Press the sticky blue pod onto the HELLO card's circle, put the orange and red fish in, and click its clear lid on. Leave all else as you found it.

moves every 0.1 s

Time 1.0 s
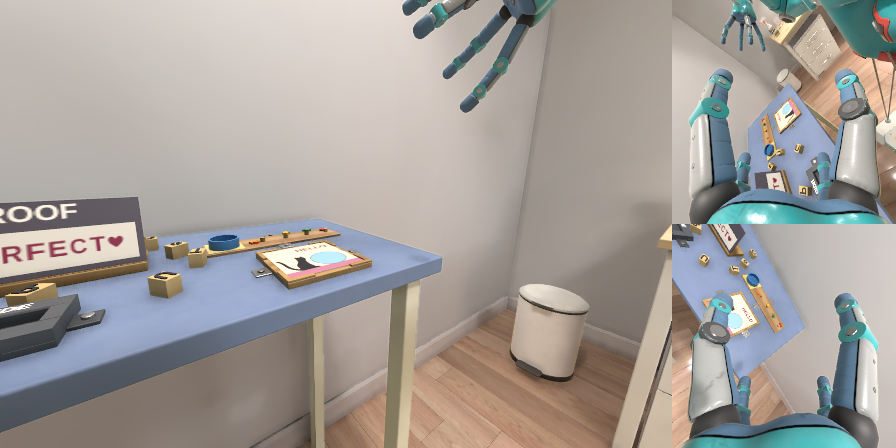C512 R531466334430552548555497584126t500427623i572500623m500572623r428500623e618490317 L443475275583529548549504413126t500573623i573500623m500427623r427500623e383514204 E461512

R500499499 L500499499
E510500
E535500
E568500
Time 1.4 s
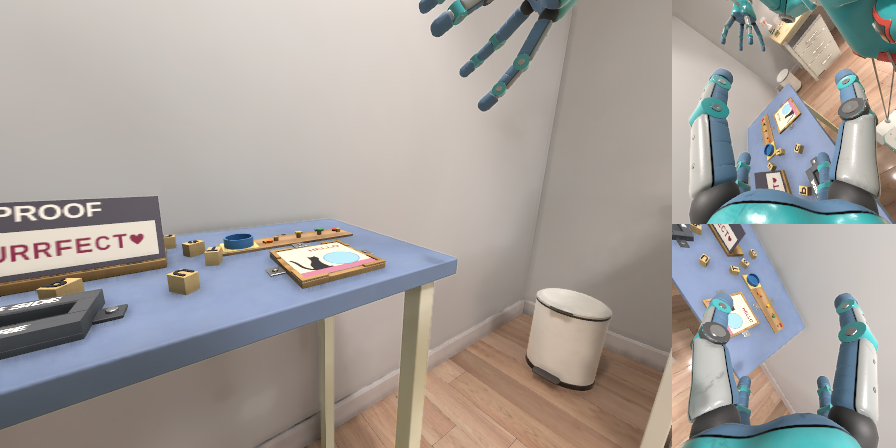C512 R539466332434553553561497579126t500427623i572500623m500572623r428500623e624490307 L447475279586529541542504409126t500573623i573500623m500427623r427500623e381514213 E465512

E597500
E612500
E607501
E584501
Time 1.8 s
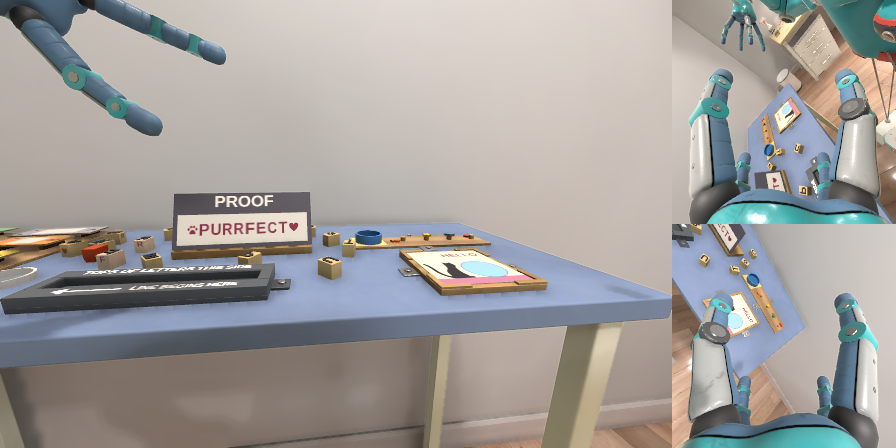C512 R581466304464553577590497544126t500427623i572500623m500572623r428500623e647490245 L475475297596529499498504400126t500573623i573500623m500427623r427500623e387514266 E491512

E550500
hold
hold
hold
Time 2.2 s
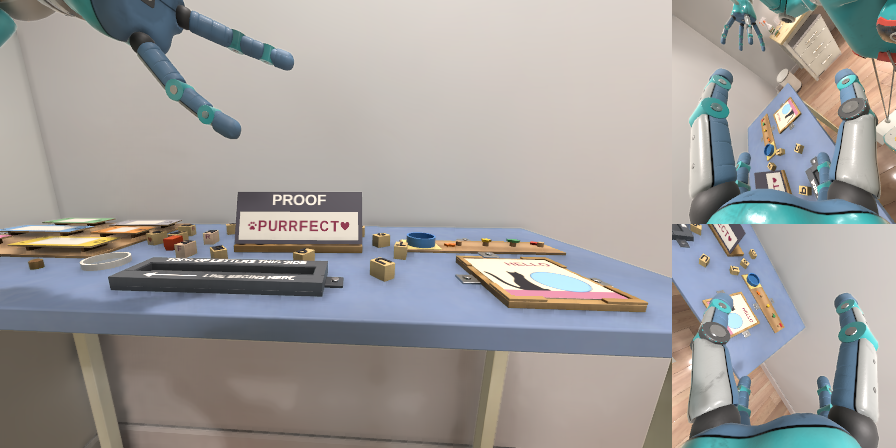C512 R590466293473553581594497533126t500427623i572500623m500572623r428500623e648490226 L484475299595529487486504401126t500573623i573500623m500427623r427500623e393514280 E498512

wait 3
Ri501500500r499500500
Ri506500498r494500498
Ri512500494r488500494
Ri518500489r482500489
Ri517500489r483500489
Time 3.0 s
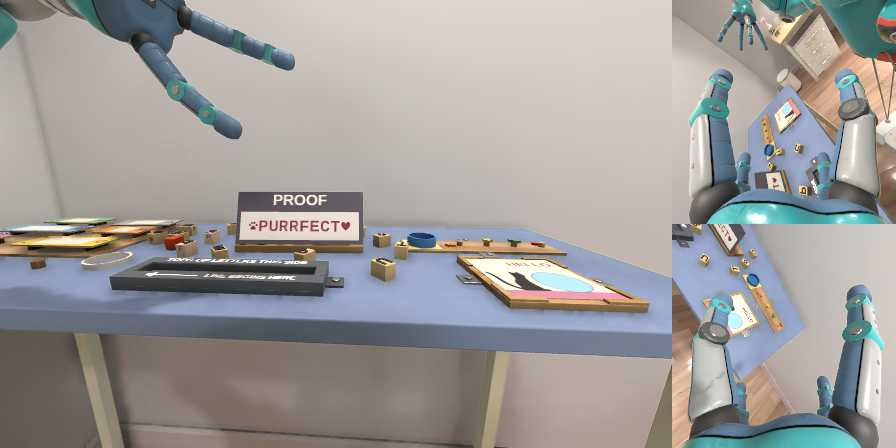C512 R590466293474553581594497533126t500427623i585500617m500572623r415500617e648490226 L484475299595529487486504401126t500573623i573500623m500427623r427500623e393514280 E498512

Ri513500490r487500490
Ri508500493r492500493
Ri504500496r496500496
hold
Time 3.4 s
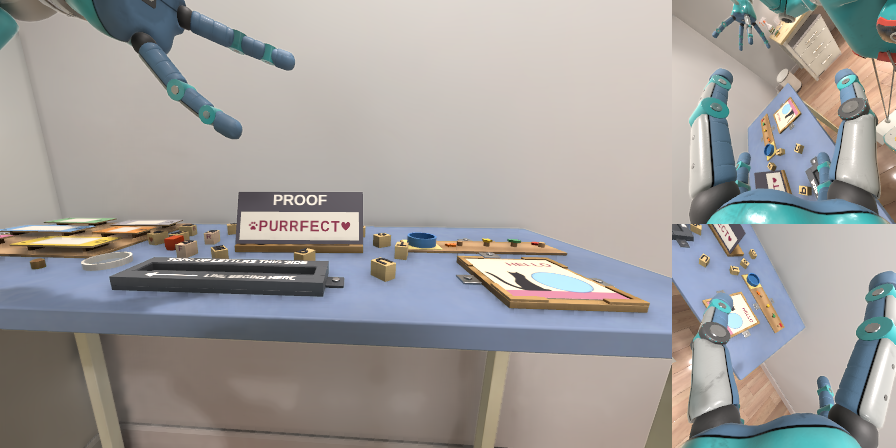C512 R590466293474553581594497533126t500427623i595500609m500572623r405500609e648490226 L484475299595529487486504401126t500573623i573500623m500427623r427500623e393514280 E498512

hold
Re499507510
Re497510518
Re496511521
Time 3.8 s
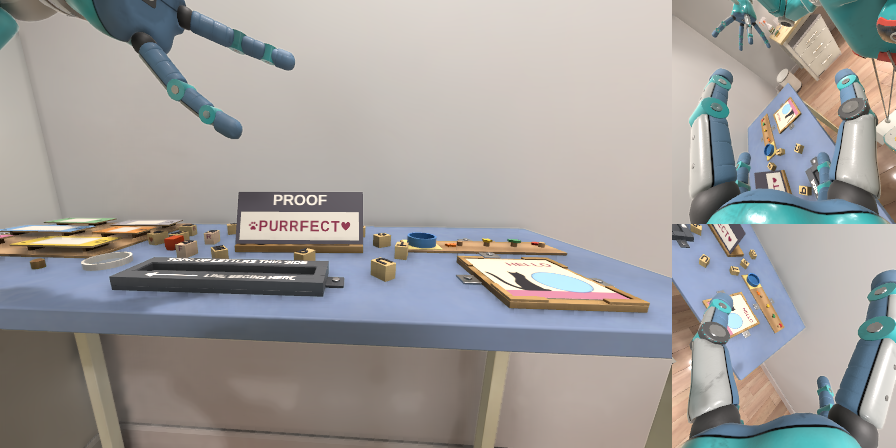C512 R590466293474552581594497533126t500427623i596500608m500572623r404500608e648492230 L484475299595529487486504401126t500573623i573500623m500427623r427500623e393514280 E498512

Re495510522
Re494511524
Re494511523
R500499500t500503500m500497500e493509522
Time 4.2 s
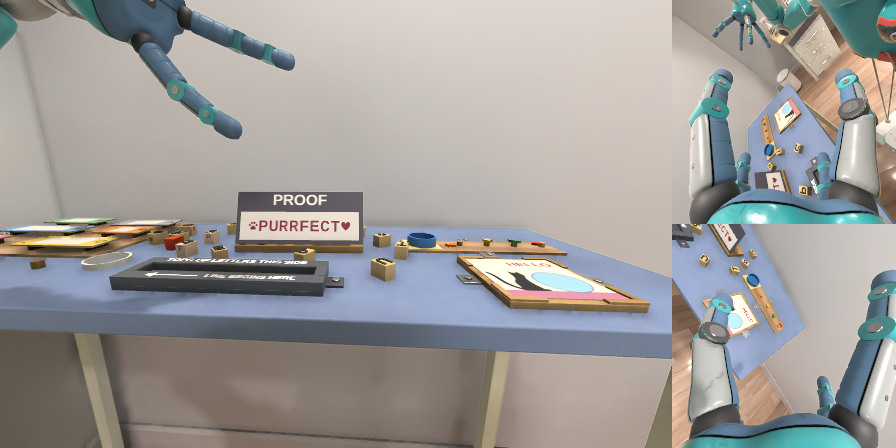C512 R590466293474552581594497533126t500427623i596500608m500572623r404500608e645497240 L484475299595529487486504401126t500573623i573500623m500427623r427500623e393514280 E498512

R496502503499500499500t500512500m500489500e493506522
R492507509497500499500t500512500m500488500
R485514518495501498500t500511500m500489500
R479520526493502497500t500507499m500490499
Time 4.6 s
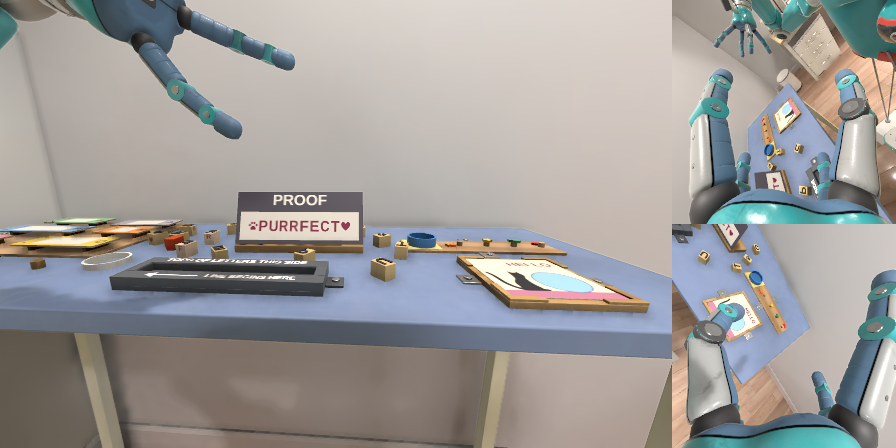C512 R585471299476557578595496532105t500441623i596500608m500559624r404500608e644497246 L484475299595529487486504401126t500573623i573500623m500427623r427500623e393514280 E498512

R474523531492502496500t500506500m500489500
R473524533492501497500t500505500m500489500e499468511
R474524532492501497500t500505500m500488500e494477523
R475524531492502497500t500506500m500489500e486487536
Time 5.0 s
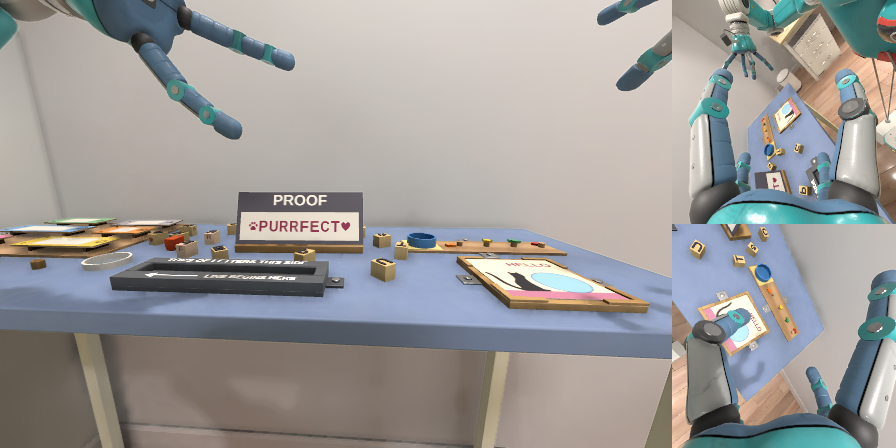C512 R574482313481568571595495530086t500447623i596500608m500547623r404500608e643485252 L484475299595529487486504401126t500573623i573500623m500427623r427500623e393514280 E498512

R474523531492501497500t500508500m500489500e480497543
R473524532492501497500t500508500m500495500e474507547
R473525532491501496500t500508500m500495500
R473526532491502496500t500507500
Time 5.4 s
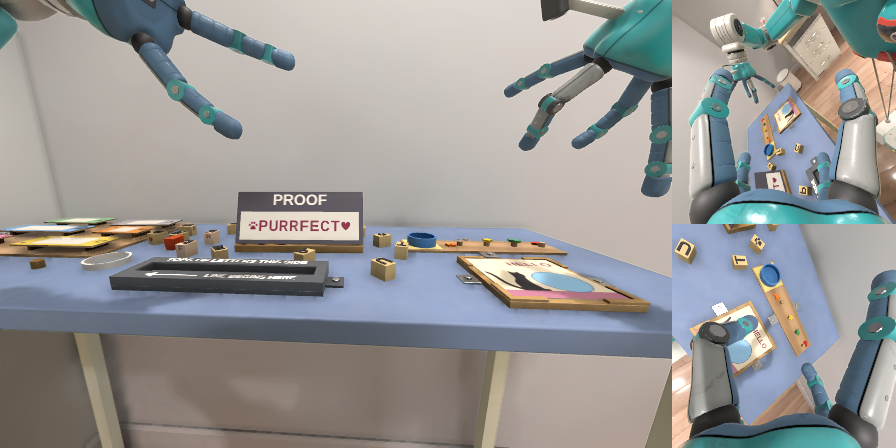C512 R564492325486577563595494529071t500455623i596500608m500540623r404500608e632486271 L484475299595529487486503401126t500573623i573500623m500427623r427500623e393514280 E498512

R473525533490502496500t500501500m500496500 L500498499
R473526533488501496500t500510498i499500501m500482496r501500501
R473525532485500496500t500505500i501500500m500499500r499500500
R473525532483500496500t500510498i500500501m500490497r500500501e460496530
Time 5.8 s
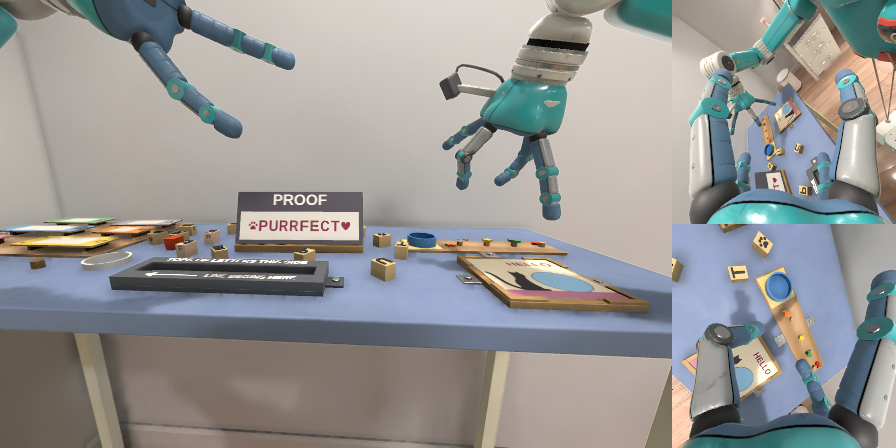C512 R551506342493589544596494529053t500464623i597500608m500530622r403500608e616489287 L484475299595529487486504401126t500573623i573500623m500427623r427500623e393514280 E498512

R474524532480501497500t500500501m500508501e456490529
R476522531477501497500i499500501r501500501e454485526
R479520528478500497500e451485523
R482516525481500497500i501500499r499500499
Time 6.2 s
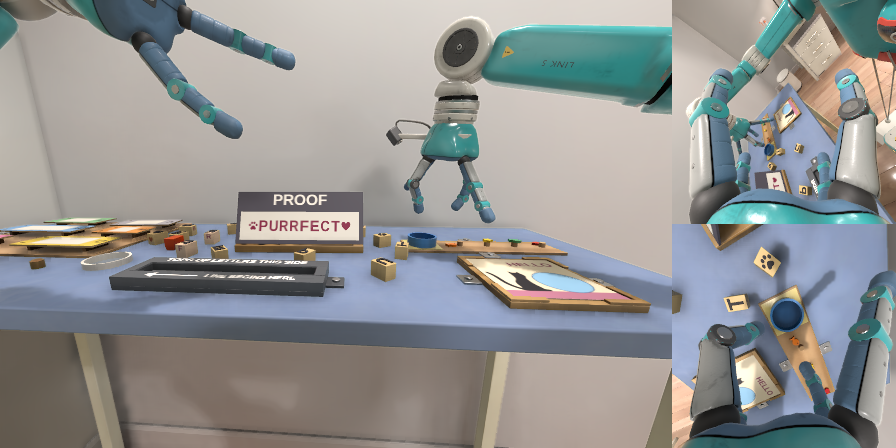C512 R542515353497599516596498529058t500464623i595500609m500535623r405500609e596483298 L484475299595529487486503401126t500573623i573500623m500427623r427500623e393514280 E498512

R487512518485500498500t500499500i501500499r499500499
R492508511491500499500
R497503505496500499500
R499500502
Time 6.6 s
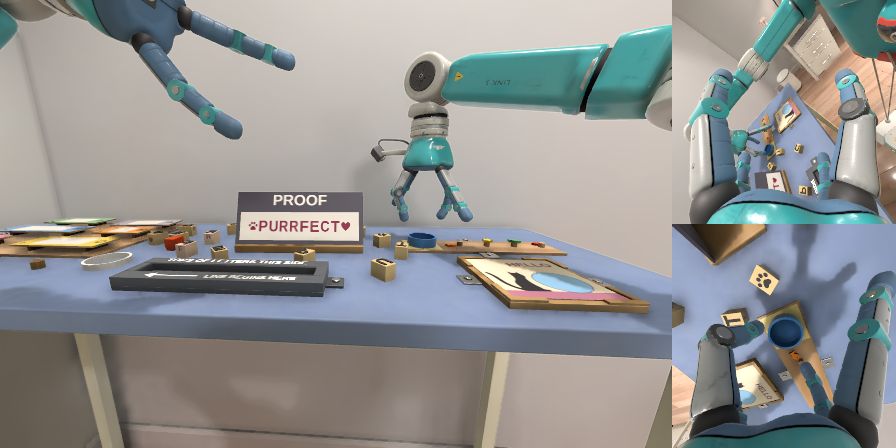C512 R538519358500600500595500530060t500463623i595500610m500537623r405500610e581481302 L484475299595529487486503401126t500573623i573500623m500427623r427500623e393514280 E498512

hold
hold
hold
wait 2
R501497498
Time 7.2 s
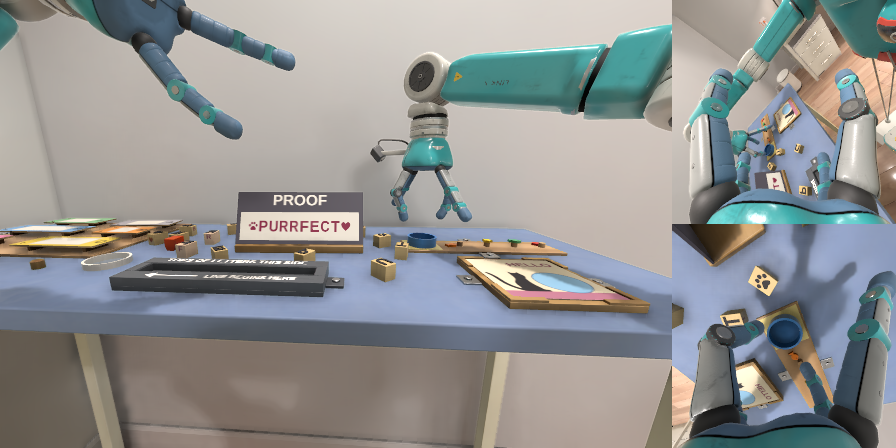C512 R538519358500600500595500530060t500463623i595500610m500537623r405500610e581481302 L484475299595529487486503401126t500573623i573500623m500427623r427500623e393514280 E498512

hold
hold
R500499499
R500504500
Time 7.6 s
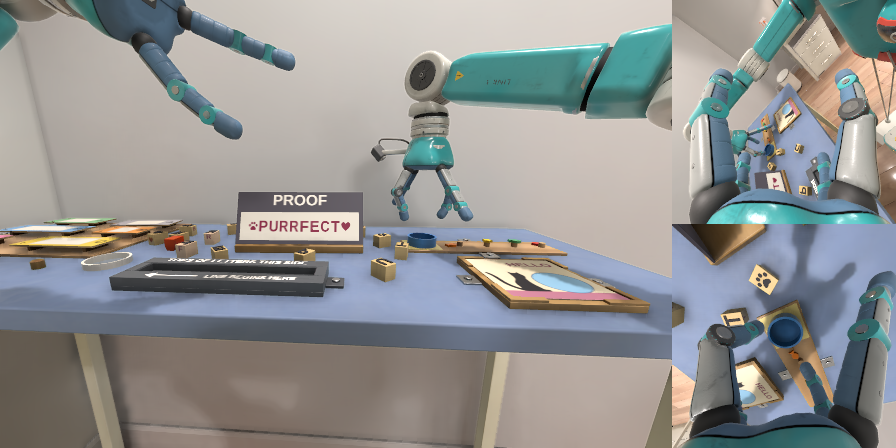C512 R538519358500600500595500530060t500463623i595500610m500537623r405500610e581481302 L484475299595529487486503401126t500573623i573500623m500427623r427500623e393514280 E498512

R500510500
R500514500
R500515500
R500513499
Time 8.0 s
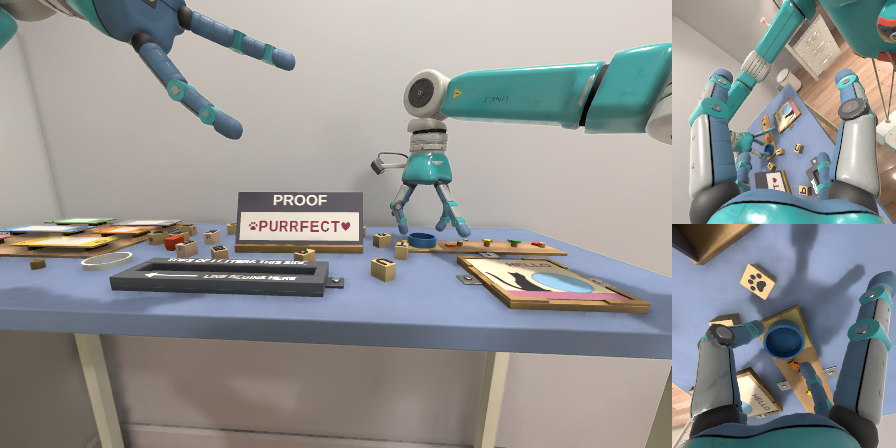C512 R538525359500600500595500530060t500463623i595500610m500537623r405500610e581484302 L484475299595529487486503401126t500573623i573500623m500427623r427500623e393514280 E498512

R500509499t500504500m500496500
R500505499t500505500
R500502499t500505500m500495500
Rt500505500m500496500
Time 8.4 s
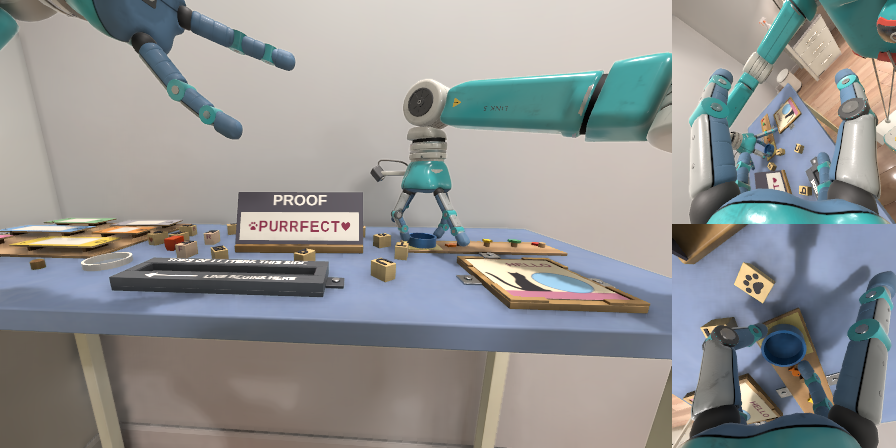C512 R538528359500600500595500530051t500468623i595500610m500533623r405500610e582486302 L484475299595529487486504401126t500573623i573500623m500427623r427500623e393514280 E498512

R500499499t500505500m500496500
R500499499m500496500
Rt500504499i501500499m500495499r499500499
Rt500513495i499500501m500482494r501500501
Rt500520491i496500503m500472487r504500503
R500498499500501500500i494500505m500474488r506500505
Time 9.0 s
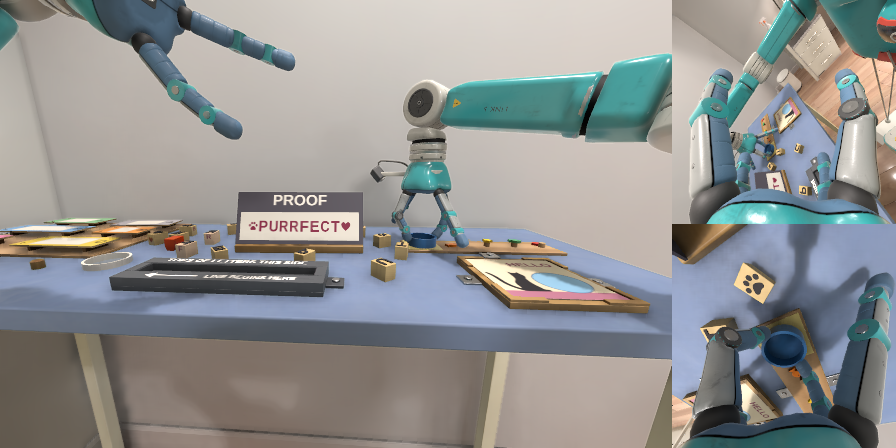C512 R538529359500600500596500530044t500472623i593500612m500529622r407500612e582486302 L484475299595529487486503401126t500573623i573500623m500427623r427500623e393514280 E498512

R500492499t500519492i494500505m500474489r506500505
R501485498i495500504m500475489r505500504
R506480490500503500500t500518493i495500503r505500503
R512481481500508500500i496500503r504500503e525493495
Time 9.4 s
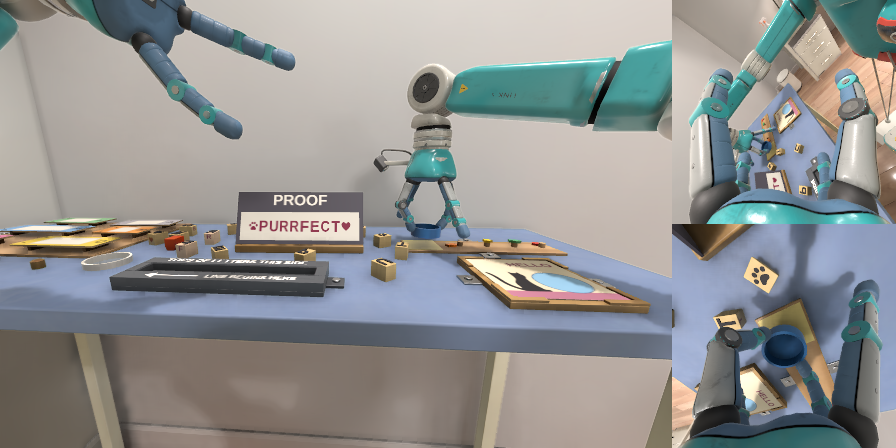C512 R540523356500600500597500526043t500472623i586500617m500529622r414500617e584484302 L484475299595529487486504401126t500573623i573500623m500427623r427500623e393514280 E498512

R520487472500513500500e540488490
R524495464500515500500t500517493i496500502m500476490r504500502e546489486
R525498461499516500500i499500501r501500501e545498482
R525499461499517500500
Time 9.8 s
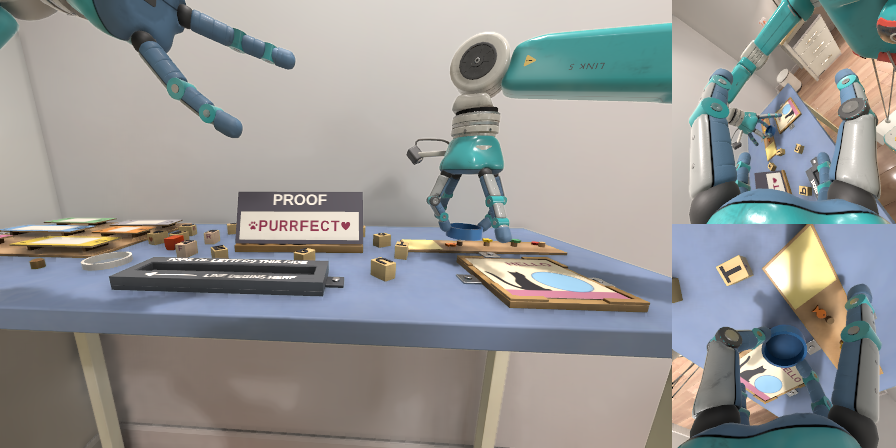C512 R548521343500600500600500506043t500472623i583500619m500529622r417500619e602480296 L484475299595529487486504401126t500573623i573500623m500427623r427500623e393514280 E498512

R525498461500517500500t500516494i498500501r502500501
R525498461500516500500i499500500r501500500
R525500461499515500500
R523501465499512500500i498500501m500477491r502500501
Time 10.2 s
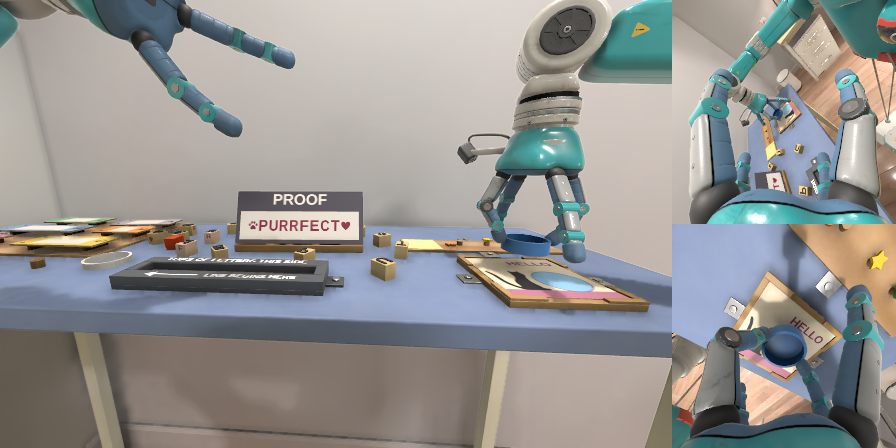C512 R561521324500600500598500480043t500472623i582500619m500529622r418500619e618481286 L484475299595529487486504401126t500573623i573500623m500427623r427500623e393514280 E498512

R517502474499508500500i496500502r504500502
R511502483
R505501491
Ri497500501r503500501
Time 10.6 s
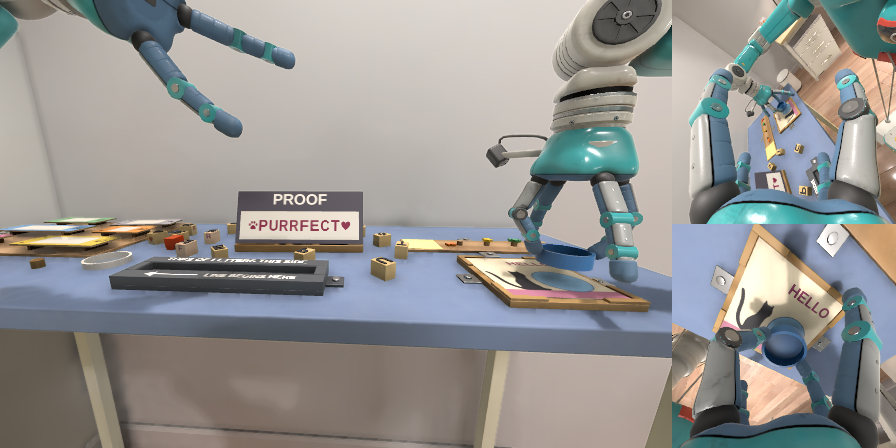C512 R565522318500600500597500475043t500472623i579500621m500529622r421500621e625480280 L484475299595529487486503401126t500573623i573500623m500427623r427500623e393514280 E498512

hold
hold
R500505499t500515494i498500501m500478491r502500501
R501511498
R501512498
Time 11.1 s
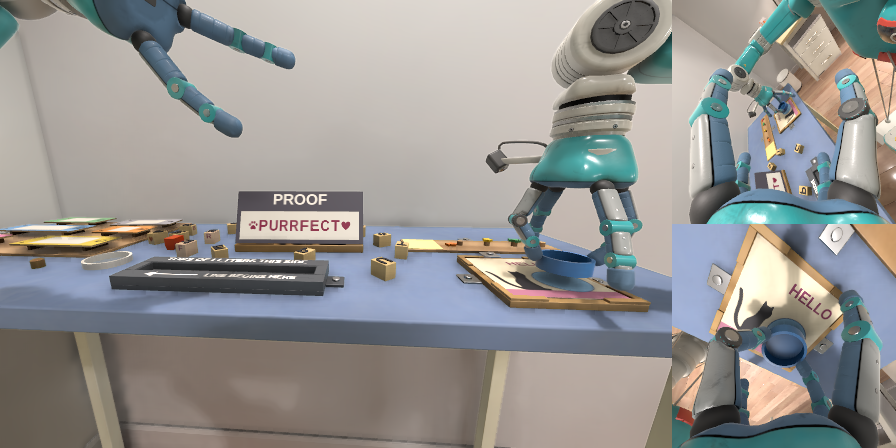C512 R565524318500600499597500475043t500472623i576500622m500529622r424500622e626482279 L484475299595529487486504401126t500573623i573500623m500427623r427500623e393514280 E498512

R500509499
R500507499
R500506499
hold
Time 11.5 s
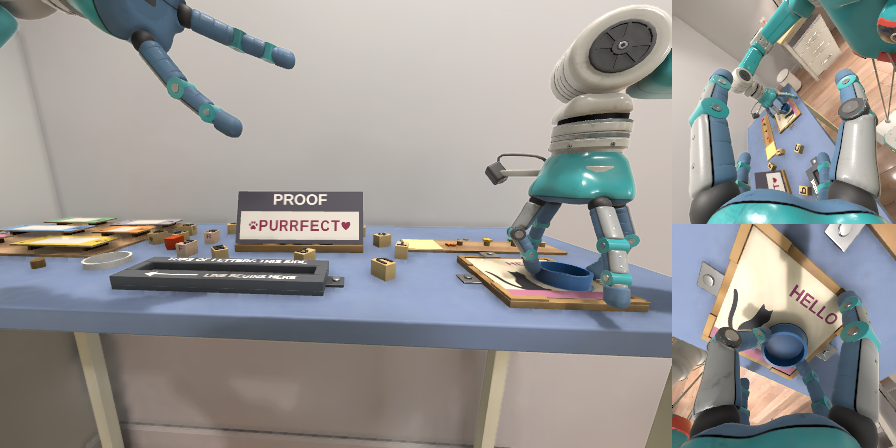C512 R565528318500600500597500475043t500472623i575500622m500529622r425500622e626483279 L484475299595529487486504401126t500573623i573500623m500427623r427500623e393514280 E498512

Rt500516494m500477491
Rt500517493m500476490
R501503499
Rt500513495m500481493
R501500499t500504499m500493499
R501497499t500499500m500501500
R500497500t500498500m500502500
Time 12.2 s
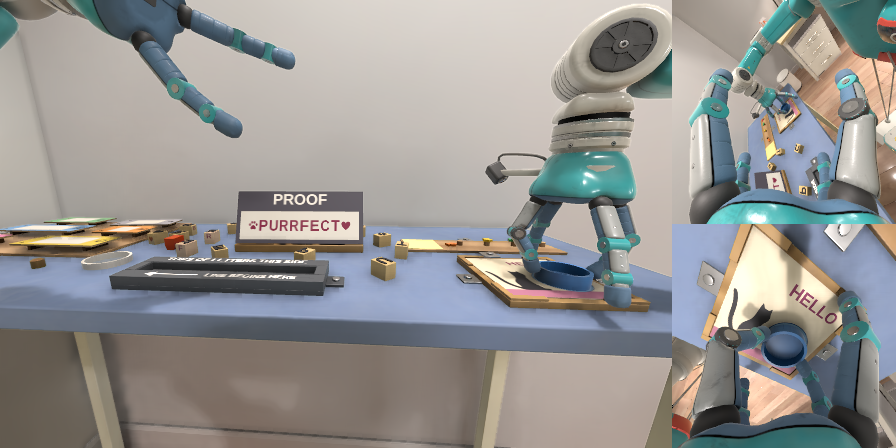C512 R565528318500600499597500475045t500471623i575500622m500530623r425500622e626483279 L484475299595529487486503401126t500573623i573500623m500427623r427500623e393514280 E498512

Rt500497500m500503500
R500498499t500497500m500503500
hold
R500497499t500498500i507500497r493500497
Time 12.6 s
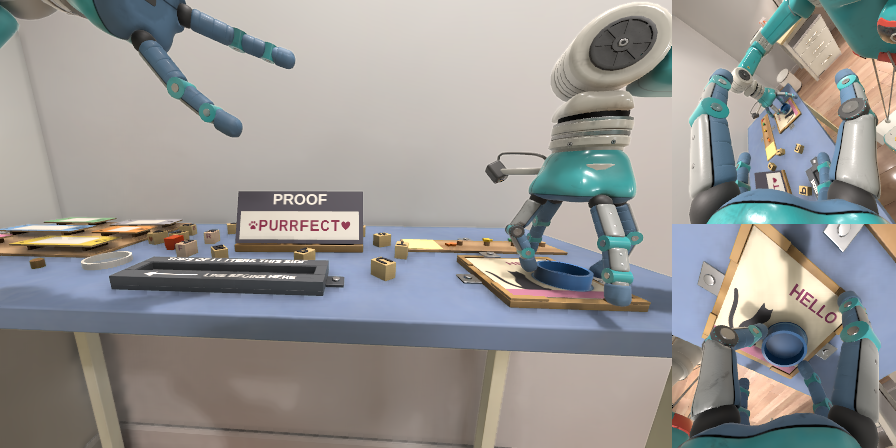C512 R565528318500600499597500475052t500468623i575500622m500533623r425500622e626483279 L484475299595529487486504401126t500573623i573500623m500427623r427500623e393514280 E498512

R500492499t500498500i513500493r487500493
R499485502501501500500t500504500i520500487m500497500r480500487
R495483513501506500500t500512500m500489500
R490485526500511500500
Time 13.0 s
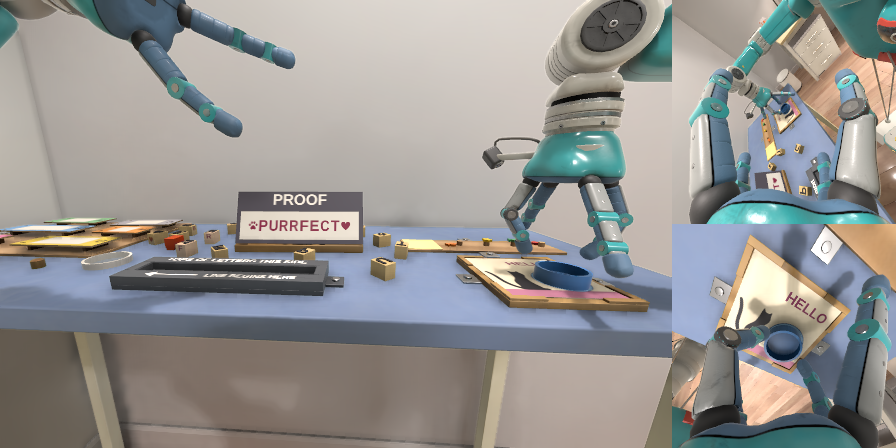C512 R564522322500600500595500469042t500473623i594500611m500529623r406500611e624481281 L484475299595529487486504401126t500573623i573500623m500427623r427500623e393514280 E498512

R487492537500515500500t500512500m500489500
R485498544500518499500t500510500m500489500
R484500545500519499500t500505500i501500499m500490500r499500499
R484501544501518500500t500505500m500496500
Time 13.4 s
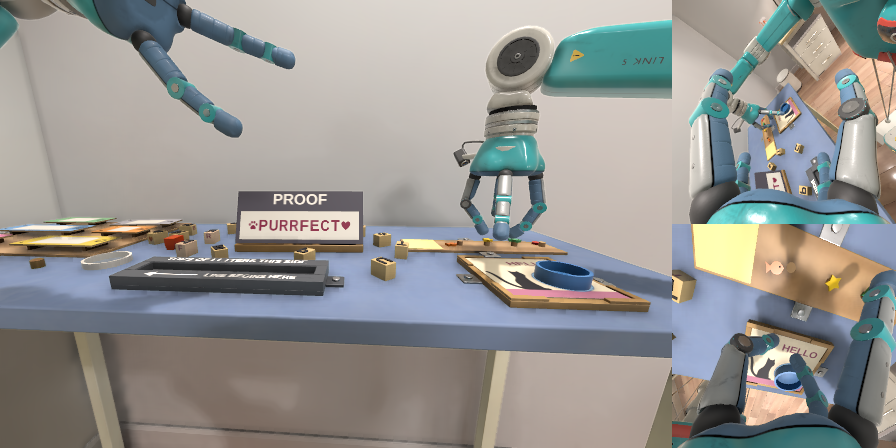C512 R557521341500600499584500445020t500484623i596500609m500517623r404500609e611481291 L484475299595529487486503401126t500573623i573500623m500427623r427500623e393514280 E498512

R485501542501517500500t500501500m500497500
R486501538501516499500t500506498i499500501m500493497r501500501
R490500528501512499500t500501500i500500499m500498500r500500499
R494499517501507500500t500505498i499500501m500494497r501500501
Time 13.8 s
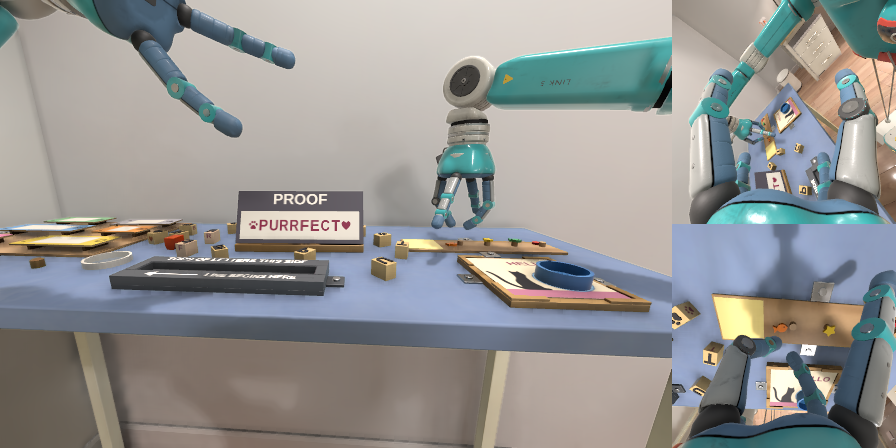C512 R552522355501600500571499429012t500487622i595500609m500513622r405500609e596481298 L484475299595529487486503401126t500573623i573500623m500427623r427500623e393514280 E498512

R498498508501503500500t500498501i501500499m500501501r499500499
Rm500501501
hold
hold
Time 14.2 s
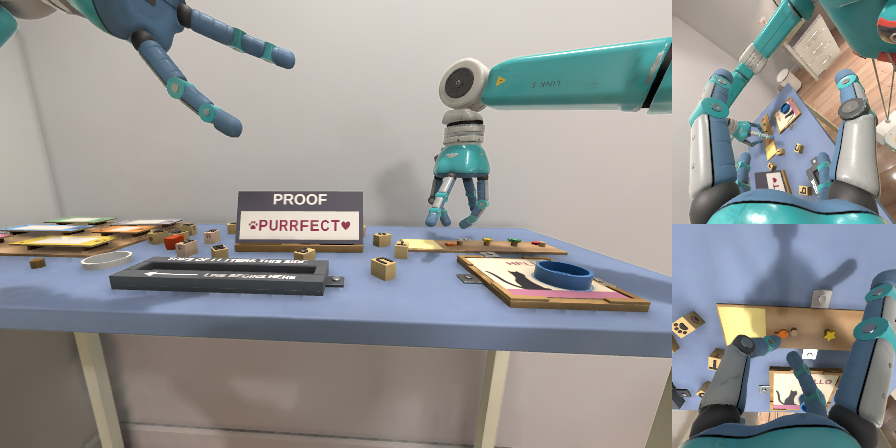C512 R552522357501600500570500428014t500486623i596500608m500513623r404500608e594480299 L484475299595529487486504401126t500573623i573500623m500427623r427500623e393514280 E498512

R500504499500502500500
R499509499500503500500
R499512499500503500500
R500511499
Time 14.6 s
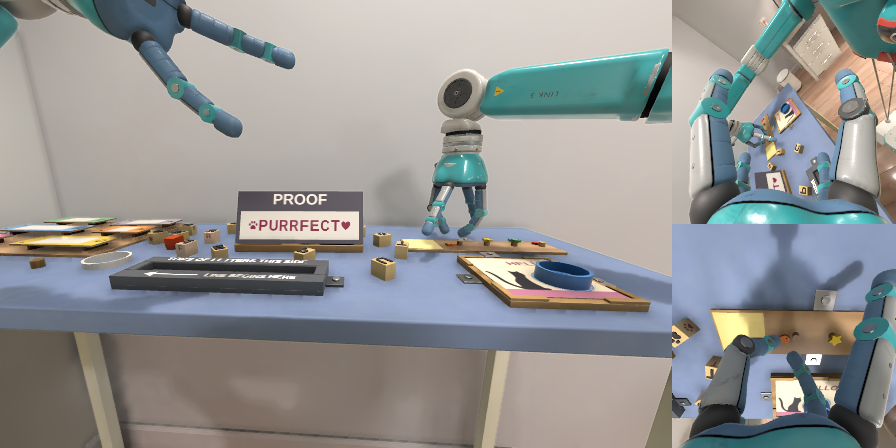C512 R551527357501600500567500426014t500486623i597500608m500514623r403500608e594482299 L484475299595529487486503401126t500573623i573500623m500427623r427500623e393514280 E498512

R501510499
R500508499
R500504499
hold
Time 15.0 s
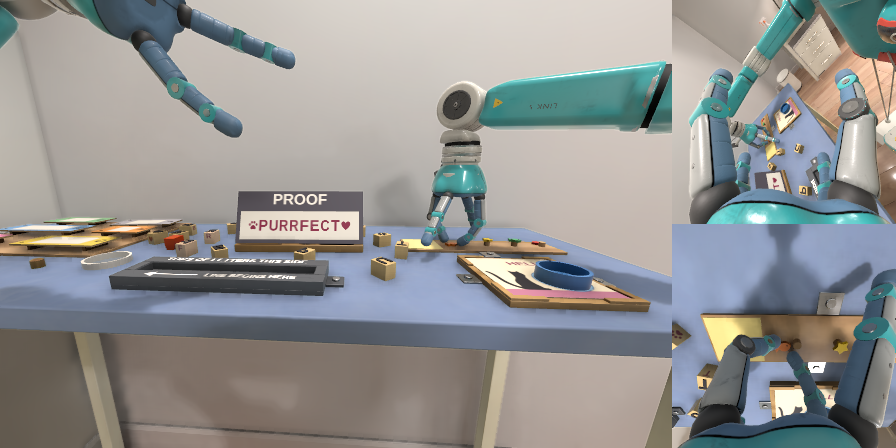C512 R551530357501600500567500426014t500486623i597500608m500514623r403500608e594484299 L484475299595529487486503401126t500573623i573500623m500427623r427500623e393514280 E498512

hold
R500499499t500505500m500496500
hold
Rt500505500m500496500
Rt500505500m500495500
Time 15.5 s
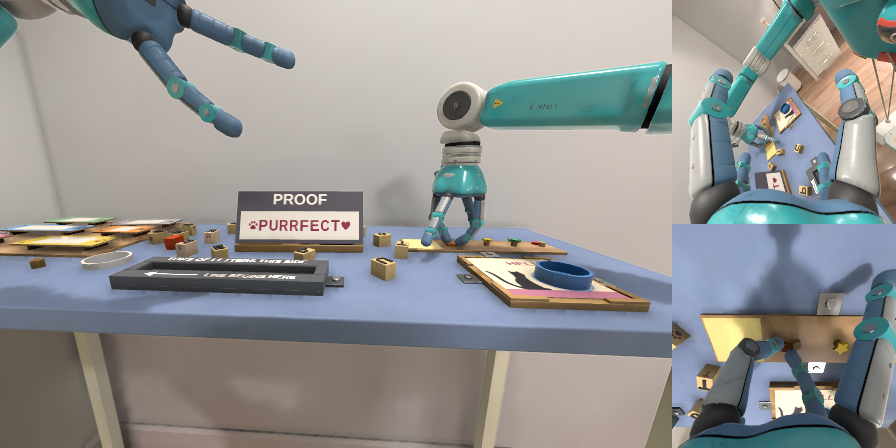C512 R551530357501600500567500426006t500491623i597500608m500510623r403500608e594484299 L484475299595529487486503401126t500573623i573500623m500427623r427500623e393514280 E498512

Rt500505500m500495500
Rt500503500m500498500
Rt500505497i498500502m500493496r502500502
Rt500505497i495500504m500492496r505500504
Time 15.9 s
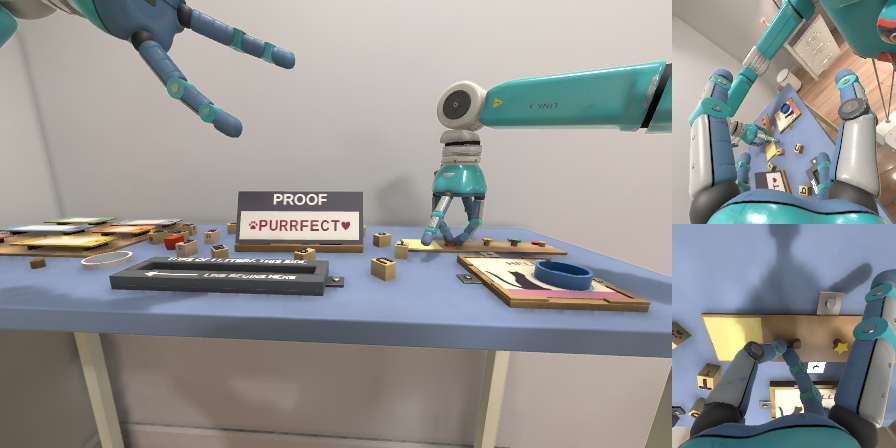C512 R551530357501600500567500426000t500495623i596500609m500507623r404500609e594484299 L484475299595529487486504401126t500573623i573500623m500427623r427500623e393514280 E498512

hold
Ri495500504r505500504
Ri495500504r505500504
Ri495500504r505500504
Ri494500504r506500504
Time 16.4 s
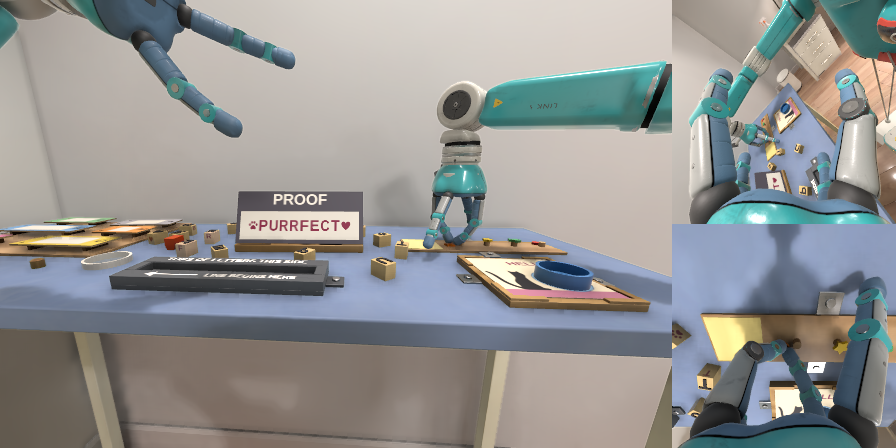C512 R551530357501600500567500426000t500494623i590500614m500507623r410500614e594484299 L484475299595529487486504401126t500573623i573500623m500427623r427500623e393514280 E498512

R500497499
R500492499
R500486499i497500502r503500502
R500481500
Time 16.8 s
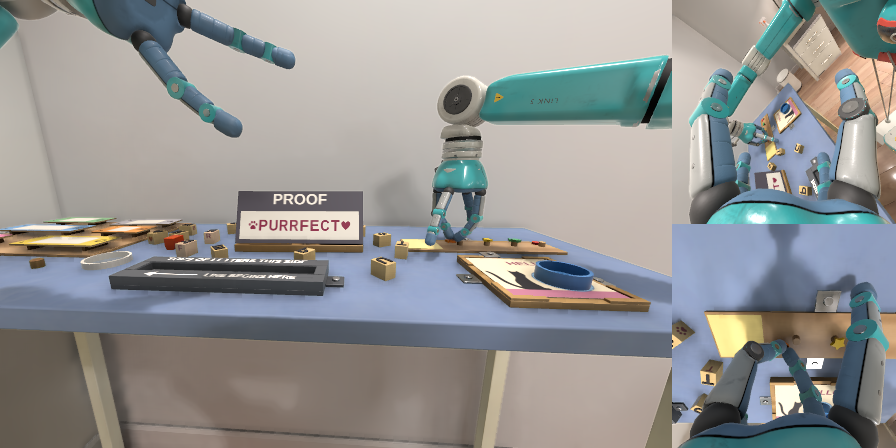C512 R551527356501600500567500426000t500494623i585500617m500507623r415500617e594483299 L484475299595529487486503401126t500573623i573500623m500427623r427500623e393514280 E498512

R500481500
R500484499
R500489499
hold
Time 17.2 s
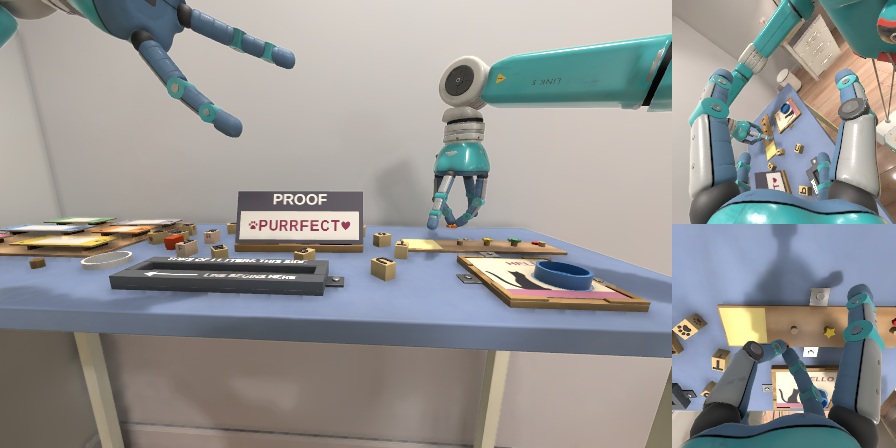C512 R551521357501600500567500426000t500494623i583500618m500507623r417500618e594479299 L484475299595529487486504401126t500573623i573500623m500427623r427500623e393514280 E498512

hold
hold
R502499494500497500500
R504499487500494500500
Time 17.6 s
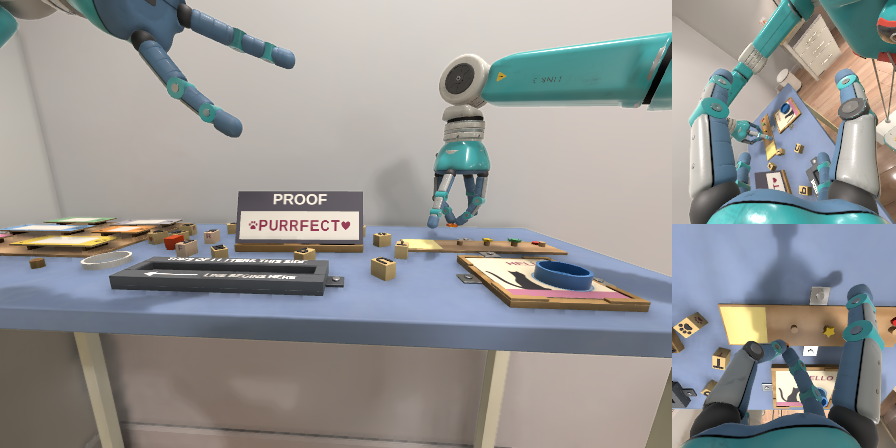C512 R551521356501600500567500426000t500494623i583500618m500507623r417500618e595480299 L484475299595529487486503401126t500573623i573500623m500427623r427500623e393514280 E498512

R507498478500489501500
R510498471500485501500
R511499467500482500500
R511499466500481500500
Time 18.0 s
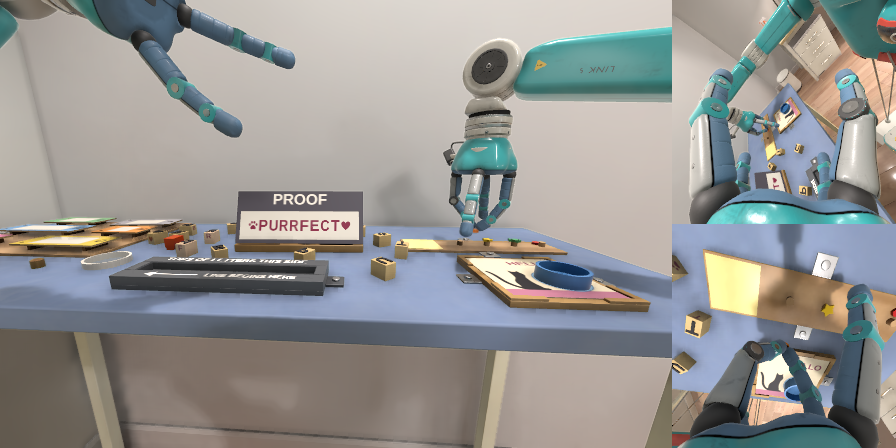C512 R555521344500600501582500443000t500494623i583500618m500507623r417500618e606481294 L484475299595529487486504401126t500573623i573500623m500427623r427500623e393514280 E498512

R511498466500482500500
R512498466500482500500
R512499466499482500500
R511499466499482501500
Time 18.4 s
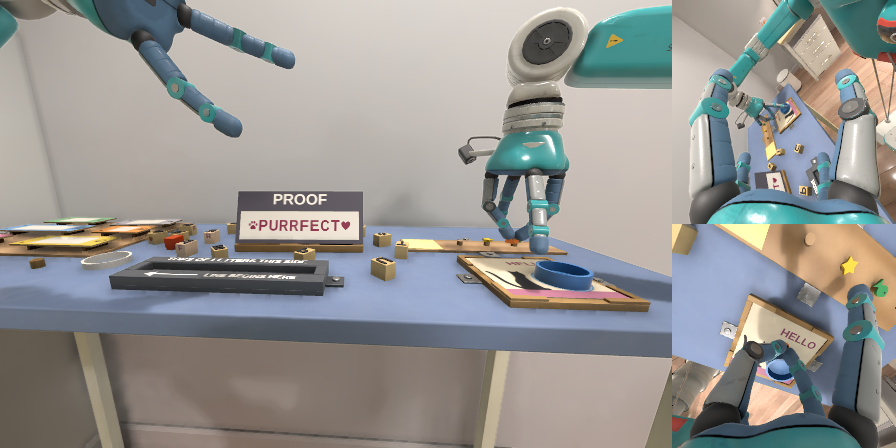C512 R561521330500600501595500468000t500494623i583500618m500507623r417500618e617481287 L484475299595529487486503401126t500573623i573500623m500427623r427500623e393514280 E498512

R510498468500482501500
R510499470500483500500
R507503478499488500500
R504508486499493500500
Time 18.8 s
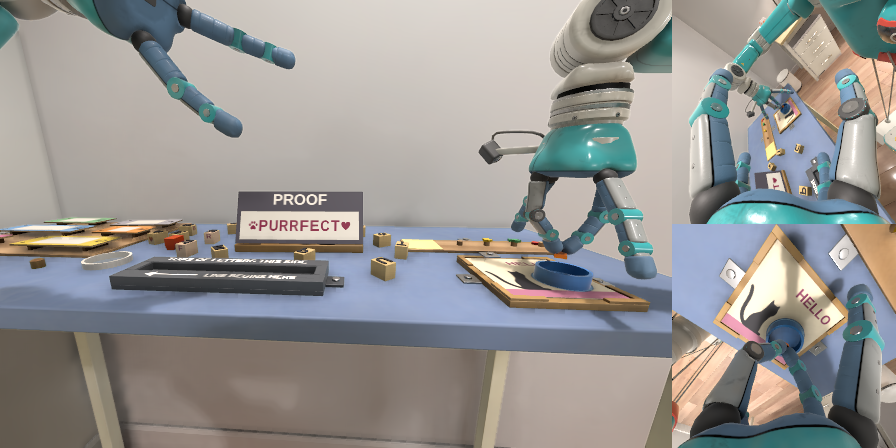C512 R565522318500600500600500491000t500494623i583500618m500507623r417500618e625480280 L484475299595529487486504401126t500573623i573500623m500427623r427500623e393514280 E498512

R502510493
R501510497500499500500
R500506499t500502499i504500498m500496498r496500498
R500502499t500497499i509500494m500502499r491500494
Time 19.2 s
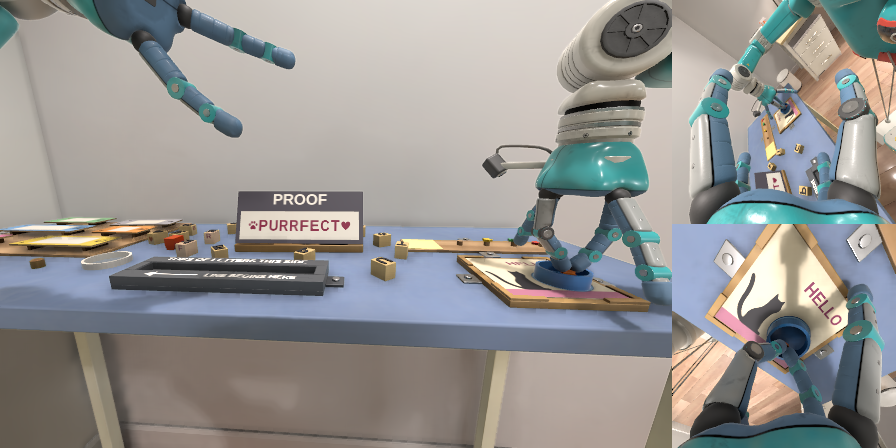C512 R565526316500600500600500494000t500494623i584500618m500507623r416500618e626482278 L484475299595529487486503401126t500573623i573500623m500427623r427500623e393514280 E498512

R500500499t500494500i509500493m500506500r491500493
Rt500493500
Rt500495501i504500497r496500497
hold
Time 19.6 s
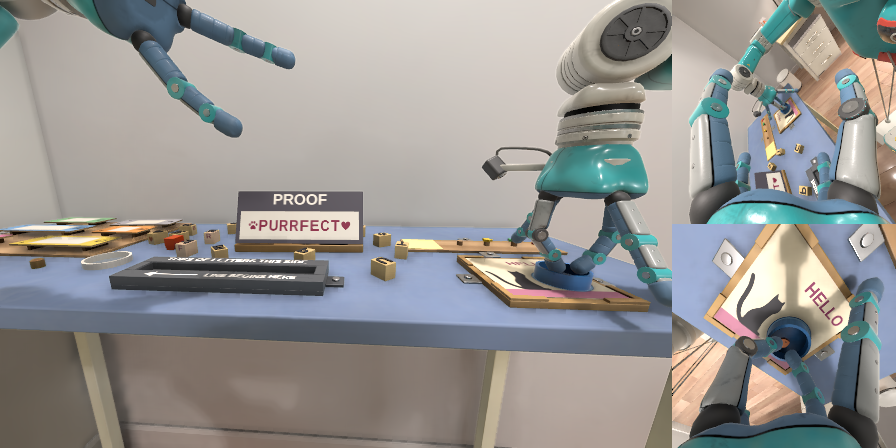C512 R565527316500600500600500494010t500488623i590500614m500511623r410500614e626482278 L484475299595529487486504401126t500573623i573500623m500427623r427500623e393514280 E498512

R500497499t500497500m500504500
R500492499i503500497r497500497
R501486502500499500500i503500497r497500497
R508485513500493500500i503500497r497500497
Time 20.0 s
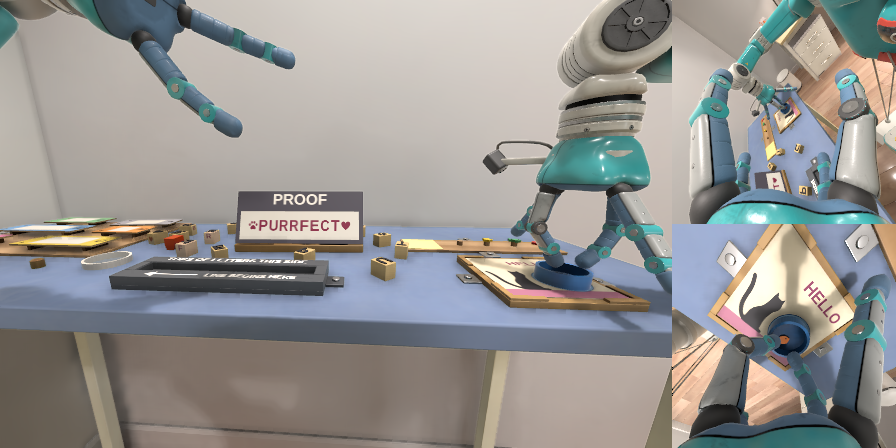C512 R565525316500600500600500494015t500485623i593500612m500514623r407500612e626481279 L484475299595529487486504401126t500573623i573500623m500427623r427500623e393514280 E498512

R515488524500487500500i502500498r498500498
R520494533500483500500i502500498
R523498539501479501500r498500498
R525500541501478501500i502500498r498500498
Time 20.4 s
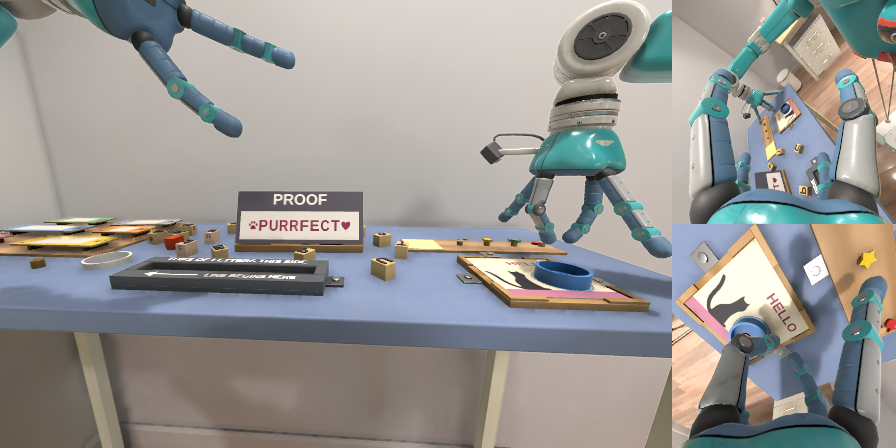C512 R572521328500600500599500515017t500485623i591500613m500515623r409500613e625480280 L484475299595529487486504401126t500573623i573500623m500427623r427500623e393514280 E498512

R525500540501478500500
R524501540501478500500i503500497r497500497
R524501540501478500500
R522500537501480500500i504500496
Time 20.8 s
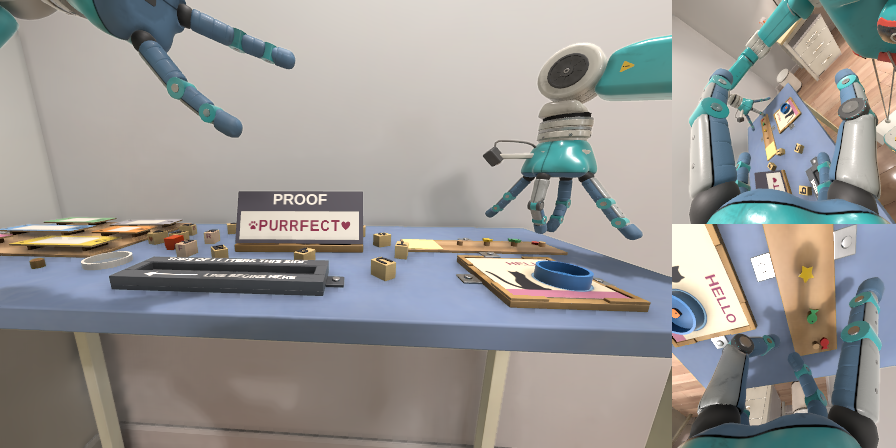C512 R583522346499600500589501546017t500485623i590500614m500515623r410500614e619480286 L484475299595529487486504401126t500573623i573500623m500427623r427500623e393514280 E498512

R519500531501483500500
R514499522501488500500
R509499513501492500500
R504499505501496499500
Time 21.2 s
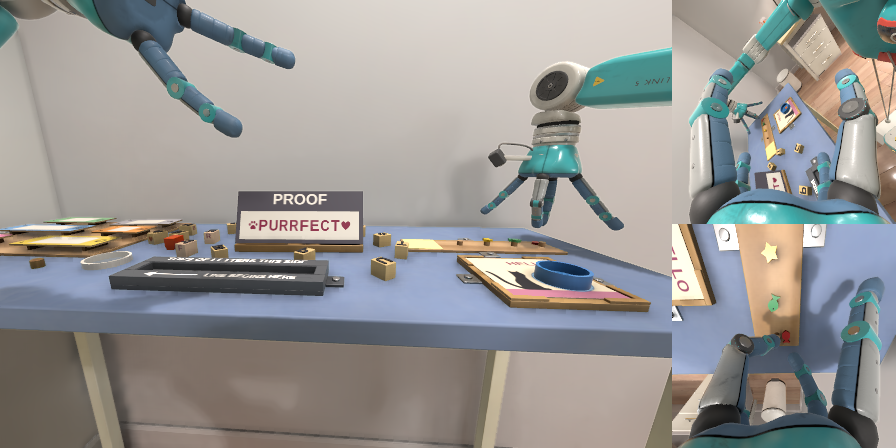C512 R590522359499600500576501565017t500485623i590500614m500515623r410500614e612480290 L484475299595529487486504401126t500573623i573500623m500427623r427500623e393514280 E498512

hold
hold
R500503499
R500508500
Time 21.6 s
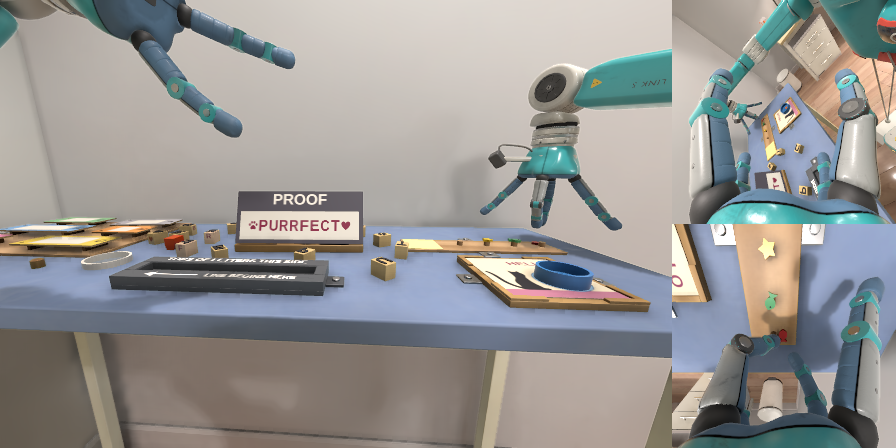C512 R590523359500600501575500566017t500485623i590500614m500515623r410500614e612480290 L484475299595529487486504401126t500573623i573500623m500427623r427500623e393514280 E498512

R499512500
R499512499
R500510499
R500507499
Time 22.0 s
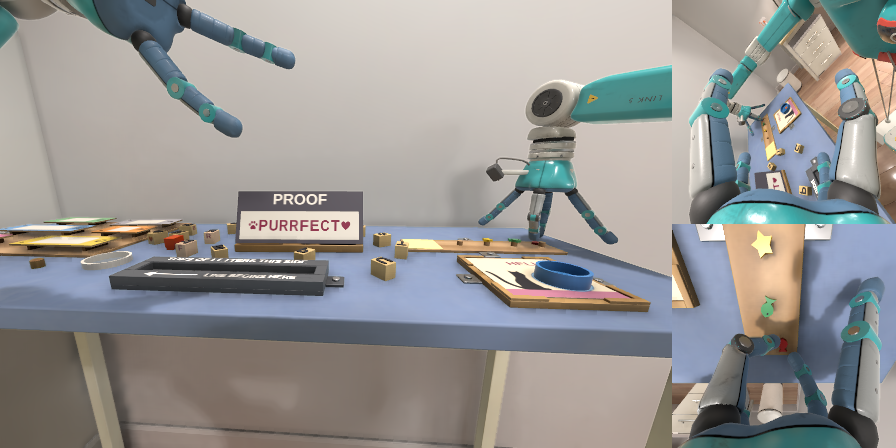C512 R590528359500600500575500566017t500485623i590500614m500515623r410500614e612482290 L484475299595529487486503401126t500573623i573500623m500427623r427500623e393514280 E498512

R500504499
hold
hold
Rt500503500i507500494m500497500r494500494
Rt500504500m500496500
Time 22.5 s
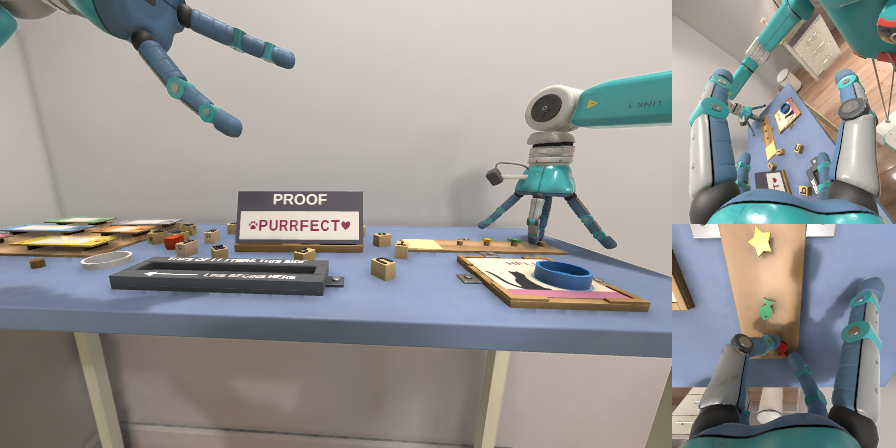C512 R590530359500600501575500566017t500485623i590500614m500515623r410500614e612483290 L484475299595529487486504401126t500573623i573500623m500427623r427500623e393514280 E498512

Rt500504500i506500495
Rt500504500m500496500
Rt500504500m500496500
Rt500504500m500496500
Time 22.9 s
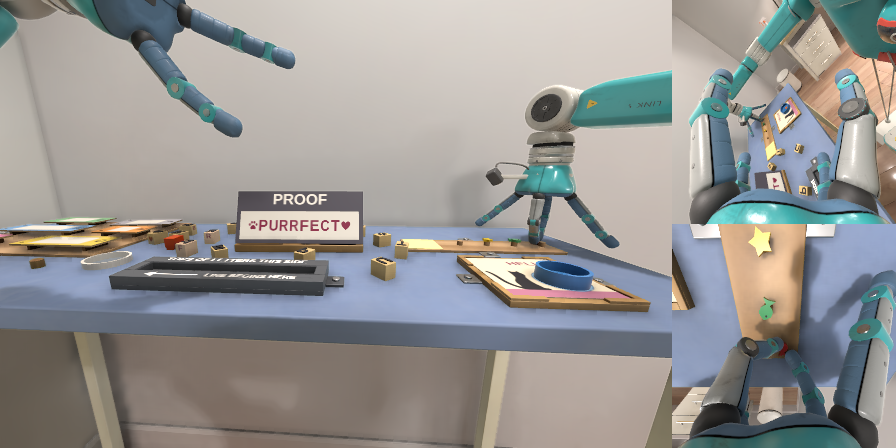C512 R590530359500600501575500566007t500490623i596500609m500511623r408500612e612483290 L484475299595529487486503401126t500573623i573500623m500427623r427500623e393514280 E498512

Rt500504500m500495500
Rt500504500m500495500
Rt500504500m500495500
Rt500501500m500498499
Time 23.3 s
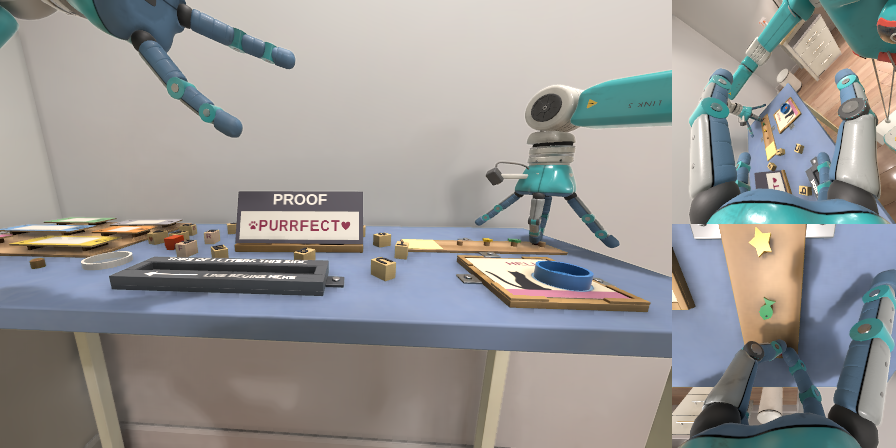C512 R590530359500600501575500566000t500494624i596500609m500507624r408500612e612483290 L484475299595529487486504401126t500573623i573500623m500427623r427500623e393514280 E498512

Rt500504497i498500501m500493495r498500498
Ri496500503r500500499
Ri495500504m500494496r501500501
Ri495500504r501500501
Ri495500504
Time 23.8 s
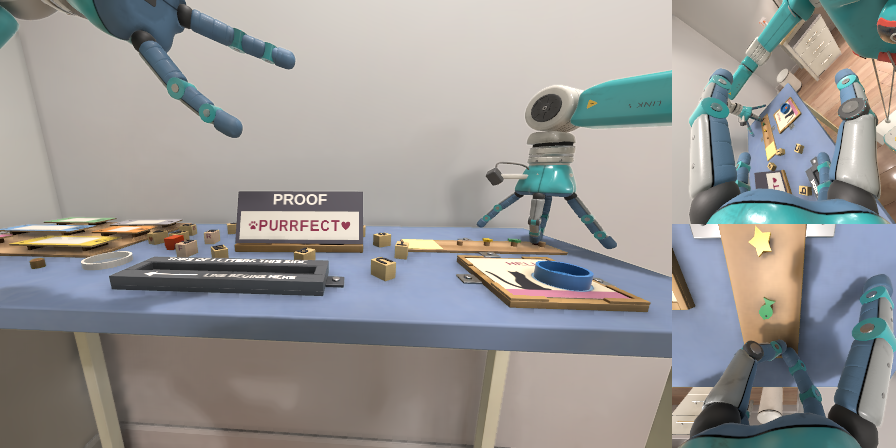C512 R590530359500600501575500566000t500494623i592500612m500506623r410500614e612483290 L484475299595529487486503401126t500573623i573500623m500427623r427500623e393514280 E498512

Ri495500504r501500500
Ri494500504
hold
R500494499r504500503
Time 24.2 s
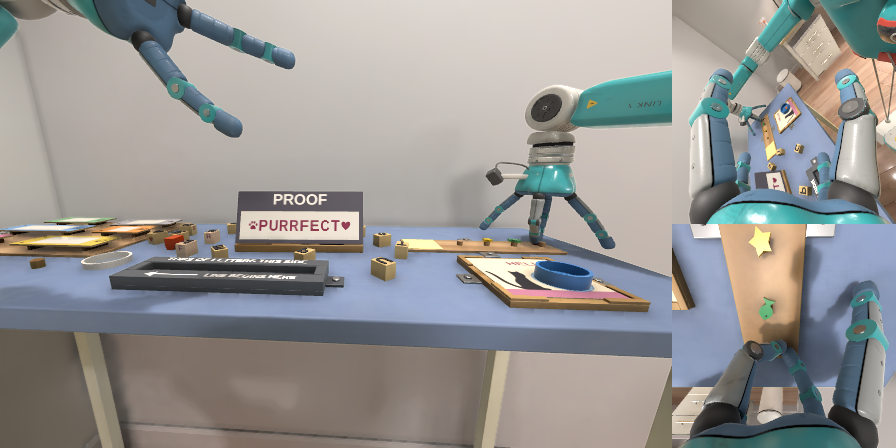C512 R590530359500600501575500566000t500494623i586500617m500506623r412500615e612483290 L484475299595529487486504401126t500573623i573500623m500427623r427500623e393514280 E498512

R500489499i497500502r505500503
R500483500
R500481500
R500482499
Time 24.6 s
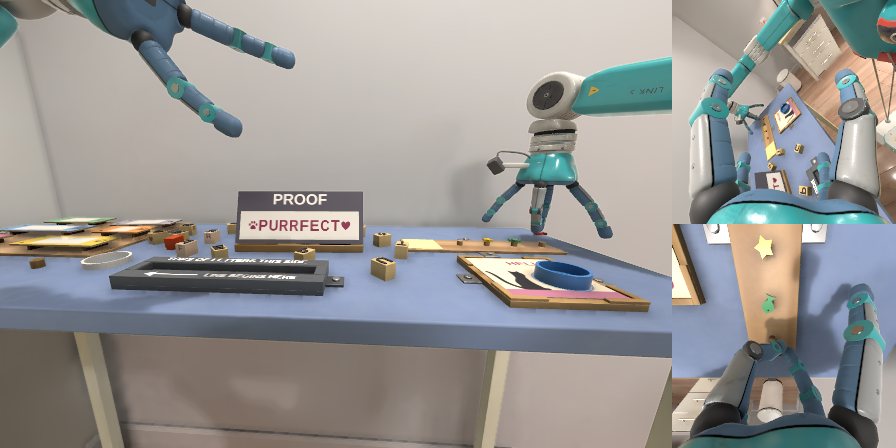C512 R590524359500600501575500566000t500494623i583500618m500506623r417500618e612480291 L484475299595529487486504401126t500573623i573500623m500427623r427500623e393514280 E498512

R500486499
R500492499
hold
R500498499
hold
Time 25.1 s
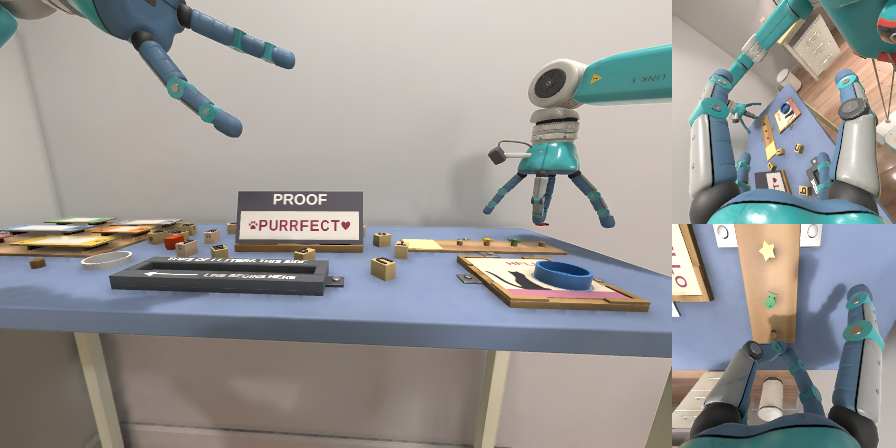C512 R590521359500600501575500566000t500494623i583500619m500506623r417500618e612479291 L484475299595529487486503401126t500573623i573500623m500427623r427500623e393514280 E498512

R499498498
R496499493500502500500
R492499486500505500500
R484498475500509500500
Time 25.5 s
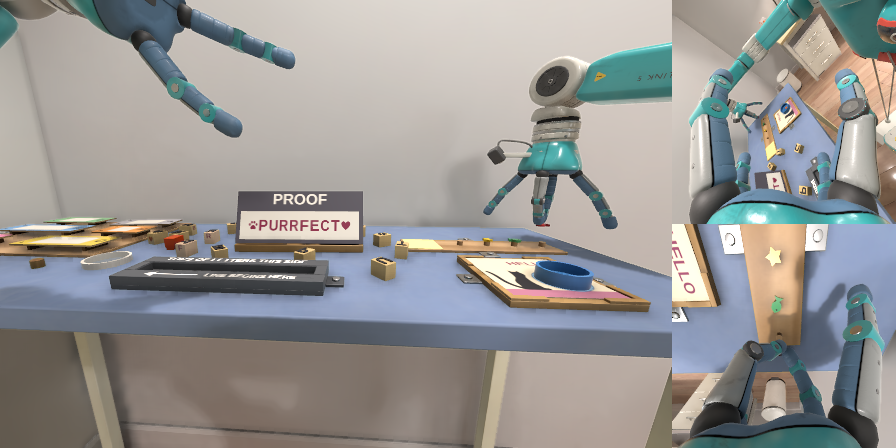C512 R588521356500600501578500563000t500494623i583500619m500506623r417500618e614479289 L484475299595529487486503401126t500573623i573500623m500427623r427500623e393514280 E498512

R478498465500513500500
R474499459499515500500
R473499457499516500500
R472498457499516500500
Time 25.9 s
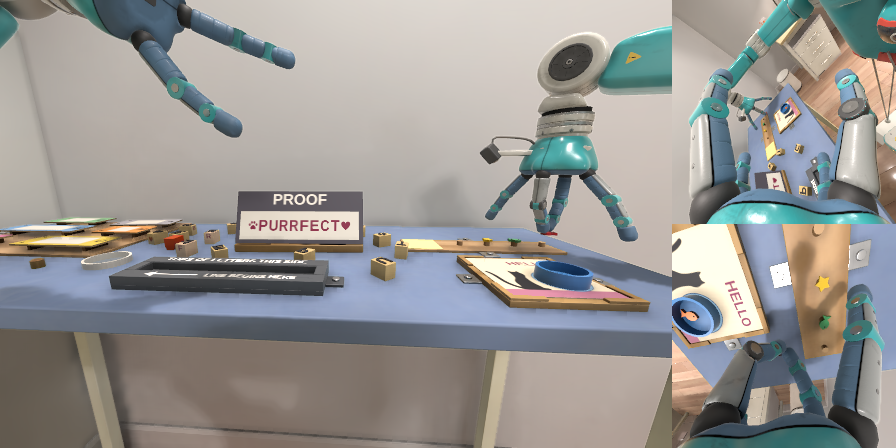C512 R578521340500600500589500545000t500494623i583500619m500506623r417500618e621480283 L484475299595529487486503401126t500573623i573500623m500427623r427500623e393514280 E498512

R473498457500516500500
R475499460500515500500
R478501465499513500500
R484504476499509501500
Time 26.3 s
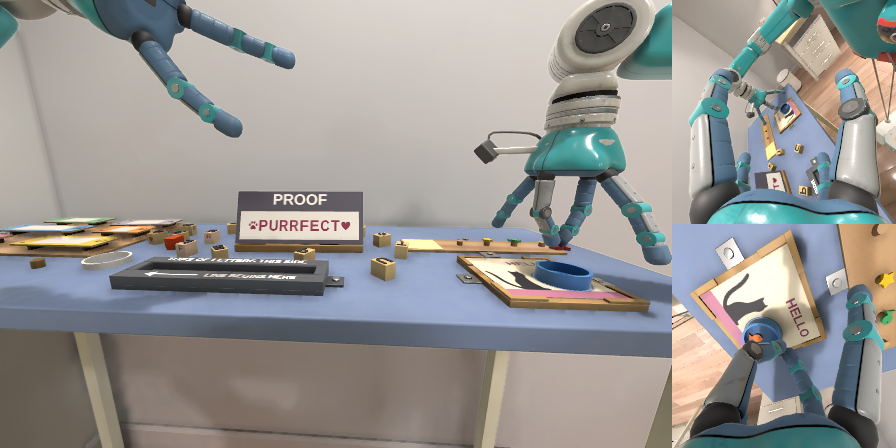C512 R568521325500600501596499527000t500494623i583500619m500506623r417500618e624480281 L484475299595529487486504401126t500573623i573500623m500427623r427500623e393514280 E498512

R491507487
R497509495500502500500
R499510498m500494497
R500506499t500501499i504500498m500497498r497500498
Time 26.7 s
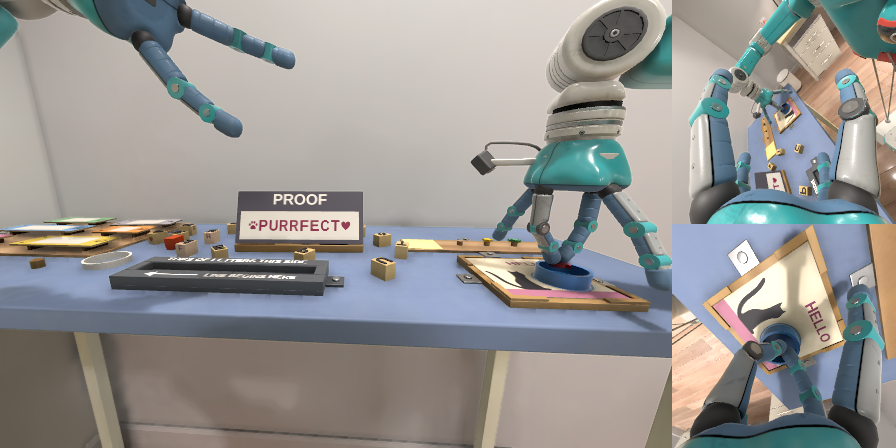C512 R565525320500600500598500521000t500494623i583500619m500506623r417500618e625483280 L484475299595529487486503401126t500573623i573500623m500427623r427500623e393514280 E498512

R500502499t500497500i509500494m500502500r492500495
Rt500494500i510500493m500506500r490500493
Rt500493501r491500494
Rt500495501m500505501r493500494
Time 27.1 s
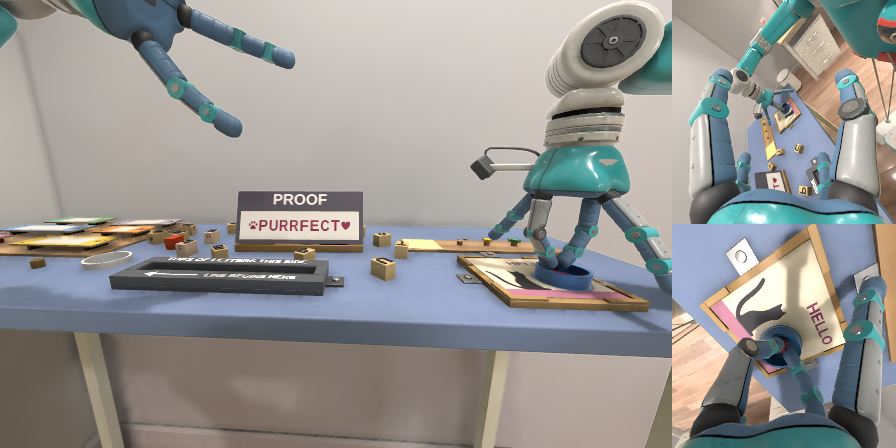C512 R565527320500600500598500521004t500491623i591500613m500509622r410500613e625483280 L484475299595529487486504401126t500573623i573500623m500427623r427500623e393514280 E498512

Ri503500497
Ri503500497
Ri503500497r497500497 Li504500498r496500498
Ri502500498r497500497 Li511500494r489500494
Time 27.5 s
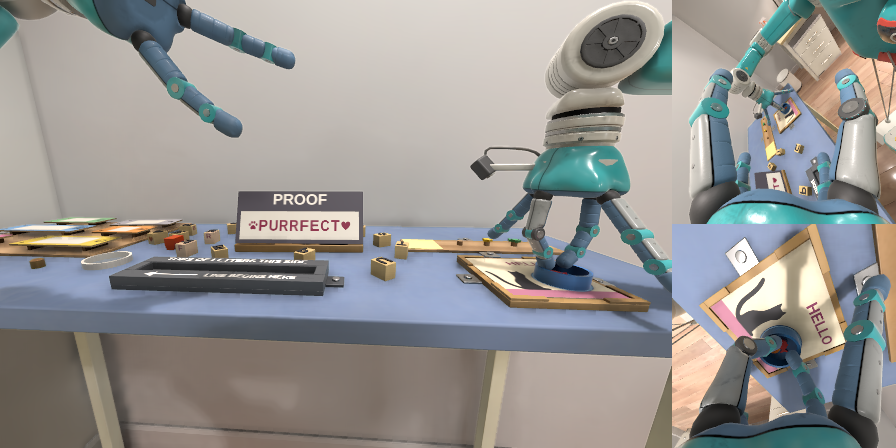C512 R565527320500600500598500521011t500487623i592500612m500512623r407500611e625483280 L484475299595529487486504401126t500573623i573500623m500427623r427500623e393514280 E498512

Li516500491r484500491
Ri502500498r497500497 Li519500488r481500488
Ri505500496
Li510500493r490500493
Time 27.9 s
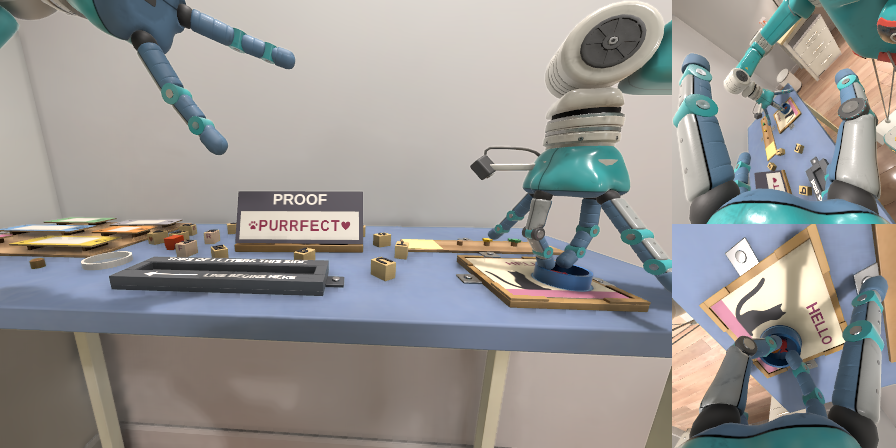C512 R565527320500600500598500521011t500487623i591500613m500512623r407500611e625483280 L484475299595529487486504401126t500573623i589500614m500427623r411500614e393514280 E498512

hold
hold
hold
R500492499 L498500500499498501500t500492500m500509500
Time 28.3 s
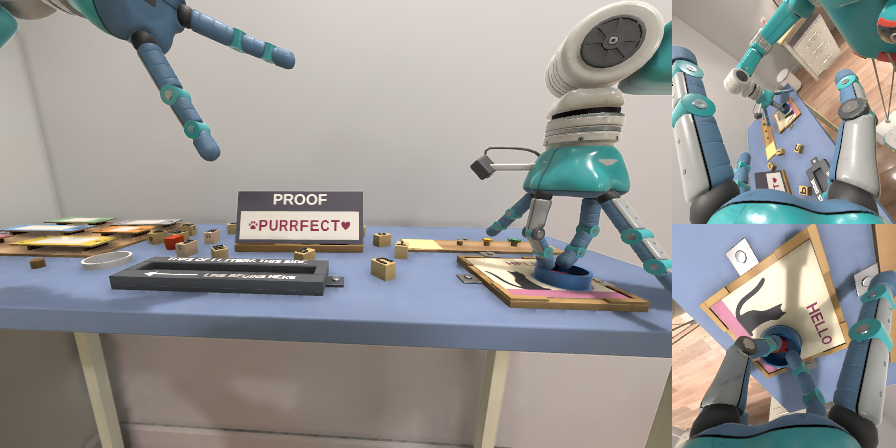C512 R565527320500600500598500521011t500487623i596500609m500512623r407500611e625483280 L484475299595529487486503401126t500573623i596500608m500427623r404500608e393514280 E498512

R500484499 L495503502498494501500t500488500m500512500
R501476499 L489506504496489502500t500488500m500511500
R503472499502500500500t500496500m500504500 L484509507493484504500t500491499m500510499
R510473498507500499500t500489500m500512500 L479512510491479505500t500493500m500511500
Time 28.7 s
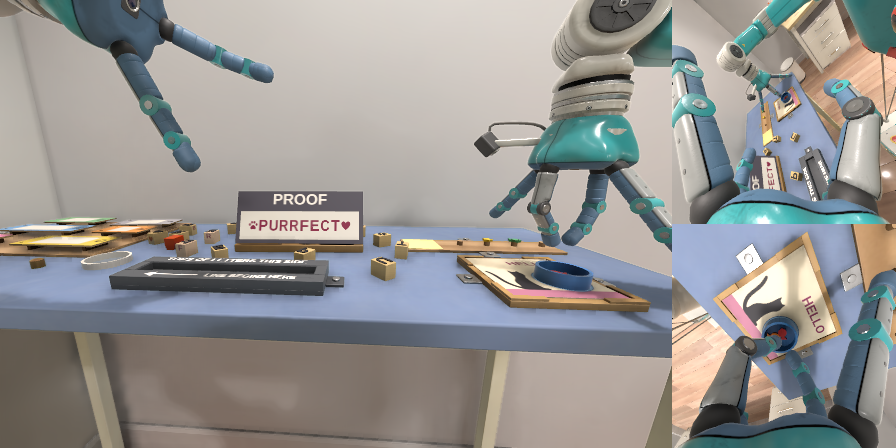C512 R565518320500600501598500521012t500487623i596500609m500512623r407500611e625479280 L479478302595532500501497400106t500560623i596500608m500440623r404500608e387514276 E498512

R518476496511500498500 L476514511489476506500t500495500m500511500
R523480494514500497500 L475515511489474506500t500495500m500512500
R525483494516500497500 L475515512489474506500t500494500m500512500
R525484495517500497500 L475516513489474506500t500493500m500505500
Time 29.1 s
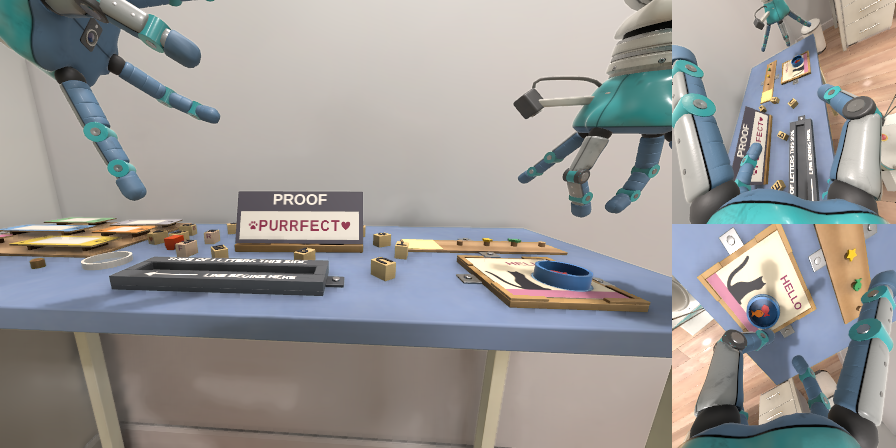C512 R574509318503598521598492520033t500476623i596500609m500523623r407500611e633473270 L468485308586542529539482410086t500553623i596500608m500453623r404500608e375510266 E498512

R525484495517500497500 L475516513489474506500t500492500m500505500
R524485495515500497500 L475515513489474506500t500492500e488489490
R523486496514500497500 L476515514489474506500t500503500m500502500
R517489497511500498500 L476515514488473506500t500494499i498500502m500516497r502500502
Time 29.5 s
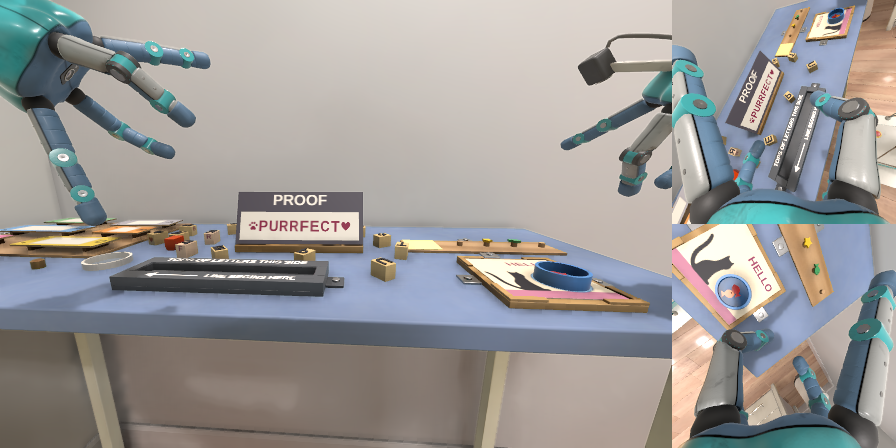C512 R585503317508590544597483517034t500476623i596500609m500524623r407500611e641466254 L457493315566556551572474436074t500545623i596500608m500458623r404500608e369506262 E498512

R510493497507500499500 L475515514488473507500t500497500i499500500m500501500r501500500
R505496498 L475516514489474507500t500490499i499500501m500510498r501500501
L475515515489474506500t500498500i500500499m500494501r500500499
L475515515489474506500i503500498r497500498
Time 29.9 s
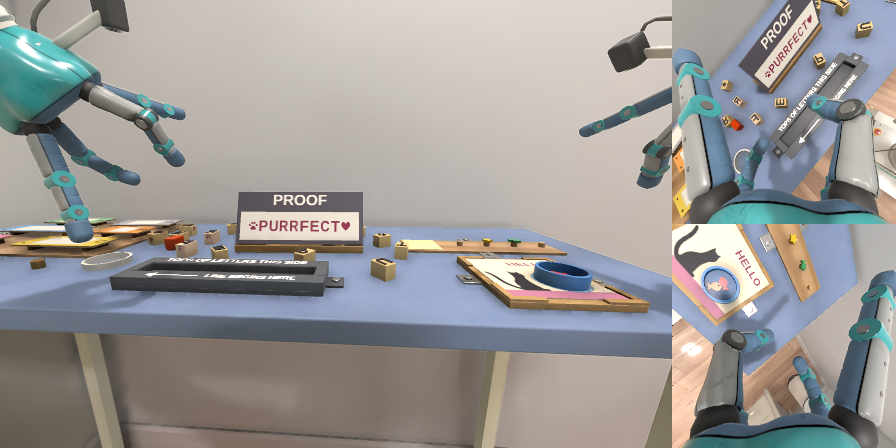C512 R588502317508587549597482516034t500476623i596500609m500524623r407500611e642463249 L445501322538570560593473473061t500539623i594500610m500465622r406500610e368500263 E498512

L475515515488473507500
L474516516487475507500
L471518518485477506500i501500499m500498500r499500499
L469520519481484505500
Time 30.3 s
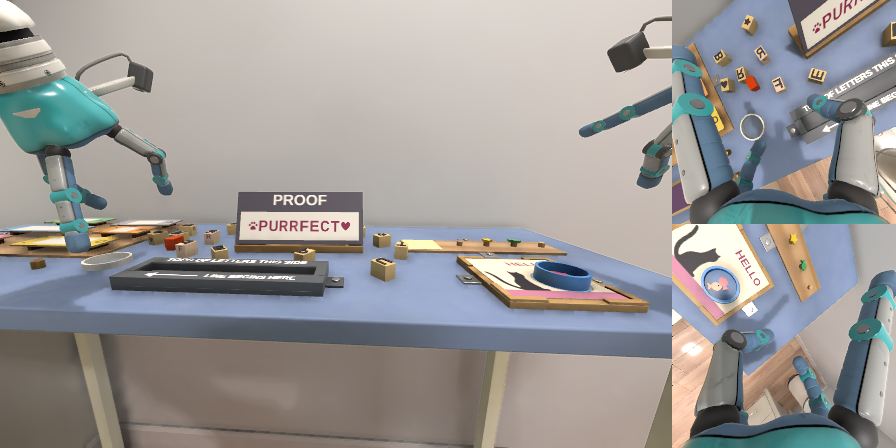C512 R588502317508587549597482516034t500476623i596500609m500524623r407500611e642463249 L435508328511583555597480510068t500541623i596500608m500460623r404500608e371496269 E498512

L467521520477491504500e505488509
L467520520476495503500e504483509
L468519520477498502500e507482511
L473516517480499501500e511489513
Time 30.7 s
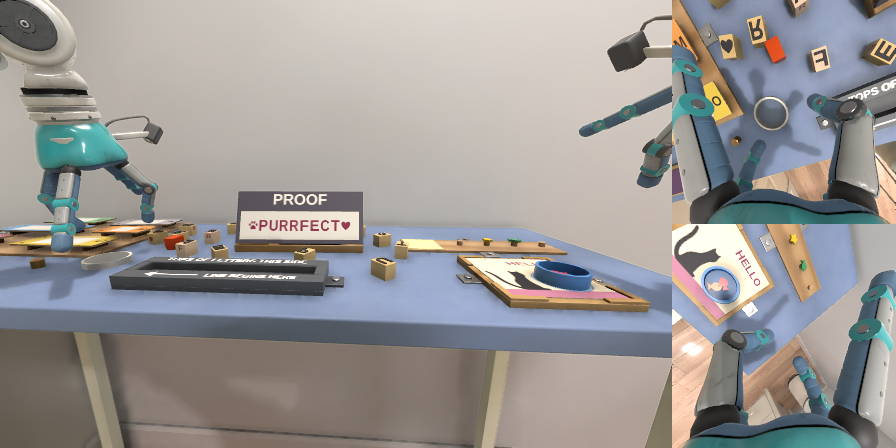C512 R588501317508587549597482516034t500476623i596500609m500524623r407500611e642463249 L419519337501598520596493528069t500541623i596500608m500459623r404500608e374490273 E498512

L478513514483499501500e512491513
L485509509488499501500e509491510
L490504505493500500500e506493507
L495501502497500500500e503497503
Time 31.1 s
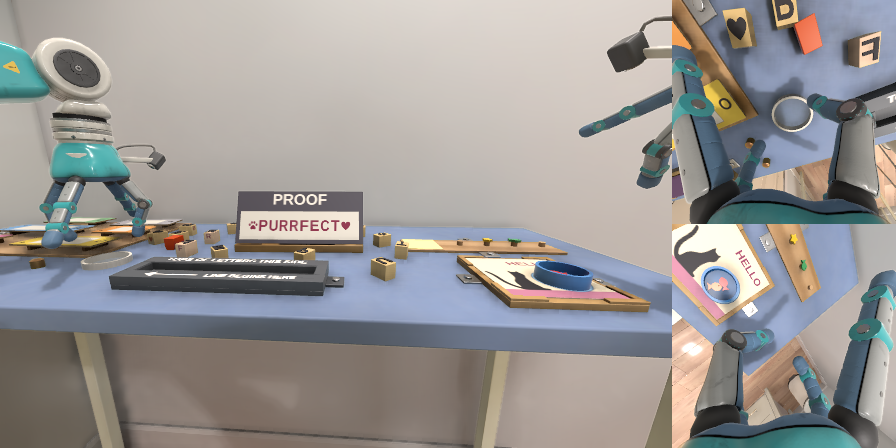C512 R588502317508587549597482516034t500476623i596500609m500524623r407500611e642463249 L412524341500600501596500529069t500541623i596500608m500459623r404500608e378486277 E498512

hold
hold
hold
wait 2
L500497499
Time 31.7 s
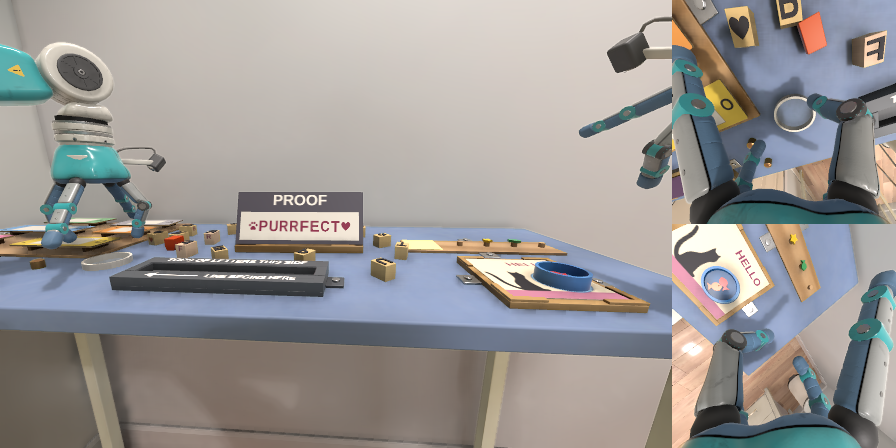C512 R588502317508587549597482516034t500476623i596500609m500524623r407500611e642463249 L411524341500600500596500529069t500541623i596500608m500459623r404500608e378486278 E498512

hold
hold
hold
L502503496m500501500
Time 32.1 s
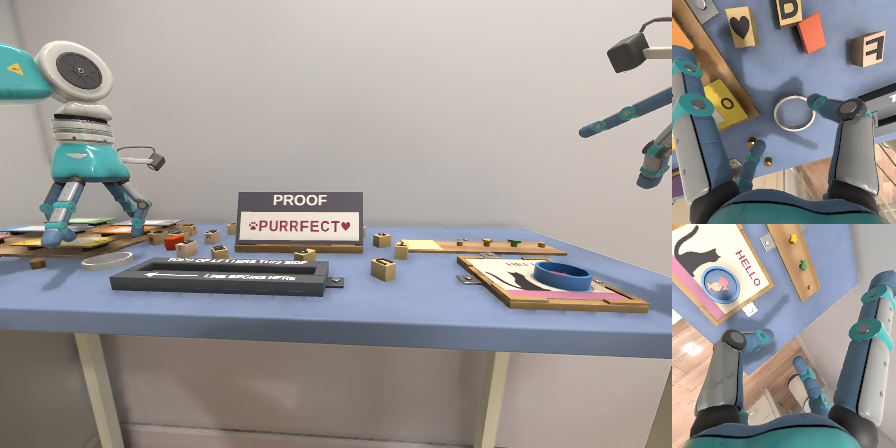C512 R588502317508587549597482516034t500476623i596500609m500524623r407500611e642463249 L411524341500600500596500529069t500541623i596500608m500459623r404500608e378486278 E498512

L505508493500499500500
L506511492
L506512493500499500500
L504512496
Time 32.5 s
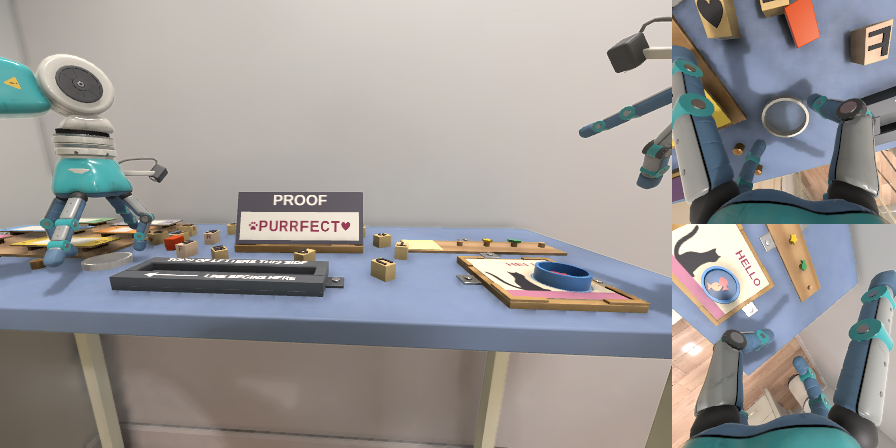C512 R588502317508587549597482516034t500476623i596500609m500524623r407500611e642463249 L414529338500600500595500531069t500541623i596500608m500459623r404500608e377489276 E498512

L501509498t500496500m500504500
L500505499t500490500m500505500
L500501499t500495500m500505500
L500500500t500495500m500505500
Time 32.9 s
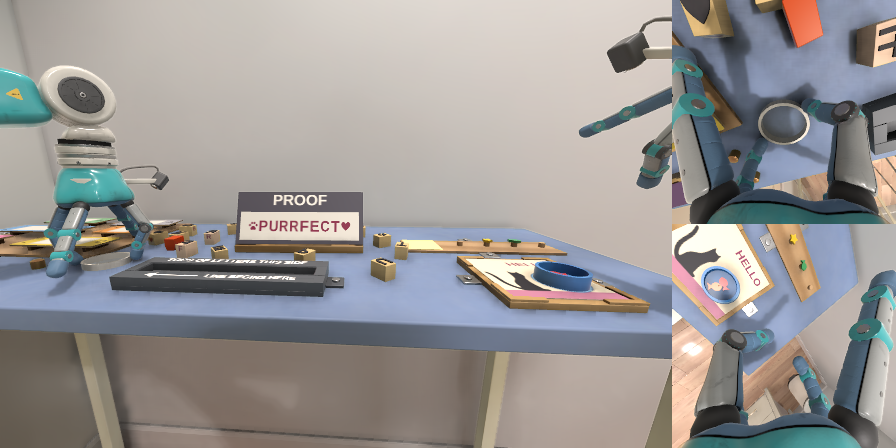C512 R588502317508587549597482516034t500476623i596500609m500524623r407500611e642463249 L414532338500600500595500531058t500534623i596500608m500464623r404500608e377490276 E498512

L500500500t500497500m500505500
Lt500499500m500501500
Lt500496499i498500501m500507499r502500501
Lt500491497i495500504m500513496r505500504
Lt500488496i495500504m500518494r505500504
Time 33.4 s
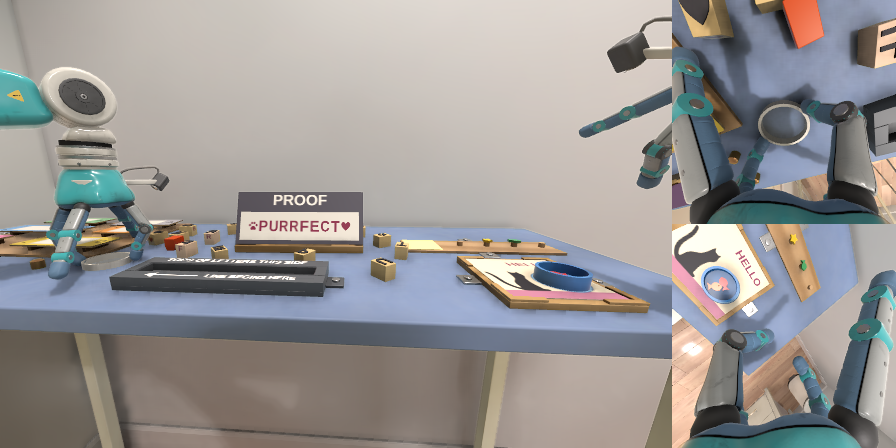C512 R588502317508587549597482516034t500476623i596500609m500524623r407500611e642463249 L414532338500600500595500531053t500533623i594500610m500467623r406500610e377490276 E498512

L500497499i495500504m500516495r505500504
L500490499t500488497i495500504m500517495r505500504
L501482499i495500504r505500504
L503474498i494500504r506500504e499482501
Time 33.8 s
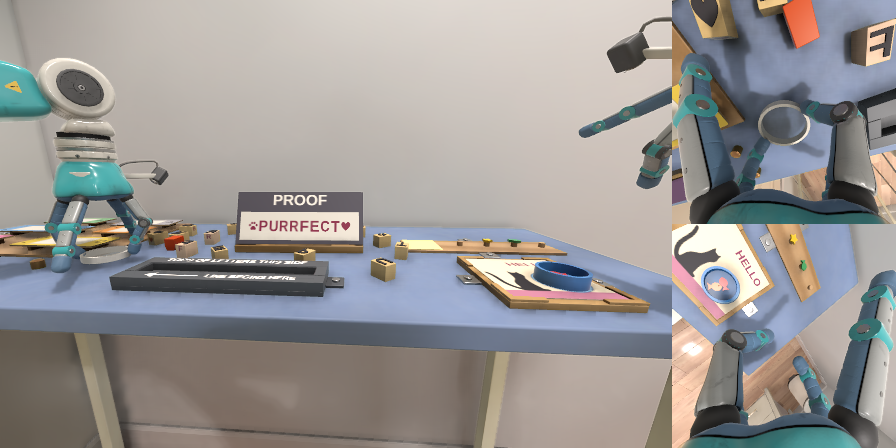C512 R588502317508587549597482516034t500476623i596500609m500524623r407500611e642463249 L414528338500600500595500531052t500532623i589500614m500467623r411500614e377489276 E498512

L507471496502502500500i494500504r506500504e497478499
L518477491506507500500i494500504r506500504
L529486487509512500500i494500503r506500503
L534491485511514500500t500488496i494500503r506500503
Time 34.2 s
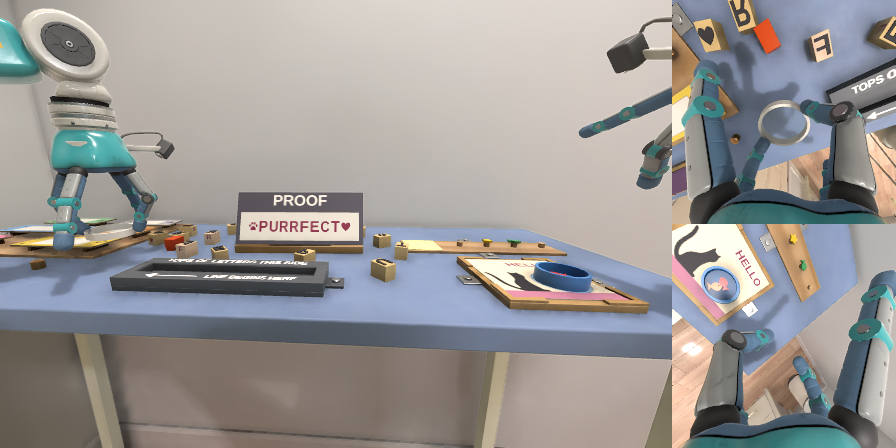C512 R588502317508587549597482516034t500476623i596500609m500524623r407500611e642464249 L420520336500600506597498524052t500532623i583500618m500467623r417500618e376483276 E498512

L536493484511514500500
L536494483511515500500i495500502r505500502
L537493484511515500500
L536493484511515500500
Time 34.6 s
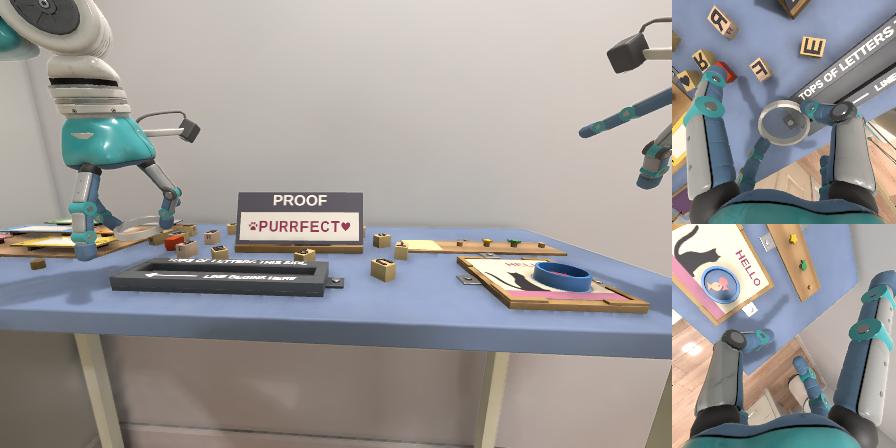C512 R588502317508587549597482516034t500476623i596500609m500524623r407500611e642464249 L435517330503597523600497501052t500532623i577500621m500467623r423500621e377483277 E498512

L536493484511515500500
L536494484511514500500
L537494485511515500500
L539495488509516500500
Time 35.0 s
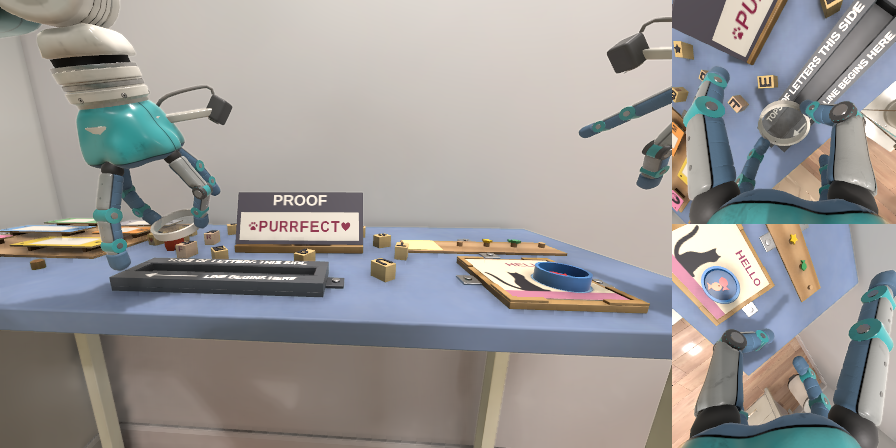C512 R588502317508587549597482516034t500476623i596500609m500524623r407500611e642464249 L453514323510591540597500476052t500532623i576500621m500467623r424500621e381484280 E498512

L542496491506517501500
L544498497502516503500
L545501503497516505500
L541504509493515506500
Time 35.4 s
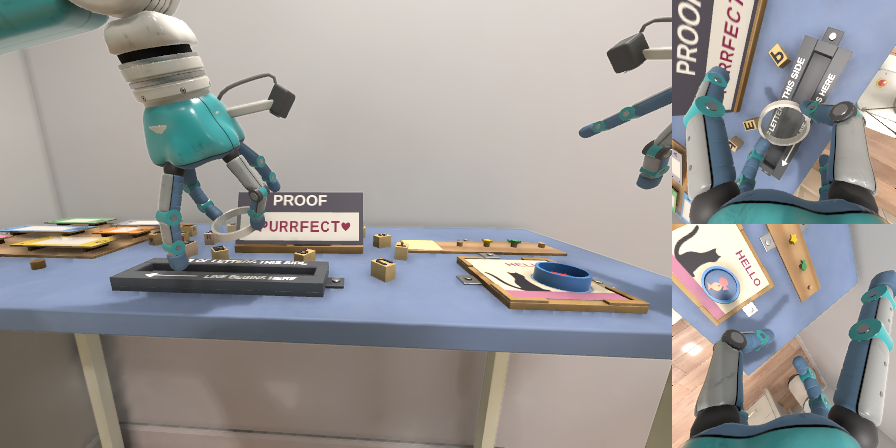C512 R588502317508587549597482516034t500476623i596500609m500524623r407500611e642464249 L470514321516590541590504456052t500532623i576500621m500467623r424500621e395484289 E498512

L537505513491513507500
L536505514490512507500
L536505515489511507500
L535506516489511507500
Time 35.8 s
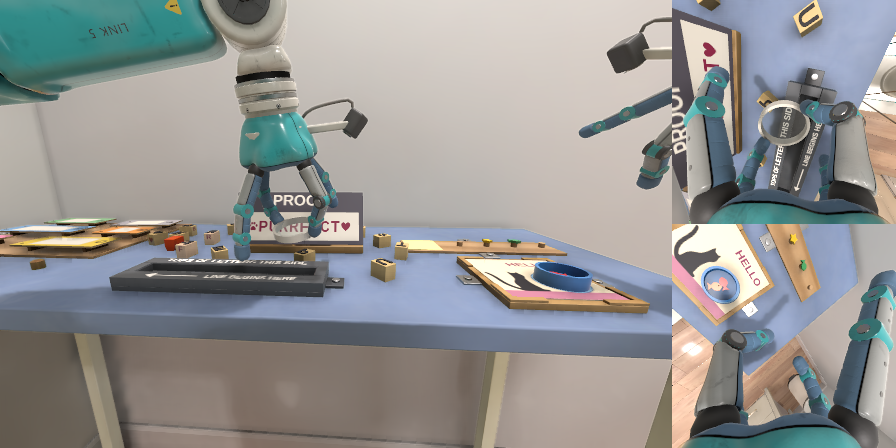C512 R588502317508587549597482516034t500476623i596500609m500524623r407500611e642464249 L489517327511597522577505437052t500532623i576500621m500467623r424500621e414482296 E498512

L534506516489512507500
L534505516490512507500
L532504515491511507500
L524503511493508505500
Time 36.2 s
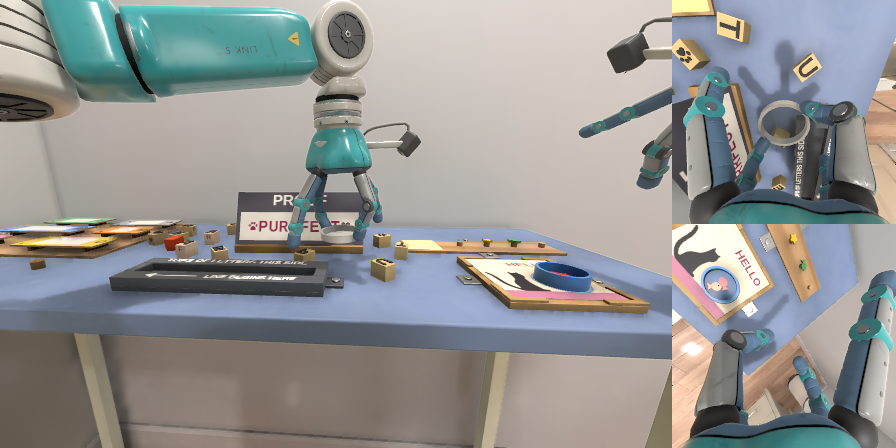C512 R588502317508587549597482516034t500476623i596500609m500524623r407500611e642464249 L503520334503600504564501423052t500532623i576500621m500467623r424500621e438479298 E498512

L516502507496505503500
L507500503499502501500
L502499501500501500500
hold
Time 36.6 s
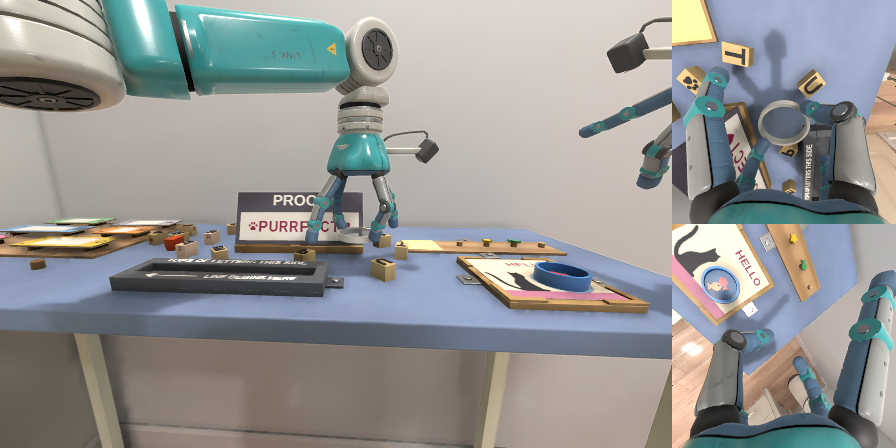C512 R588502317508587549597482516034t500476623i596500609m500524623r407500611e642464249 L507521335500600500560500420052t500532623i576500621m500467623r424500621e446477297 E498512

hold
B500500499
B500500492
B500500479
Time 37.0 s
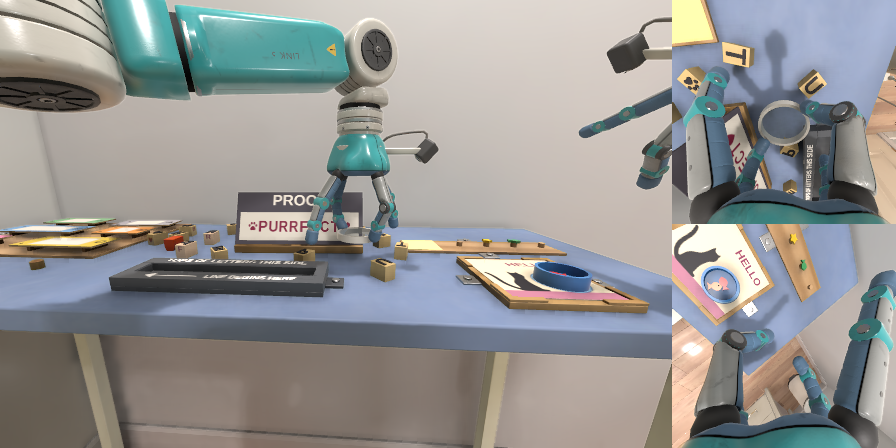C512 R588502317508587549597482516034t500476623i596500609m500524623r407500611e642464249 L507521335500600500560500420052t500532623i576500621m500467623r424500621e446478297 E498512

L501498498 B500500463
R501498498 B500499450
R501499499 L501499499 B500497440
B500495432
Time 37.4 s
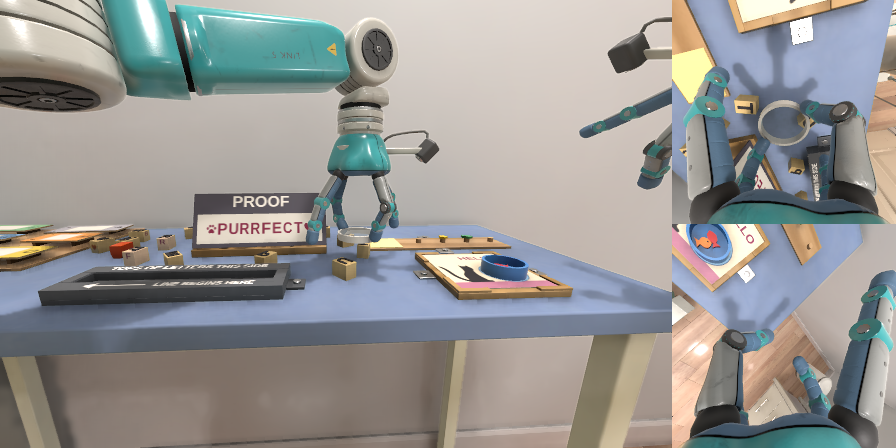C512 R588502317508587549597482516034t500476623i596500609m500524623r407500611e642463249 L508521335500600500560500420052t500532623i576500621m500467623r424500621e446478297 E498512

R501499499 L501499500 B501493430
B500490432
B500488437
B500485442
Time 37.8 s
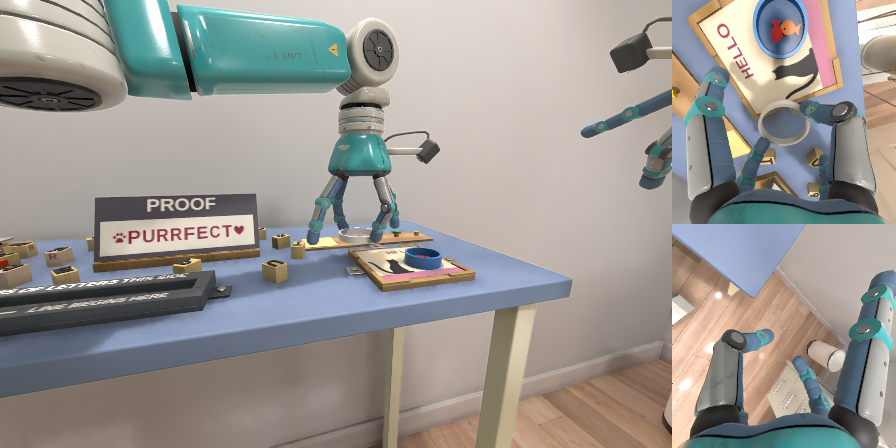C512 R588502316508587549597482516034t500476623i596500609m500524623r407500611e642463248 L508521335500600500560500420052t500532623i576500621m500467623r424500621e447478297 E498512

B501483450
R500499501 B501481464
B502479478
hold
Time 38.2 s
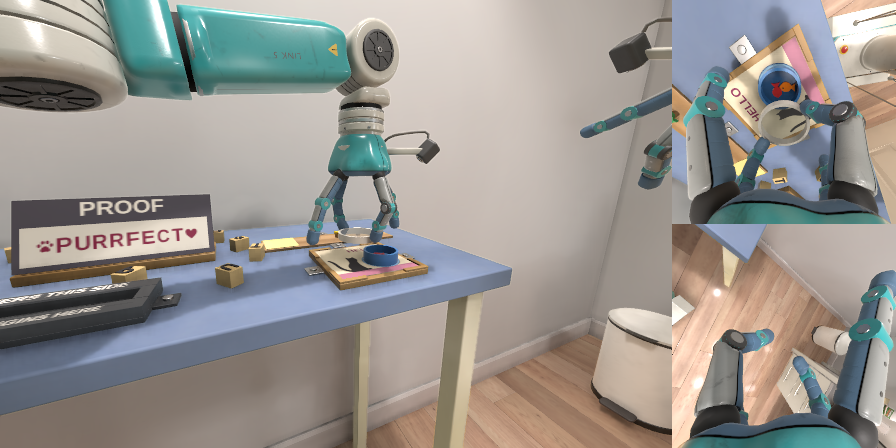C512 R588502317508587549597482516034t500476623i596500609m500524623r407500611e642463247 L508522335500600500560500420052t500532623i576500621m500467623r424500621e447478297 E498512

R500498498 L500498498
hold
R499499500
hold
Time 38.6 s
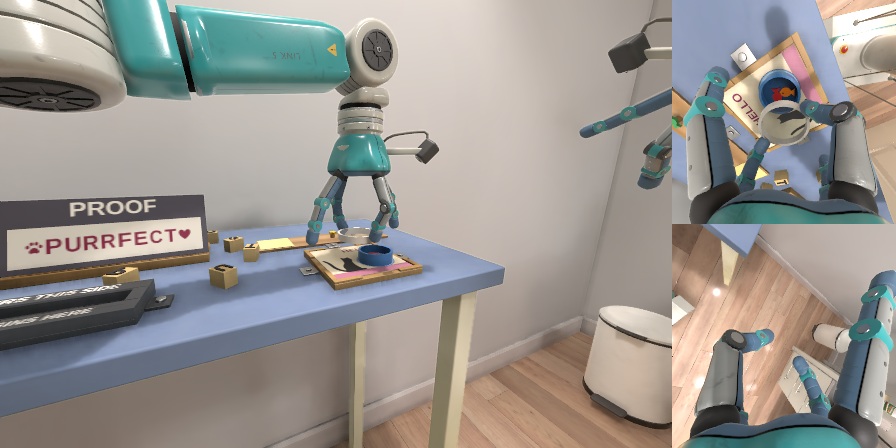C512 R588502317508587549597482516034t500476623i596500609m500524623r407500611e642463249 L508522335500600500560500420052t500532623i576500621m500467623r424500621e447478297 E498512

hold
hold
L507501500 B500500500
L513504500
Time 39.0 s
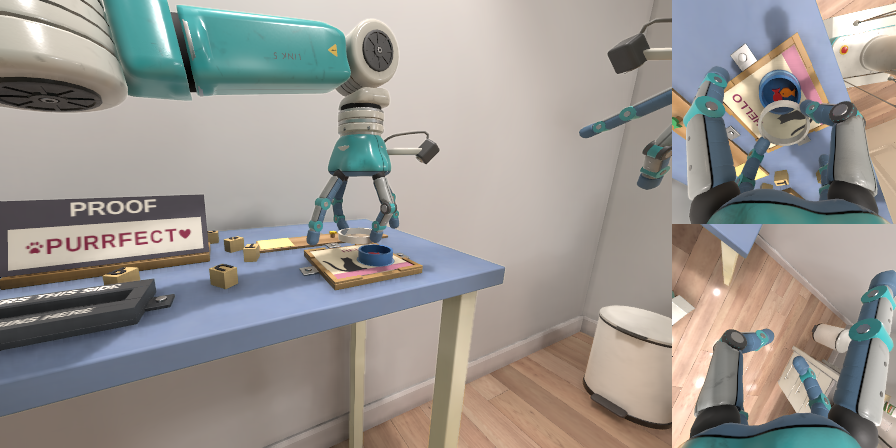C512 R588502317508587549597482516034t500476623i596500609m500524623r407500611e642463248 L509522336500600500560499420052t500532623i576500621m500467623r424500621e448477296 E498512

L517504497
R499499501 L511505502
R498500503 L505504503
hold
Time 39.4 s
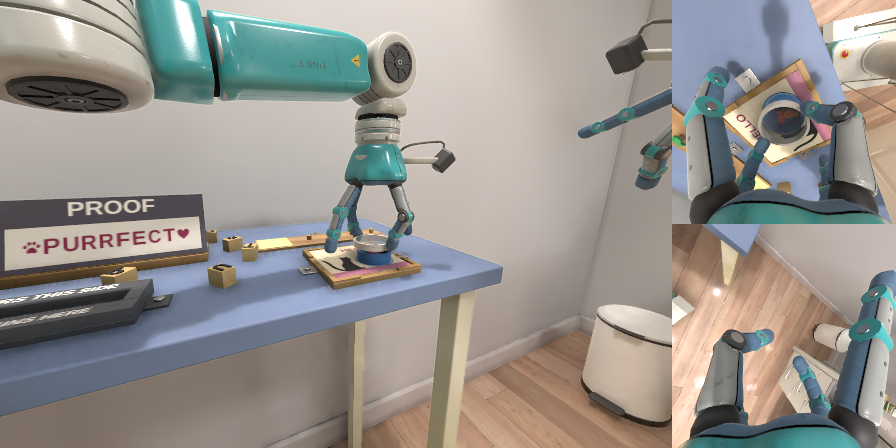C512 R588502317508587549597482516034t500476623i596500609m500524623r407500611e642464249 L513525336500600500560500420052t500532623i576500621m500467623r425500621e454478295 E498512

hold
R500498498 L501498498
R501499499 L501499499
L501502499
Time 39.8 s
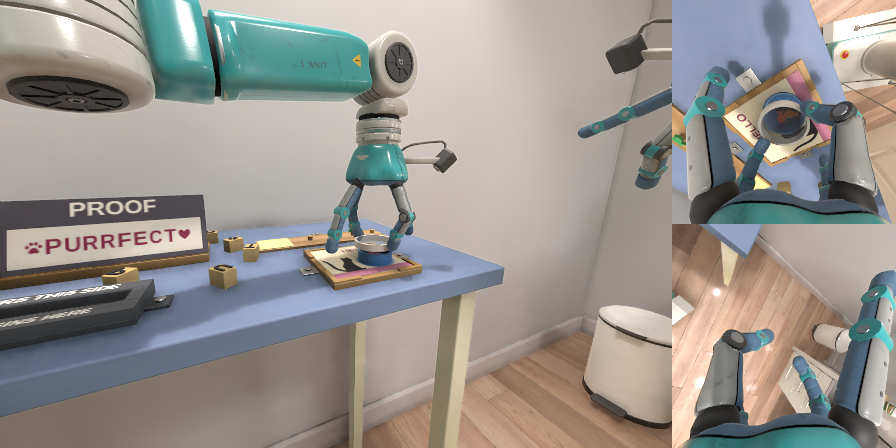C512 R588502317508587549597482516034t500476623i596500609m500524623r407500611e642464249 L514525336500600500560500420052t500532623i576500621m500467623r425500621e454478295 E498512

R501498498 L502504499
L501506499
R500499499 L500505499t500491497m500512497
L500503499t500497499m500504499
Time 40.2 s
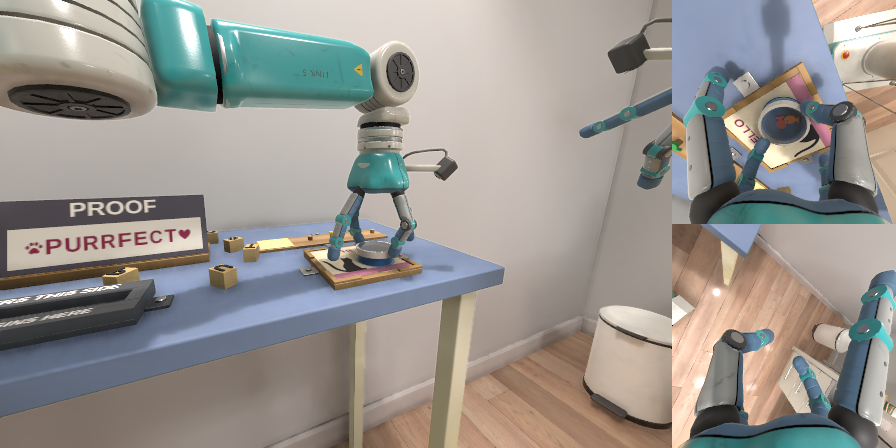C512 R588502317508587549597482516034t500476623i596500609m500524623r407500611e642463249 L514527336500600500560500420052t500532623i576500621m500467623r425500621e454480295 E498512

Lt500501500m500499500
L500499499t500502500m500498500
Lt500503500m500497500
Lt500503500
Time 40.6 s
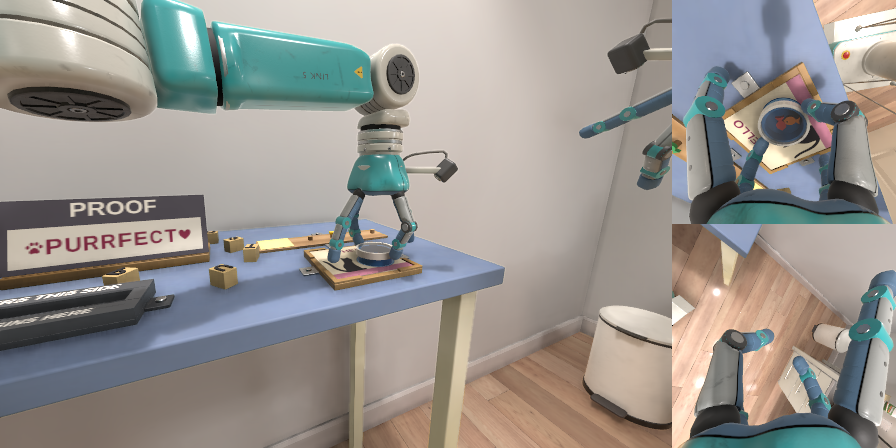C512 R588502317508587549597482516034t500476623i596500609m500524623r407500611e642464249 L514528336500600500560500420057t500534623i576500621m500465623r425500621e454480295 E498512

Lt500503500i503500499r497500499
Li510500495r490500495
Li515500491r485500491
Li514500492r486500492
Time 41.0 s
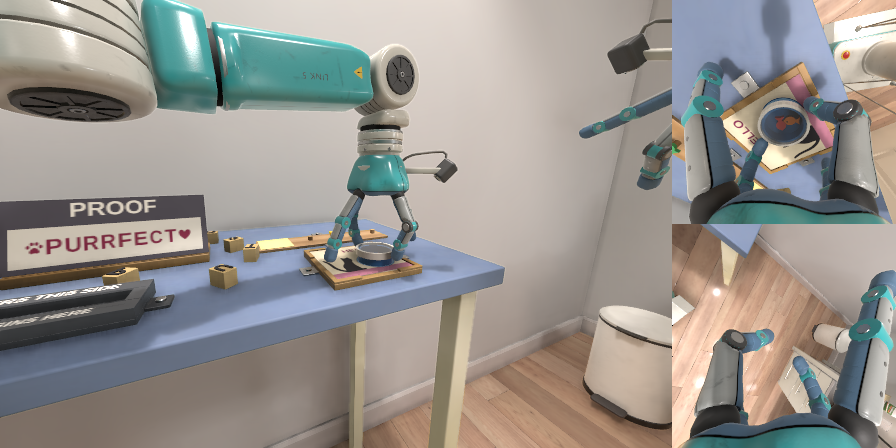C512 R588502317508587549597482516034t500476623i596500609m500524623r407500611e642464249 L514528336500600500560500420061t500537623i583500618m500463623r417500618e454480295 E498512

Li512500492r488500492
hold
Li504500496r496500496
L500498500
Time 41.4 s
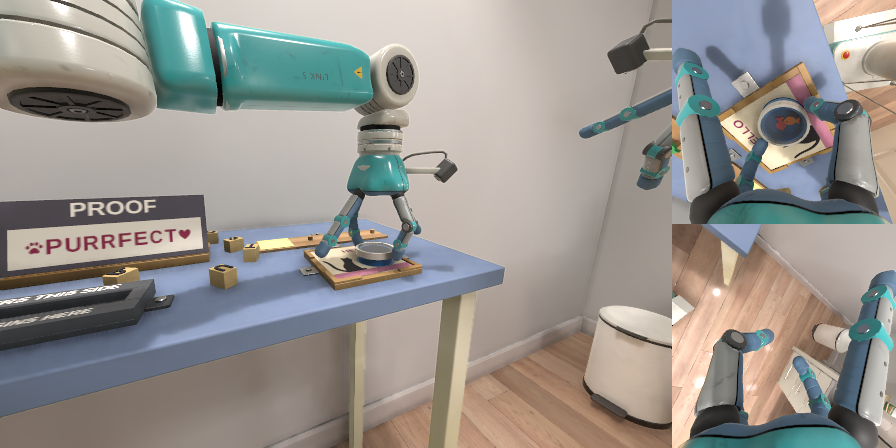C512 R588502317508587549597482516034t500476623i596500609m500524623r407500611e642464249 L514528336500600500560500420061t500537623i595500610m500463623r405500610e454480295 E498512

L500494500
L500491499i502500498r498500498
L500489499i502500498r498500498
L500490499i502500498r498500498
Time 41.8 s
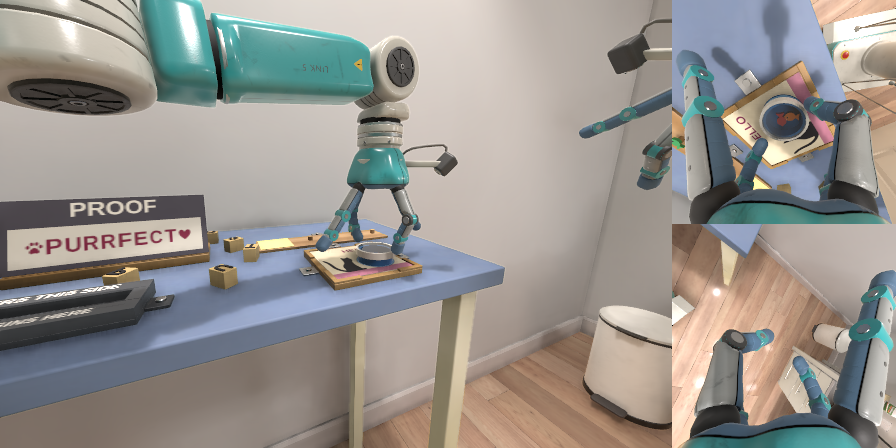C512 R588502317508587549597482516034t500476623i596500609m500524623r407500611e642464249 L514525336500600500560500420061t500537623i593500612m500463623r407500612e454478295 E498512

L500493500
Li504500496r498500498
Lr498500498
Lt500496500m500504500r495500496
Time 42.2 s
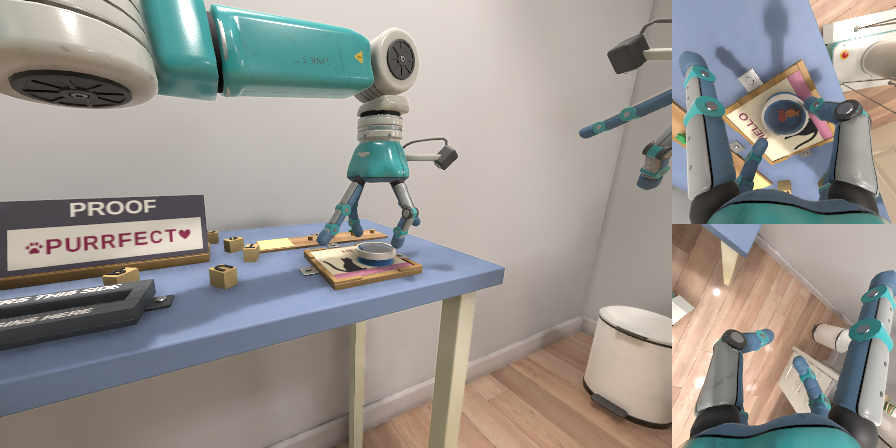C512 R588502317508587549597482516034t500476623i596500609m500524623r407500611e642463249 L514524336500600500560500420061t500537623i592500612m500463623r409500613e455477295 E498512

Lt500489500m500512500
Lt500489500
Lt500489500m500512500
Lt500498499i504500497m500504499r499500499
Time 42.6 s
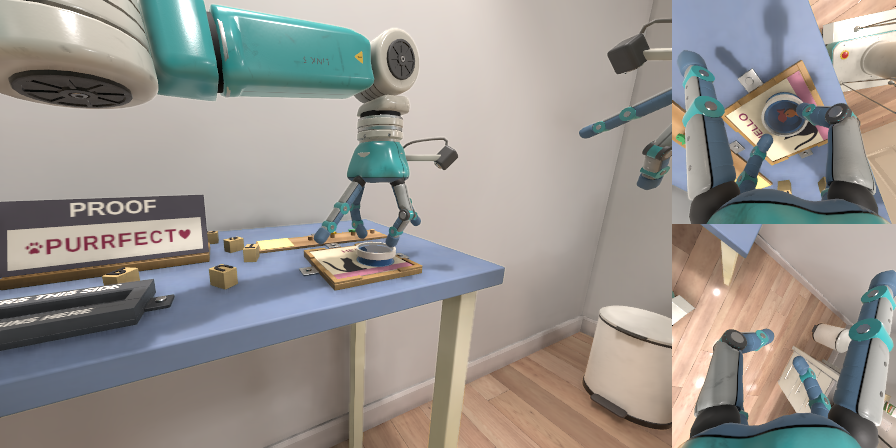C512 R588502317508587549597482516034t500476623i596500609m500524623r407500611e642464249 L514524336500600500560500420042t500527623i592500612m500472623r405500609e455477295 E498512

Lt500494498i502500498m500509497r501500501
Lt500500501i504500497m500501500r500500499
Lt500495499i501500499m500506498r500500499
Lt500493498i496500503m500510497r502500502
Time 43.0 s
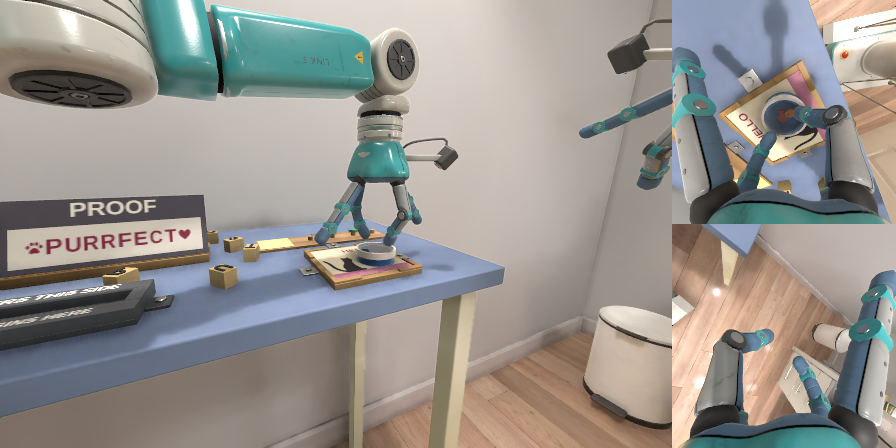C512 R588502317508587549597482516034t500476623i596500609m500524623r407500611e642464249 L514524336500600500560500420031t500523622i595500610m500479622r406500610e455477295 E498512

Lt500500501i501500499m500499501r498500498
Lt500498500i499500500m500503500r498500498
Lt500504502i503500497m500494503r496500496
L500499499t500503501m500495502r497500497
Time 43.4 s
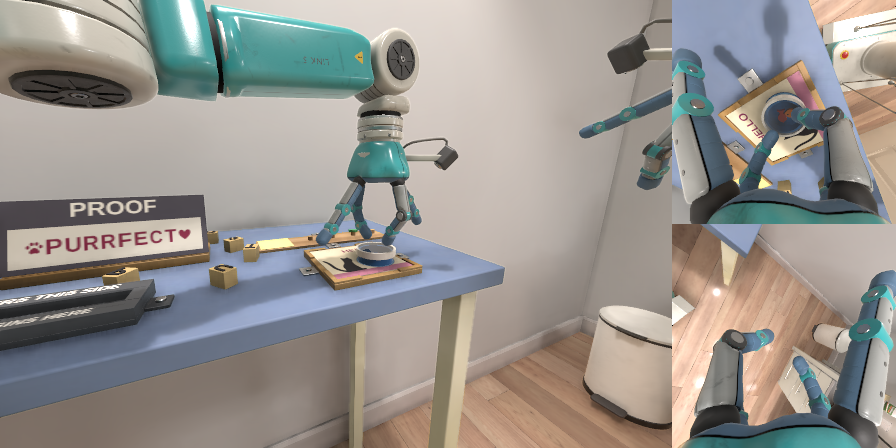C512 R588502317508587549597482516034t500476623i596500609m500524623r407500611e642464249 L514524336500600500560500420025t500520622i594500610m500482621r408500612e455477295 E498512

L500502499i502500499r498500498
L500505499
L500507499r496500496
L500507499
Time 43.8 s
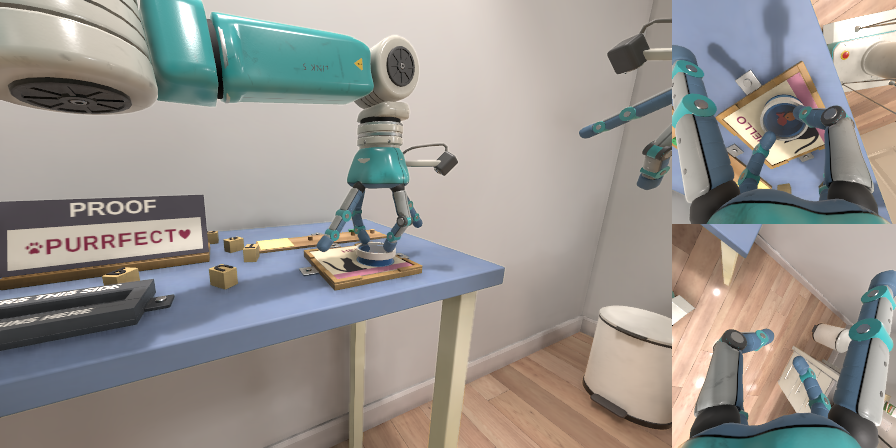C512 R588502317508587549597482516034t500476623i596500609m500524623r407500611e642464249 L514526336500600500560500420032t500523623i596500608m500477623r409500613e454478295 E498512

L499509499m500499500
L500511499t500501500
L500511500
L499511500t500502501
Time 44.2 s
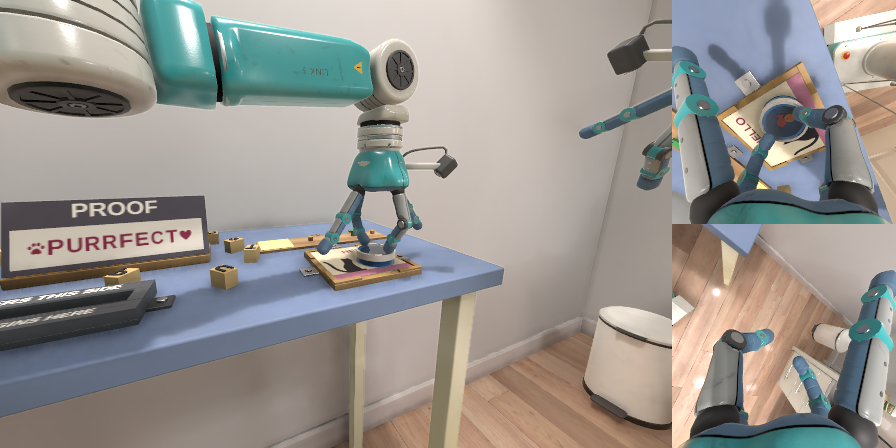C512 R588502317508587549597482516034t500476623i596500609m500524623r407500611e642464249 L514526336501600500560500420033t500522622i596500609m500476622r408500612e454479295 E498512

Lt500499500m500502500r496500497
Lt500494498i498500502m500509497r498500498
L499509500t500490497i495500504m500515495r502500501
L499503500t500490497i493500505m500515495r506500504
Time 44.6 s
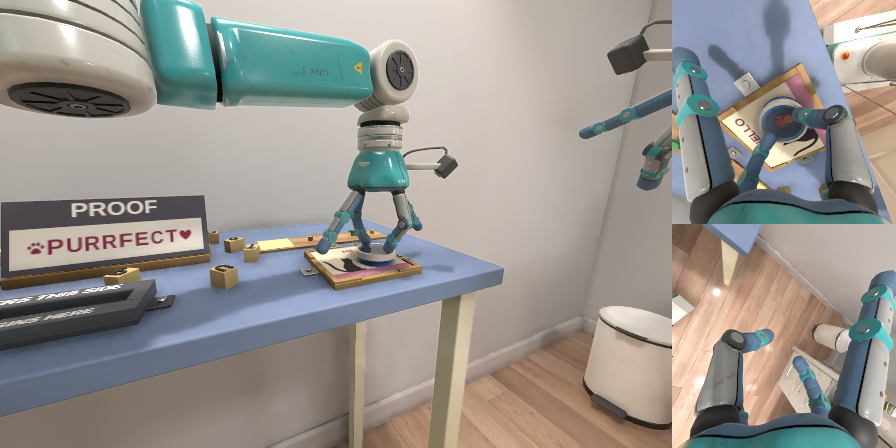C512 R588502317508587549597482516034t500476623i596500609m500524623r407500611e642464249 L515526336501600500560499420025t500520621i594500610m500482620r407500611e454479295 E498512

L498494502i494500505
L498481502t500508504i505500496m500489505r495500496
L498470498502500500500t500513504m500484506r494500496
L492470495505500498500t500520503m500477505
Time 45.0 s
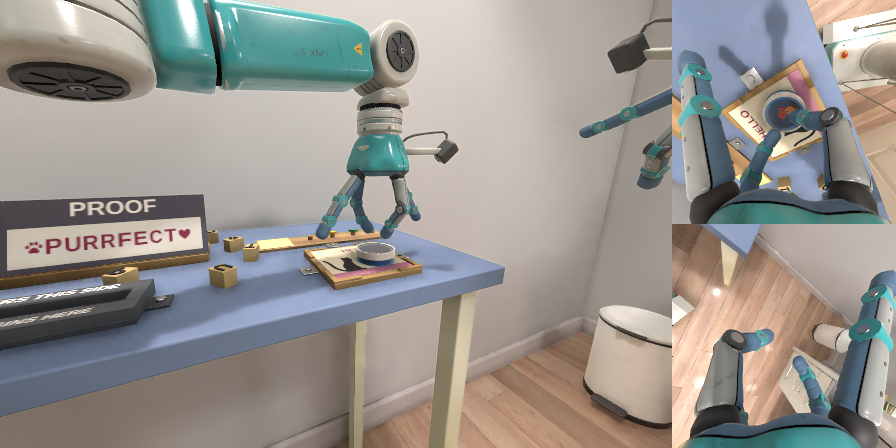C512 R588502317508587549597482516034t500476623i596500609m500524623r407500611e642463249 L514520336500600501560500420026t500521622i594500611m500482621r407500611e454475295 E498512

L483475493509500495500r497500498
L476480491512500493500
L473483489514500492500t500503500e446504506
L472486488514500492500
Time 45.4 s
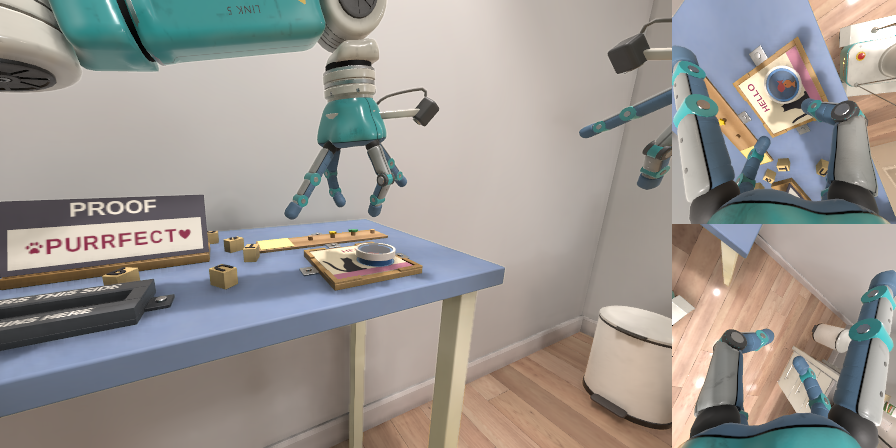C512 R588502317508587549597482516034t500476623i596500609m500524623r407500611e642463249 L505511333510598518561509421054t500534623i596500609m500467623r405500609e433474298 E498512

L472486488515500492500r499500499
L474486488514501493500
L476487488513501493500
L482490491510500494500
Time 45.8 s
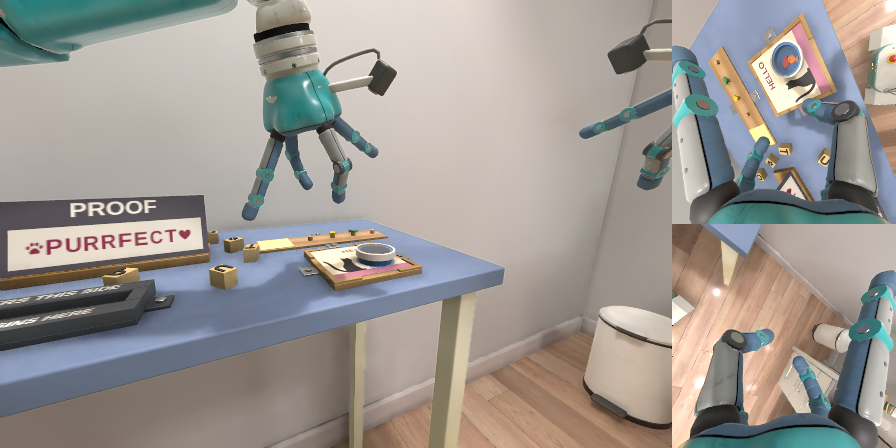C512 R588502317508587549597482516034t500476623i596500609m500524623r407500611e642464249 L494505329521590539562518424055t500534623i596500609m500466623r405500610e413475296 E498512

L488493494506500497500
L495496497503500499500r498500498
hold
hold
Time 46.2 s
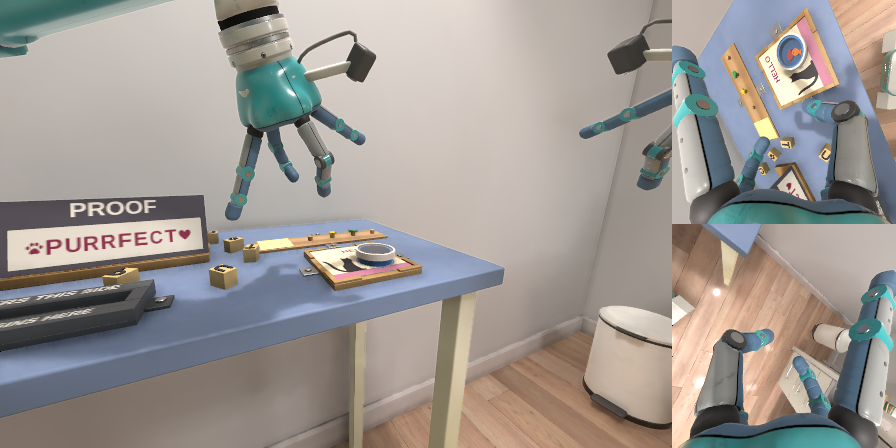C512 R588502317508587549597482516034t500476623i596500609m500524623r407500611e642464249 L491503328524586544563521425055t500534623i596500609m500466623r405500610e408476295 E498512

L500499499
hold
hold
hold
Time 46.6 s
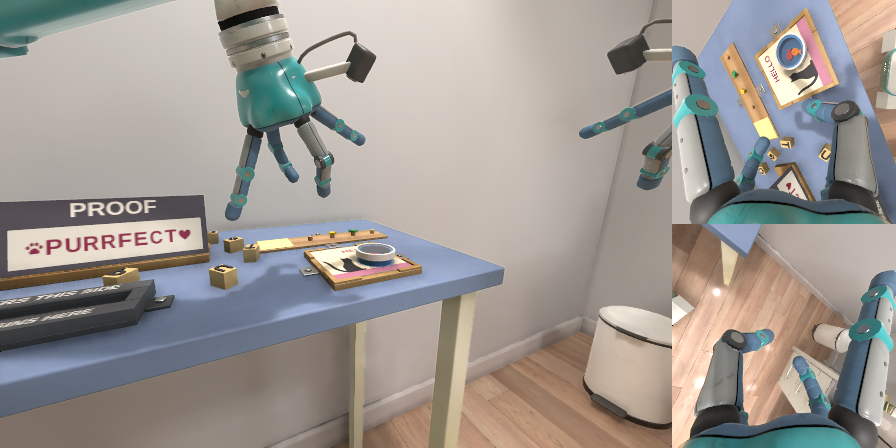C512 R588502317508587549597482516034t500476623i596500609m500524623r407500611e642464249 L491504328523587544563521425055t500534623i596500609m500466623r405500610e408476295 E498512

hold
hold
hold
hold
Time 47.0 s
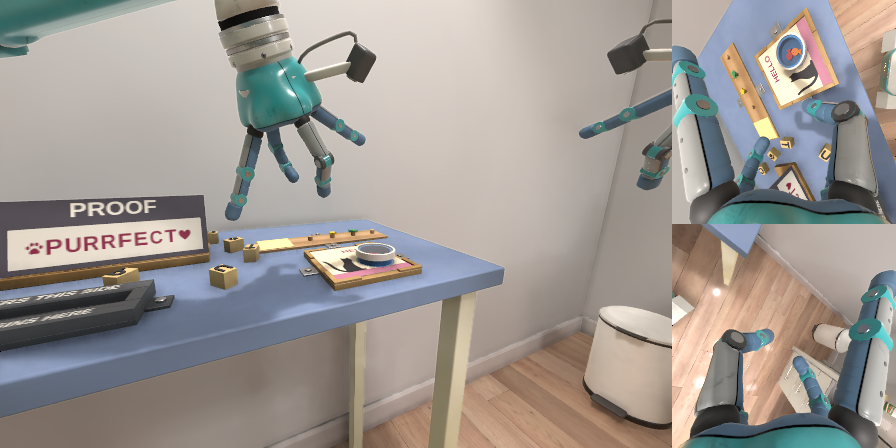C512 R588502317508587549597482516034t500476623i596500609m500524623r407500611e642464249 L491504328523587544563521425055t500534623i596500609m500466623r405500610e408476295 E498512

hold
hold
hold
hold
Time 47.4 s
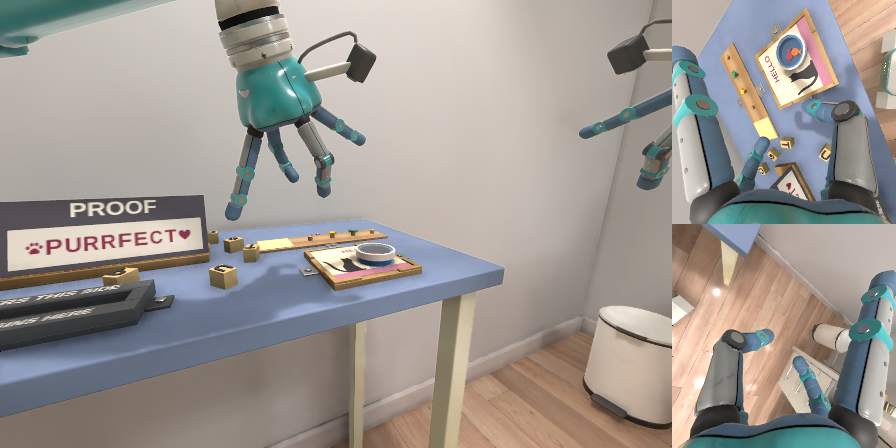C512 R588502317508587549597482516034t500476623i596500609m500524623r407500611e642464249 L491504328523587544563521425055t500534623i596500609m500466623r405500610e408476295 E498512

done
